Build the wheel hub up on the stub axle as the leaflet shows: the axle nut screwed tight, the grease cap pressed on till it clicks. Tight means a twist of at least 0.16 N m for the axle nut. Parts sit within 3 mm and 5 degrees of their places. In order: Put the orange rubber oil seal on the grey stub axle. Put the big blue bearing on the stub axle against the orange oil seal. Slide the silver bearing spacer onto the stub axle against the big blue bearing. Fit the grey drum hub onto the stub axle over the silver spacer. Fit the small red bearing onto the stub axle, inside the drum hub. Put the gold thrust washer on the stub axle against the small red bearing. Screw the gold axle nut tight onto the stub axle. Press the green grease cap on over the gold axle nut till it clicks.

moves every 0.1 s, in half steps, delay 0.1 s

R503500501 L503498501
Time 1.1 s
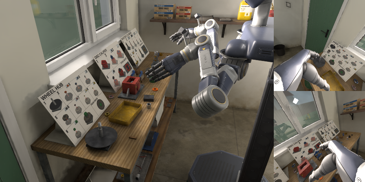C529 R557598595419556483476495597096t515488623i521606624m504606625r487607622l472604602e597622522 L518599479440563550564499577096t515512623i521394624m504394625r487393622l472396602e559599405

B504499496
B513496486
B526492474
R498504510 B537489462
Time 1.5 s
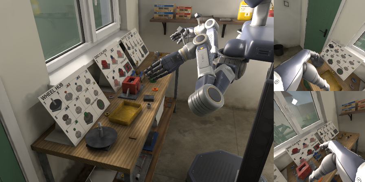C529 R558597602418556486480495598096t515488623i521606624m504606625r487607622l472604602e593622528 L514599488442562553567499574096t515512623i521394624m504394625r487393622l472396602e551598414

B546486454
B550484449
B550484448
B547485451
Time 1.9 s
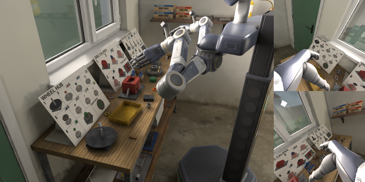C529 R559598633417556498495496600096t515488623i521606624m504606625r487607622l472604602e584622553 L498600527452563561578499563096t515512623i521394624m504394625r487393622l472396602e524598447

B541487458
B531491468
B519495480
B507498492
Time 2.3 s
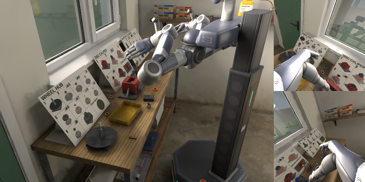C529 R563598653418556507505496600096t515488623i521606624m504606625r487607622l472604602e579622570 L492600554458563565584499555096t515512623i521394624m504394625r487393622l472396602e510599470

hold
hold
hold
hold
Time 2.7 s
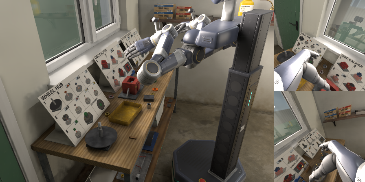C529 R564597651417556507505495600096t515488623i521606624m504606625r487607622l472604602e580622570 L492599552458563566584499555096t515512623i521394624m504394625r487393622l472396602e510599470

hold
hold
hold
hold
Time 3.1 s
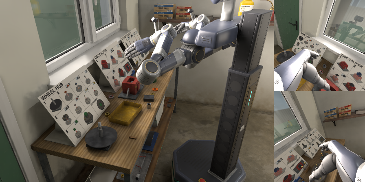C529 R564598652418556507505495600096t515488623i521606624m504606625r487607622l472604602e579622571 L492599553458563565584499555096t515512623i521394624m504394625r487393622l472396602e510598470

hold
hold
Li499500500m500508500r500502501
Li497500500m500530494r500525500l501510505
Li495500500m501552474r501555484l504540505
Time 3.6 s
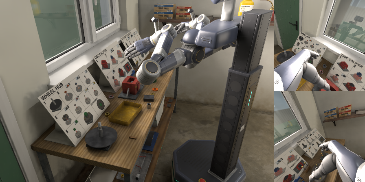C529 R564598652418556507505495600096t515488623i521606624m504606625r487607622l472604602e579622571 L492599553458563565584499555096t515512623i520394624m504400625r487395622l472396602e509599471

Li495500500m502550454r502558458l507562483
Lm502528458r502536447l506550456
Ll503522457
Ll500501478
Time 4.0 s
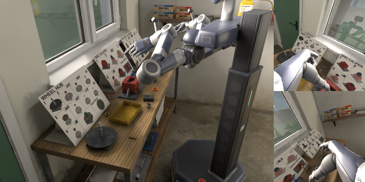C529 R564598652418556507505495600096t515488623i521606624m504606625r487607622l472604602e579622571 L492599553458563565584499555072t515512623i515395624m506456578r489460574l479462575e509598471

Lr500500496l500500494
Ll501500498
Ll501500498
Ll501500498
Ll500500498
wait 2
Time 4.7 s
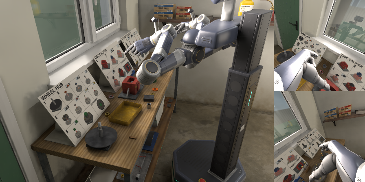C529 R564598652418556507505495600096t515488623i521606624m504606625r487607622l472604602e579622571 L492599553458563565584499555072t515512623i515395624m506456575r490460566l479461560e510598470

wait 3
R516500510 L506492504500502500500t500494502i500512502e500488500
R531500523 L512490512497504499500t500488501i500517498e495468503
R548498542 L527508530495508498500t500489501i500515496e489450509
R564498559 L539532546492514497500t500490499i500512486e480454529
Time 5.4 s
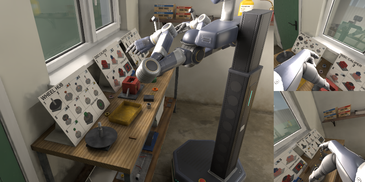C529 R568598656418556507505495600096t515488623i521606624m504606625r487607622l472604602e577619578 L494599555460564566585499553055t515503625i515410624m506456575r490460566l479461560e508592472

R574500565 L546552556489520494500t500491495i500505493e470474545
R576500564 L546564558486524493500t500489488i500504492e465494553
R575498562 L546568558486528493500t500489490i500502500e469502558
R571498560 L546570556484530494500t500487500i501511496m500500497r500500498l500499498e472504559
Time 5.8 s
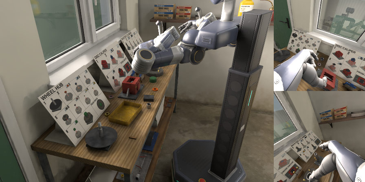C529 R583598670418556507505495600096t515488623i521606624m504606625r487607622l472604602e575610602 L503611568473571565592500538037t516489617i515419613m506456575r490460566l479461560e501589483

R554500546 L545570554482530495500t500501499i501501497m500500499r501500500l500500499e472506559
R535500528 L544568552482530495500t500501495i500498500
R518498511 L540570550480530496500t500494495i500504500m500500499r500500499l501500499
L537574547481530498500t499502497i499498499m500500501r500500501l501500500e482516557
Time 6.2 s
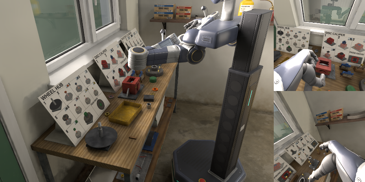C529 R593598679417556507505495600096t515488623i521606624m504606625r487607622l472604602e578606614 L514628580491580559599500516032t516485613i516421611m506456573r491460566l478461559e496591497

R502500499 L533578544482532499500t500499500i500502498m500500501r499500500e488514552
R502500499e499506498 L532580540482532499500t500494499i501506497m500500498r500499498l500499498e490518546
Re499504498 L529584535482530499500t501502497i500497500m500500501r500500501l500500501e494522545
L526590532481530502500t500504497m500500501r500500501l500500501e497524546
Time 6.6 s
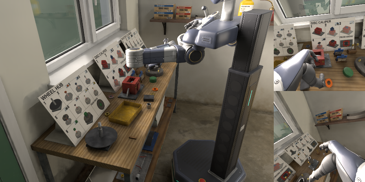C529 R593598679418556507505495600096t515488623i521606624m504606625r487607622l472604602e578607614 L521646589504588547600500492023t515480611i516427609m506456572r490459564l479461558e494595508

L521594528482528504500e497530541
L517596523485526505500e501532541
L515596517486524504500e502532534
L509592511488522503500e503528525
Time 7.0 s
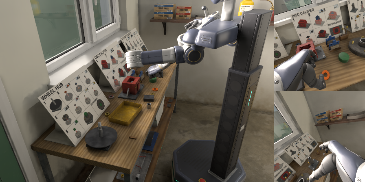C529 R593598679418556507505495600096t515488623i521606624m504606625r487607622l472604602e578607614 L526668595510594533596500471033t515486609i516420610m506456574r490460566l479461560e494602518

L504570505493514503500e504524518
L503544501496508502500e505520511
L502522499498504501500e503508505
Le501502502
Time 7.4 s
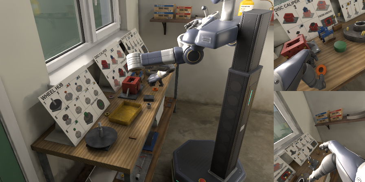C529 R593598679418556507505495600096t515488623i521606624m504606625r487607622l472604602e578607614 L527682596511596527592500461033t515486609i516420610m506456574r490460566l479461560e494606520

L502498499
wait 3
L502498499
R504498498
hold
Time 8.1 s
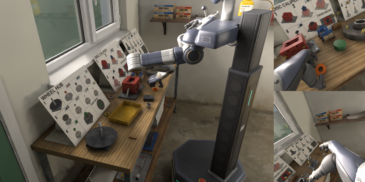C529 R594598679418556507505495600096t515488623i521606624m504606625r487607622l472604602e578607615 L527683596511596527592500461033t515486609i516420610m506456574r490460566l479461560e494606520

L502498499
hold
L502498499
L502502499
L502512499
L502522499
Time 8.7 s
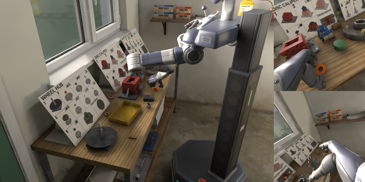C529 R594598679418556507505495600096t515488623i521606624m504606625r487607622l472604602e578607615 L527684596511596527592500461033t515486609i516420610m506456574r490460566l479461560e495607520

L501530497
L499528498
L500522500e503510505
L502514499e502504508
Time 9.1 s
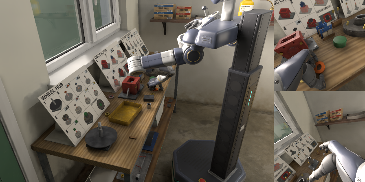C529 R594598679418556507505495600096t515488623i521606624m504606625r487607622l472604602e578606615 L526689596511596527592500461033t515486608i516420610m506456574r490460566l479461560e495610520

hold
Lt500501501
hold
Lt500501502
L502506499i499500501
L499504498
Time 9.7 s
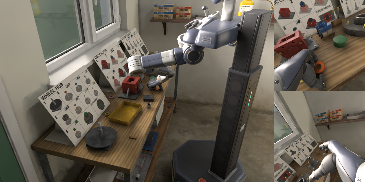C529 R594598679418556507505495600096t515488623i521606624m504606625r487607622l472604602e578607615 L526689596511596527592500461033t516486608i516420609m506456574r490460566l479461560e495610521

L499502498t501495498i501505498
Li501505498
hold
Lt500495500i500505500
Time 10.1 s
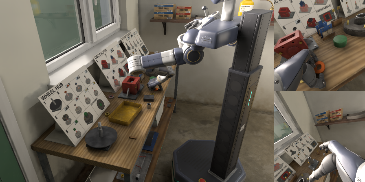C529 R594598679418556507505495600096t515488623i521606624m504606625r487607622l472604602e578607615 L526690596511596527592500461026t517482607i516424608m506456574r490460566l479461560e495610521

Lt500499500i500502500
Lt500497499i500504498m500500498r500500499l500500499
Lt500495498i501506497m500500497r500500497l501500497
Li501506498m500500497
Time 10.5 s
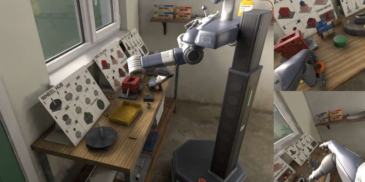C529 R594598679418556507505495600096t515488623i521606624m504606625r487607622l472604602e578607615 L526690596511596527592500461025t516481606i516426607m506456572r490460565l479461558e495610521

Lt501494499i501506499m500500497r500500497l501499497
Lm500500497r500500497
Lm500500497l500500498
Lm500500497r500500497l500500498
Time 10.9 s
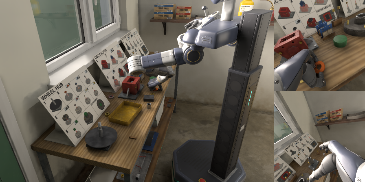C529 R594598679418556507505495600096t515488623i521606624m504606625r487607622l472604602e578607615 L526690596511596527592500461024t517480607i517426607m506456569r490460561l479460555e495610521

hold
Lm500500497r500499497l500499498
hold
Lm500500497r500499498l500499498
L502496499
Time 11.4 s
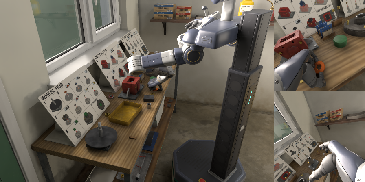C529 R594598679418556507505495600096t515488623i521606624m504606625r487607622l472604602e578607615 L526690596511596527592500461024t517480607i517426607m506456565r490459558l479459553e495610521

L502490499
L502478499m500499499r499499499l500499499
L502464499
L500458500e495472498
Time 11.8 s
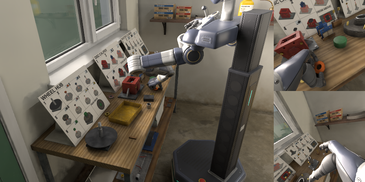C529 R594598679418556507505495600096t515488623i521606624m504606625r487607622l472604602e578607615 L526686596511596527592500461025t517481607i517427607m506455563r490458556l478458551e495608520

L502464499e496476500
L502476499e498484501
hold
hold
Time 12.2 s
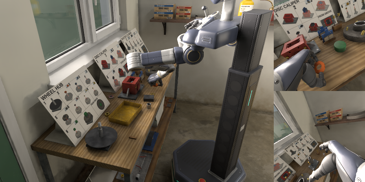C529 R594598679418556507505495600096t515488623i521606624m504606625r487607622l472604602e578606615 L526680596511596527592500461025t517481607i517427607m506455563r490458556l478458551e494604520

hold
hold
hold
Le506532480
Le514564458
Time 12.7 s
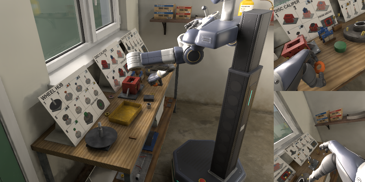C529 R594598679418556507505495600096t515488623i521606624m504606625r487607622l472604602e578607615 L526680596511596527592500461025t517481607i517427607m506455563r490458556l478458551e494607518

Le520574453
L502498499e526574457
Le534576458
Le540574462
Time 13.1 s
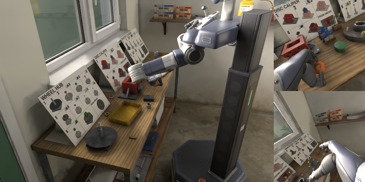C529 R594598679418556507505495600096t515488623i521606624m504606625r487607622l472604602e578606615 L526680596511596527592500461025t517481607i517427607m506455563r490458556l478458551e500623508

Le544572467
Le550570470
Le556568474
Le561566479
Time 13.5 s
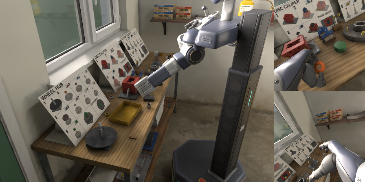C529 R594598679418556507505495600096t515488623i521606624m504606625r487607622l472604602e578606615 L526680596511596527592500461025t517481607i517427607m506455563r490458556l478458551e511639501

Le563564484
Le553548491
hold
hold
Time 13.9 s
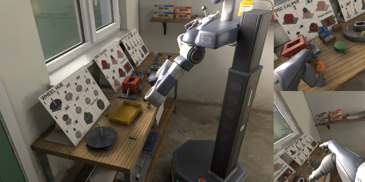C529 R594598679418556507505495600096t515488623i521606624m504606625r487607622l472604602e578607615 L526680596511596527592500461025t517481607i517427607m506455563r490458556l478458551e522649498

hold
L497482495500498500500
L492464488500494500500
L476452467500486500500
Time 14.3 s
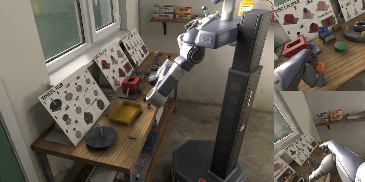C529 R594598679418556507505495600096t515488623i521606624m504606625r487607622l472604602e578607615 L525677595511596527593500463025t517481607i517427607m506455563r490458556l478458551e521648498

L458446447500480500500
L448452434500478500500
L441460428500476500500
L437468425500474500500e514482445
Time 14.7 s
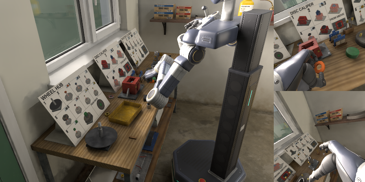C529 R594598679418556507505495600096t515488623i521606624m504606625r487607622l472604602e578607615 L515667583507596529597500477025t517481607i517427607m506455563r490458556l478458551e523646488

L437472425498472501500e515480447
L438476423498470501500e522484452
L438480423500468500500e524488456
L436482424500468500500e523490463
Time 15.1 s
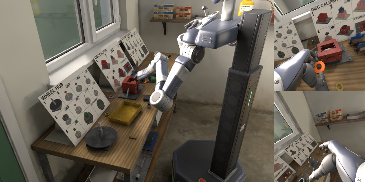C529 R594598679418556507505495600096t515488623i521606624m504606625r487607622l472604602e578607615 L501661566501596529600500499025t517481607i517427607m506455563r490458556l478458551e528642477

L436482424498468501500e522490470
L436484424498466501500e520492476
L436484424500466500500e514492478
L436484424500466500500e509490481
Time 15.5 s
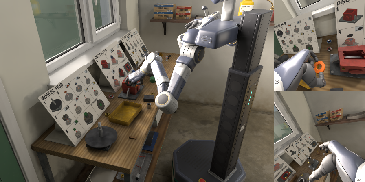C529 R594598679418556507505495600096t515488623i521606624m504606625r487607622l472604602e578607615 L485657549493596528597500524025t517481607i517427607m506455563r490458556l478458551e533640471

L436484424498466501500e504490485
L436484424498466501500e498490490
L436484424499466503500t500493498r500499499e495488489
L436484424501468502500e493484490
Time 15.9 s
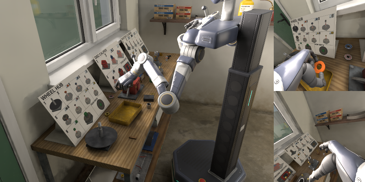C529 R594598679418556507505495600096t515488623i521606624m504606625r487607622l472604602e578607615 L470654532486596526587499549025t517480607i517427607m506455563r490458556l478458551e533638468

L436484424500470500500e488482492
L437484425498470501500t500495498i500504499e484480494
L437484425499470503500t500496499i500503500m500500501r500500501l501501501e483478497
L436484424499472503500i500504499e481478498
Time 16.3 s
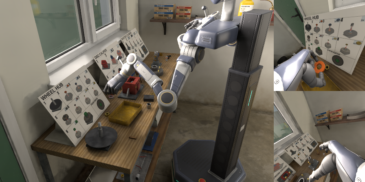C529 R593598679418556507505495600096t515488623i521606624m504606625r487607622l472604602e578606615 L455651515481596522574500568025t516480606i516426608m506455563r490457556l478458551e531633466

L436488424500474500500e479478498
L439496425500476500500e480480500
L442504432499480503500t500495498i501505498e483484501
L460514452499486503500t500494498i501506498
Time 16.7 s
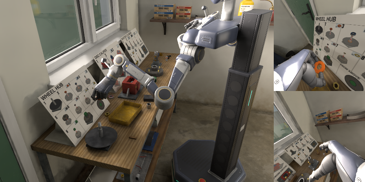C529 R593598679418556507505495600096t515488623i521606624m504606625r487607622l472604602e578607615 L440650498477596518559499581025t516480606i516426608m506455564r490457557l478459552e526629466

L481518473498492501500i501507498m500500499r500499499l500499499
L493512490498496501500
hold
hold
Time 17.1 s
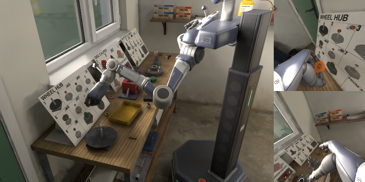C529 R593598679418556507505495600096t515488623i521606624m504606625r487607622l472604602e578607615 L435653492476596516554500584024t516480606i516426608m506455563r490457556l478458551e526629467

hold
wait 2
L504498500t501495499i501505499
Lt501497499i501503499
Lm500500502r500501501l501501502
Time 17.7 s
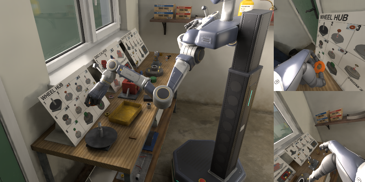C529 R593598679418556507505495600096t515488623i521606624m504606625r487607622l472604602e578607615 L436653493476596516554500584024t517480606i517426608m506455563r490457556l478458551e526629467

L503498501t500498499m500501503r500501502
Lm500501503r500501503l501501502
hold
B501498505
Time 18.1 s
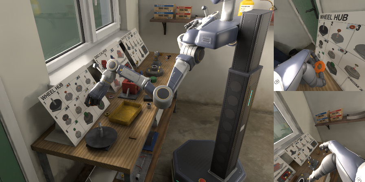C529 R593598679418556507505495600096t515488623i521606624m504606625r487607622l472604602e578607615 L436653493476596516555500584024t517480606i517426608m506456566r490458559l479459553e526630467

B504492518
B509485535
B513479550
B515475557
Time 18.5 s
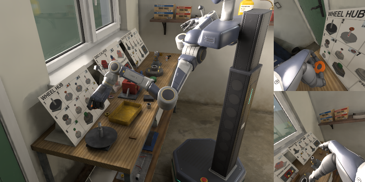C529 R582598682417556499496495600096t515488623i521606624m504606625r487607622l472604602e573607617 L443653481474596513546500589024t517480606i517426608m506456566r490458559l479459553e535629464

B515475557
B513478551
B509484538
B505492520
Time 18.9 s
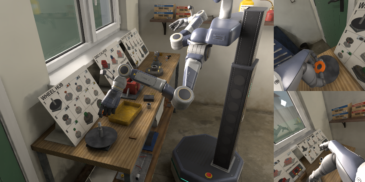C529 R563598686418556486480495598096t515488623i521606624m504606625r487607622l472604602e564607619 L457653466473596509532500595024t517480606i517426608m506456566r490458559l479459553e551630463

hold
hold
hold
hold
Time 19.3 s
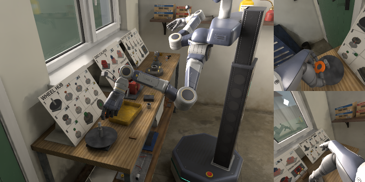C529 R562597685419556486479495598096t515488623i521606624m504606625r487607622l472604602e563607619 L457653464472596509531500595024t517480606i517426608m506456566r490458559l479459553e552630463

hold
L495500498
L485504491
L473508484
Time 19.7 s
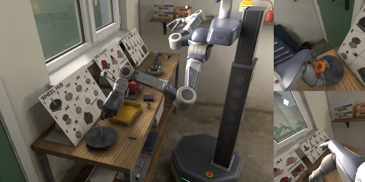C529 R562598685419556486479495598096t515488623i521606624m504606625r487607622l472604602e563607619 L456654464473596509531500595024t517480606i517426608m506456566r490458559l479459553e550629463

L465508481
L471506485t500497499i500504499m500500501l500500501
L482504489
Lt500496499i500505499m500500499r500500499l500500499
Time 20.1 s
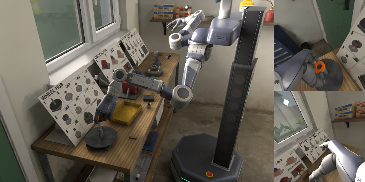C529 R562598685419556486479495598096t515488623i521606624m504606625r487607622l472604602e563607619 L449656460473596509531500595024t517480606i517426608m506456567r490458559l479459554e546628464

L500498500
Lm500499498r500499498
hold
L502500499
L503510497
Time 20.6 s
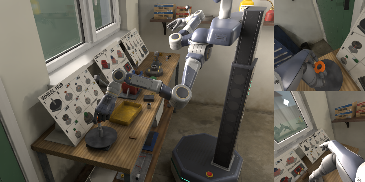C529 R562598685419556486479495598096t515488623i521606624m504606625r487607622l472604602e564607619 L448656460472596509531500595024t517480606i516426608m506455565r490457557l478459552e546628465

L503520497
L503524497501498502500e507508501
L502526499501498506500
L503524501504500514500
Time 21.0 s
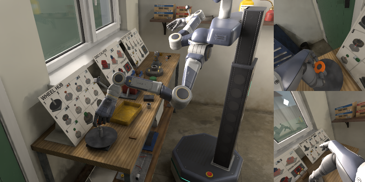C529 R562598685419556486479495598096t515488623i521606624m504606625r487607622l472604602e564607619 L448661459471595509530500595024t517480606i516426608m506455565r490457557l478459552e548630465

L503524503507502519500
L504528500505500515500
L503536501502500510500
L502548499e514520511
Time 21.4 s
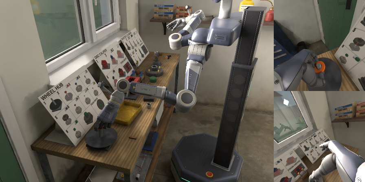C529 R562598685419556486479495598096t515488623i521606624m504606625r487607622l472604602e564607619 L448667459461591512531500595024t517480606i516426608m506455565r490457557l478459552e554637467

L503556501e509518511
L502550499e505516511
L502536499e504512509
L502522499
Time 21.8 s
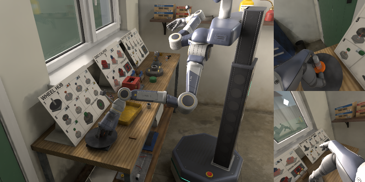C529 R562598685419556486479495598096t515488623i521606624m504606625r487607622l472604602e564607619 L448679460460591513531500595024t516480606i516427608m506455565r490457557l478459552e555641469

L502514499t501494499i501505499m500500499r500500499l500499499
Lm500500498
Lt500495499i500504499m500500499
L501502502t500498499i500501500m500500501
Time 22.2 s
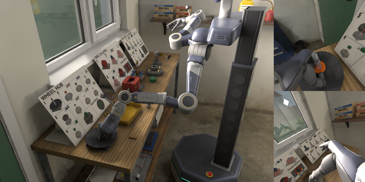C529 R562598685418556486479495598096t515488623i521606624m504606625r487607622l472604602e564607619 L448681459460591512531501595025t517481607i517427607m506455563r490457557l478458551e555641470

L499500503t499501500i499499501r500500501l500501501
Lt499502500i500498500
Lt498504501i499496500
Lt499505503i499495501
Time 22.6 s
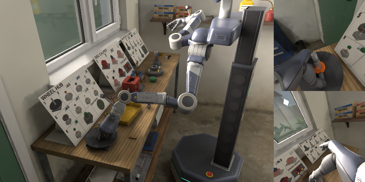C529 R562598685419556486479495598096t515488623i521606624m504606625r487607622l472604602e563607619 L448681460460591512531501595027t516482607i516426607m506455564r490457557l478459552e555641470

Li499495503m500501504r500502503l500500502
Lt499504503m500501507r500502504l501502503
L503498501t499505503m500501507r500500504l501501505
L506484499t499506503m500500505r500500504l501501504
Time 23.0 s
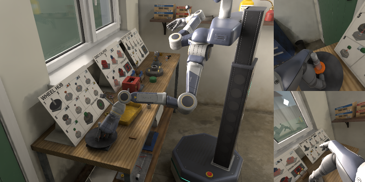C529 R562598685418556486479495598096t515488623i521606624m504606625r487607622l472604602e563607619 L448681459460591513531500595032t516485609i515420610m506456570r490459561l478461555e555641470

L509468500m500500503l500500504
L513446499t500500499l500500502
L516432497t500497498r500500502e504480480
L520420504501502502500e504474476
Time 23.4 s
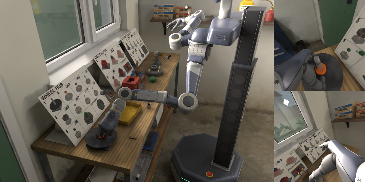C529 R562598685419556486479495598096t515488623i521606624m504606625r487607622l472604602e563607619 L449672459460591512531500595036t515489611i515420610m506456574r490459564l478461559e556639467

L521410517501504502500r500501501e502474479
L517416543501504502500r500501501e491480489
L513434571501506502500e481486498
R503500501 L506460594502506504500e473496508
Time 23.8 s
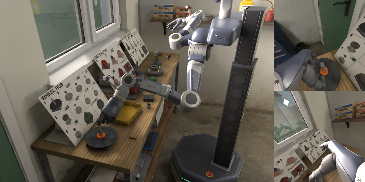C529 R562598685418556486479495598096t515488623i521606624m504606625r487607622l472604602e564607619 L453654466459590514533501594034t515487610i515420610m506456574r490460566l478461559e555634464

L502482605502506504500e468504517
L497498609502508504500e465508525
L496504607502508504500e462510528
L496508607502508504500e461510531
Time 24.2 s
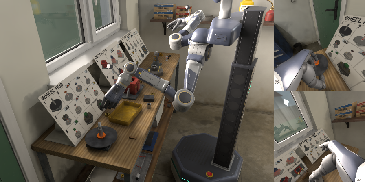C529 R562598685419556486479495598096t515488623i521606624m504606625r487607622l472604602e563607619 L453651489457589517538501592034t515487610i515420610m506456574r490460566l478461559e547636469

L496508607502508504500e459508534
L496506607502508504500e458506537
L496508607503508503500e455504541
L498508606503508503500e455502545
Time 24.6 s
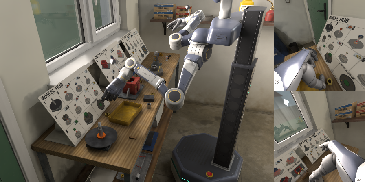C529 R562598685419556486479495598096t515488623i521606624m504606625r487607622l472604602e564607619 L451653513456587521544501590034t515487610i515420610m506456574r490460566l478461559e538637477

L497506605502508504500e455500547
L496506605502508504500e454498552
L496506605502508504500e456498558
L496506607502508504500e458496561
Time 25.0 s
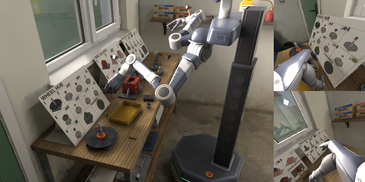C529 R562598685419556486479495598096t515488623i521606624m504606625r487607622l472604602e564607619 L450655537455586525549500587034t515487610i515420610m506456574r490460566l478461559e528637489

L496508607502506504500e459492565
L497508605502506504500e461492569
L499506599503506503500e467490568
L498504578
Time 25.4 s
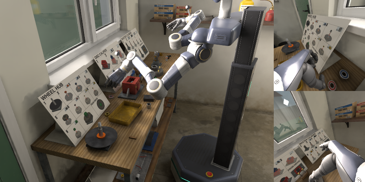C529 R562598685419556486479495598096t515488623i521606624m504606625r487607622l472604602e563607619 L449657561455585528553501585034t515487610i515420610m506456574r490460566l478461559e520635504

L498500549501502502500
L502500523
hold
hold
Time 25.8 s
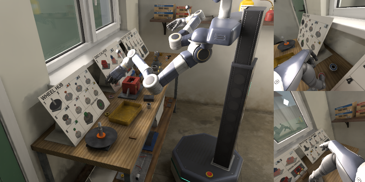C529 R562598685419556486479495598096t515488623i521606624m504606625r487607622l472604602e563607619 L449658570454584529554500584034t515487610i515420610m506456574r490460566l478461559e518634510

hold
L502498499
hold
L501498497
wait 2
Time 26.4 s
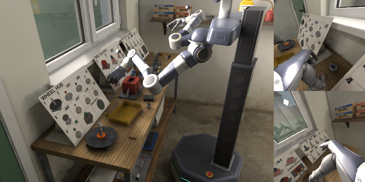C529 R562598685419556486479495598096t515488623i521606624m504606625r487607622l472604602e563606619 L449658570454584529554500584034t515487610i515420610m506456574r490460566l478461559e518634509

hold
Li500499502
Lt501504507i499494509
Lt502512513i499484514
Lt501520512i500480510
L502498499t498520506i501485504
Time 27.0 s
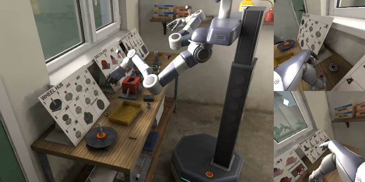C529 R562598685419556486479495598096t515488623i521606624m504606625r487607622l472604602e563607619 L449658570454584529554500584055t517499622i514402624m506456574r490460566l478461559e518634509

Lt501513501
Lt500505500i501497500
Lt500502500
hold
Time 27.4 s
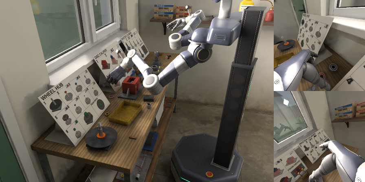C529 R562598685419556486479495598096t515488623i521606624m504606625r487607622l472604602e563607619 L448658570454584529554500584071t516512623i515395624m506456574r490460566l478461559e518634509

L500504500t499488501i500507501
L496512502i499512501
L481522507t500487501i500511501
L459530512i500507499
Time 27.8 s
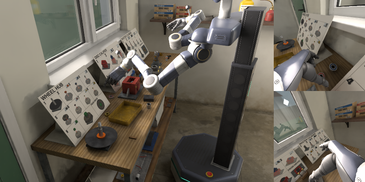C529 R562598685418556486479495598096t515488623i521606624m504606625r487607622l472604602e563607619 L446661571454584529554500584053t515500624i515408626m506456574r490460566l478461559e518635510

L442536518i500508499e486486531
L430540521i500502500e482480541
L432538520t500497499i500504500e484480547
L446536516t500502500i500503500
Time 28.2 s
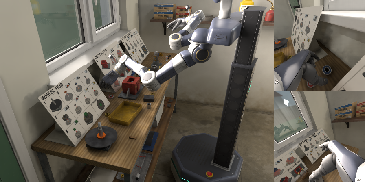C529 R562598685419556486479495598096t515488623i521606624m504606625r487607622l472604602e563607619 L432670575455584529554500584046t515495625i515413626m506456574r490460566l478461559e515631519

L465538510t500495500i500511499m500500499r500499498l501500499
L486546504t500498500i500501500m500500501r499500500l500500501
L500546500t500499499m500500501l500500501
L504540498t500498499r500500501
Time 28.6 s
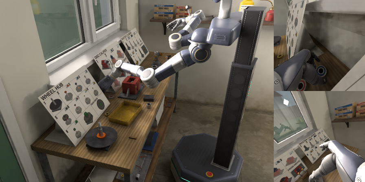C529 R562598685419556486479495598096t515488623i521606624m504606625r487607622l472604602e563607619 L427680576455584529554500584041t515493625i515418626m506456574r490460566l478461560e515632524

L502530499t500497500
L503518501t500494500i500507499m500500499r500500499l501500499
L502508499t500499500i500499500m499500500r499500500l501500500
L502504499i500498500r500500501
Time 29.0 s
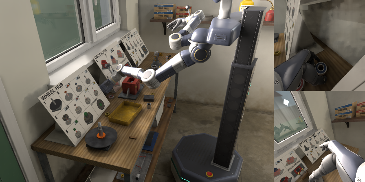C529 R562598685419556486479495598096t515488623i521606624m504606625r487607622l472604602e563607619 L427685576454584529554500584036t515489624i515420625m506456574r490460566l479461559e516634526

Lr500500501
Lm501500500
Lt500496500i500504500m501500500
Lt500495500i500505500
Lt499495500i500505500
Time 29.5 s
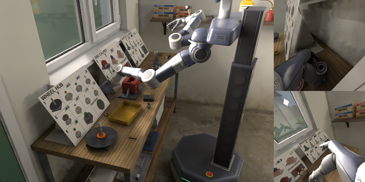C529 R562598685418556486479495598096t515488623i521606624m504606625r487607622l472604602e563607619 L427686576454584529554500584036t516489624i515419625m506456574r490460567l479461560e516634526

Lt499496500i500505500
Lt499496500i500505500
Lt499496500i500505500
Lt500496500i500499500
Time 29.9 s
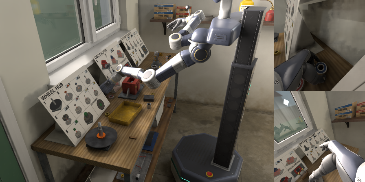C529 R562598685419556486479495598096t515488623i521606624m504606625r487607622l472604602e563607619 L427685576454584529554500584029t516484624i515425626m506456574r490460567l479461560e516634526

Li500504499r500500499
Lt500488498i501513498m500500497r500500497l500500498
Lt500481496i502521495l500500497
L502498499t501479496i503521495m500500497r500500497
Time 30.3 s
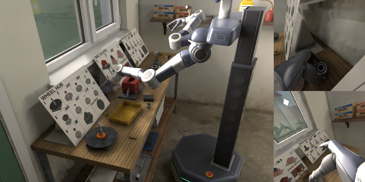C529 R562598685419556486479495598096t515488623i521606624m504606625r487607622l472604602e563607619 L427685576454584529554500584027t516483624i515426625m507456572r490460564l479461558e516634526

L502490499t501477495i503522494m500500497r500500497l501500497
L504482500i503521495m500500497r500500497
L510476498m500500497r500500497l501499498
L517468494501502502500i502522495m500500497r500500497l500500498e497496479
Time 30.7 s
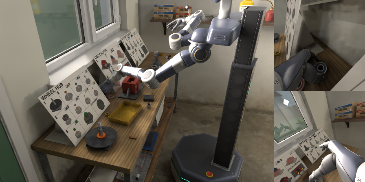C529 R562598685419556486479495598096t515488623i521606624m504606625r487607622l472604602e563607619 L427683576454584529554500584026t515482624i516427625m507456568r490460561l479460555e516634524

L524448495500506500500e497494469
L527428496500510500500m500500497r500499497l500500498e496492462
L526416499500516500500e494486463
L523410503500518500500m500500497l500499498e491480467
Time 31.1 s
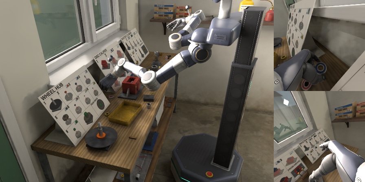C529 R562598685419556486479495598096t515488623i521606624m504606625r487607622l472604602e563606619 L433669575457584532560500580026t515482624i515427625m507456565r490459558l479460553e515632516

L520408506500518500500e490476474
L519408507500520500500m500499498r500499499l500499499e488474479
L518410505500518500500e487470482
L518418505500514500500e488470488
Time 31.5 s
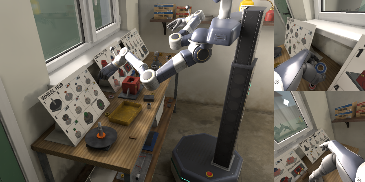C529 R562598685419556486479495598096t515488623i521606624m504606625r487607622l472604602e563607619 L437649577461584538571501570026t515482624i515427625m507455562r490459556l478459551e513626510

L513436505500510500500r499498499l500499500e490476493
L511460504500506500500e493484499
L505480502
hold
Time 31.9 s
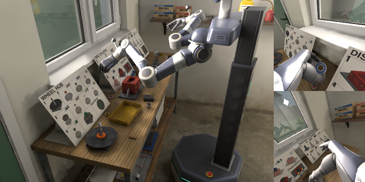C529 R562598685419556486479495598096t515488623i521606624m504606625r487607622l472604602e563607619 L439639578463584540574501567026t515482624i515427625m507455562r490457556l478458551e511622509

L502498499
hold
B500500501
B498502508
B496505520
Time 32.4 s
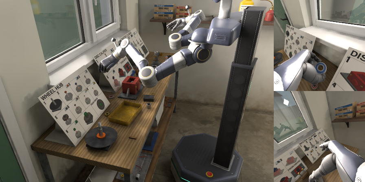C529 R561598685419556485478495598096t515488623i521606624m504606625r487607622l472604602e563606618 L439639576463584540574501568026t515482624i515427625m507455562r490457556l478458551e512622507

B493508534
B490510547
B488513557
B487514564
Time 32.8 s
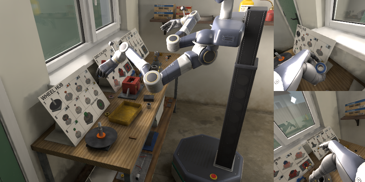C529 R545598668421556474465495594096t515488623i521606624m504606625r487607622l472604602e556606603 L439639544458584534564501577026t515482624i515427625m507455562r490457556l478458551e521622486

B485515569
B485515571
B485515570
B486514566
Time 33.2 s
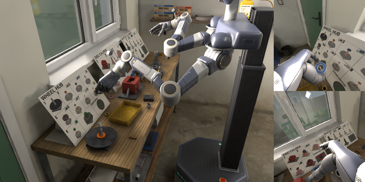C529 R524598639429556458446495584096t515488623i521606624m504606625r487607622l472604602e549606578 L448639495452584525546500589026t515482624i515427625m507455562r490457556l478458551e540623457

B488513559
B490511548
B492508536
B495505523
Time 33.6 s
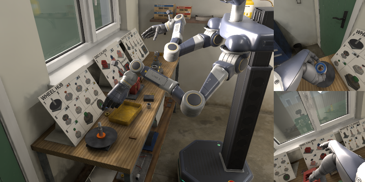C529 R514598616436556447434495575096t515488623i521606624m504606625r487607622l472604602e548607560 L460639462448584517532500595026t515482624i515427625m507455562r490457556l478458551e558623438

L503496505 B498502510
hold
Lt503478495
hold
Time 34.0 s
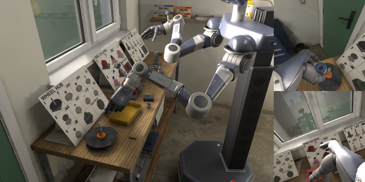C529 R513598614437556446432495574096t515488623i521606624m504606625r487607622l472604602e548607558 L462639459448584516530501595026t515482624i515427625m507455562r490457556l478458551e560622436

hold
hold
hold
hold
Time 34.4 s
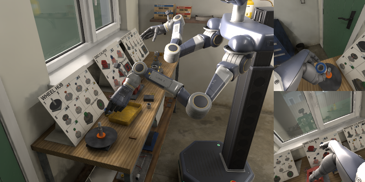C529 R513598614437556446432495574096t515488623i521606624m504606625r487607622l472604602e548607558 L462639458448584516530501595026t516482624i515427625m507455562r490457556l478458551e560623436

L496510502
L490522502
L475532503
L460534503
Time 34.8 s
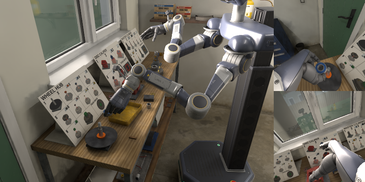C529 R513598614437556446432495574096t515488623i521606624m504606625r487607622l472604602e548607558 L459644459448584516530500595026t516482624i515427625m507455562r490457556l478458551e559624438

L455536503
L460536503
L472536502e485498520
L485534500
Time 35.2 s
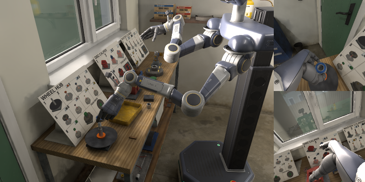C529 R513598614437556446432495574096t515488623i521606624m504606625r487607622l472604602e548606558 L450653459448584516530500595026t516482624i515426625m507455562r490457556l478458551e555624444

L496530500
L501532502t501479495i503522494
L503540501
L503548501
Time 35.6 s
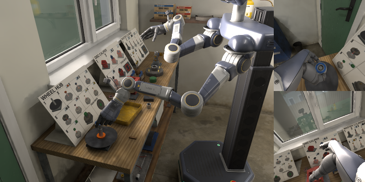C529 R513598614437556446432495574096t515488623i521606624m504606625r487607622l472604602e548606558 L449661459448584516530500595026t516482624i515427625m507455562r490457556l478458551e556627445

L503552501
L503550501e502514508
L503540501e501508506
L503528501
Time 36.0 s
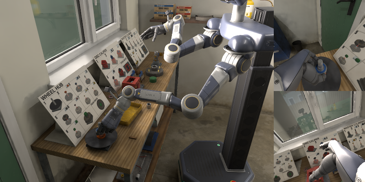C529 R513598614437556446432495574096t515488623i521606624m504606625r487607622l472604602e548607558 L449673459448584516530501595026t516482624i515427625m507455562r490457556l478458551e557631447

L503516501
L503508501
L503500501
Lt500483497i502516496
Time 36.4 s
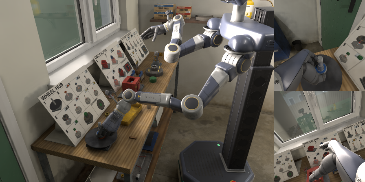C529 R513598614437556446432495574096t515488623i521606624m504606625r487607622l472604602e548606558 L449675459448584516530501595027t516482624i515427625m507455562r490457556l478458551e557632448

L503498503t500494499i501506499
L506496504t500501500i500499500
Lt500502500i500498500
L503496501t500504500i500498500
L503496501t500505500i500498500
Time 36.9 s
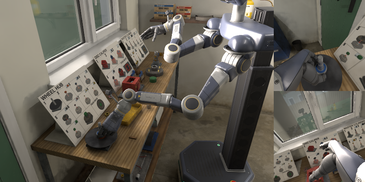C529 R513598614437556446432495574096t515488623i521606624m504606625r487607622l472604602e548607558 L449675459448584516530501595030t516484624i515423625m507455562r490457556l478458551e557632448

Lt500510500i500489500m500501505r500502504l501502503
Lt500507500i500490500m500501506r500501504l500501503
Li500494500m500500507r500502507l500501504
Lm500500506r500500504
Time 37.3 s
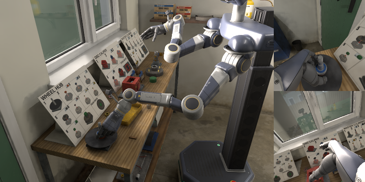C529 R513598614437556446432495574096t515488623i521606624m504606625r487607622l472604602e548606558 L449675459448584516530501595043t516493624i515413626m507456567r490458559l478459554e557632448

L504488500t499500500m500500505r500499503
L510472498m500500504r500500502l501502503
L516450497r500500502
L523424494500502500500l501501503e507482472
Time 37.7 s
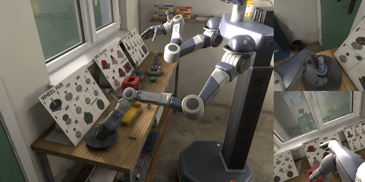C529 R513598614437556446432495574096t515488623i521606624m504606625r487607622l472604602e548606558 L451671459448584516530501595043t515493624i515413626m507456574r490459564l478461557e558631445

L534410502501504502500t500491500i500508500r500501502e511478466
L544412515501506502500t500488500i500511500e516486468
L553432535502510504500t500499500i500501500e518498476
L563462557502512504500t500494500i500505500m500500499r500500499l500500499e520512486
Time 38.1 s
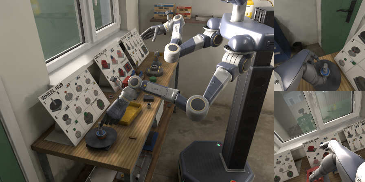C529 R513598614437556446432495574096t515488623i521606624m504606625r487607622l472604602e548607558 L458652461447583518533501594031t515484624i515422626m507456574r490460566l479461559e562628438

L566490571502512504500t500499500m500501500r501500500l500499500e521524497
L563512579502512504500t500497500r501500500e520532506
L560526583503512505500t500497500i500505499r500500501l500500501e520536511
L559532581503514505500t501488499i501512498m500500498r499500498l500500498e522536514
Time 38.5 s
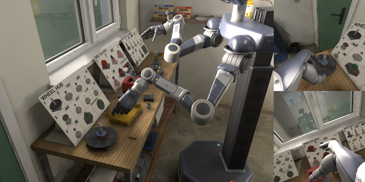C529 R513598614437556446432495574096t515488623i521606624m504606625r487607622l472604602e548607558 L472651477446581524542501591027t515483624i515425626m507457574r491460566l479461559e567635439

L558534579504514505500t500498500i500502500m500499500r499500500l501500500e523536516
L556534580504514505500t500502500i499495500e519534518
L556534580503514505500i499493501r500500501l500500501e518532520
L557532582503514505500e516530521
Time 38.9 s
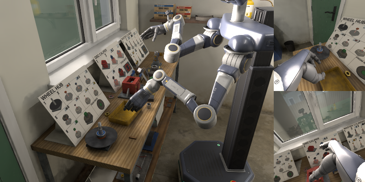C529 R513598614437556446432495574096t515488623i521606624m504606625r487607622l472604602e548607558 L485659495446578532551501586023t515480624i515427625m507456574r490460566l479461559e572643442

L556532580504514505500e515528524
L556532580504514505500e514528525
L556532580503514503500e511526528
L556532580503512503500e507524530
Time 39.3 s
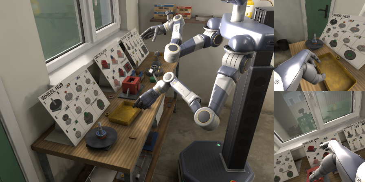C529 R513598614437556446432495574096t515488623i521606624m504606625r487607622l472604602e548607558 L497666513447575539560501580025t515481624i515425626m507456574r490460566l478461559e575649448

L556532578502512504500e504522533
L555532576502510504500e503520536
L547528564503508503500e502516532
L534520546
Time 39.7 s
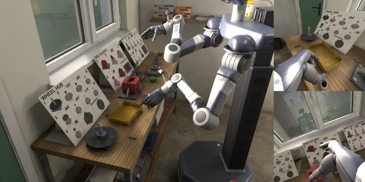C529 R513598614437556446432495574096t515488623i521606624m504606625r487607622l472604602e548607558 L509673530448573545566501575025t515481624i515425626m507456574r490460566l478461559e576653456

L521510526
L509502509500502500500
hold
L502500499
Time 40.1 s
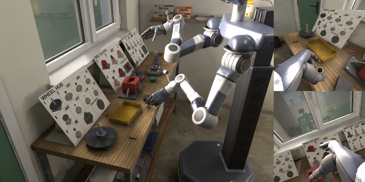C529 R513598614437556446432495574096t515488623i521606624m504606625r487607622l472604602e548607558 L513675535449572546567501574025t515481624i515425626m507456574r490460566l478461559e576655458

hold
hold
L502506499
L500516500
L500526500
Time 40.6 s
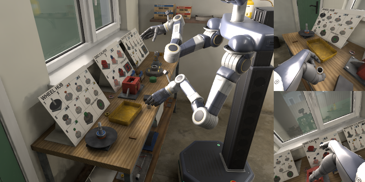C529 R513598614437556446432495574096t515488623i521606624m504606625r487607622l472604602e548607558 L513677535449573546568500574025t515481624i515425626m507456574r490460566l478461559e577655458

L502530499
L502524499e503500497
L502514499
L502508499
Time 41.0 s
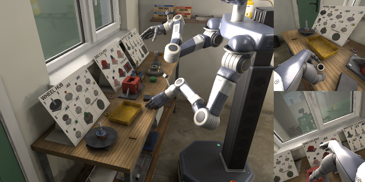C529 R513598614437556446432495574096t515488623i521606624m504606625r487607622l472604602e548607558 L513682535449572546568500574025t515481624i515425626m507456574r490460566l478461559e578655457

hold
hold
Lt500496500i500505500
Lt500495500i500506500
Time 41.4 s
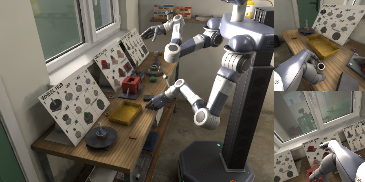C529 R513598614437556446432495574096t515488623i521606624m504606625r487607622l472604602e548607558 L513683535449572546568500574024t515480624i515426626m507456574r490460566l478461559e578655457

Lt500495500i500506500
Lt500496500i500506500
Lt500497500i500506500
Lt500497500i500506500
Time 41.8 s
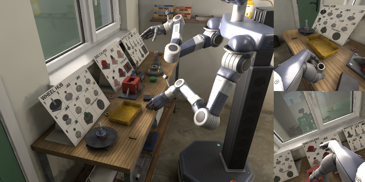C529 R513598614437556446432495574096t515488623i521606624m504606625r487607622l472604602e548607558 L513683535449572546568500574015t515475624i515434626m507456574r490460566l478461559e578655457

Lt500496500i500502499
Lt500495499i501507498
Lt501489497i502513496m500500497r500500497l501500498
Lt501484495i503518494
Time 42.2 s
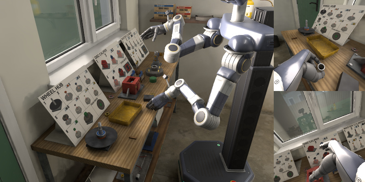C529 R513598614437556446432495574096t515488623i521606624m504606625r487607622l472604602e548607558 L513683535449572546568500574013t515474624i515436625m507456574r490460565l478461559e578655457

Lm500500497r500500497l501499497
L502492499t502483496m500500497r500500497
L502484499m500500497l501500498
L502470499t502483495m500500497r500500497l500500498
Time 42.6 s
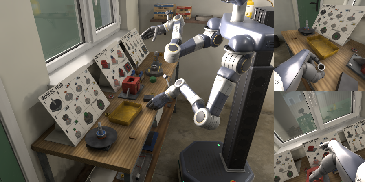C529 R513598614437556446432495574096t515488623i521606624m504606625r487607622l472604602e548607558 L513682535449572546568500574012t515473624i515437625m507456569r490460562l479460556e578655457

L502460499
L500460500m500500497r500499497l500500498e484492503
L500468500e486492502
L503482501m500500497r500499498l500499498e492496502
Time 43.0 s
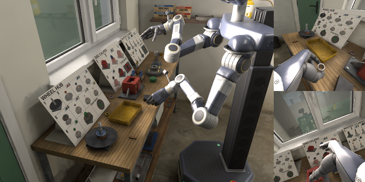C529 R513598614437556446432495574096t515488623i521606624m504606625r487607622l472604602e548606558 L512674535449573546568500574012t515473624i515437625m507456566r490459558l479460553e575654458

hold
Lm500499497r500499498l500499498
hold
L499496498
L494484492r499498499
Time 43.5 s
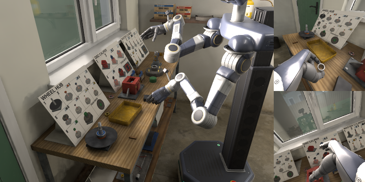C529 R513598614437556446432495574096t515488623i521606624m504606625r487607622l472604602e548607558 L513673535449572546568500574013t515473624i515437625m507455562r490458556l478459551e575654458

L486468480
L467460458500498500500
L448458436e494476459
L438462423501498502500e496470449
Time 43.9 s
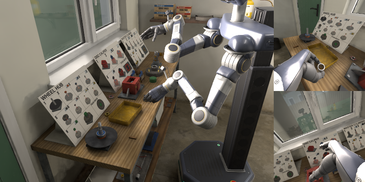C529 R513598614437556446432495574096t515488623i521606624m504606625r487607622l472604602e548607558 L505665526449573546567500574013t515473624i515437625m507455562r489457556l478459551e574651452

L436466419501498502500e502472451
L436470419500496500500e504474456
L435472420e502472462
L434472418500496500500e499470463
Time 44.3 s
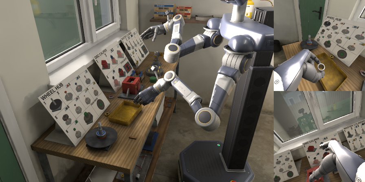C529 R513598614437556446432495574096t515488623i521606624m504606625r487607622l472604602e548606558 L490659508448572545565500576013t515473624i515437625m507455562r489457556l478459551e575645442

L436472417e498470466
L435472420500498500500e495468469
L435472420501496502500e490466474
L436472419e489466476
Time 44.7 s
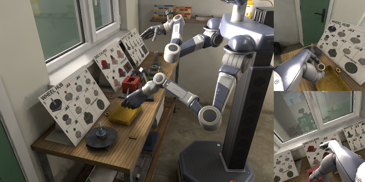C529 R513598614437556446432495574096t515488623i521606624m504606625r487607622l472604602e548607558 L475653490447572544564500577013t515473624i515437625m507455562r489457556l478459551e573637435

L436472419498496501500e486464480
L434474418e483462486
L435476420500498500500e480464489
L437484421e479466492
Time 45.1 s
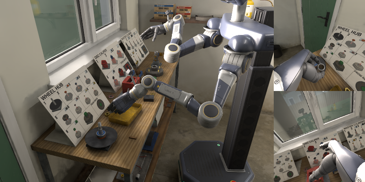C529 R513598614437556446432495574096t515488623i521606624m504606625r487607622l472604602e548607558 L459648471446572543562500578013t515473624i515437625m507455562r489457556l478459551e570629431

L442492426501496502500e476472500
L458506447e483486506
L476518471498498501500
L492514488
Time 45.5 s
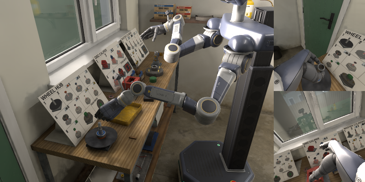C529 R513598614437556446432495574096t515488623i521606624m504606625r487607622l472604602e548606558 L449649459445572542561500579013t515473624i515437625m507455562r489457556l478459551e567625431

hold
L503498503
hold
hold
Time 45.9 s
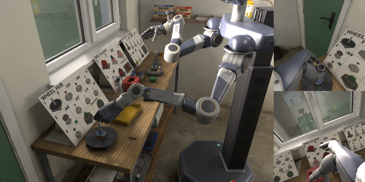C529 R513598614437556446432495574096t515488623i521606624m504606625r487607622l472604602e548606558 L449650458445572542561501580013t515473624i515437625m507455562r489457556l478459551e567626431

hold
L502498504
hold
L503498503
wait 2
L503510501
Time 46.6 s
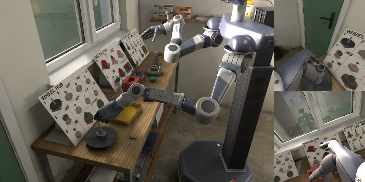C529 R513598614437556446432495574096t515488623i521606624m504606625r487607622l472604602e548606558 L449650459445572542561501580013t515473624i515437625m507455562r489457556l478459551e567626432

L502524499
L501530502
L501532502
L503542501e503514507
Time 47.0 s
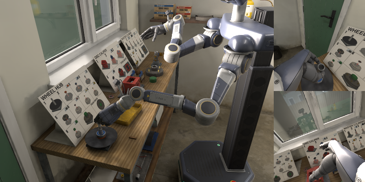C529 R513598614437556446432495574096t515488623i521606624m504606625r487607622l472604602e548606558 L449655459445572542561501580013t515473624i515437625m507455562r489457556l478459551e568629433

L503552501e504516509
L503550501t503483495i502516495
L503540503
L503526501
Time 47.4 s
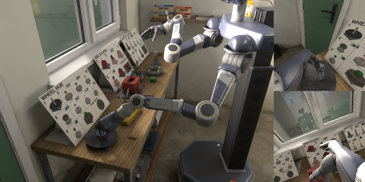C529 R513598614437556446432495574096t515488623i521606624m504606625r487607622l472604602e548606558 L449666459445572542561500580013t516473624i515436625m507455562r489457556l478459551e569633435

L502516499
hold
L503500501t501487497i502512497
L503498503t500496499i500504499
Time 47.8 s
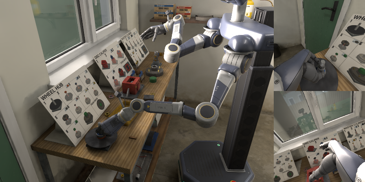C529 R513598614437556446432495574096t515488623i521606624m504606625r487607622l472604602e548606558 L449669459445572542561501580013t516473624i515436625m507455562r489457556l478459551e569634436

L504496505t500501500i500499500
L504496505t500502500i500498500
Lt500503500i500497500
Lt500504500i500497500
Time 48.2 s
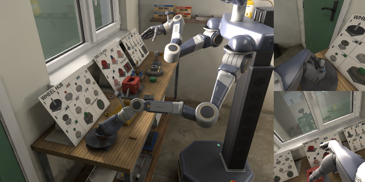C529 R513598614437556446432495574096t515488623i521606624m504606625r487607622l472604602e548607558 L449669459445572542561501580016t516475624i515433626m507455562r489457556l478459551e569634436

Lt499509500i500489499m500501505r500502504l500500503
Li500491500m500502507l500501503
Lm499502507r500502507l501502506
Lm499500506r500500504l501501503
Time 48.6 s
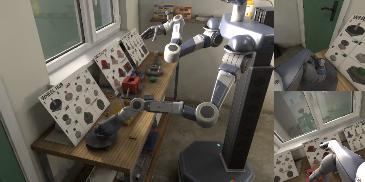C529 R513598614437556446432495574096t515488623i521606624m504606625r487607622l472604602e548606558 L449669459445572542561501580028t515483624i515423625m507456568r490459559l478459554e569634436

L503494501m500500505r500500504l500500503
L507482497l500500502
L512466492r500500502
L522442490500504500500r500500502l501500501e509476472
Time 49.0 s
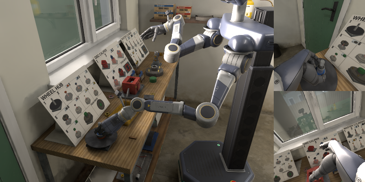C529 R513598614437556446432495574096t515488623i521606624m504606625r487607622l472604602e548606558 L450667458445572541560501580029t515484624i515423626m507457574r490459564l478460558e570634434

L528424494499506498500l501500501e513468466
L530430513499508498500r500501501e508474474
L530448541499510498500e500482487
L526474567497514497500e494492501
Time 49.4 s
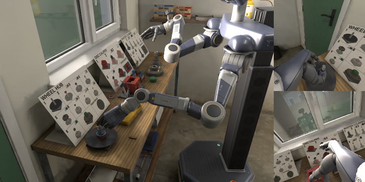C529 R513598614437556446432495574096t515488623i521606624m504606625r487607622l472604602e548607558 L456653460447573544564500577029t515484624i515423626m507457574r490460566l479460559e573628428

L522496587497516497500e484502514
L520510596497516497500e481508520
L519514590497514497500e479508521
L514510568499510498500e482506519
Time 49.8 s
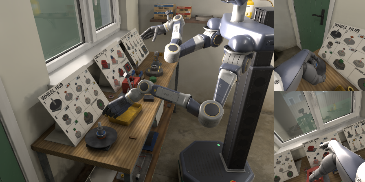C529 R513598614437556446432495574096t515488623i521606624m504606625r487607622l472604602e548607558 L461652479454575547572501569029t515484624i515423626m507457574r490460566l479460559e569629432

L509506544e487504515
L506502522500502500500e493502508
hold
L502498499
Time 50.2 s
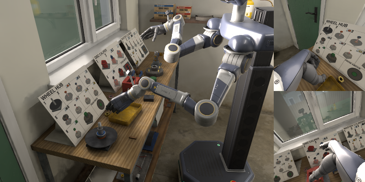C529 R513598614437556446432495574096t515488623i521606624m504606625r487607622l472604602e548607558 L462654487456576549575501566029t515484624i515423626m507457574r490460566l479460559e568630434

hold
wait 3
L502498499
hold
hold
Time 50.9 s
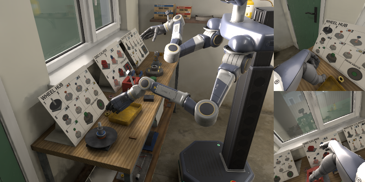C529 R513598614437556446432495574096t515488623i521606624m504606625r487607622l472604602e548607558 L462654486456575549575501566029t515484624i515423626m507457574r490460566l479460559e568630433

hold
B500497497
B500490487
B500480473
B499470459
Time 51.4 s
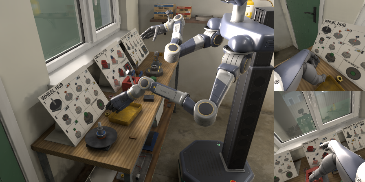C529 R516597619436556448435495575096t515488623i521606624m504606625r487607622l472604602e550607566 L461654493458575550577500564029t515484624i515423626m507457574r490460566l479460559e564630441

B498461447
B497454438
B497450433
B497448430
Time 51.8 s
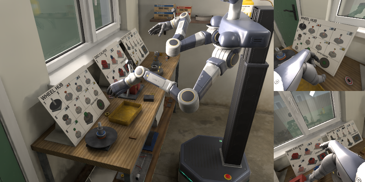C529 R534598657428556460448495586096t515488623i521606624m504606625r487607622l472604602e560606601 L459654543467576557587501550029t515484624i515423626m507457574r490460566l479460559e551630475

B497448430
B497451433
B497456439
B497462448
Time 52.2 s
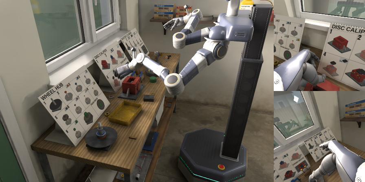C529 R566598698421556475468495594096t515488623i521606624m504606625r487607622l472604602e578606636 L468654602479576562595501531029t515484624i515423626m507457574r490460566l479460559e544630514

B498470459
B500480472
B500491487
hold
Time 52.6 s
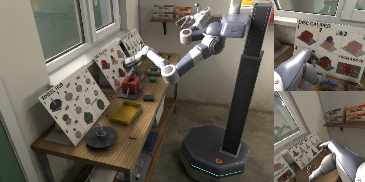C529 R587598716418556484478496598096t515488623i521606624m504606625r487607622l472604602e588607650 L479653632486576564598501520029t515484624i515423626m507457574r490460566l479460559e543630532

hold
hold
hold
hold
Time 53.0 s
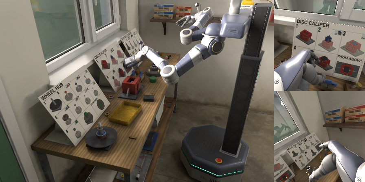C529 R586597715419556485478495597096t515488623i521606624m504606625r487607622l472604602e588607649 L478654630486575564598500520029t515484624i515423626m507457574r490460566l479460559e543630532

hold
hold
hold
hold
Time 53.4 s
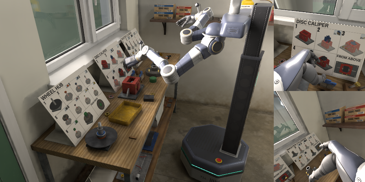C529 R586598715419556485478495597096t515488623i521606624m504606625r487607622l472604602e588607649 L478654631486576564598501520029t515484624i515423626m507457574r490460566l479460559e543630532

hold
R503498501
R500490504504500500500
R495478509512498501500e502512508
R491466513518496501500e507514519
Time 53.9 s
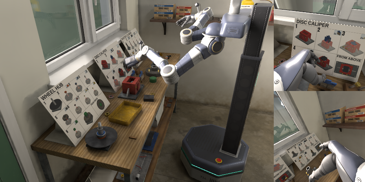C529 R585596716419556486478493597096t515488623i521606624m504606625r487607622l472604602e589607650 L478654631486575564598501520029t515484624i515423626m507457574r490460566l479460559e543630532

R485456516524494500500e509518524
R477446513530490499500e512522530
R469440510533488500500e513526534
R460436505537486499500e514530535
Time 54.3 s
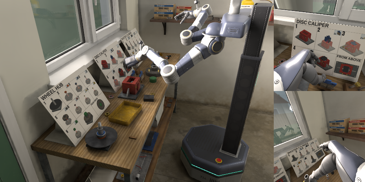C529 R581586719420559493472474592096t515488623i521606624m504606625r487607622l472604602e591612657 L478654631486575564598501520029t515484624i515423626m507457574r490460566l479460559e543630532

R451438494539482498500e521532541
R442448485537476494500e525536544
R434462475536472492500e530536546
R425478466533470489500e534540546
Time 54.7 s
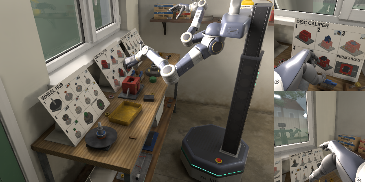C529 R569574718424564498457451576096t515488623i521606624m504606625r487607622l472604602e596619667 L478654631486575564598501520029t515484624i515423626m507457574r490460566l479460559e543630532

R419500458526466486500e540540548
R418526452520464482500e543540546
R423550447514464478500e546540543
R430572448507464477500e549538539
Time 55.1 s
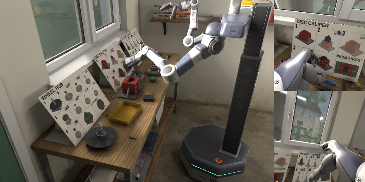C529 R551577708434575493433446551096t515488623i521606624m504606625r487607622l472604602e605626678 L478654631486576564598501520029t515484624i515423626m507457574r490460566l479460559e543630532

R440590451498464477500e550536537
R450604453490466474500e551534534
R463612458486470474500e551530529
R475614461482476475500e551528525
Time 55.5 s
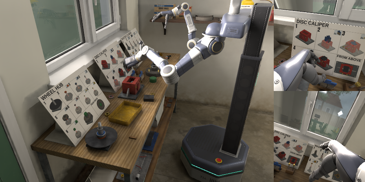C529 R538598697455586476412463531096t515488623i521606624m504606625r487607622l472604602e616633685 L478654631486576564598501520029t515484624i515423626m507457574r490460566l479460559e543630532

R488612464480480476500e547526520
R497604469478484477500e541522517
R504594474477488478500e537518514
R508580479478492481500e531514510
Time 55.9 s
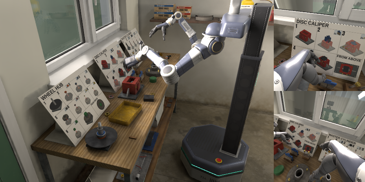C529 R536623689477587457404485522096t515488623i521606624m504606625r487607622l472604602e626638689 L478654631486576564598501520029t515484624i515423626m507457574r490460566l479460559e543630532

R510566482483494486500e526512508
R509552485486496489500e520508506
R508536490490498492500e512504503
R506520495494498496500e505502502
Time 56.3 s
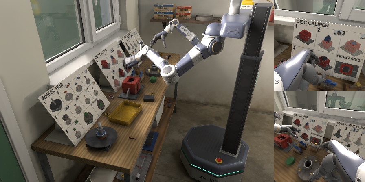C529 R538636685488583445402498519096t515488623i521606624m504606625r487607622l472604602e631641690 L478654631486576564598501520029t515484624i515423626m507457574r490460566l479460559e543630532

R504506498
R502500499500500500500
hold
hold
hold
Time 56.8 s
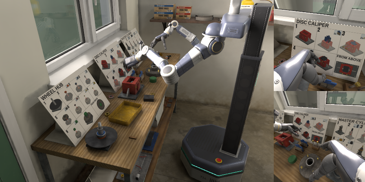C529 R538638684489582444402500519096t515488623i521606624m504606625r487607622l472604602e631641690 L478654631486576564598501520029t515484624i515423626m507457574r490460566l479460559e543630532

Ri499500500m500495500r500499500
Ri497500500m500471496r500482501l500495503
Ri496500500m501447477r501452490l503467506
Ri495500500m502449460r502438461l507440489
Rm502471456r502458450l507444459
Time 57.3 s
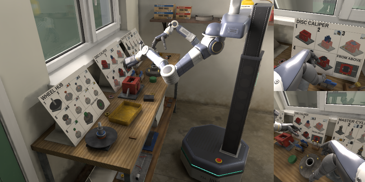C529 R538638684489582444402500519076t515488623i517605624m505553602r488555608l476567607e631641690 L478654631486576564598501520029t515484624i515423626m507457574r490460566l479460559e543630532

Rm501490473r501484463l502473455
Rr501498482l501495474
Rm500499497r500500493
Rr500501496l501500498
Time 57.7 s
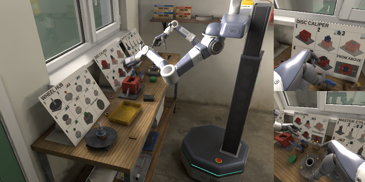C529 R538638684489582444402500519072t515488623i515605624m506543575r490540568l479538564e631641690 L478654631486576564598501520029t515484624i515423626m507457574r490460566l479460559e543630532

Rr500500498l501500498
hold
Rr500500499l500500498
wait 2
Rl500501499
hold
R501504497t500507502i500490502 L508498503t500507501i500492500
R496520491t500512502 L520500511500502500500t500513501i500487500
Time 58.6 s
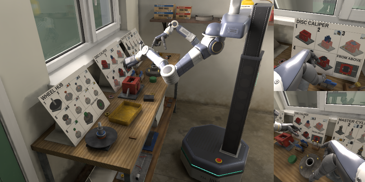C529 R538638684489582444402500519069t515489623i515603624m506543574r490540566l478539560e631641690 L479654631486576564598501520032t515486624i515421626m507457574r490460566l479460559e543630532

R488542483t500511501i500491501 L538502525498506501500t500511500
R481566473t500509500i500495500 L560506539497512499500e499504516
R476582467t500502499i500496500 L575506547496516500500e496502520
R475586465i500499500 L581506551496518500500e496504524
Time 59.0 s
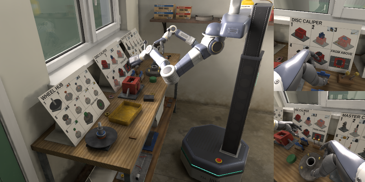C529 R534652679489582444402500518051t515502625i515592625m506543574r490540566l478539560e632647685 L491655639492577563599501512048t515496624i515410626m507457574r490460566l479460559e543632535

R480576470t500507500i500492500m500500499r500500499l500500499 L583508552495520498500e495502527
R486554478t500502500i500498500m500501500r501500500l501500500 L584508554493520499500e493500532
R492532488t500509500i500493500m500500499r500500499l501500499 L581508553494520501500e494500534
R497514495t500498500i500503500m500500501r500500501l501500500 L581510553496520500500e494502536
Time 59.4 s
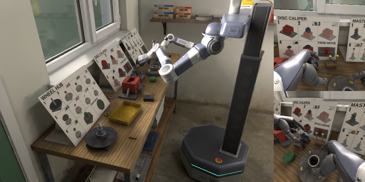C529 R530665674489582444402500518045t515506624i515587626m506544574r490540566l479539559e633650680 L509657650501580560600501497048t515496624i515410626m507457574r490460566l479460559e542632541

L579514552496520500500e496504539
L578522550496518500500e499506540
L564528539496514502500e502508534
L539528524498508501500
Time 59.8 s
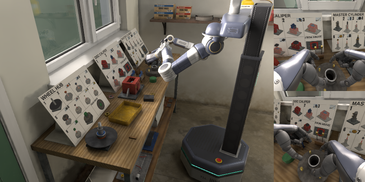C529 R530666674489582444402500519048t515504625i515590626m506543575r490540566l479539559e633650680 L525662661509582557599501484048t515496624i515410626m507457574r490460566l479460559e542634549

L518522511500504500500
L505510502500502500500
hold
hold
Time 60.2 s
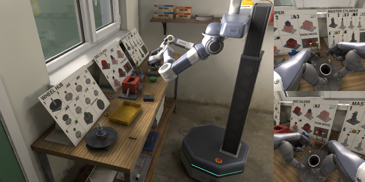C529 R530666674489582444402500519048t515504625i515590626m506543575r490540566l479539559e633650680 L528665662510582556598501482048t515496624i515410626m507457574r490460566l479460559e543635550

hold
R502508495 L503510505
R500520491 L505522511
R501532488 L507532515
R501538488 L507536515
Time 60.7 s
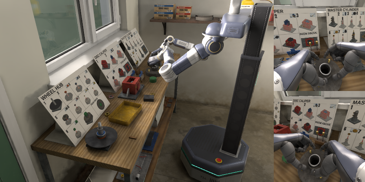C529 R530669673489582444402500519048t515504625i515590626m506543575r490540566l479539559e633652678 L528669664510582556598501482048t515496624i515410626m507457574r490460566l479460559e544637552

R500532491 L503530507e506508508
R500522496 L503522501e503502501
R502510499 L502512499
hold
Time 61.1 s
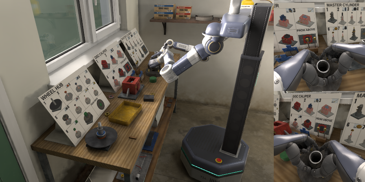C529 R530675671489582444402500519048t515504625i515590626m506543575r490540566l479539559e634653677 L529675666510582556598501482048t515496624i515410626m507457574r490460566l479460559e545638553

R502500499
Rt500504500i500497500 Lt500495500i500503500
Rt500511500i500489500 Lt500487500i500511500
Rt500511500i500489500 Li500511500
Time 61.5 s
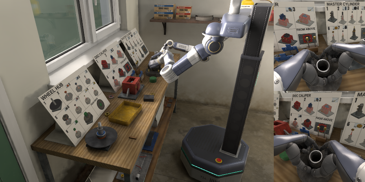C529 R530676671489582444402500519042t515508625i515586626m506543575r490540566l479539559e634653677 L529675666510582556598501482041t515491624i515414626m507457574r490460566l479460559e545638553

Rt500510500i500489500 Lt500489500i500511500
Rt500509500i500500499 Lt500502500i500501500
Rt500503499i501495499m500500499r500500499 Lt501492499i501510499m500500499r500500499
Rt501513498i502484498m500500497r500500497l500500498 Lt502481497i503520497m500500497r500500497l500500497
Rt502522495i503473495 Lt502473495i503527494
Rt502525495i503473494m500500497r500500497l500500497 Lm500500497r500500497
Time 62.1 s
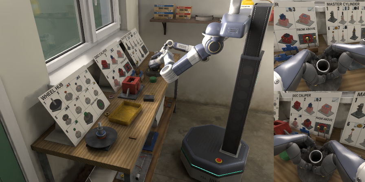C529 R530676671489582444402500519032t515515624i515580625m506544573r490540564l479539558e634653677 L528675666510582556598501482032t515485624i515421626m507457572r490460564l479460557e545638553

Rt502528494i503471493m500500497r500500497 Lt502471494i503529493m500500497r500500497l501499498
Rm500500497r500500497l501500498 Lm500500497l501499498
Rm500500497r500500497l501501498 Lm500500497r500500497l501499498
Rm500500497r500500497l500501498
Lm500500497r500499497l500500498
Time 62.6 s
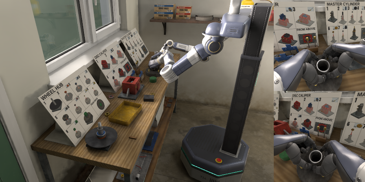C529 R530676671489582444402500519031t515515624i515579625m506544567r490540559l479540554e634653677 L528675666510582556598501482031t515485625i515421625m507457567r490460559l479459554e545638553

Rm500500497r500501497l500500498
R502496499 L502498499m500500497r500499498l500500498
R501494497m500500497l500501498 L503494501
R503488497 L503490501
R503482497500500500500m500501498r499501499 L503484501m500498499r500499499l500499499
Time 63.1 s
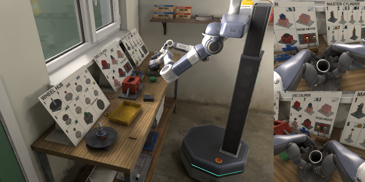C529 R530675671489582444402500519031t514515624i515579625m506544564r490541557l478541552e634653677 L528675666510582556598500482031t514485625i514421625m507457564r490459557l478459552e545638553

R501476497 L502478499
R501472497 L502474499
R502464499501502502500t506528494r500502499 L502466499501502502500t505471493i504528493r500499499
R501454502500504500500 L501454502501506502500
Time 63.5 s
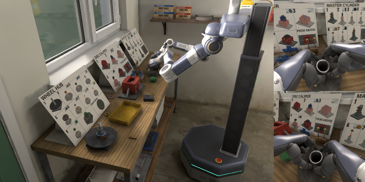C529 R529672671489582444402500519032t513515624i514579625m506545563r490542556l478541551e634652677 L528672666510582556598500482032t513485625i514422625m507455563r490458556l478458551e544637554

R499436507498508501500 L496440506503508501500e476466505
R496428511500510500500 L489428509502512499500
R493424514501514502500 L486426513500516500500
R491426515501516502500 L483426516500516500500
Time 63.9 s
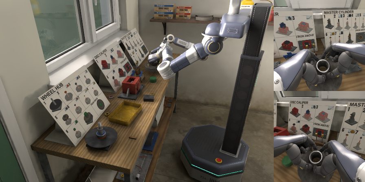C529 R528660673485582445403500526032t514515624i515578625m506545562r490543556l478541551e631649680 L527660668514582555597500475032t514485625i514422625m507455563r490457556l478458551e539629555

R490430516500516500500e481472522 L484430518500516500500e477452513
R490428518500516500500e480468523 L484430518503516501500e480450514
R492434517500514500500e480470518 L486434517503514501500e484456514
R492440512500510500500e480472514 L489442514501512502500e490464516
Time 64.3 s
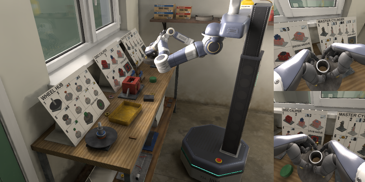C529 R525646677479582447408500538032t514515624i515578625m506545562r490543556l478541551e627644684 L523646672521582553593500463032t513485624i514422625m507455563r490457556l478458551e535619557

R493452510500506500500e483476512 L491454509500508500500e493474514
R496466506501504502500e489484509 L494468505502504499500e496482511
R501480502e494492505 L499480503
R503488501e496494502
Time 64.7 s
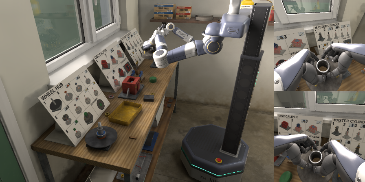C529 R523638680476582448409500542032t514515624i515579625m506545562r490543556l478541551e625640686 L521638675524582552591500458032t513485624i514422625m507455563r490457556l478458551e533615559

Re498496501
hold
hold
B500502502
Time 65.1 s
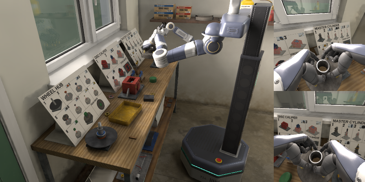C529 R523638680476582448409500542032t514515624i515578625m506545562r490543556l478541551e624640686 L521638675524582552591500458032t513485624i514422625m507455563r490457556l478458551e533615559

Rt506528494i503472494 B502508508
R502492495500500500500 B504516516
B506525525
B508533533
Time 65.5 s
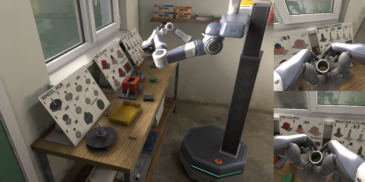C529 R517638673477582447408500539032t514515624i513578625m506545562r490543556l478541551e615640680 L515638668522582553592501461032t513485624i514422625m507455563r490457556l478458551e530615549

B509541541
R502492495 B510547547
B511553553
B512558558
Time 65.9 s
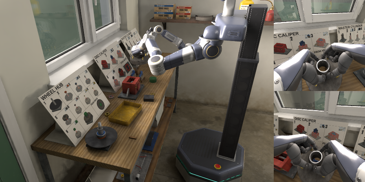C529 R493638639485582445404500527032t514515624i513578625m506545562r490543556l478541551e587640659 L491638634515582556597500474032t513485624i514422625m507455563r490457556l478458551e522615517

B512562561
B513564564
B513566566
B513567567
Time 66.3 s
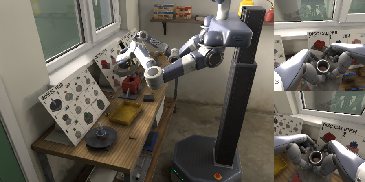C529 R466638587496582443400500507032t514515624i513578625m506545562r490543556l478541551e555640623 L466638581504582557600500493032t513485624i514422625m507455563r490457556l478458551e519615471

B512566566
B512564564
B512561561
B512557557
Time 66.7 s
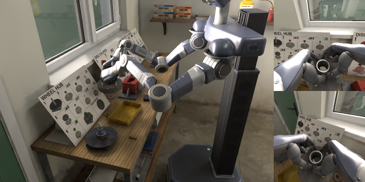C529 R451638527507582444401500487032t514515624i513578625m506545562r490543556l478541551e530640582 L451638521492582557599500513032t513485624i514422625m507455563r490457556l478458551e525615425

B511552553
B510547547
B509540540
B507532532
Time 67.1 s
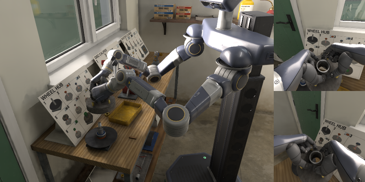C529 R447638479516582446404500472032t514515624i513578625m506545562r490543556l478541551e518640548 L448638473483582555596500529032t513485624i514422625m507455563r490457556l478458551e536615393

Lt506471493 B506524524
B504516516
B502508508
hold
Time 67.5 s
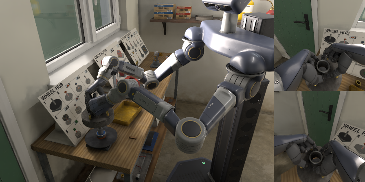C529 R448638458520582447406500465032t514515624i513578625m506545562r490543556l478541551e514640535 L449638453480582554594500535032t514485624i514422625m507455563r490457556l478458551e541615381

hold
hold
hold
hold
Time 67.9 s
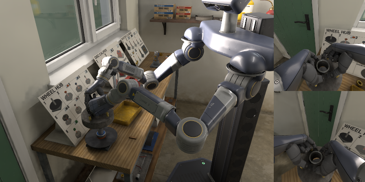C529 R447638459520582446406500465032t514515624i513578625m506545562r490543556l478541551e514640535 L449638454480582554594500535032t514485624i514422625m507455563r490457556l478458551e540615381

R503498503 L504498500
R504504509 L505506506
R505512515 L506514513
R504516518500502500500 L506518517500502500500
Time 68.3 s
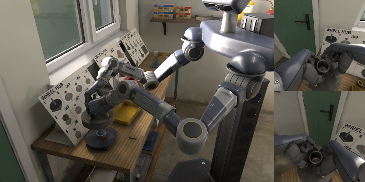C529 R447640460520582446406500465032t514515624i513578625m506545562r490543556l478541551e516642536 L449640454479582554594500535032t514485624i514422625m507455563r490457556l478458551e541616382

R504516514 L505518511
R505516506 L504518505
R505516502 L504518500
R504518500 L504518498
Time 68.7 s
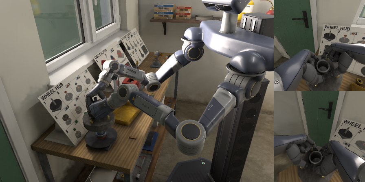C529 R448645462520582446406500466032t514515624i513578625m506545562r490543556l478541551e518645537 L450645457480582554594500534032t514485624i514422625m507455563r490457556l478458551e541619383

R504524500 L504524498e503512503
R503530501 L504530500e503514505
R503532501 L504534500e503518507
R503534503 L504536500e507520506
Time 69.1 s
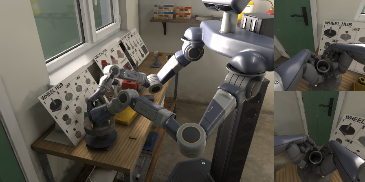C529 R448653462520582446406500466032t514515624i513578625m506545562r490543556l478541551e521648537 L450653456480582554594500534032t514485624i514422625m507455563r490457556l478458551e542623384

R505536502 L504536500e505518506
R504534500 L504536500e505518506
R503528501 L504530500e505516506
R503520501 L504522500e503510505
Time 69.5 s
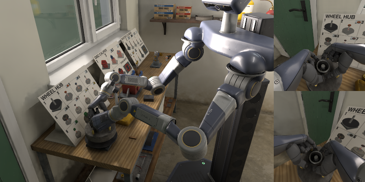C529 R448662462520582446406500466032t514515624i513578625m506545562r490543556l478541551e525651537 L450662457480582554594500534032t514485624i514422625m507455563r490457556l478458551e544627385

R505512502 L504512500e500506504
R505504502 L504504500e500504504
R503496501 Le499500503
L504494500
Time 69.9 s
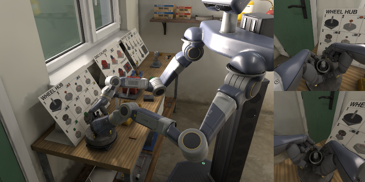C529 R448666462519582446406500466032t514515624i513578625m506545562r490543556l478541551e526652537 L450666457480582554594500534032t514485624i514422625m507455563r490457556l478458551e545629386

hold
hold
R504498500t502515498i502486498 L503498501t502485498i502514498
Rt500501500i500500501 Lt499500500i500501500
Rt500499500i500501500 Lt500501500i500498500
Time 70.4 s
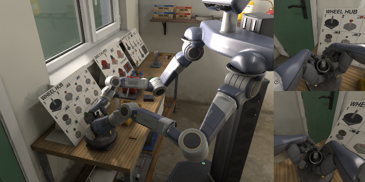C529 R448666462519582446406500466032t514514624i513579625m506545562r490543556l478541551e526652537 L450666457480582554594500534032t514485624i514421625m507455563r490457556l478458551e545629386

Rt501497500i500502500 Lt501502500i500498500
R503500501500500500500t501496500i500503500 Lt501503500i500497500
Rt501492500i501507500m500499503r500499502l500499502 Lt501508500i500493500m500501503r500501502l500501501
Rt501489500i502511500m500499506r500496503l500499504 Lt501512500i501489500m500501506r500503503l501503503
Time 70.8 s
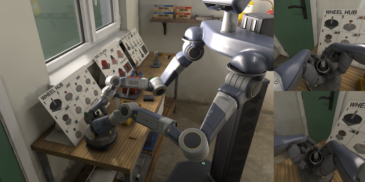C529 R448665462519582446406499466038t514510625i513583626m506545563r490543556l478541551e526652537 L450666457480582554594501534038t514488625i514417625m507455563r490457556l478458551e545629386

Rt501492500i502507500m500500507r500499505l500499503 Lt501509500i501493500r500502506l501502505
Rt501497500m500500506r500499503l501499505 Lt500504500m500500506r500501504
Rm500500505r500501505 Lm500500505r500500503l500500502
R502488504m500500504l501499504 L503490501m500501505r500500502l500500503
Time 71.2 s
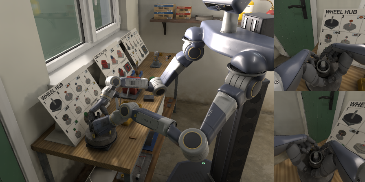C529 R448666462519582446406500466051t515502625i515591626m506544571r490541561l478540557e526652537 L450666457480582554594500534051t515498625i515409625m507456570r490460561l479461555e545629386

R501472511500502500500r500501503l500500502 L503474501500498500500r500500502
R500460533500506500500r500500502l500500501 L503458501500488500500r500500502l500500503
R505454564500510500500 L504446498501476502500r500500502e485484505
R510456590500514500500r500499501 L502440499501468502500r500500502
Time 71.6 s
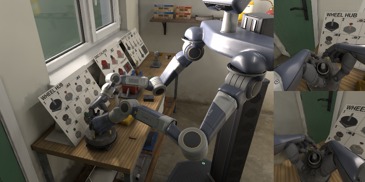C529 R448660467517582445405500469050t515502625i515591626m506544574r490541565l478539559e526652540 L450659456476582553592500540051t514498625i515409625m507457574r490460564l478461559e543627386

R514462602498516501500r500499501 L499444498501464502500
R517468604497518499500 L495452494503464501500
R517472604499520498500e527510534 L489460485503464501500
R515472605499522498500 L480474476501464502500
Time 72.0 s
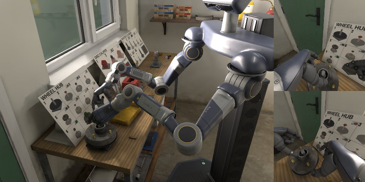C529 R450652490510581442402499483050t515502625i515591626m506544574r490540566l479539559e533655547 L448648455462580546577500563051t514498625i515409625m507457574r490460566l478461559e538624390

R515472605499522498500 L474496468501466502500e479488525
R517474604500522500500 L474510468500470500500
R517472604500524500500 L479512472500478500500
R517472604497524499500 L486508484501488502500
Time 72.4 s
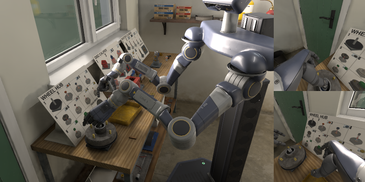C529 R453646513499581441400499501050t515502625i515591626m506544574r490540566l479539559e539657552 L442647448452580536560500580051t514498625i515409625m507457574r490460566l478461559e535623395

R517472604498522501500
R517472604500522500500
R517472604500522500500
R516472603498522501500e506488532 L502498499
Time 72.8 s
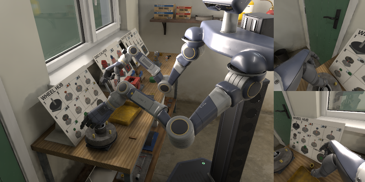C529 R456640537488580441402499519050t515502625i515591626m506544574r490540566l479539559e541656557 L440648447450580534557500582051t514498625i515409625m507457574r490460566l478461559e535623395

R516472603498520501500
R516472603500520500500
R515474601500518500500
R513476586500514500500
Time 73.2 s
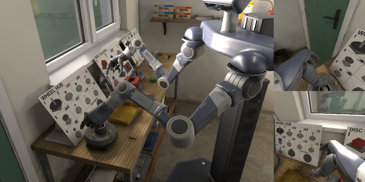C529 R459634560479579443406499534050t515502625i515591626m506544574r490540566l479539559e542653564 L440648447450580534557500582051t514498625i515409625m507457574r490460566l478461559e535623395

R511482561500508500500
R507488534500504500500
R503494512
R503496501
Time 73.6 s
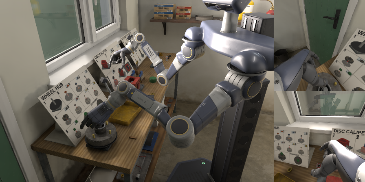C529 R461631572476579444408500539050t515502625i515591626m506544574r490540566l479539559e541650568 L440648447450580534557501582051t514498625i515409625m507457574r490460566l478461559e535623395

hold
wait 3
R503498497
hold
R503498497
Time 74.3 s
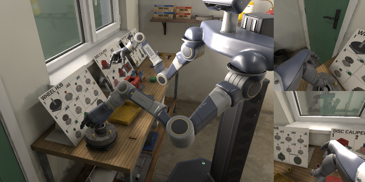C529 R461631572476579444408500539050t515502625i515591626m506544574r490540566l479539559e541650568 L440648447450580534557501582051t514498625i515409625m507457574r490460566l478461559e535623395

hold
hold
B500499499
B499496492
B497490480
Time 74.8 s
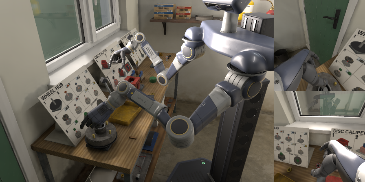C529 R461631574475579444408500540050t515502625i515591626m506544574r490540566l479539559e542650569 L440648449450580535558500582051t514498625i515409625m507457574r490460566l478461559e534623397

B495483466
B494476453
B492471442
B490468435
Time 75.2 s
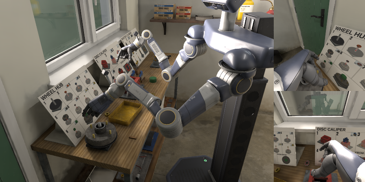C529 R476631603468579448415500552050t515502625i515591626m506544574r490540566l479539559e555650587 L438648482456580541569500573051t514498625i515409625m507457574r490460566l478461559e523623417

B489466431
B489465429
B490466430
B491468435
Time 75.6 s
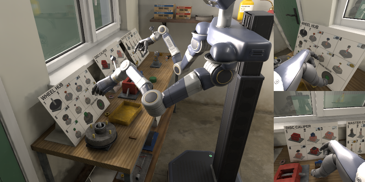C529 R507631644457579456428500569050t515502625i515591626m506544574r490540566l479539559e581650611 L443648534466580550583501556051t514498625i515409625m507457574r490460566l478461559e513623452

B492472443
B493477454
B495483466
B497490479
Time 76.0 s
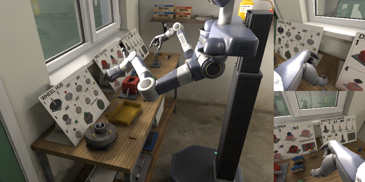C529 R533631667451579463439500579050t515502625i515591626m506544574r490540566l479539559e601650623 L454648568473580554590501544051t514498625i515409625m507457574r490460566l478461559e510623477

L499500494500500500500
hold
hold
hold
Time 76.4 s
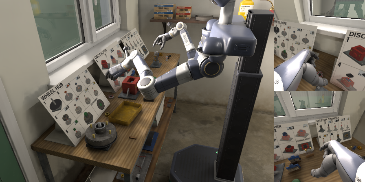C529 R535631668451579464440500580050t515502625i515591626m506544574r490540566l479539559e602650624 L454649570474580554590501543051t514498625i515409625m507457574r490460566l478461559e510623479

hold
hold
hold
hold
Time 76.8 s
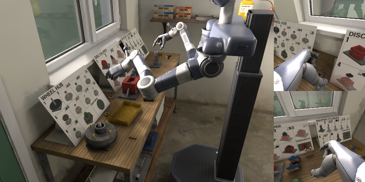C529 R535631669451579464440500580050t515502625i515591626m506544574r490540566l479539559e603650624 L455648571474580554591501542051t514498625i515409625m507457574r490460566l478461559e510623479

L497514497500496500500t500496500i500505500
L492534497500492500500t500489500i500511500
L487562495503482501500
L481584493503474501500t501497500i501503500e517528532
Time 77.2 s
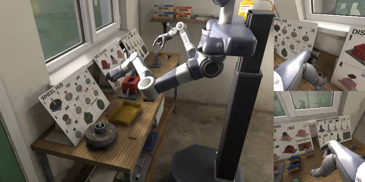C529 R535631669451579464440500580050t515502625i515591626m506544574r490540566l479539559e603650624 L452656570470579553587501549037t515490625i515418625m507457574r490460566l478461559e512626481

L482592495503470501500t501489499i501512499m500500498r500499498l501500498e517524543
L485588496503470501500t500501500i500502500m499500500r500500501l501500500e519522546
L492570497501478502500t500490499i500511499m500500499r500500499l500500499e518518538
L497544497501488502500t500503500i500495500m500500501r500500501l500500501e512510525
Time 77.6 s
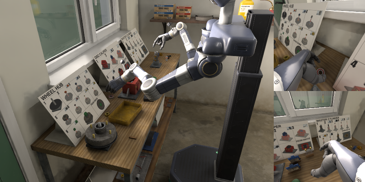C529 R535631669451579464440500580050t515502625i515591626m506544574r490540566l479539559e603650624 L448675570459579546575500566029t515485624i515425625m506457573r490460565l479461559e516631490

L500520496t500502500i500495500l500500501
hold
hold
hold
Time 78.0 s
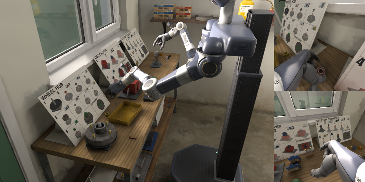C529 R535631669451579464440500580050t515502625i515591626m506544574r490540566l479539559e603650624 L448678569458578546574500567033t515486624i515420625m506457574r490460566l479461559e516632491

L502506499
L502514499
L503524501
L500530500
L502524499
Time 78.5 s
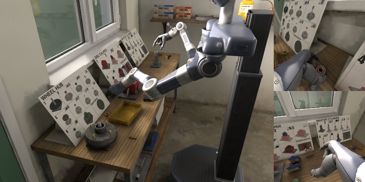C529 R535631669451579464440500580050t515502625i515591626m506544574r490540566l479539559e603650624 L448682570458578546574500567033t515486624i515420625m506457574r490460566l479461560e518633492

L502514499
L501506497
L501502497
hold
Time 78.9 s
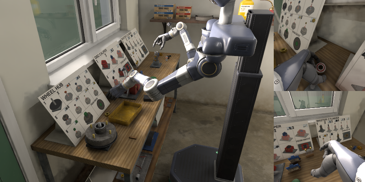C529 R535631669451579464440500580050t515502625i515591626m506544574r490540566l479539559e603650624 L448685570458578546574500567033t515486624i515420625m506457574r490460566l479461560e518634493

Lt500494500i500505500
hold
Li500505500
Lt500496500i500505500
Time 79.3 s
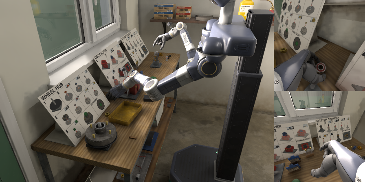C529 R535631669451579464440500580050t515502625i515591626m506544574r490540566l479539559e603650624 L448685570458578546574500567026t516482625i515425625m506457574r490460566l479461560e518634493

Lt500496500
Lt500496500i500505500
Lt499500500i500501500
Lt500494499i501506499m500500499l500500499
Lt500487497i501513497m500500497r500500497l500500497
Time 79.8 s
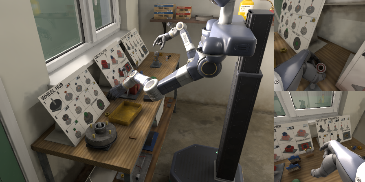C529 R535631669451579464440500580050t515502625i515591626m506544574r490540566l479539559e603650624 L448685570458578546574500567022t516479625i515428625m506457574r490460566l479461559e518634493

Lt501482496i502517496
L501496497m500500497r500500497l501499497
L501488497t500488498i501512498m500500497r500500497l501499498
L501476497t500493499i500508499m500500497l501499498
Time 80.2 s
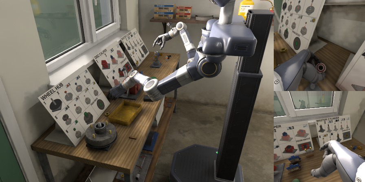C529 R535631669451579464440500580050t515502625i515591626m506544574r490540566l479539559e603650624 L448685570458578546574500567020t515478624i515429625m507457570r491460562l479460556e518634493

L501462497i501508499m500500497r500500497l500500498
L501458497m500500497l500500498
L502462499t501490498i501510498m500500497r499500497l500500498e488484499
L502474499t501488498i501512498m500500497r499499498l500499498
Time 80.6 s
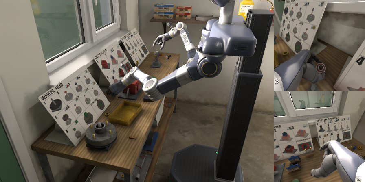C529 R535631669451579464440500580050t515502625i515591626m506544574r490540566l479539559e603650624 L448677570458578546574500567021t515478624i515429626m507457566r490460559l479460553e516631491

Lt502487497i502513497m500499498
Lt501485496i502515496m500499498r500499499l500499499
Lt502483496i503517496r500499499l500499499
L501498497t502482496m500499499
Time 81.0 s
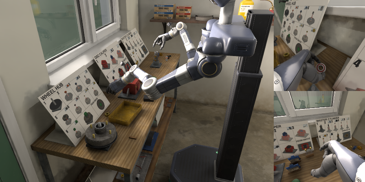C529 R535631669451579464440500580050t515502625i515591626m506544574r490540566l479539559e603650624 L448676570458578546574500567021t515478624i515429625m507456563r490459557l478458551e516631491

Li502517496r500499499
Lr500499499
L500498496
hold
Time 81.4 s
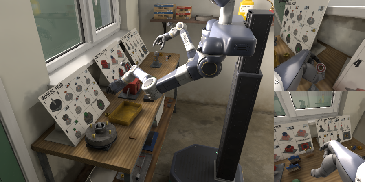C529 R535631669451579464440500580050t515502625i515591626m506544574r490540566l479539559e603650624 L448676570458578546574500567021t515478624i515429625m507455563r490458556l478458551e516631491

hold
hold
L512484488
L521468473
L523458445
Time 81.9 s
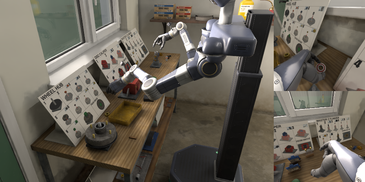C529 R535631669451579464440500580050t515502625i515591626m506544574r490540566l479539559e603650624 L450673568458578546574500567021t515478624i515429625m507455563r490458556l478458551e516632487

L522454419e497508422
L516456405e503506411
L510462397e510508407
L505468392e517508408
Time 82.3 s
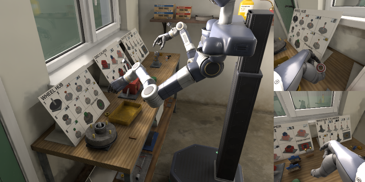C529 R535631669451579464440500580050t515502625i515591626m506544574r490540566l479539559e603650624 L453664550458578546574500567021t516478624i515429625m507455563r490458556l478458551e516634468

L501472392e524506410
L499474393e532504412
L498476391e539502416
L496478390e542500419
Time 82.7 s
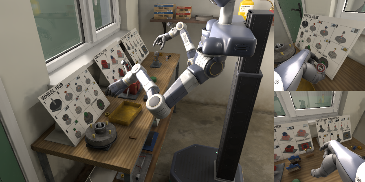C529 R535631669451579464440500580050t515502625i515591626m506544574r490540566l479539559e603650624 L453658527458578546574500567021t516478624i515429625m507455563r490458556l478458551e524635447

L495480392e546498424
L494478391e550494431
L494478391e553492434
L494480391500498500500e554490440
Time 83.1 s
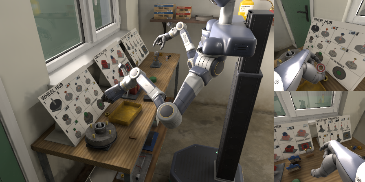C529 R535631669451579464440500580050t515502625i515591626m506544574r490540566l479539559e603650624 L452653502458578546574500567021t516478624i515429625m507455563r490458556l478458551e535634431

L495480392e554486445
L495480392e555484448
L495484392e556484454
L495490392e555486462
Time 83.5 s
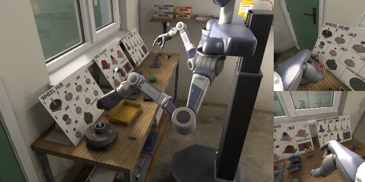C529 R535631669451579464440500580050t515502625i515591626m506544574r490540566l479539559e603650624 L450649479458578546574500568021t516478624i515429625m507455563r490458556l478458551e548631419

L495498399e549488469
L497512427
L499520459
L499514483
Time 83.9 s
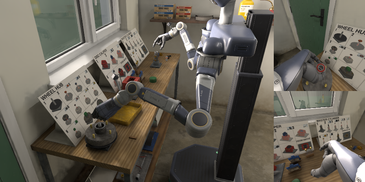C529 R535631668451579464440500580050t515502625i515591626m506544574r490540566l479539559e602650624 L449650460458578546574500567021t516478624i515429625m507455563r490458556l478458551e557630415

hold
hold
hold
hold
hold
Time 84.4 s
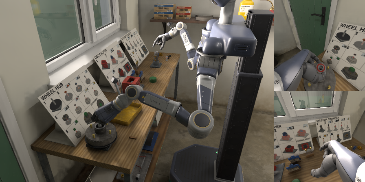C529 R535631669451579464440500580050t515502625i515591626m506544574r490540566l479539559e602650624 L449652458458578546574500568021t516478624i515429625m507455563r490458556l478458551e557630415

L503498503
hold
hold
hold
L502512499
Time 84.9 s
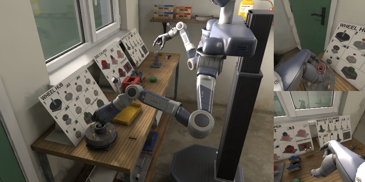C529 R535631669451579464440500580050t515502625i515591626m506544574r490540566l479539559e602650624 L449652459458578546574500568021t516478624i515429625m507455563r490458556l478458551e557631415

L502524499
L502530499
L502528499e506510504
L502524499
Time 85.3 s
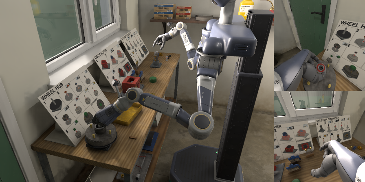C529 R535631669451579464440500580050t515502625i515591626m506544574r490540566l479539559e603650624 L449657459458578546574500568021t516478624i515429625m507455563r490458556l478458551e558634416

L502518499
hold
Lt501487498i502513497
L504498500t500496499i500505499
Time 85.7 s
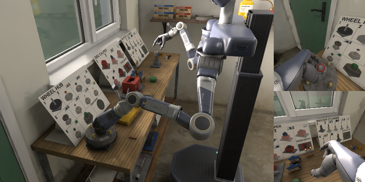C529 R535631669451579464440500580050t515502625i515591626m506544574r490540566l479539559e602650624 L449660459458578546574500568021t516478624i515429625m507455563r490458556l478458551e559635417

Lt500501500i500499500
L504494500t500502500i500498500
L503490501t500503500i500497500
L502488499t500504500i500496500
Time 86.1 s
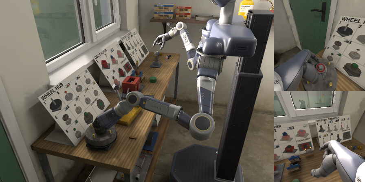C529 R535631669451579464440500580050t515502625i515591626m506544574r490540566l479539559e602650624 L449660459458578546574500568024t515480624i515427626m507455563r490458556l478458551e559635417

L502486499t500495500i500505500m500502512r500502510l501503509
L502486499t500494500
hold
Lt499496500i500506500
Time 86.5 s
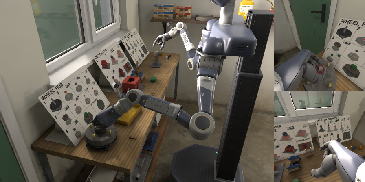C529 R535631669451579464440500580050t515502625i515591626m506544574r490540566l479539559e602650624 L449657459458578546574500568018t515477624i515430626m507457573r490460565l479461559e559634416

L502504499t500496500
L502512499t500496500
L502518499t500497499i500505499m500499499l500500499
L502516499t500498500i500501500m500499500l500500499
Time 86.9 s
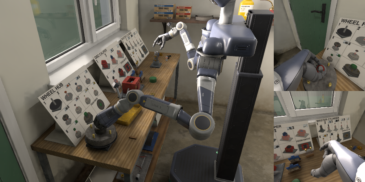C529 R535631669451579464440500580050t515502625i515591626m506544574r490540566l479539559e602650624 L449659459458578546574500568012t515472624i515435626m507457574r490459566l479461560e559635417

L502512499l500500499
L502508499l500500501
L503506501l500500501
L503500501t499502501e497494497
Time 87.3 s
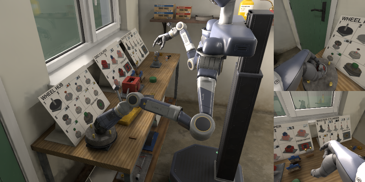C529 R535631669451579464440500580050t515502625i515591626m506544574r490540566l479539559e602650624 L449661459458578546574501568009t516470624i515436626m507456574r490460566l479461560e560636418

L501496502
Lt498503500
Lt498503500
hold
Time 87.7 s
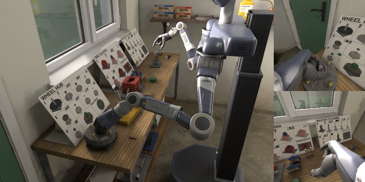C529 R535631669451579464440500580050t515502625i515591626m506544574r490540566l479539559e602650624 L449661459458578546574500568010t515470624i515436626m507456574r490460566l479461560e559635417

L504498498
L504496498t499503501
L503482501500502500500
L504466505500504500500t499503500
L515458524497510499500t500501500
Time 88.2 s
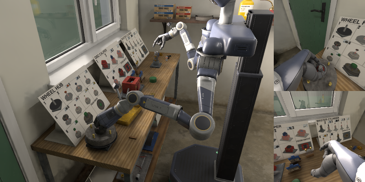C529 R535631669451579464440500580050t515502625i515591626m506544574r490540566l479539559e602650624 L449657460459578546575500567012t514473625i515436626m507456574r490460566l479461560e559633416

L528460547495516498500t500499500e489472485
L541474569494522496500t501498500e487476491
L550492585493526494500e484488499
L552504590490530493500e481494502
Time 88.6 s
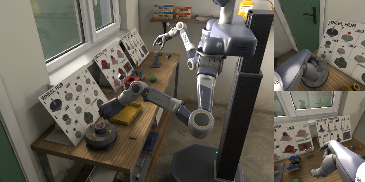C529 R535631669451579464440500580050t515502625i515591626m506544574r490540566l479539559e602650624 L458652474468582548584501554011t515472625i515435626m507456574r490460566l479461560e556629414

L552510590490534493500e478492504
L551514587491536495500e477492506
L550516585489536496500e471492509
L549516583489534496500e464492512
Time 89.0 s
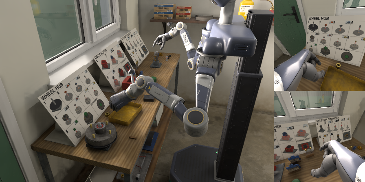C529 R535631669451579464440500580050t515502625i515591626m506544574r490540566l479539559e602650624 L470655494484587547595501530011t515472625i515435626m507456574r490460566l479461560e551628416

L546518580489534496500e461492516
L545518578488536499500e458490519
L547516578488536499500e454490524
L546516576489534501500e452492529
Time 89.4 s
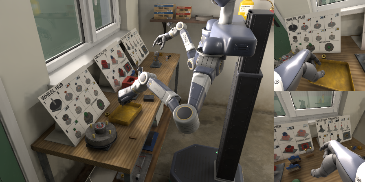C529 R535631669451579464440500580050t515502625i515591626m506544574r490540566l479539559e603650624 L481659512498591542600501503011t515472625i515435626m507456574r490460566l479461560e542626420

L544518577489534501500e451492531
L544518577489536501500e448492539
L546518576489536501500e448494544
L547516578490534502500e448496550
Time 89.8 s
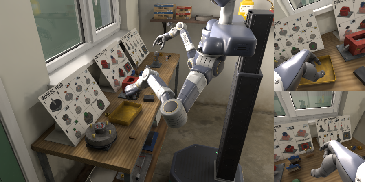C529 R535631669451579464440500580050t515502625i515591626m506544574r490540566l479539559e602650624 L491664529508594532597500476011t515472625i515435626m507456574r490460566l479461560e530624428

L547516579489534505500e447494557
L547518579489534505500e449494565
L548518581491534504500e453496570
L552520584492534506500e457498579
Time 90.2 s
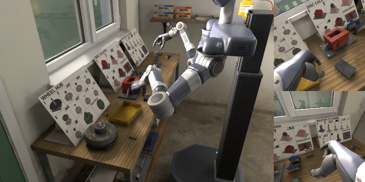C529 R535631669451579464440500580050t515502625i515591626m506544574r490540566l479539559e603650624 L501668547512597522587500451011t515472625i515435626m507456574r490460566l479461560e519623443

L553520588492534506500e460498586
L554522589493534508500e466498593
L553524588493532508500e475500595
L554530583494528507500e486506594
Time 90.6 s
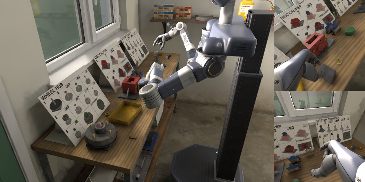C529 R535631669451579464440500580050t515502625i515591626m506544574r490540566l479539559e603650624 L513674566511599511572500430011t515472625i515435626m507456574r490460566l479461560e511622464

L550536576496524506500e495510586
L535538552498518505500e502512561
L519532527499512503500
L506518508
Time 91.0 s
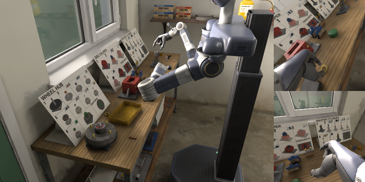C529 R535631669451579464440500580050t515502625i515591626m506544574r490540566l479539559e602651624 L521682579509599507561500421011t515472625i515435626m507456574r490460566l479461560e511624478

hold
L501500497501500502500
hold
hold
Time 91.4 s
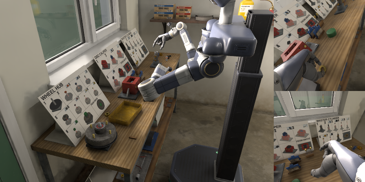C529 R535631669451579464440500580050t515502625i515591626m506544574r490540566l479539559e602650624 L521682579508599507560501420011t515472625i515435626m507456574r490460566l479461560e511625478

L501498497
hold
L500498496
hold
L500498496
hold
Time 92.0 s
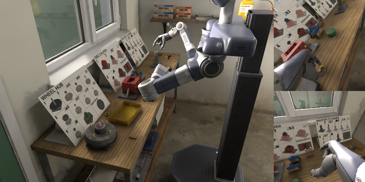C529 R535631669451579464440500580050t515502625i515591626m506544574r490540566l479539559e603650624 L521682579508599507561501420011t515472625i515435626m507456574r490460566l479461560e511625478

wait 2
Lt500501500i500498500
Lt499509502i499488502
Lt500522502i499475502
Lt500534499i499467498
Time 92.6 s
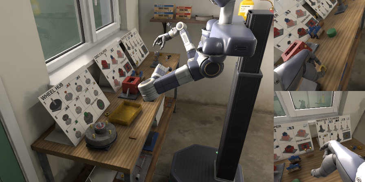C529 R535631669451579464440500580050t515502625i515591626m506544574r490540566l479539559e603650624 L521682578508599507561501420020t515477626i514427627m507456574r490460566l479461560e511625477

Lt501528497i501475496
Lt500519496i501485496
hold
hold
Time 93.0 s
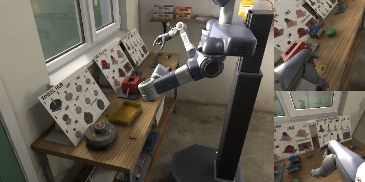C529 R535631669451579464440500580050t515502625i515591626m506544574r490540566l479539559e603650624 L521682578508599507561501420067t515510624i515399625m507456574r490460566l479461560e511625477

hold
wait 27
L502502499t500494502i500503501
L502504499t500485501i500511501
L501504497t500485499i500512500
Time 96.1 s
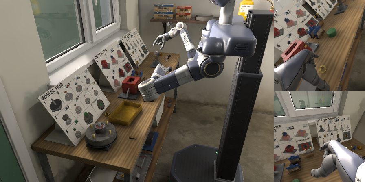C529 R535631669451579464440500580050t515502625i515591626m506544574r490540566l479539559e603650624 L521683579508599507561501420066t515509624i515399625m507456574r490460566l479461560e511625478

L499504498i500510496
L499506498t500493493i500509488
L501510497t501489486i501511483
L501520497t501490486i501509487
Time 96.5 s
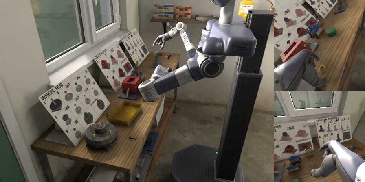C529 R535631669451579464440500580050t515502625i515591626m506544574r490540566l479539559e603650624 L521684579508599507561500420041t515492620i515417617m507456574r490460566l479461560e512626477

L502530499t500496492i500503494
L502526499i500499500
L501518497t500497498i500501500
L501508497
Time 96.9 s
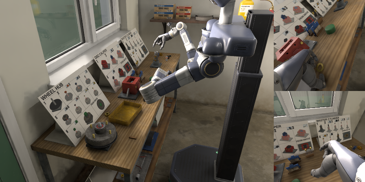C529 R535631669451579464440500580050t515502625i515591626m506544574r490540566l479539559e602650624 L521689579508599507560501420031t515485608i516422609m507456574r490460566l479461560e513629477

Lt501497498i500502499
Lt501498499
hold
hold
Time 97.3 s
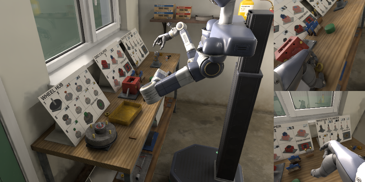C529 R535631669451579464440500580050t515502625i515591626m506544574r490540566l479539559e602650624 L521690579508599507560501420026t516482606i516424607m507456574r490460566l479461560e513629477

hold
Lt500497500i500504500
L499500498t500496500
Li500505500
Li500505500
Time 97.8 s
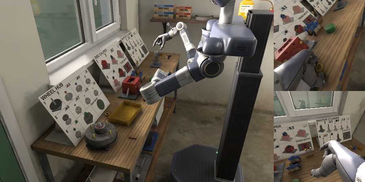C529 R535631669451579464440500580050t515502625i515591626m506544574r490540566l479539559e602650624 L521690579508599507560501420021t516478606i517428607m507456574r490460566l479461560e513629477

Li500505500
Lt500499500i500505500
Lt501496500i501505500
Li501505500
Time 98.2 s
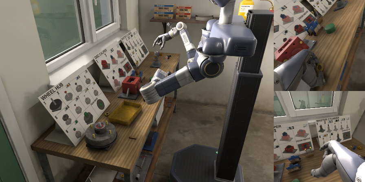C529 R535631669451579464440500580050t515502625i515591626m506544574r490540566l479539559e602650624 L521690579508599507561501420017t517477606i517434608m507456574r490460566l479461560e513629477

Lt500499500i500501499
Lt499497499i500503498m500501498r500500498l500500498
Lm500500497r500500497l501500497
L502500499m500500497r500500497
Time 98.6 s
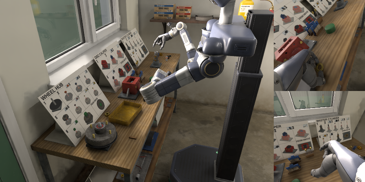C529 R535631669451579464440500580050t515502625i515591626m506544574r490540566l479539559e602650624 L521690579508599507560501420016t517476606i517433607m507456573r490460564l479461558e513629477

L502494499t500498499m500500497r500500497l501499497e495490504
L501486497m500500497r500500497
L501470497t500499499m500500497r500500497l500500498
L502458499t499500499i500503499m500500497r500499498l500500498
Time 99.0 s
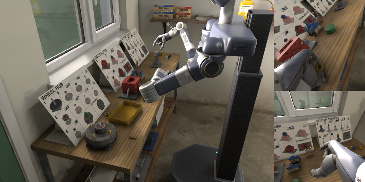C529 R535631669451579464440500580050t515502625i515591626m506544574r490540566l479539559e603650624 L521687579508599507561501420016t517475607i517433607m507456569r490460561l479460555e512627478

L502460499l500499499
L502470499
L501482497m500500501
hold
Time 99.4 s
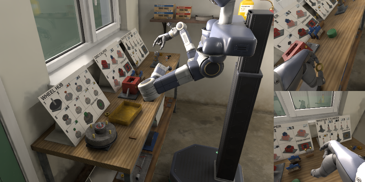C529 R535631669451579464440500580050t515502625i515591626m506544574r490540566l479539559e603650624 L521680579508599507561501420016t516476606i517434607m507456567r490459560l479459554e511624478

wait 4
L502500499
hold
hold
hold
L492496484500496500500
L482490466500492500500e497492469
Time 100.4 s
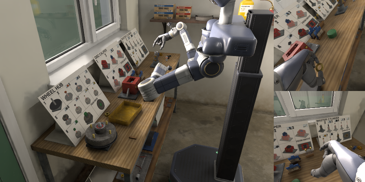C529 R535631669451579464440500580050t515502625i515591626m506544574r490540566l479539559e603650624 L521680579508599507561501421016t516476606i517434607m507456568r490459560l479459554e511624476

L470484444500488500500e497488446
L456480423500482500500e502490428
L451480412500476500500e509492419
L451478412500472500500e512490422
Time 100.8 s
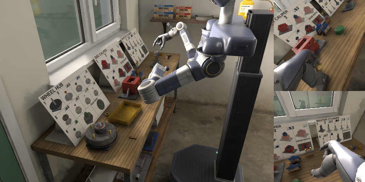C529 R535631669451579464440500580050t515502625i515591626m506544574r490540566l479539559e603650624 L512677565508599508570501428016t516476606i517434607m507456568r490459560l479459554e512622461

L449476413500470500500e517490426
L449478413500470500500t501498499i501503499r500500501e522490428
L451478412499468498500i501504499m500500499e525488434
L451478412497468499500t501497499r500500499e525488440
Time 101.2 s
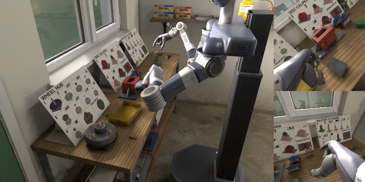C529 R535631669451579464440500580050t515502625i515591626m506544574r490540566l479539559e603650624 L501672546505599510584501446016t517476606i518433608m507456568r490459560l479459554e516620445

L449478413498466501500t499498499e527490444
L449478413500466500500i500504499m500500499e529488447
L452478414500466500500t499499499e528488452
L452478414498464501500m500500501r500500501e527490459
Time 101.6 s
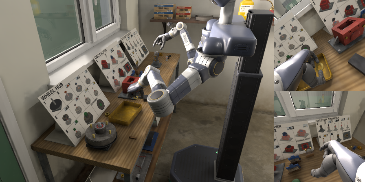C529 R535631669451579464440500580050t515502625i515591626m506544574r490540566l479539559e602650624 L489667527503599511595500470016t517475606i517433608m507456567r490459559l479459554e523618433

L451478417500464500500e525488464
L451478417500466500500e524486467
L450478415498464501500e521488473
L452478414498464501500e520488476
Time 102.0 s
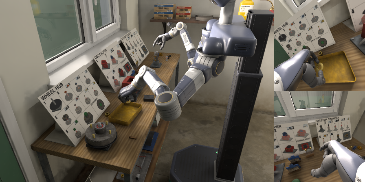C529 R535631669451579464440500580050t515502625i515591626m506544574r490540566l479539559e603650624 L478663508500599512600501497016t517475606i517433608m507456568r490459560l479459554e529615425

L452478414500466500500e519488478
L451476412500468500500e516486482
L449476413500468500500e513486485
L449478413498468501500e509486487
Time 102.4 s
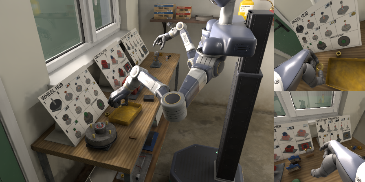C529 R535631669451579464440500580050t515502625i515591626m506544574r490540566l479539559e603650624 L466658489497599511597500523016t517475606i517433608m507456568r490459560l479459554e533612420

L452480414498470501500e507486490
L450482415500472500500e505486491
L450488415500476500500e504490494
L455498422498480501500e503496497
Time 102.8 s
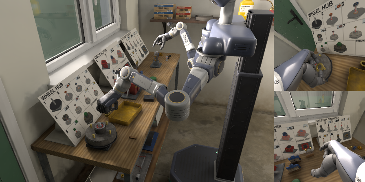C529 R535631669451579464440500580050t515502625i515591626m506544574r490540566l479539559e602651624 L454654470495599510590500545016t517475606i517433608m507456568r490459560l479459554e535610418

L470510444499484503500e502502499
L484518470501490502500
L495512489
hold
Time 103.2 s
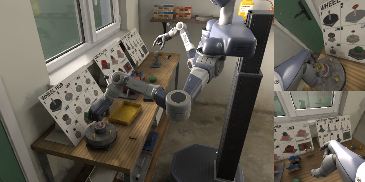C529 R535631669451579464440500580050t515502625i515591626m506544574r490540566l479539559e602651624 L448656459494599510585500553016t517475606i517433608m507456568r490459560l479459554e535611418

L502500499498500501500
hold
L503500501
L503510501
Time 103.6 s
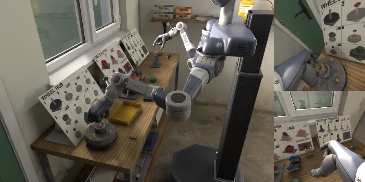C529 R535631669451579464440500580050t515502625i515591626m506544574r490540566l479539559e602650624 L448657459493599509585501553016t517475606i517433608m507456568r490459560l479459554e535611418

L504520500
L502526499
L502528499
L502524499
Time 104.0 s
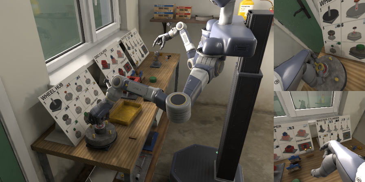C529 R535631669451579464440500580050t515502625i515591626m506544574r490540566l479539559e602650624 L448662459494599509585501553016t517475606i517433608m507456568r490459560l479459554e536614418

L502516499
L502508499
Lt499499499i500503499l500500501
L503498501t500499500i500501500l500500501
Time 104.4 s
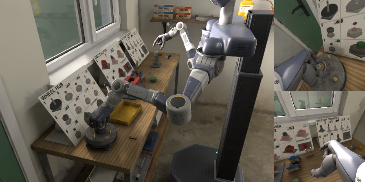C529 R535631669451579464440500580050t515502625i515591626m506544574r490540566l479539559e602650624 L448665459493599509585501553016t517475606i517433608m507456568r490459560l479459554e536615419

L504496505t500501500i500499500l500500499
Lt500503500i500498500l500500499
Lt500504500i500496500
Lt499505500i499496500
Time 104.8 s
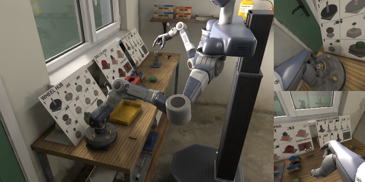C529 R535631669451579464440500580050t515502625i515591626m506544574r490540566l479539559e602651624 L449664460493599509585501553018t517477606i517432608m507456568r490459560l478459554e536615419

Lt499506500i499491499m500500503r500500502l500500502
Li499493499m500500505r500502503
Lr500502503
L500496500m500500503r500501503l500500502
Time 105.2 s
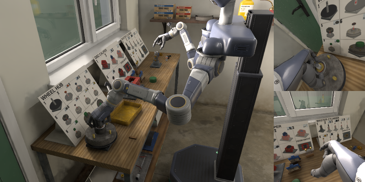C529 R535631669451579464440500580050t515502625i515591626m506544574r490540566l479539559e602651624 L449664460493599509585501553029t516483607i516423608m507456572r491460563l478459556e536615419

L500484500e494486501
L501472506l500500502e491478500
L502474534499498498500r500499501l501502503
L502484563497494499500
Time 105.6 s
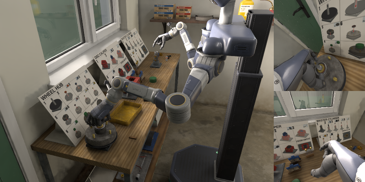C529 R535631668451579464440500580050t515502625i515591626m506544574r490540566l479539559e603650624 L448661461494599509584501554029t516484607i516422608m507456574r490460565l478459558e533612420

L501500588497492497500m500500501l500501501
L500514601497492497500e435504569
L500520606495490498500e434500581
L500522606494490496500e438502590
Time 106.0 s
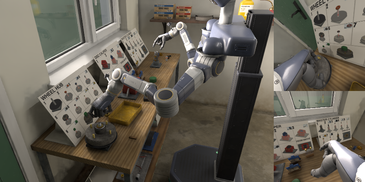C529 R535631669451579464440500580050t515502625i515591626m506544574r490540566l479539559e603650624 L448662481495600506581501558029t516484607i516422608m507456574r491460566l478461560e520612434

L500526606496490495500e446508598
L499528604497490497500e455510602
L499534599497492497500e465510602
L502540590497494497500e475512599
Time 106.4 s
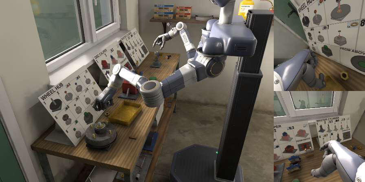C529 R535631669451579464440500580050t515502625i515591626m506544574r490540566l479539559e603650624 L448668505498600502576501565029t516484607i516422608m507456574r491460566l478461559e510614456

L502540561497494499500e488514574
L502532532
L502518510
hold
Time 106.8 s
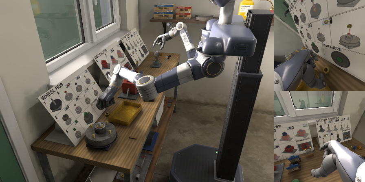C529 R535631669451579464440500580050t515502625i515591626m506544574r490540566l479539559e603650624 L448676517499600500574501567029t516484607i516422608m507456574r491460566l478461559e509617467

hold
hold
hold
Lt501502504i499497506
Lt503509512i498489514
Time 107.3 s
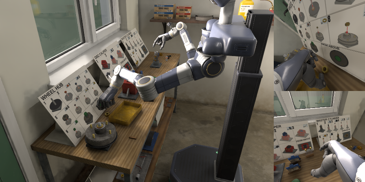C529 R535631669451579464440500580050t515502625i515591626m506544574r490540566l479539559e603650624 L448676517499600500574501567030t516484608i516421609m507456574r491460566l478461559e509617467

Lt500518516i499479515
Lt499523511i501478508
Lt498518504
Lt500509501i501495500
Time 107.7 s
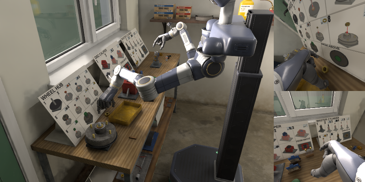C529 R535631669451579464440500580050t515502625i515591626m506544574r490540566l479539559e603650624 L448676517499600500574501567067t516508624i515396624m507456574r491460566l478461559e509617467

Lt499504500
hold
hold
L502508499500498500500t500495501i500504501
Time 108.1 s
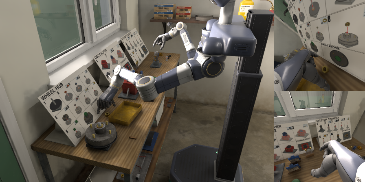C529 R535631669451579464440500580050t515502625i515591626m506544574r490540566l479539559e603650624 L448676517499600500574501567072t515512623i515395624m507456574r491460566l478461559e509617467

L502520499t500486501i500511501
L501530497500498500500t500486501i500512501
L501534497i500513500
L504530498i500513500
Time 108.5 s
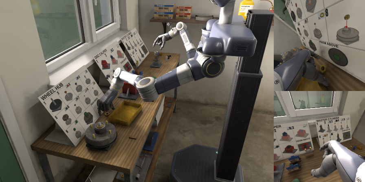C529 R535631669451579464440500580050t515502625i515591626m506544574r490540566l479539559e603650624 L448682517499600500573501568049t515496626i515409625m507456574r491460566l478461559e509620468

L502518499t500497498i500513500
L501508497t500490499i500512500
L501504497t500488500i500505500
Lt500494500i500501500
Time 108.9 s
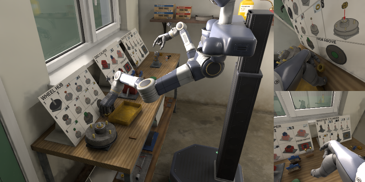C529 R535631669451579464440500580050t515502625i515591626m506544574r490540566l479539559e603650624 L448685517499600500573501568033t515488624i515424625m507456574r491460566l478461559e510621469

Lt500496500i500506499m500500499
Lt500491499i501513498m500500497r499500497l501500497
Lt501483498i502519497
Lt501480496i502519495m500500497r500500497l501499497
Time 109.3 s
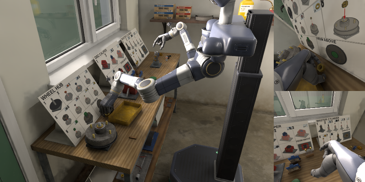C529 R535631669451579464440500580050t515502625i515591626m506544574r490540566l479539559e603650624 L448685517499600500573501568017t516478623i516436624m507456572r490460563l479461557e510621469

Lt501483496i502516495m500500497r500500497l501499497
L502496499t501484496i502515495m500500497
L502490499t501484496i502516495m500500497r500500497l500500498
L501482497t501483496i502516495m500500497r500499497l500500498
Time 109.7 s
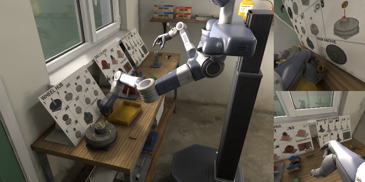C529 R535631669451579464440500580050t515502625i515591626m506544574r490540566l479539559e603650624 L448685517499600500573501568013t515475623i516438624m507456568r490460560l479460554e510621469

L501470497i502517495m500500497l500500498e493482499
L501460497t502481495m500500497r500499498l500499498
L502462499
L504470498t502482495i503518493m500499498r500499498l500499499
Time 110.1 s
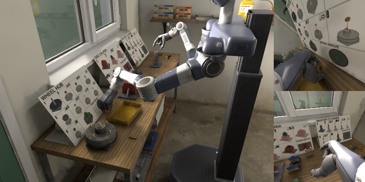C529 R535631669451579464440500580050t515502625i515591626m506544574r490540566l479539559e603650624 L448677517499600500573501568012t515475624i516438625m507456565r490459557l478459552e509617467

L502482499
hold
hold
hold
L501484488500498500500
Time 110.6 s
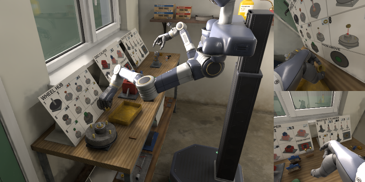C529 R535631669451579464440500580050t515502625i515591626m506544574r490540566l479539559e603650624 L448675517499600500573501568013t515475624i517439624m507455563r490458556l478459551e508617467

L503466477
L502452451
L501446425500498500500e506474436
L500446410502496499500e512472426
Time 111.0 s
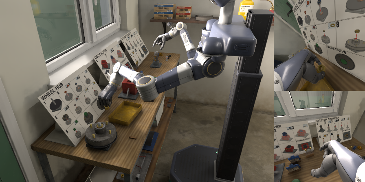C529 R535631669451579464440500580050t515502625i515591626m506544574r490540566l479539559e603650624 L448667509499600500572501569013t515475624i517439624m507455563r490458556l478459551e509613457

L502452404e519480427
L501458403499496498500e525482429
L501458401e528482432
L501460401500496500500e532482435
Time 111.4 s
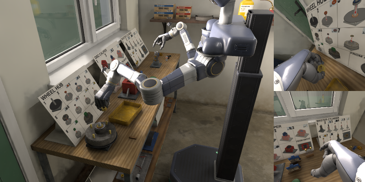C529 R535631669451579464440500580050t515502625i515591626m506544574r490540566l479539559e603650624 L448657488499600500570501571013t515475624i517439624m507455563r490458556l478459551e515609441

L501462401500496500500e534484440
L501470403500496500500e537490446
L502480409e536492453
L503498435e527498468
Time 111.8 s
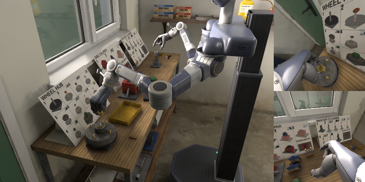C529 R535631669451579464440500580050t515502625i515591626m506544574r490540566l479539559e603650624 L448650466499600500568500573013t515475624i517439624m507455563r490458556l478459551e523606428

L501512464
L502512486t503482495m500500499r499499500
hold
L502498499500498500500
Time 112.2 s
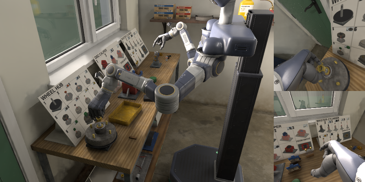C529 R535631669451579464440500580050t515502625i515591626m506544574r490540566l479539559e603650624 L448652459499600500568500573013t516475624i517439624m507455563r490458556l478459551e526607425

hold
hold
L503508501
L503518501
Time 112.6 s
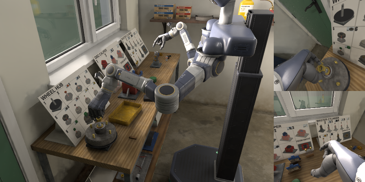C529 R535631669451579464440500580050t515502625i515591626m506544574r490540566l479539559e603650624 L448652459499600500568500574013t516475624i517439624m507455563r490457556l478459551e525607426

L504524498
L502524499
L502520499
L502514499
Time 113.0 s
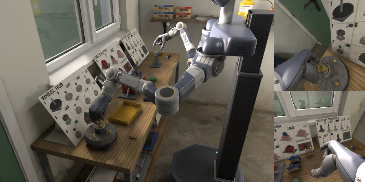C529 R535631669451579464440500580050t515502625i515591626m506544574r490540566l479539559e603650624 L448657459499600500568500573013t516475624i517439624m507455563r490457556l478459551e526610426

hold
hold
L502502499
hold
L502502499500504500500
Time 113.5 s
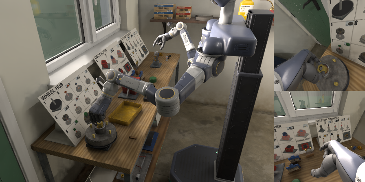C529 R535631669451579464440500580050t515502625i515591626m506544574r490540566l479539559e603650624 L448658459499600500568501574013t516475624i517439624m507455563r490457556l478459551e526611426

L502502499500524500500e513496485
L502502499500548500500
L502502499500572500500e550498455
L502502499502590499500
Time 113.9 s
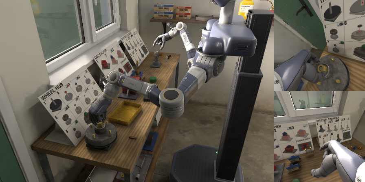C529 R535631669451579464440500580050t515502625i515591626m506544574r490540566l479539559e603650624 L448658459499600500588501547013t517475624i517439624m507455562r490457556l478459551e533610420

L504502498502592499500
L504502498500586500500t501484496i502516494e539490471
L518502501501554502500t500493499i501508498e529484478
L539502504501512502500t500501500i501500500e527496483
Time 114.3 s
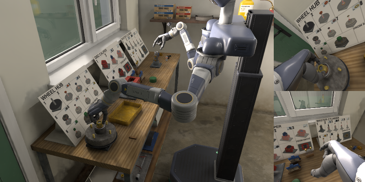C529 R535631669451579464440500580050t515502625i515591626m506544574r490540566l479539559e603650624 L448658459499600501600501491012t518473624i517436625m507455562r490457556l478459551e541608413

L547504507500490500500t499504500i500501499e523502487
L545506508501484497500t500508500i501506498e515504493
L543506513500482496500t500506500i501511498e505502497
L543508522500480496500t499510501i500510499m500501504r500502502l500501502
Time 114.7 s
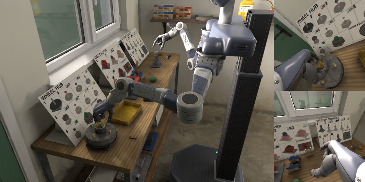C529 R535631669451579464440500580050t515502625i515591626m506544574r490540566l479539559e603650624 L455658462498600502600502501028t518478623i518415626m507455562r490457556l478459551e545608411

L546506519498480496500t498516501i498502499m500502507r500501504l500501503
L540500510499480498500t498522501i497482500m499501508r500501503
L529500502500482500500t499520500i499478500m499500506r500501506l501501505
L522500490500482500500i499485500m500499504
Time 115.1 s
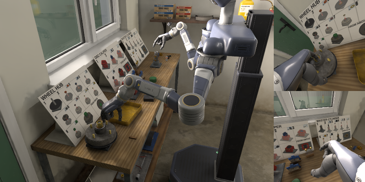C529 R535631668451579464440499580050t515502625i515591626m506544574r490540566l479539559e602650624 L464659465499600501599501516054t515501625i515408626m506457571r490459561l478460555e546610411

L511500480499482498500m500500503r500500504l501501504
L497498475499482498500i500496499m500500502r500500502
L484498479500482500500i500495499r500500502e484494508
L469500486500480500500i499492498e471492513
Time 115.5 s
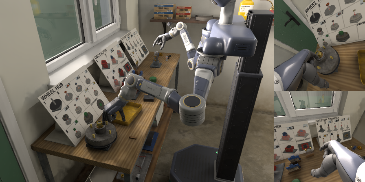C529 R535631669451579464440500580050t515502625i515591626m506544574r490540566l479539559e603650624 L464659461500600501596500529059t515506624i515408627m506457574r490460565l479461559e546610411

L463500501500482500500i499489497
L464498521501484502500i501490497
L473498537501484502500
L487498548500484500500i504494498
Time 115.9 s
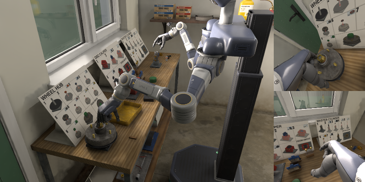C529 R535631668451579464440499580050t515502625i515591626m506544574r490540566l479539559e602650624 L457659462499600501590501543064t515506624i512397624m506457574r490460566l479461559e537610417

L505498548500484500500i505499499
L521500541500484500500i504502500
L531500523500484500500i502504500e483498515
L532500507500484500500i499505500e492496506
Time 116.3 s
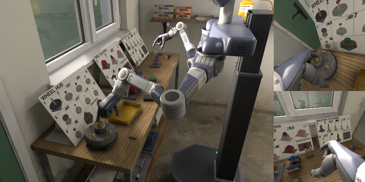C529 R535631669451579464440500580050t515502625i515591626m506544574r490540566l479539559e603650624 L459659471499600500584501554065t515506624i519396625m506457574r490460566l479461559e531611422

L524500489499482498500i499503499e499506503
L515500475499480498500i496501499e502504499
L501500469500480500500i495498499
L484500470500480500500i495495499
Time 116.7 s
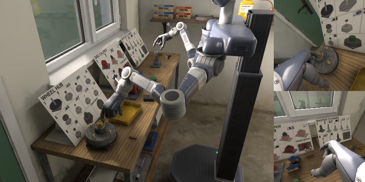C529 R535631669451579464440500580050t515502625i515591626m506544574r490540566l479539559e603650624 L463659468499600500576501565059t515506624i517407625m506457574r490460566l479461559e531611422

L468500479500482500500
L460500494500486500500i499490499
L463500510500490500500i501492499
L471498524
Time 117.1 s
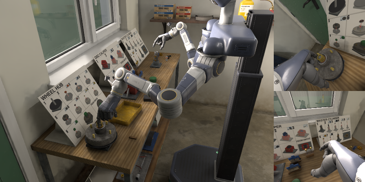C529 R535631668451579464440500580050t515502625i515591626m506544574r490540566l479539559e602650624 L456659465499600500567501574065t515506624i512396623m506457574r490460566l479461559e526611426

L486498531i503500501
L502498534i504503502e482496519
L519500531i503507503e490498511
L530500522i502510504
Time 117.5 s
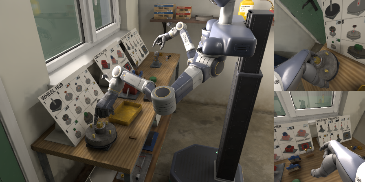C529 R535631669451579464440500580050t515502625i515591626m506544574r490540566l479539559e603650624 L455659472498600500567501574067t515506624i517391623m506457574r490460566l479461559e523611430

L536500507i499512503
L536500488i499511503
L527500472i497507501
L512500464i497501500
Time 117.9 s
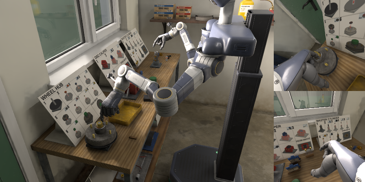C529 R535631669451579464440500580050t515502625i515591626m506544574r490540566l479539559e603650624 L461659471498600500568501573060t515506624i518406627m506457574r490460566l479461559e526612426

L494502468i496498499
L479502474i497495498
L469500486i498491498e491486504
L464498499i500489498e483490515
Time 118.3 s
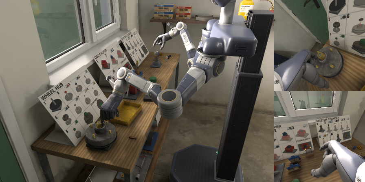C529 R535631669451579464440500580050t515502625i515591626m506544574r490540566l479539559e602650624 L459659465499600500567501574059t515506624i512408626m506457574r490460566l479461559e528611425

L473498508i502489498e486496513
Li504495499
L498498505i504499500
Li503502501
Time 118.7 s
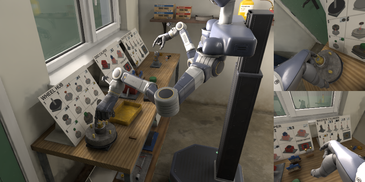C529 R535631669451579464440500580050t515502625i515591626m506544574r490540566l479539559e602650624 L455659466499600500567501574065t515506624i514395623m506457574r490460566l479461559e526611426

Li502504502
Li501505502
L500498504i501506502
L497500517i500506502
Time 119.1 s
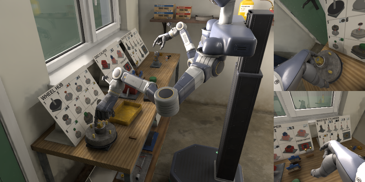C529 R535631669451579464440500580050t515502625i515591626m506544574r490540566l479539559e603650624 L454659466499600500568501574065t515506624i516396624m506457574r490460566l479461559e525611427

L495500528i500507502
L506500532
L520500530i499509502
L532500516i498509502
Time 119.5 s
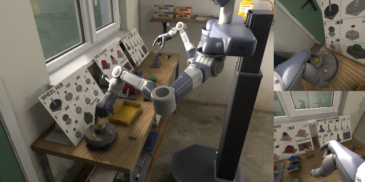C529 R535631669451579464440500580050t515502625i515591626m506544574r490540566l479539559e603650624 L455659473499600500568501573063t515506624i517399625m506457574r490460566l479461559e523611430

L536500501
L533500485e516500482
L523500474i498499499
L510500469i500496499
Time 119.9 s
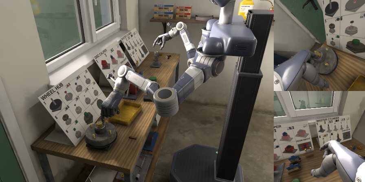C529 R535631669451579464440499580050t515502625i515591626m506544574r490540566l479539559e603650624 L461659470498600500568501573059t515506624i515407627m506457574r490460566l479461559e526612426

L497502469i500494499
L480500472i500491498
L470500483i501489497
L465498501i502490497
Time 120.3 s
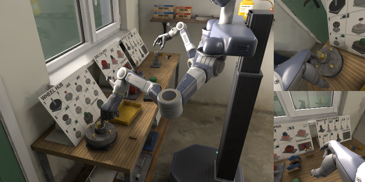C529 R535631669451579464440500580050t515502625i515591626m506544574r490540566l479539559e602650624 L459660465499600500567501574060t515506624i512406627m506457574r490460566l479461559e528612425

R500500500 L466498518i504490497
L477500532i505493498e474492525
L495500537i505498499
L512500536i503501499
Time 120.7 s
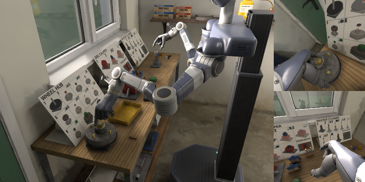C529 R534631669451579464440500580050t515502625i515591626m506544574r490540566l479539559e602650624 L453660469499600500567501574066t515506624i516395624m506457574r490460566l479461559e523611429

L526500528i501503499
L534500511i500504500
L535498495i499505501
L530498480i496505501
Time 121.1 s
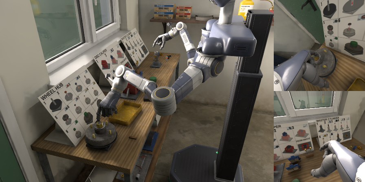C529 R535631669451579464440500580050t515502625i515591626m506544574r490540566l479539559e603650624 L459660474498600500569501573064t515506624i522398624m506457574r490460566l479461559e524612428

L520500467i494503501
L504502461i494499500e516494482
L489500466i496496500
L474500472i497491499
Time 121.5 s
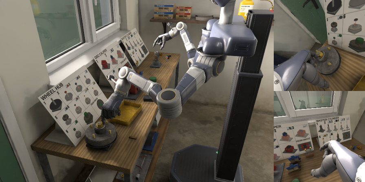C529 R535631669451579464440499580050t515502625i515591626m506544574r490540566l479539559e603650624 L461660467499600500568501573058t515506624i514410626m506457574r490460566l479461559e528612424

L467500480i499488498
L469500475i501482496
L464502470t499494500i502487497
L452502467t499487500i502489497
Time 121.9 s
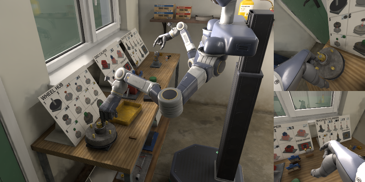C529 R536631669451579463440500580050t515502625i515591626m506544574r490540566l479539559e603650624 L458659463500600500567500574049t515505624i513425629m506457574r490460566l479461559e528612425

L444502469t499479500i502499496
L446502483t500483500i501486496
L453502498i499474501
Li498465505
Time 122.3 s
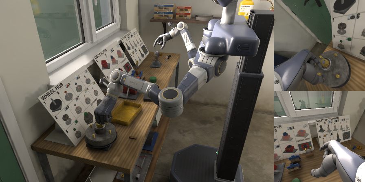C529 R536630668450579464440499580050t515502625i515591626m506544574r490540566l479539559e602650624 L454660458501600499567500575015t515484625i518452616m506456574r490460566l479461559e528611425

Li497458507
Li497452506
L460500505i498451506
Li498450506
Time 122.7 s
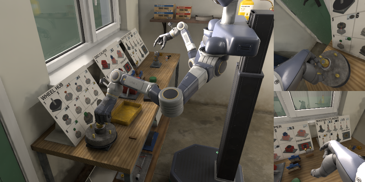C529 R536630669450579464440499580050t515502625i515591626m506544574r490540566l479539559e602650624 L454659459501600499567500574015t515483625i518448617m506456574r490460566l479461559e527611425

Li499449505
L490508498499500498500t500495500i499452506
Li499451505
Li500455502
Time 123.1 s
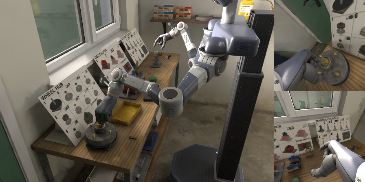C529 R536631669450579464440499580050t515502625i515591626m506544574r490540566l479539559e602650624 L455659460503600499567499575017t515479625i516438623m506456574r490460566l479461559e527611425

hold
L492510497i500503500
Li499525502
Li499526501
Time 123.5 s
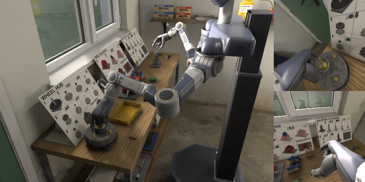C529 R534631669451579464440500580050t515502625i515591626m506544574r490540566l479539559e602650624 L452661459503600499567499574028t515478625i515413626m506456574r490460566l479461559e527611425

Li500516500
hold
Li500506500
Lt500502500i500504499
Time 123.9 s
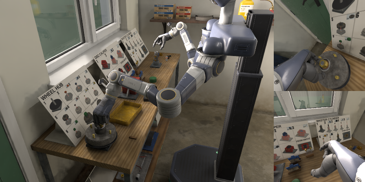C529 R535631669451579464440500580050t515502625i515591626m506544574r490540566l479539559e603650624 L453660458502600499567499575021t515477625i515426626m506457574r490460566l479461559e527611425

L517500499t500509500i500495499
L539498493i500494499
L543496489i500494500
L530496488i500497500e518498483
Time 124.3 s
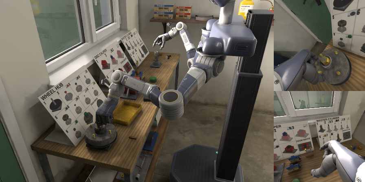C529 R535631669451579464440500580050t515502625i515591626m506544574r490540566l479539559e603650624 L459660457502600499567499574032t515486625i515421625m506457574r490460566l479461559e531613422

L513496490
L500498491
hold
L501498497
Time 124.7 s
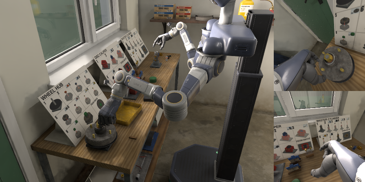C529 R535631669451579464440500580050t515502625i515591626m506544574r490540566l479539559e603650624 L460660456502600499567499574033t515486625i515420625m506457574r490460566l479461559e533612420

hold
hold
L498500501501500502500
L484498503502504504500
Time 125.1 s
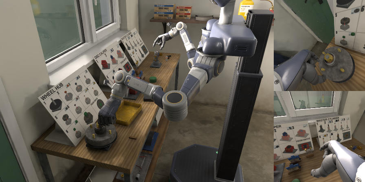C529 R535631669451579464440500580050t515502625i515591626m506544574r490540566l479539559e603650624 L460660456502600499567499574033t515486625i515420625m506457574r490460566l479461559e533612420

L468496508502506504500
L461496511502504504500
L462500513501502502500t500499500i500501500
L471500513t501493499i501506500r500500499e476492520
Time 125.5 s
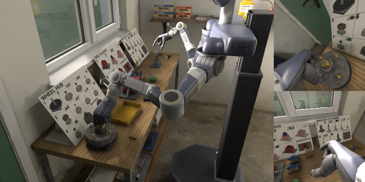C529 R535631669451579464440500580050t515502625i515591626m506544574r490540566l479539559e603650624 L451660458500600500569500572033t515486625i515420625m506457574r490460566l479461559e529612424

L483500510t500498500i500503500r501500500
L493500503t501493499i501507499m500500499r500500499
Lt500502500i500499500m500500501r500500501
L502498499m500500501
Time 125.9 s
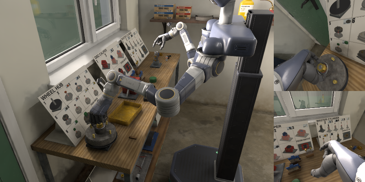C529 R535631669451579464440500580050t515502625i515591626m506544574r490540566l479539559e603650624 L449660460500600500569500572025t515481624i516426625m506457574r490460565l479461559e526611426

Lt500501500i500499500
Li500501500
Lt500499500
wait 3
Lt500496500i500503500
Li500504500
L502500499t500496500
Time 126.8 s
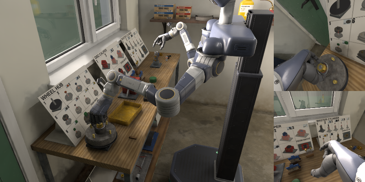C529 R535631669451579464440500580050t515502625i515591626m506544574r490540566l479539559e603650624 L449660460500600500569500572023t515479624i516427625m506457575r490460566l479461559e526611426

Lt500496500i500504500
hold
Lt499497500i499504500
Lt499497500i499504500
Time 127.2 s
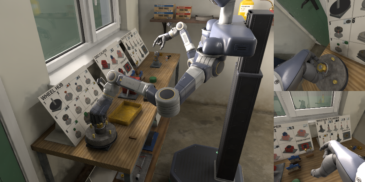C529 R535631669451579464440500580050t515502625i515591626m506544574r490540566l479539559e603650624 L449660460500600500569500572017t515476624i515430625m506457575r490460566l479461559e527611426

Lt500497500i500504500
Lt500496500i500504500
Lt500496500i500499500
Lt500499500i500499500
Lt501489497i502513497m500500498r500500498l500500499
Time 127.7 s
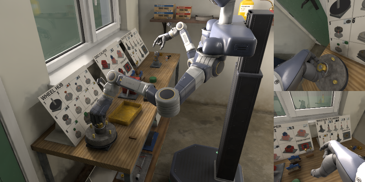C529 R535631669451579464440500580050t515502625i515591626m506544574r490540566l479539559e603650624 L449660460500600500569500572013t515472624i515432625m506457575r490460566l479461559e527611426

Lt503476492i504526491m500500497r500500497l500500498
Lt504467486i506534485m500500497r500500497l501500497
L502498499500502500500m500500497r500500497
L503498501500518500500t504467486m500500497r500500497l501499497
L502498499500534500500m500500497r500500497
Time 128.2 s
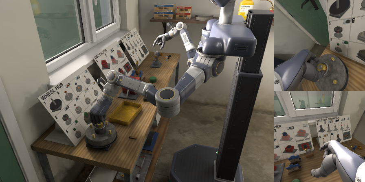C529 R535631669451579464440500580050t515502625i515591626m506544574r490540566l479539559e603650624 L449660459500600500573500568010t516470624i515435625m506456570r490460562l479461556e528611425

L502498499500542500500i506533485m500500497r500500497l500500498
L501498502500542500500m500500497r500499497l500500498e525496478
L501498502501526502500t498468486m500500497l500500498
hold
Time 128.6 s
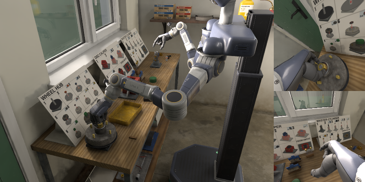C529 R535630668451579464440499580050t515502625i515591626m506544574r490540566l479539559e603650624 L449660459500600500588500547009t522470624i515435625m506456566r490459558l479460553e533611420

L500498504t494468486m500500497r500499498l500499499
hold
Lt497476491i505526490
Lt498491498i502509498m500500501r500500501
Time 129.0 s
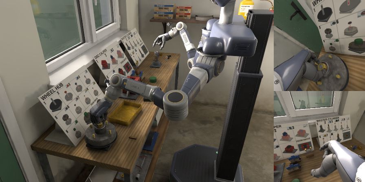C529 R535631668451579464440500580050t515502625i515591626m506544574r490540566l479539559e603650624 L449660459500600500588500547010t522470624i516435625m506456563r490458557l479459552e533611420

Lt500501500i499499500m500500502r500501501l500501501
Lt499502500i497498500
Lt500503500i499497500
Lt500504500i500497500
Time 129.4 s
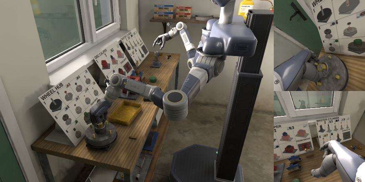C529 R535631669451579464440500580050t515502625i515591626m506544574r490540566l479539559e603650624 L449660460500600500589500546014t522473624i515431626m506456565r490459558l478460553e533611420

Lt497511500i500489499m500501503r500500502l501500502
Lt495510500m500500506r499499504
Lt495507500i500495500m500500506r499500504l500501505
Lm500499505r500500504
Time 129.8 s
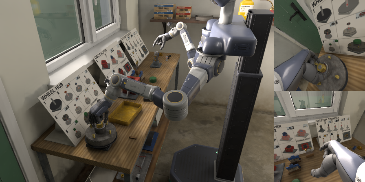C529 R535631669451579464440500580050t515502625i515591626m506544574r490540566l479539559e603650624 L449660460500600500589500546029t517483624i515421625m506457571r490459561l479461555e533611420

L502496499t498501500r500500502l500500503
L503482501500502500500m500500502r500500502l501500502
L506468508t499504500i500496500r500500502
L518466534503502501500t499512500i500488500e492484502
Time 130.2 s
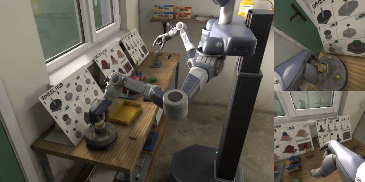C529 R535631669451579464440500580050t515502625i515591626m506544574r490540566l479539559e603650624 L449656460500600500589500545031t515485624i515421625m506457574r490459565l479461559e533610420

L529470564505502502500r500501501e484490509
L538480584508504503500e480502518
L543490595509506505500e479506521
L546498595509506505500
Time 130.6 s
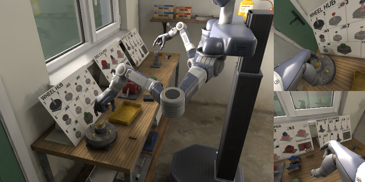C529 R535631669451579464440500580050t515502625i515591626m506544574r490540566l479539559e603650624 L457652478497600506591500542047t515495624i515411625m506457574r490460566l479461559e529609422

L546500595511506504500
L544500596511506504500e472518535
L544500596511508504500e468510541
L547500597512508503500e468512545
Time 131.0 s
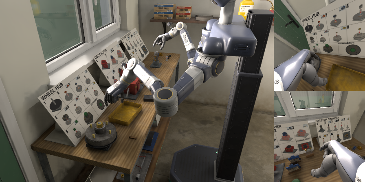C529 R535631669451579464440500580050t515502625i515591626m506544574r490540566l479539559e603650624 L466652500494599514593500538047t515496624i515410625m506457574r490460566l479461559e523612430

L546500595512508503500e470516549
L543500595512508503500e470516554
L544500596513508505500e469514558
L546500595513508505500e472516564
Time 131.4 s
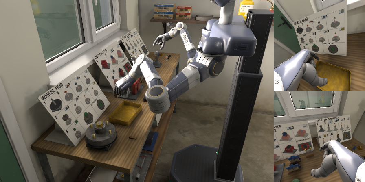C529 R535631669451579464440500580050t515502625i515591626m506544574r490540566l479539559e603650624 L476652522492597523595500532047t515496624i515410625m506457574r490460566l479461559e516616442

L545500594513508505500e475518566
L545500594515508504500e480518566
L543500595515508504500e482514570
L543500595514508502500e484512571
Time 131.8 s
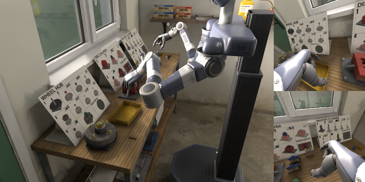C529 R535631669451579464440500580050t515502625i515591626m506544574r490540566l479539559e603650624 L486652544491594534596500527047t515496624i515410625m506457574r490460566l479461559e511619457

L545500594514508502500e489512576
L545502594513508505500e493510576
L545504594513508505500e497510576
L543504595514508502500e501510574
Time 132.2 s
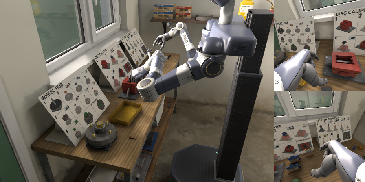C529 R535631669451579464440500580050t515502625i515591626m506544574r490540566l479539559e603650624 L496653566491590543598500521047t515496624i515410625m506457574r490460566l479461559e510621474

L543504595516510501500e507510574
L543506593514508502500e511508572
L544508592514508502500e515506575
L545512594514508502500e518506573
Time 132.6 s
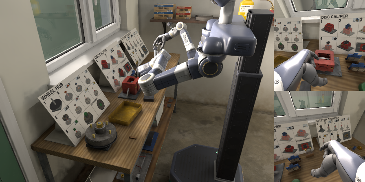C529 R535631669451579464440500580050t515502625i515591626m506544574r490540566l479539559e603650624 L506654588493584553599499514047t515496624i515410625m506457574r490460566l479461559e512623491

L543514593512508503500e524506572
L543516593512506503500e531506572
L544522590513506500500e534506570
L543528588512506501500e537506567
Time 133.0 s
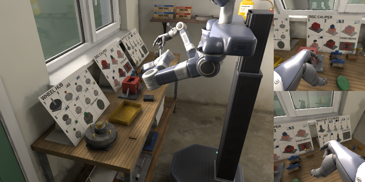C529 R535631669451579464440500580050t515502625i515591626m506544574r490540566l479539559e603650624 L515658610495579561600500509047t515496624i515410625m506457574r490460566l479461559e519624508

L539536585512506501500e543506566
L536550578512506501500e546510558
L530558565510504502500
L518554538507504501500
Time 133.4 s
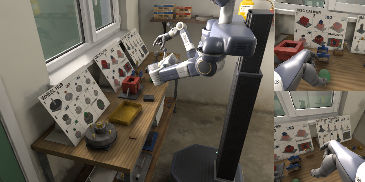C529 R535631669451579464440500580050t515502625i515591626m506544574r490540566l479539559e603650624 L523669628497574567600500505047t515496624i515410625m506457574r490460566l479461559e529626521

L507542515
L501524502
L501506497
hold
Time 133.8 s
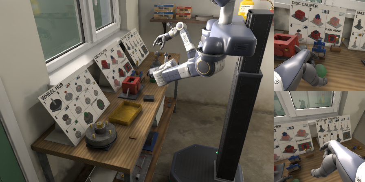C529 R535631669451579464440500580050t515502625i515591626m506544574r490540566l479539559e603650624 L524675630497573568600500504047t515496624i515410625m506457574r490460566l479461559e532629522

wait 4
L498496496
hold
L501498497
hold
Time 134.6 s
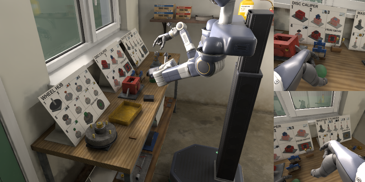C529 R535631669451579464440500580050t515502625i515591626m506544574r490540566l479539559e603650624 L524675630497573568600500504047t515496624i515410625m506457574r490460566l479461559e531629522

hold
L502506499
L502516499
L502526499
L504530498
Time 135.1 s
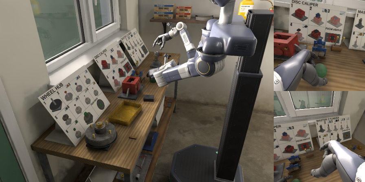C529 R535631669451579464440500580050t515502625i515591626m506544574r490540566l479539559e603650624 L524679630497573568600500504047t515496624i515410625m506457574r490460566l479461559e533630522

L504524498e508504503
L502514499e503500503
L499506498e503500501
L501502497
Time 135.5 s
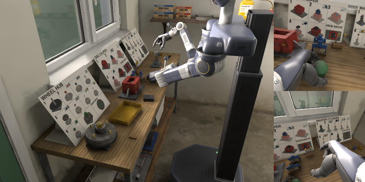C529 R535631669451579464440500580050t515502625i515591626m506544574r490540566l479539559e602650624 L524683631497573568600500504047t515496624i515410625m506457574r490460566l479461559e534631523

L501500497502500499500
hold
L501498497
Lt500494500i500504500
Li500505500
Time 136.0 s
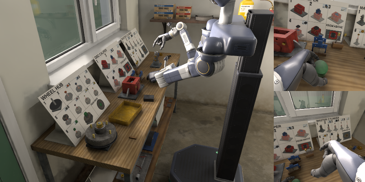C529 R535631669451579464440500580050t515502625i515591626m506544574r490540566l479539559e603650624 L524683631498573569600500504046t515495624i515411625m506457574r490460566l479461559e534631523

Lt500494500i500505500
Lt500495500i500505500
Lt500496500i500505500
Lt500497500i500505500
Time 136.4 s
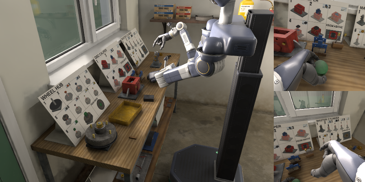C529 R535631669451579464440500580050t515502625i515591626m506544574r490540566l479539559e603650624 L524683631498573568600500504035t515487624i515418625m506457574r490460566l479461559e534631522

Lt500497500i501500500
Lt501494500i501507500
Lt502480497i502521497m500500497r500499498l500499498
Lt503467492i503534491r500500497l501500497
L501496497t503464490i504536489m500500497r500500497l501500497
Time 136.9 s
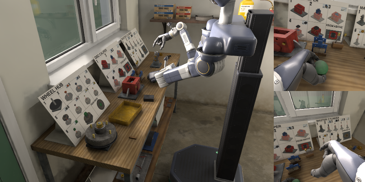C529 R535631669451579464440500580050t515502625i515591626m506544574r490540566l479539559e603650624 L524683631498573568600500504032t515485624i515421625m506457572r490460564l479461557e534631523

L501490497t503462489i504538489m500500497r500500497l501500497
L501482497m500500497r500500497
L501470497i505537489m500500497r500500497l500500498
L501460497m500500497r500499497l500500498
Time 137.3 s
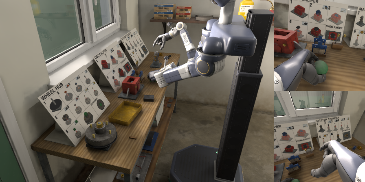C529 R535631669451579464440500580050t515502625i515591626m506544574r490540566l479539559e603650624 L524679630498573568600500504031t515485624i513421625m506456568r490460560l479461554e533630522

L502460499e488482503
L501468497m500500497r500499498l500499498
L501482497
Lm500499498r500499498l500499499
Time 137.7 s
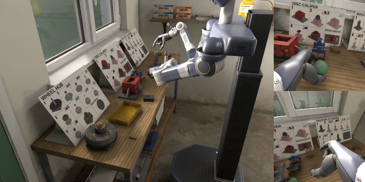C529 R535631669451579464440500580050t515502625i515591626m506544574r490540566l479539559e602650624 L524673630498573568600500504031t515485624i514421625m507456565r490459558l479460552e531628522

hold
L501498497
L501494497t502463489m500499499r499499499l500499499
L499480494
L496462486500496500500
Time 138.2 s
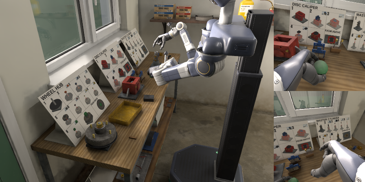C529 R535631669451579464440500580050t515502625i515591626m506544574r490540566l479539559e602650624 L524671630498573568600500504032t515485624i514421625m506455563r490458556l478459551e530627522

L488446464500494500500
L477436440500492500500e460486461
L467440423500490500500e456488448
L464452413500488500500e459496440
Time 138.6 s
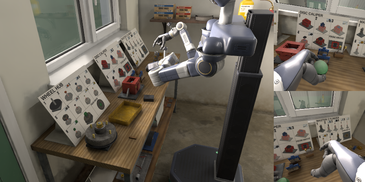C529 R535631669451579464440500580050t515502625i515591626m506544574r490540566l479539559e603650624 L519659619493573568599500510032t514485624i514421625m506455563r490458556l478459551e523625514

L464464407500488500500e465504433
L461472406500488500500e469508428
L460478404500488500500e475508426
L461480401500486500500e478506424
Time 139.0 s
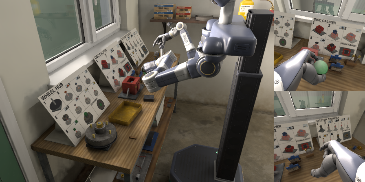C529 R535631669451579463440500580050t515502625i515591626m506544574r490540566l479539559e603650624 L510652598487573567598499519032t514485624i514421625m506455563r490458556l478459551e515626497

L461482401500484500500e485506423
L459486402498484501500e491508423
L459488402498486501500e494506419
L459488400500484500500e499506417
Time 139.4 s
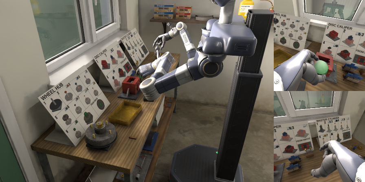C529 R535631669451579464440500580050t515502625i515591626m506544574r490540566l479539559e603650624 L501649577479573565595500530032t514485624i514421625m506455563r490458556l478459551e513628480

L461490401500484500500e506506418
L461492401500484500500e511504418
L459494402500484500500e515502418
L459494402500484500500e522500417
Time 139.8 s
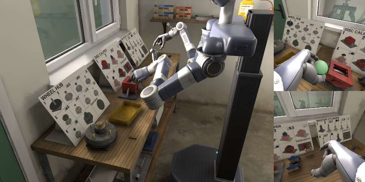C529 R535631669451579464440500580050t515502625i515591626m506544574r490540566l479539559e603650624 L491647555471573563591500542032t514485624i514421625m506455563r490458556l478459551e515629461

L461494401500484500500e529500419
L462496403498484501500e532498421
L460494404500484500500e536496426
L459494402500484500500e541492426
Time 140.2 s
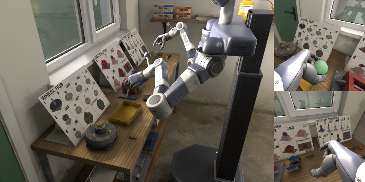C529 R535631669451579464440500580050t515502625i515591626m506544574r490540566l479539559e603650624 L482646533464573559585500553032t514485624i514421625m506455563r490458556l478459551e522629442

L459494402500484500500e543492432
L460494404500484500500e546492437
L462494403498484501500t502463489i506538488r500499500e548490443
L462494403498484501500e550490446
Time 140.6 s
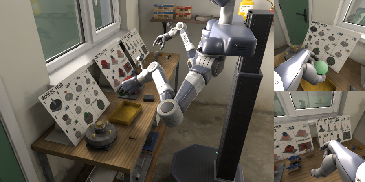C529 R535631669451579464440500580050t515502625i515591626m506544574r490540566l479539559e603650624 L472645512457573553578500563032t514485624i515421625m506455563r490457556l478459551e533627427

L460496404500484500500e550492451
L459496402500486500500e549488458
L459494402500486500500e546486461
L460492404500486500500t508463489e541486466
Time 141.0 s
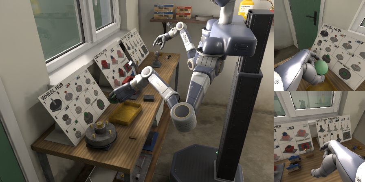C529 R535631669451579464440500580050t515502625i515591626m506544574r490540566l479539559e603650624 L462644490452573548571500571031t510484624i519421626m506455563r490457556l478459551e544624418

L460496404500488500500e538488474
L460498404500488500500t509463489e537488474
L461504406500490500500e531492481
L464514413500490500500t509463489i500538488e526496486
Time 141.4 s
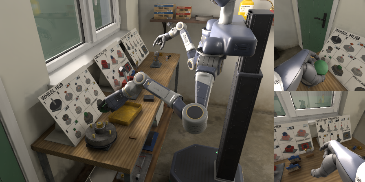C529 R535631669451579464440500580050t515502625i515591626m506544574r490540566l479539559e603650624 L453645468448573544564499576032t512484624i519421626m506455563r490457556l478459551e552622412

L476520438e519502493
L489524466498496501500e511510499
L497516484e505510502
L500504496501498502500e501504502
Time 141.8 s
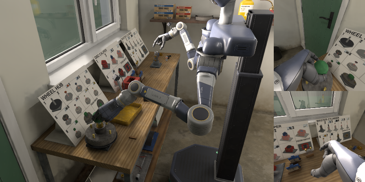C529 R535631669451579464440500580050t515502625i515591626m506544574r490540566l479539559e603650624 L449649459446573542562500579032t519485625i513421625m506455563r490457556l478459551e555623411

Lt500462488i506537489
hold
hold
hold
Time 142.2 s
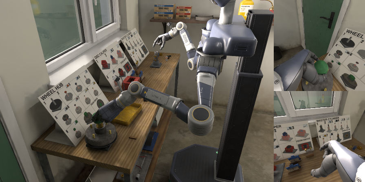C529 R535631669451579464440500580050t515502625i515591626m506544574r490540566l479539559e603650624 L449649459446573542561500579032t518485624i513421625m506455563r490457556l478459551e556623411

L503498501
L505498502t500463489
hold
hold
hold
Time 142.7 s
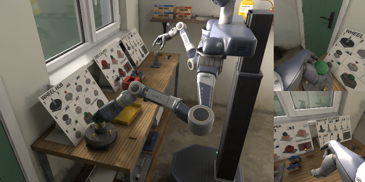C529 R535631669451579464440500580050t515502625i515591626m506544574r490540566l479539559e603650624 L449649459446573542561500579032t517485624i513421625m506455563r490457556l478459551e556623411

L500512500t500463489
L499524498
L501528497
L502528499
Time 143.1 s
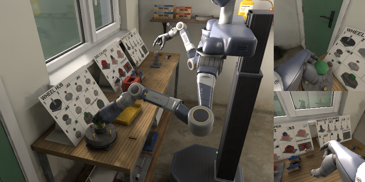C529 R535631669451579464440500580050t515502625i515591626m506544574r490540566l479539559e603650624 L449653459446573542561500579032t515485624i513421625m506455563r490457556l478459551e557626413

L502524499
L502520499e501504502
L503516501e501502502
L502512499
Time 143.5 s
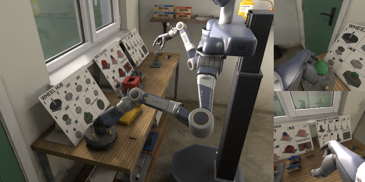C529 R535631669451579464440500580050t515502625i515591626m506544574r490540566l479539559e603650624 L449658459446573542561500579032t514485624i513421625m506455563r490457556l478459551e557628413

L502512499
L502516499
L502520499t500463489
L502522499
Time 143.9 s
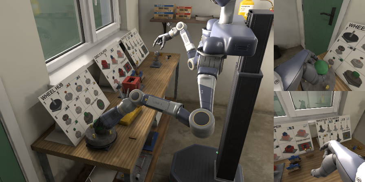C529 R535631669451579464440500580050t515502625i515591626m506544574r490540566l479539559e603650624 L449659459445572542561501579032t516485624i513421625m506455563r490457556l478459551e558629414

hold
hold
L502512499
L502504499
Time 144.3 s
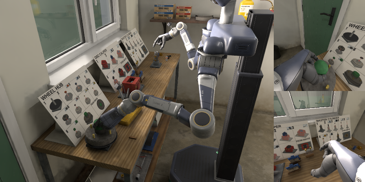C529 R535631669451579464440500580050t515502625i515591626m506544574r490540566l479539559e603650624 L449659459445572542561501579032t516485624i513421625m506455563r490457556l478459551e558629414

L500496500
L502492499
L502492499
L502492499t500463489i507538489
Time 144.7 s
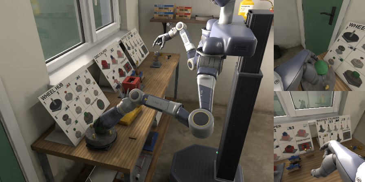C529 R535631669451579464440500580050t515502625i515591626m506544574r490540566l479539559e603650624 L449659459446573542561500579032t513485624i513421625m506455563r490457556l478459551e557629414

hold
hold
hold
Lt504463489i499537488
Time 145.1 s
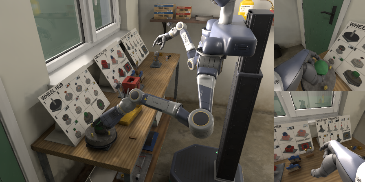C529 R535631669451579464440499580050t515502625i515591626m506544574r490540566l479539559e603650624 L449659459447573543561498579032t511485624i521421626m506455563r490457556l478459551e557628414

Lt503471493i498529492
L502494499t501490499i499510499
Lt500501500i501499500
L509482496t501502500i502498500
L520464495t501503500i502497500e507480486
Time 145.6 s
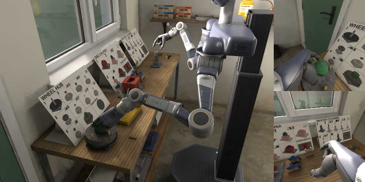C529 R535631669451579464440500580050t515502625i515591626m506544574r490540566l479539559e603650624 L449657459446573542561500579035t511487624i521419626m506455563r490457556l478459551e558628413

L539446504t500504500i501497500e513472481
L558434517t501513500i498488500m500501505r500502503l500500503e518474481
L572432528t503511500i496490500m500502507r500501503l500501503e517478485
L574438536t503507500i495495499m500502507r500502506l501502506e510480489
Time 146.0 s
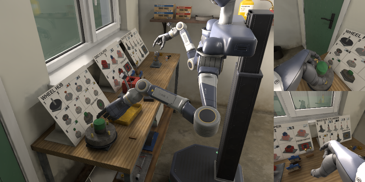C529 R535631669451579464440500580050t515502625i515591626m506544574r490540566l479539559e603650624 L461643462445573542561500579050t513497624i519409626m506456567r490458558l478459553e562622409

L558454531t502501500m500500506r500501504l500501504
L540472519i498500499m500500504l500500503
L519488509r500500502l500500502
L507496501m500500501r500500502
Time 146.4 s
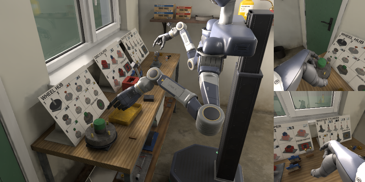C529 R535631669451579464440500580050t515502625i515591626m506544574r490540566l479539559e603650624 L470636467446573542561500579051t515499624i516408625m506457573r490459563l478460557e563620408

Li499500500m500500501r500500502
Lr500500502l501500501
hold
hold
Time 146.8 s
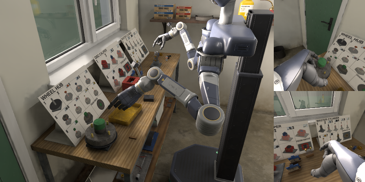C529 R535631669451579464440500580050t515502625i515591626m506544574r490540566l479539559e603650624 L470636467446573542561500579051t515498624i515408625m506457574r490459565l479461559e563620408

Lr500501501
hold
hold
hold
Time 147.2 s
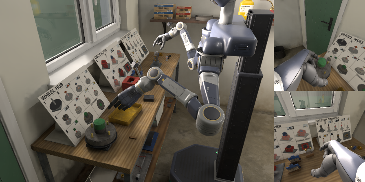C529 R535631669451579464440500580050t515502625i515591626m506544574r490540566l479539559e603650624 L470636467446573542561500579051t515498624i515408625m506457574r490460566l479461559e563620408

done
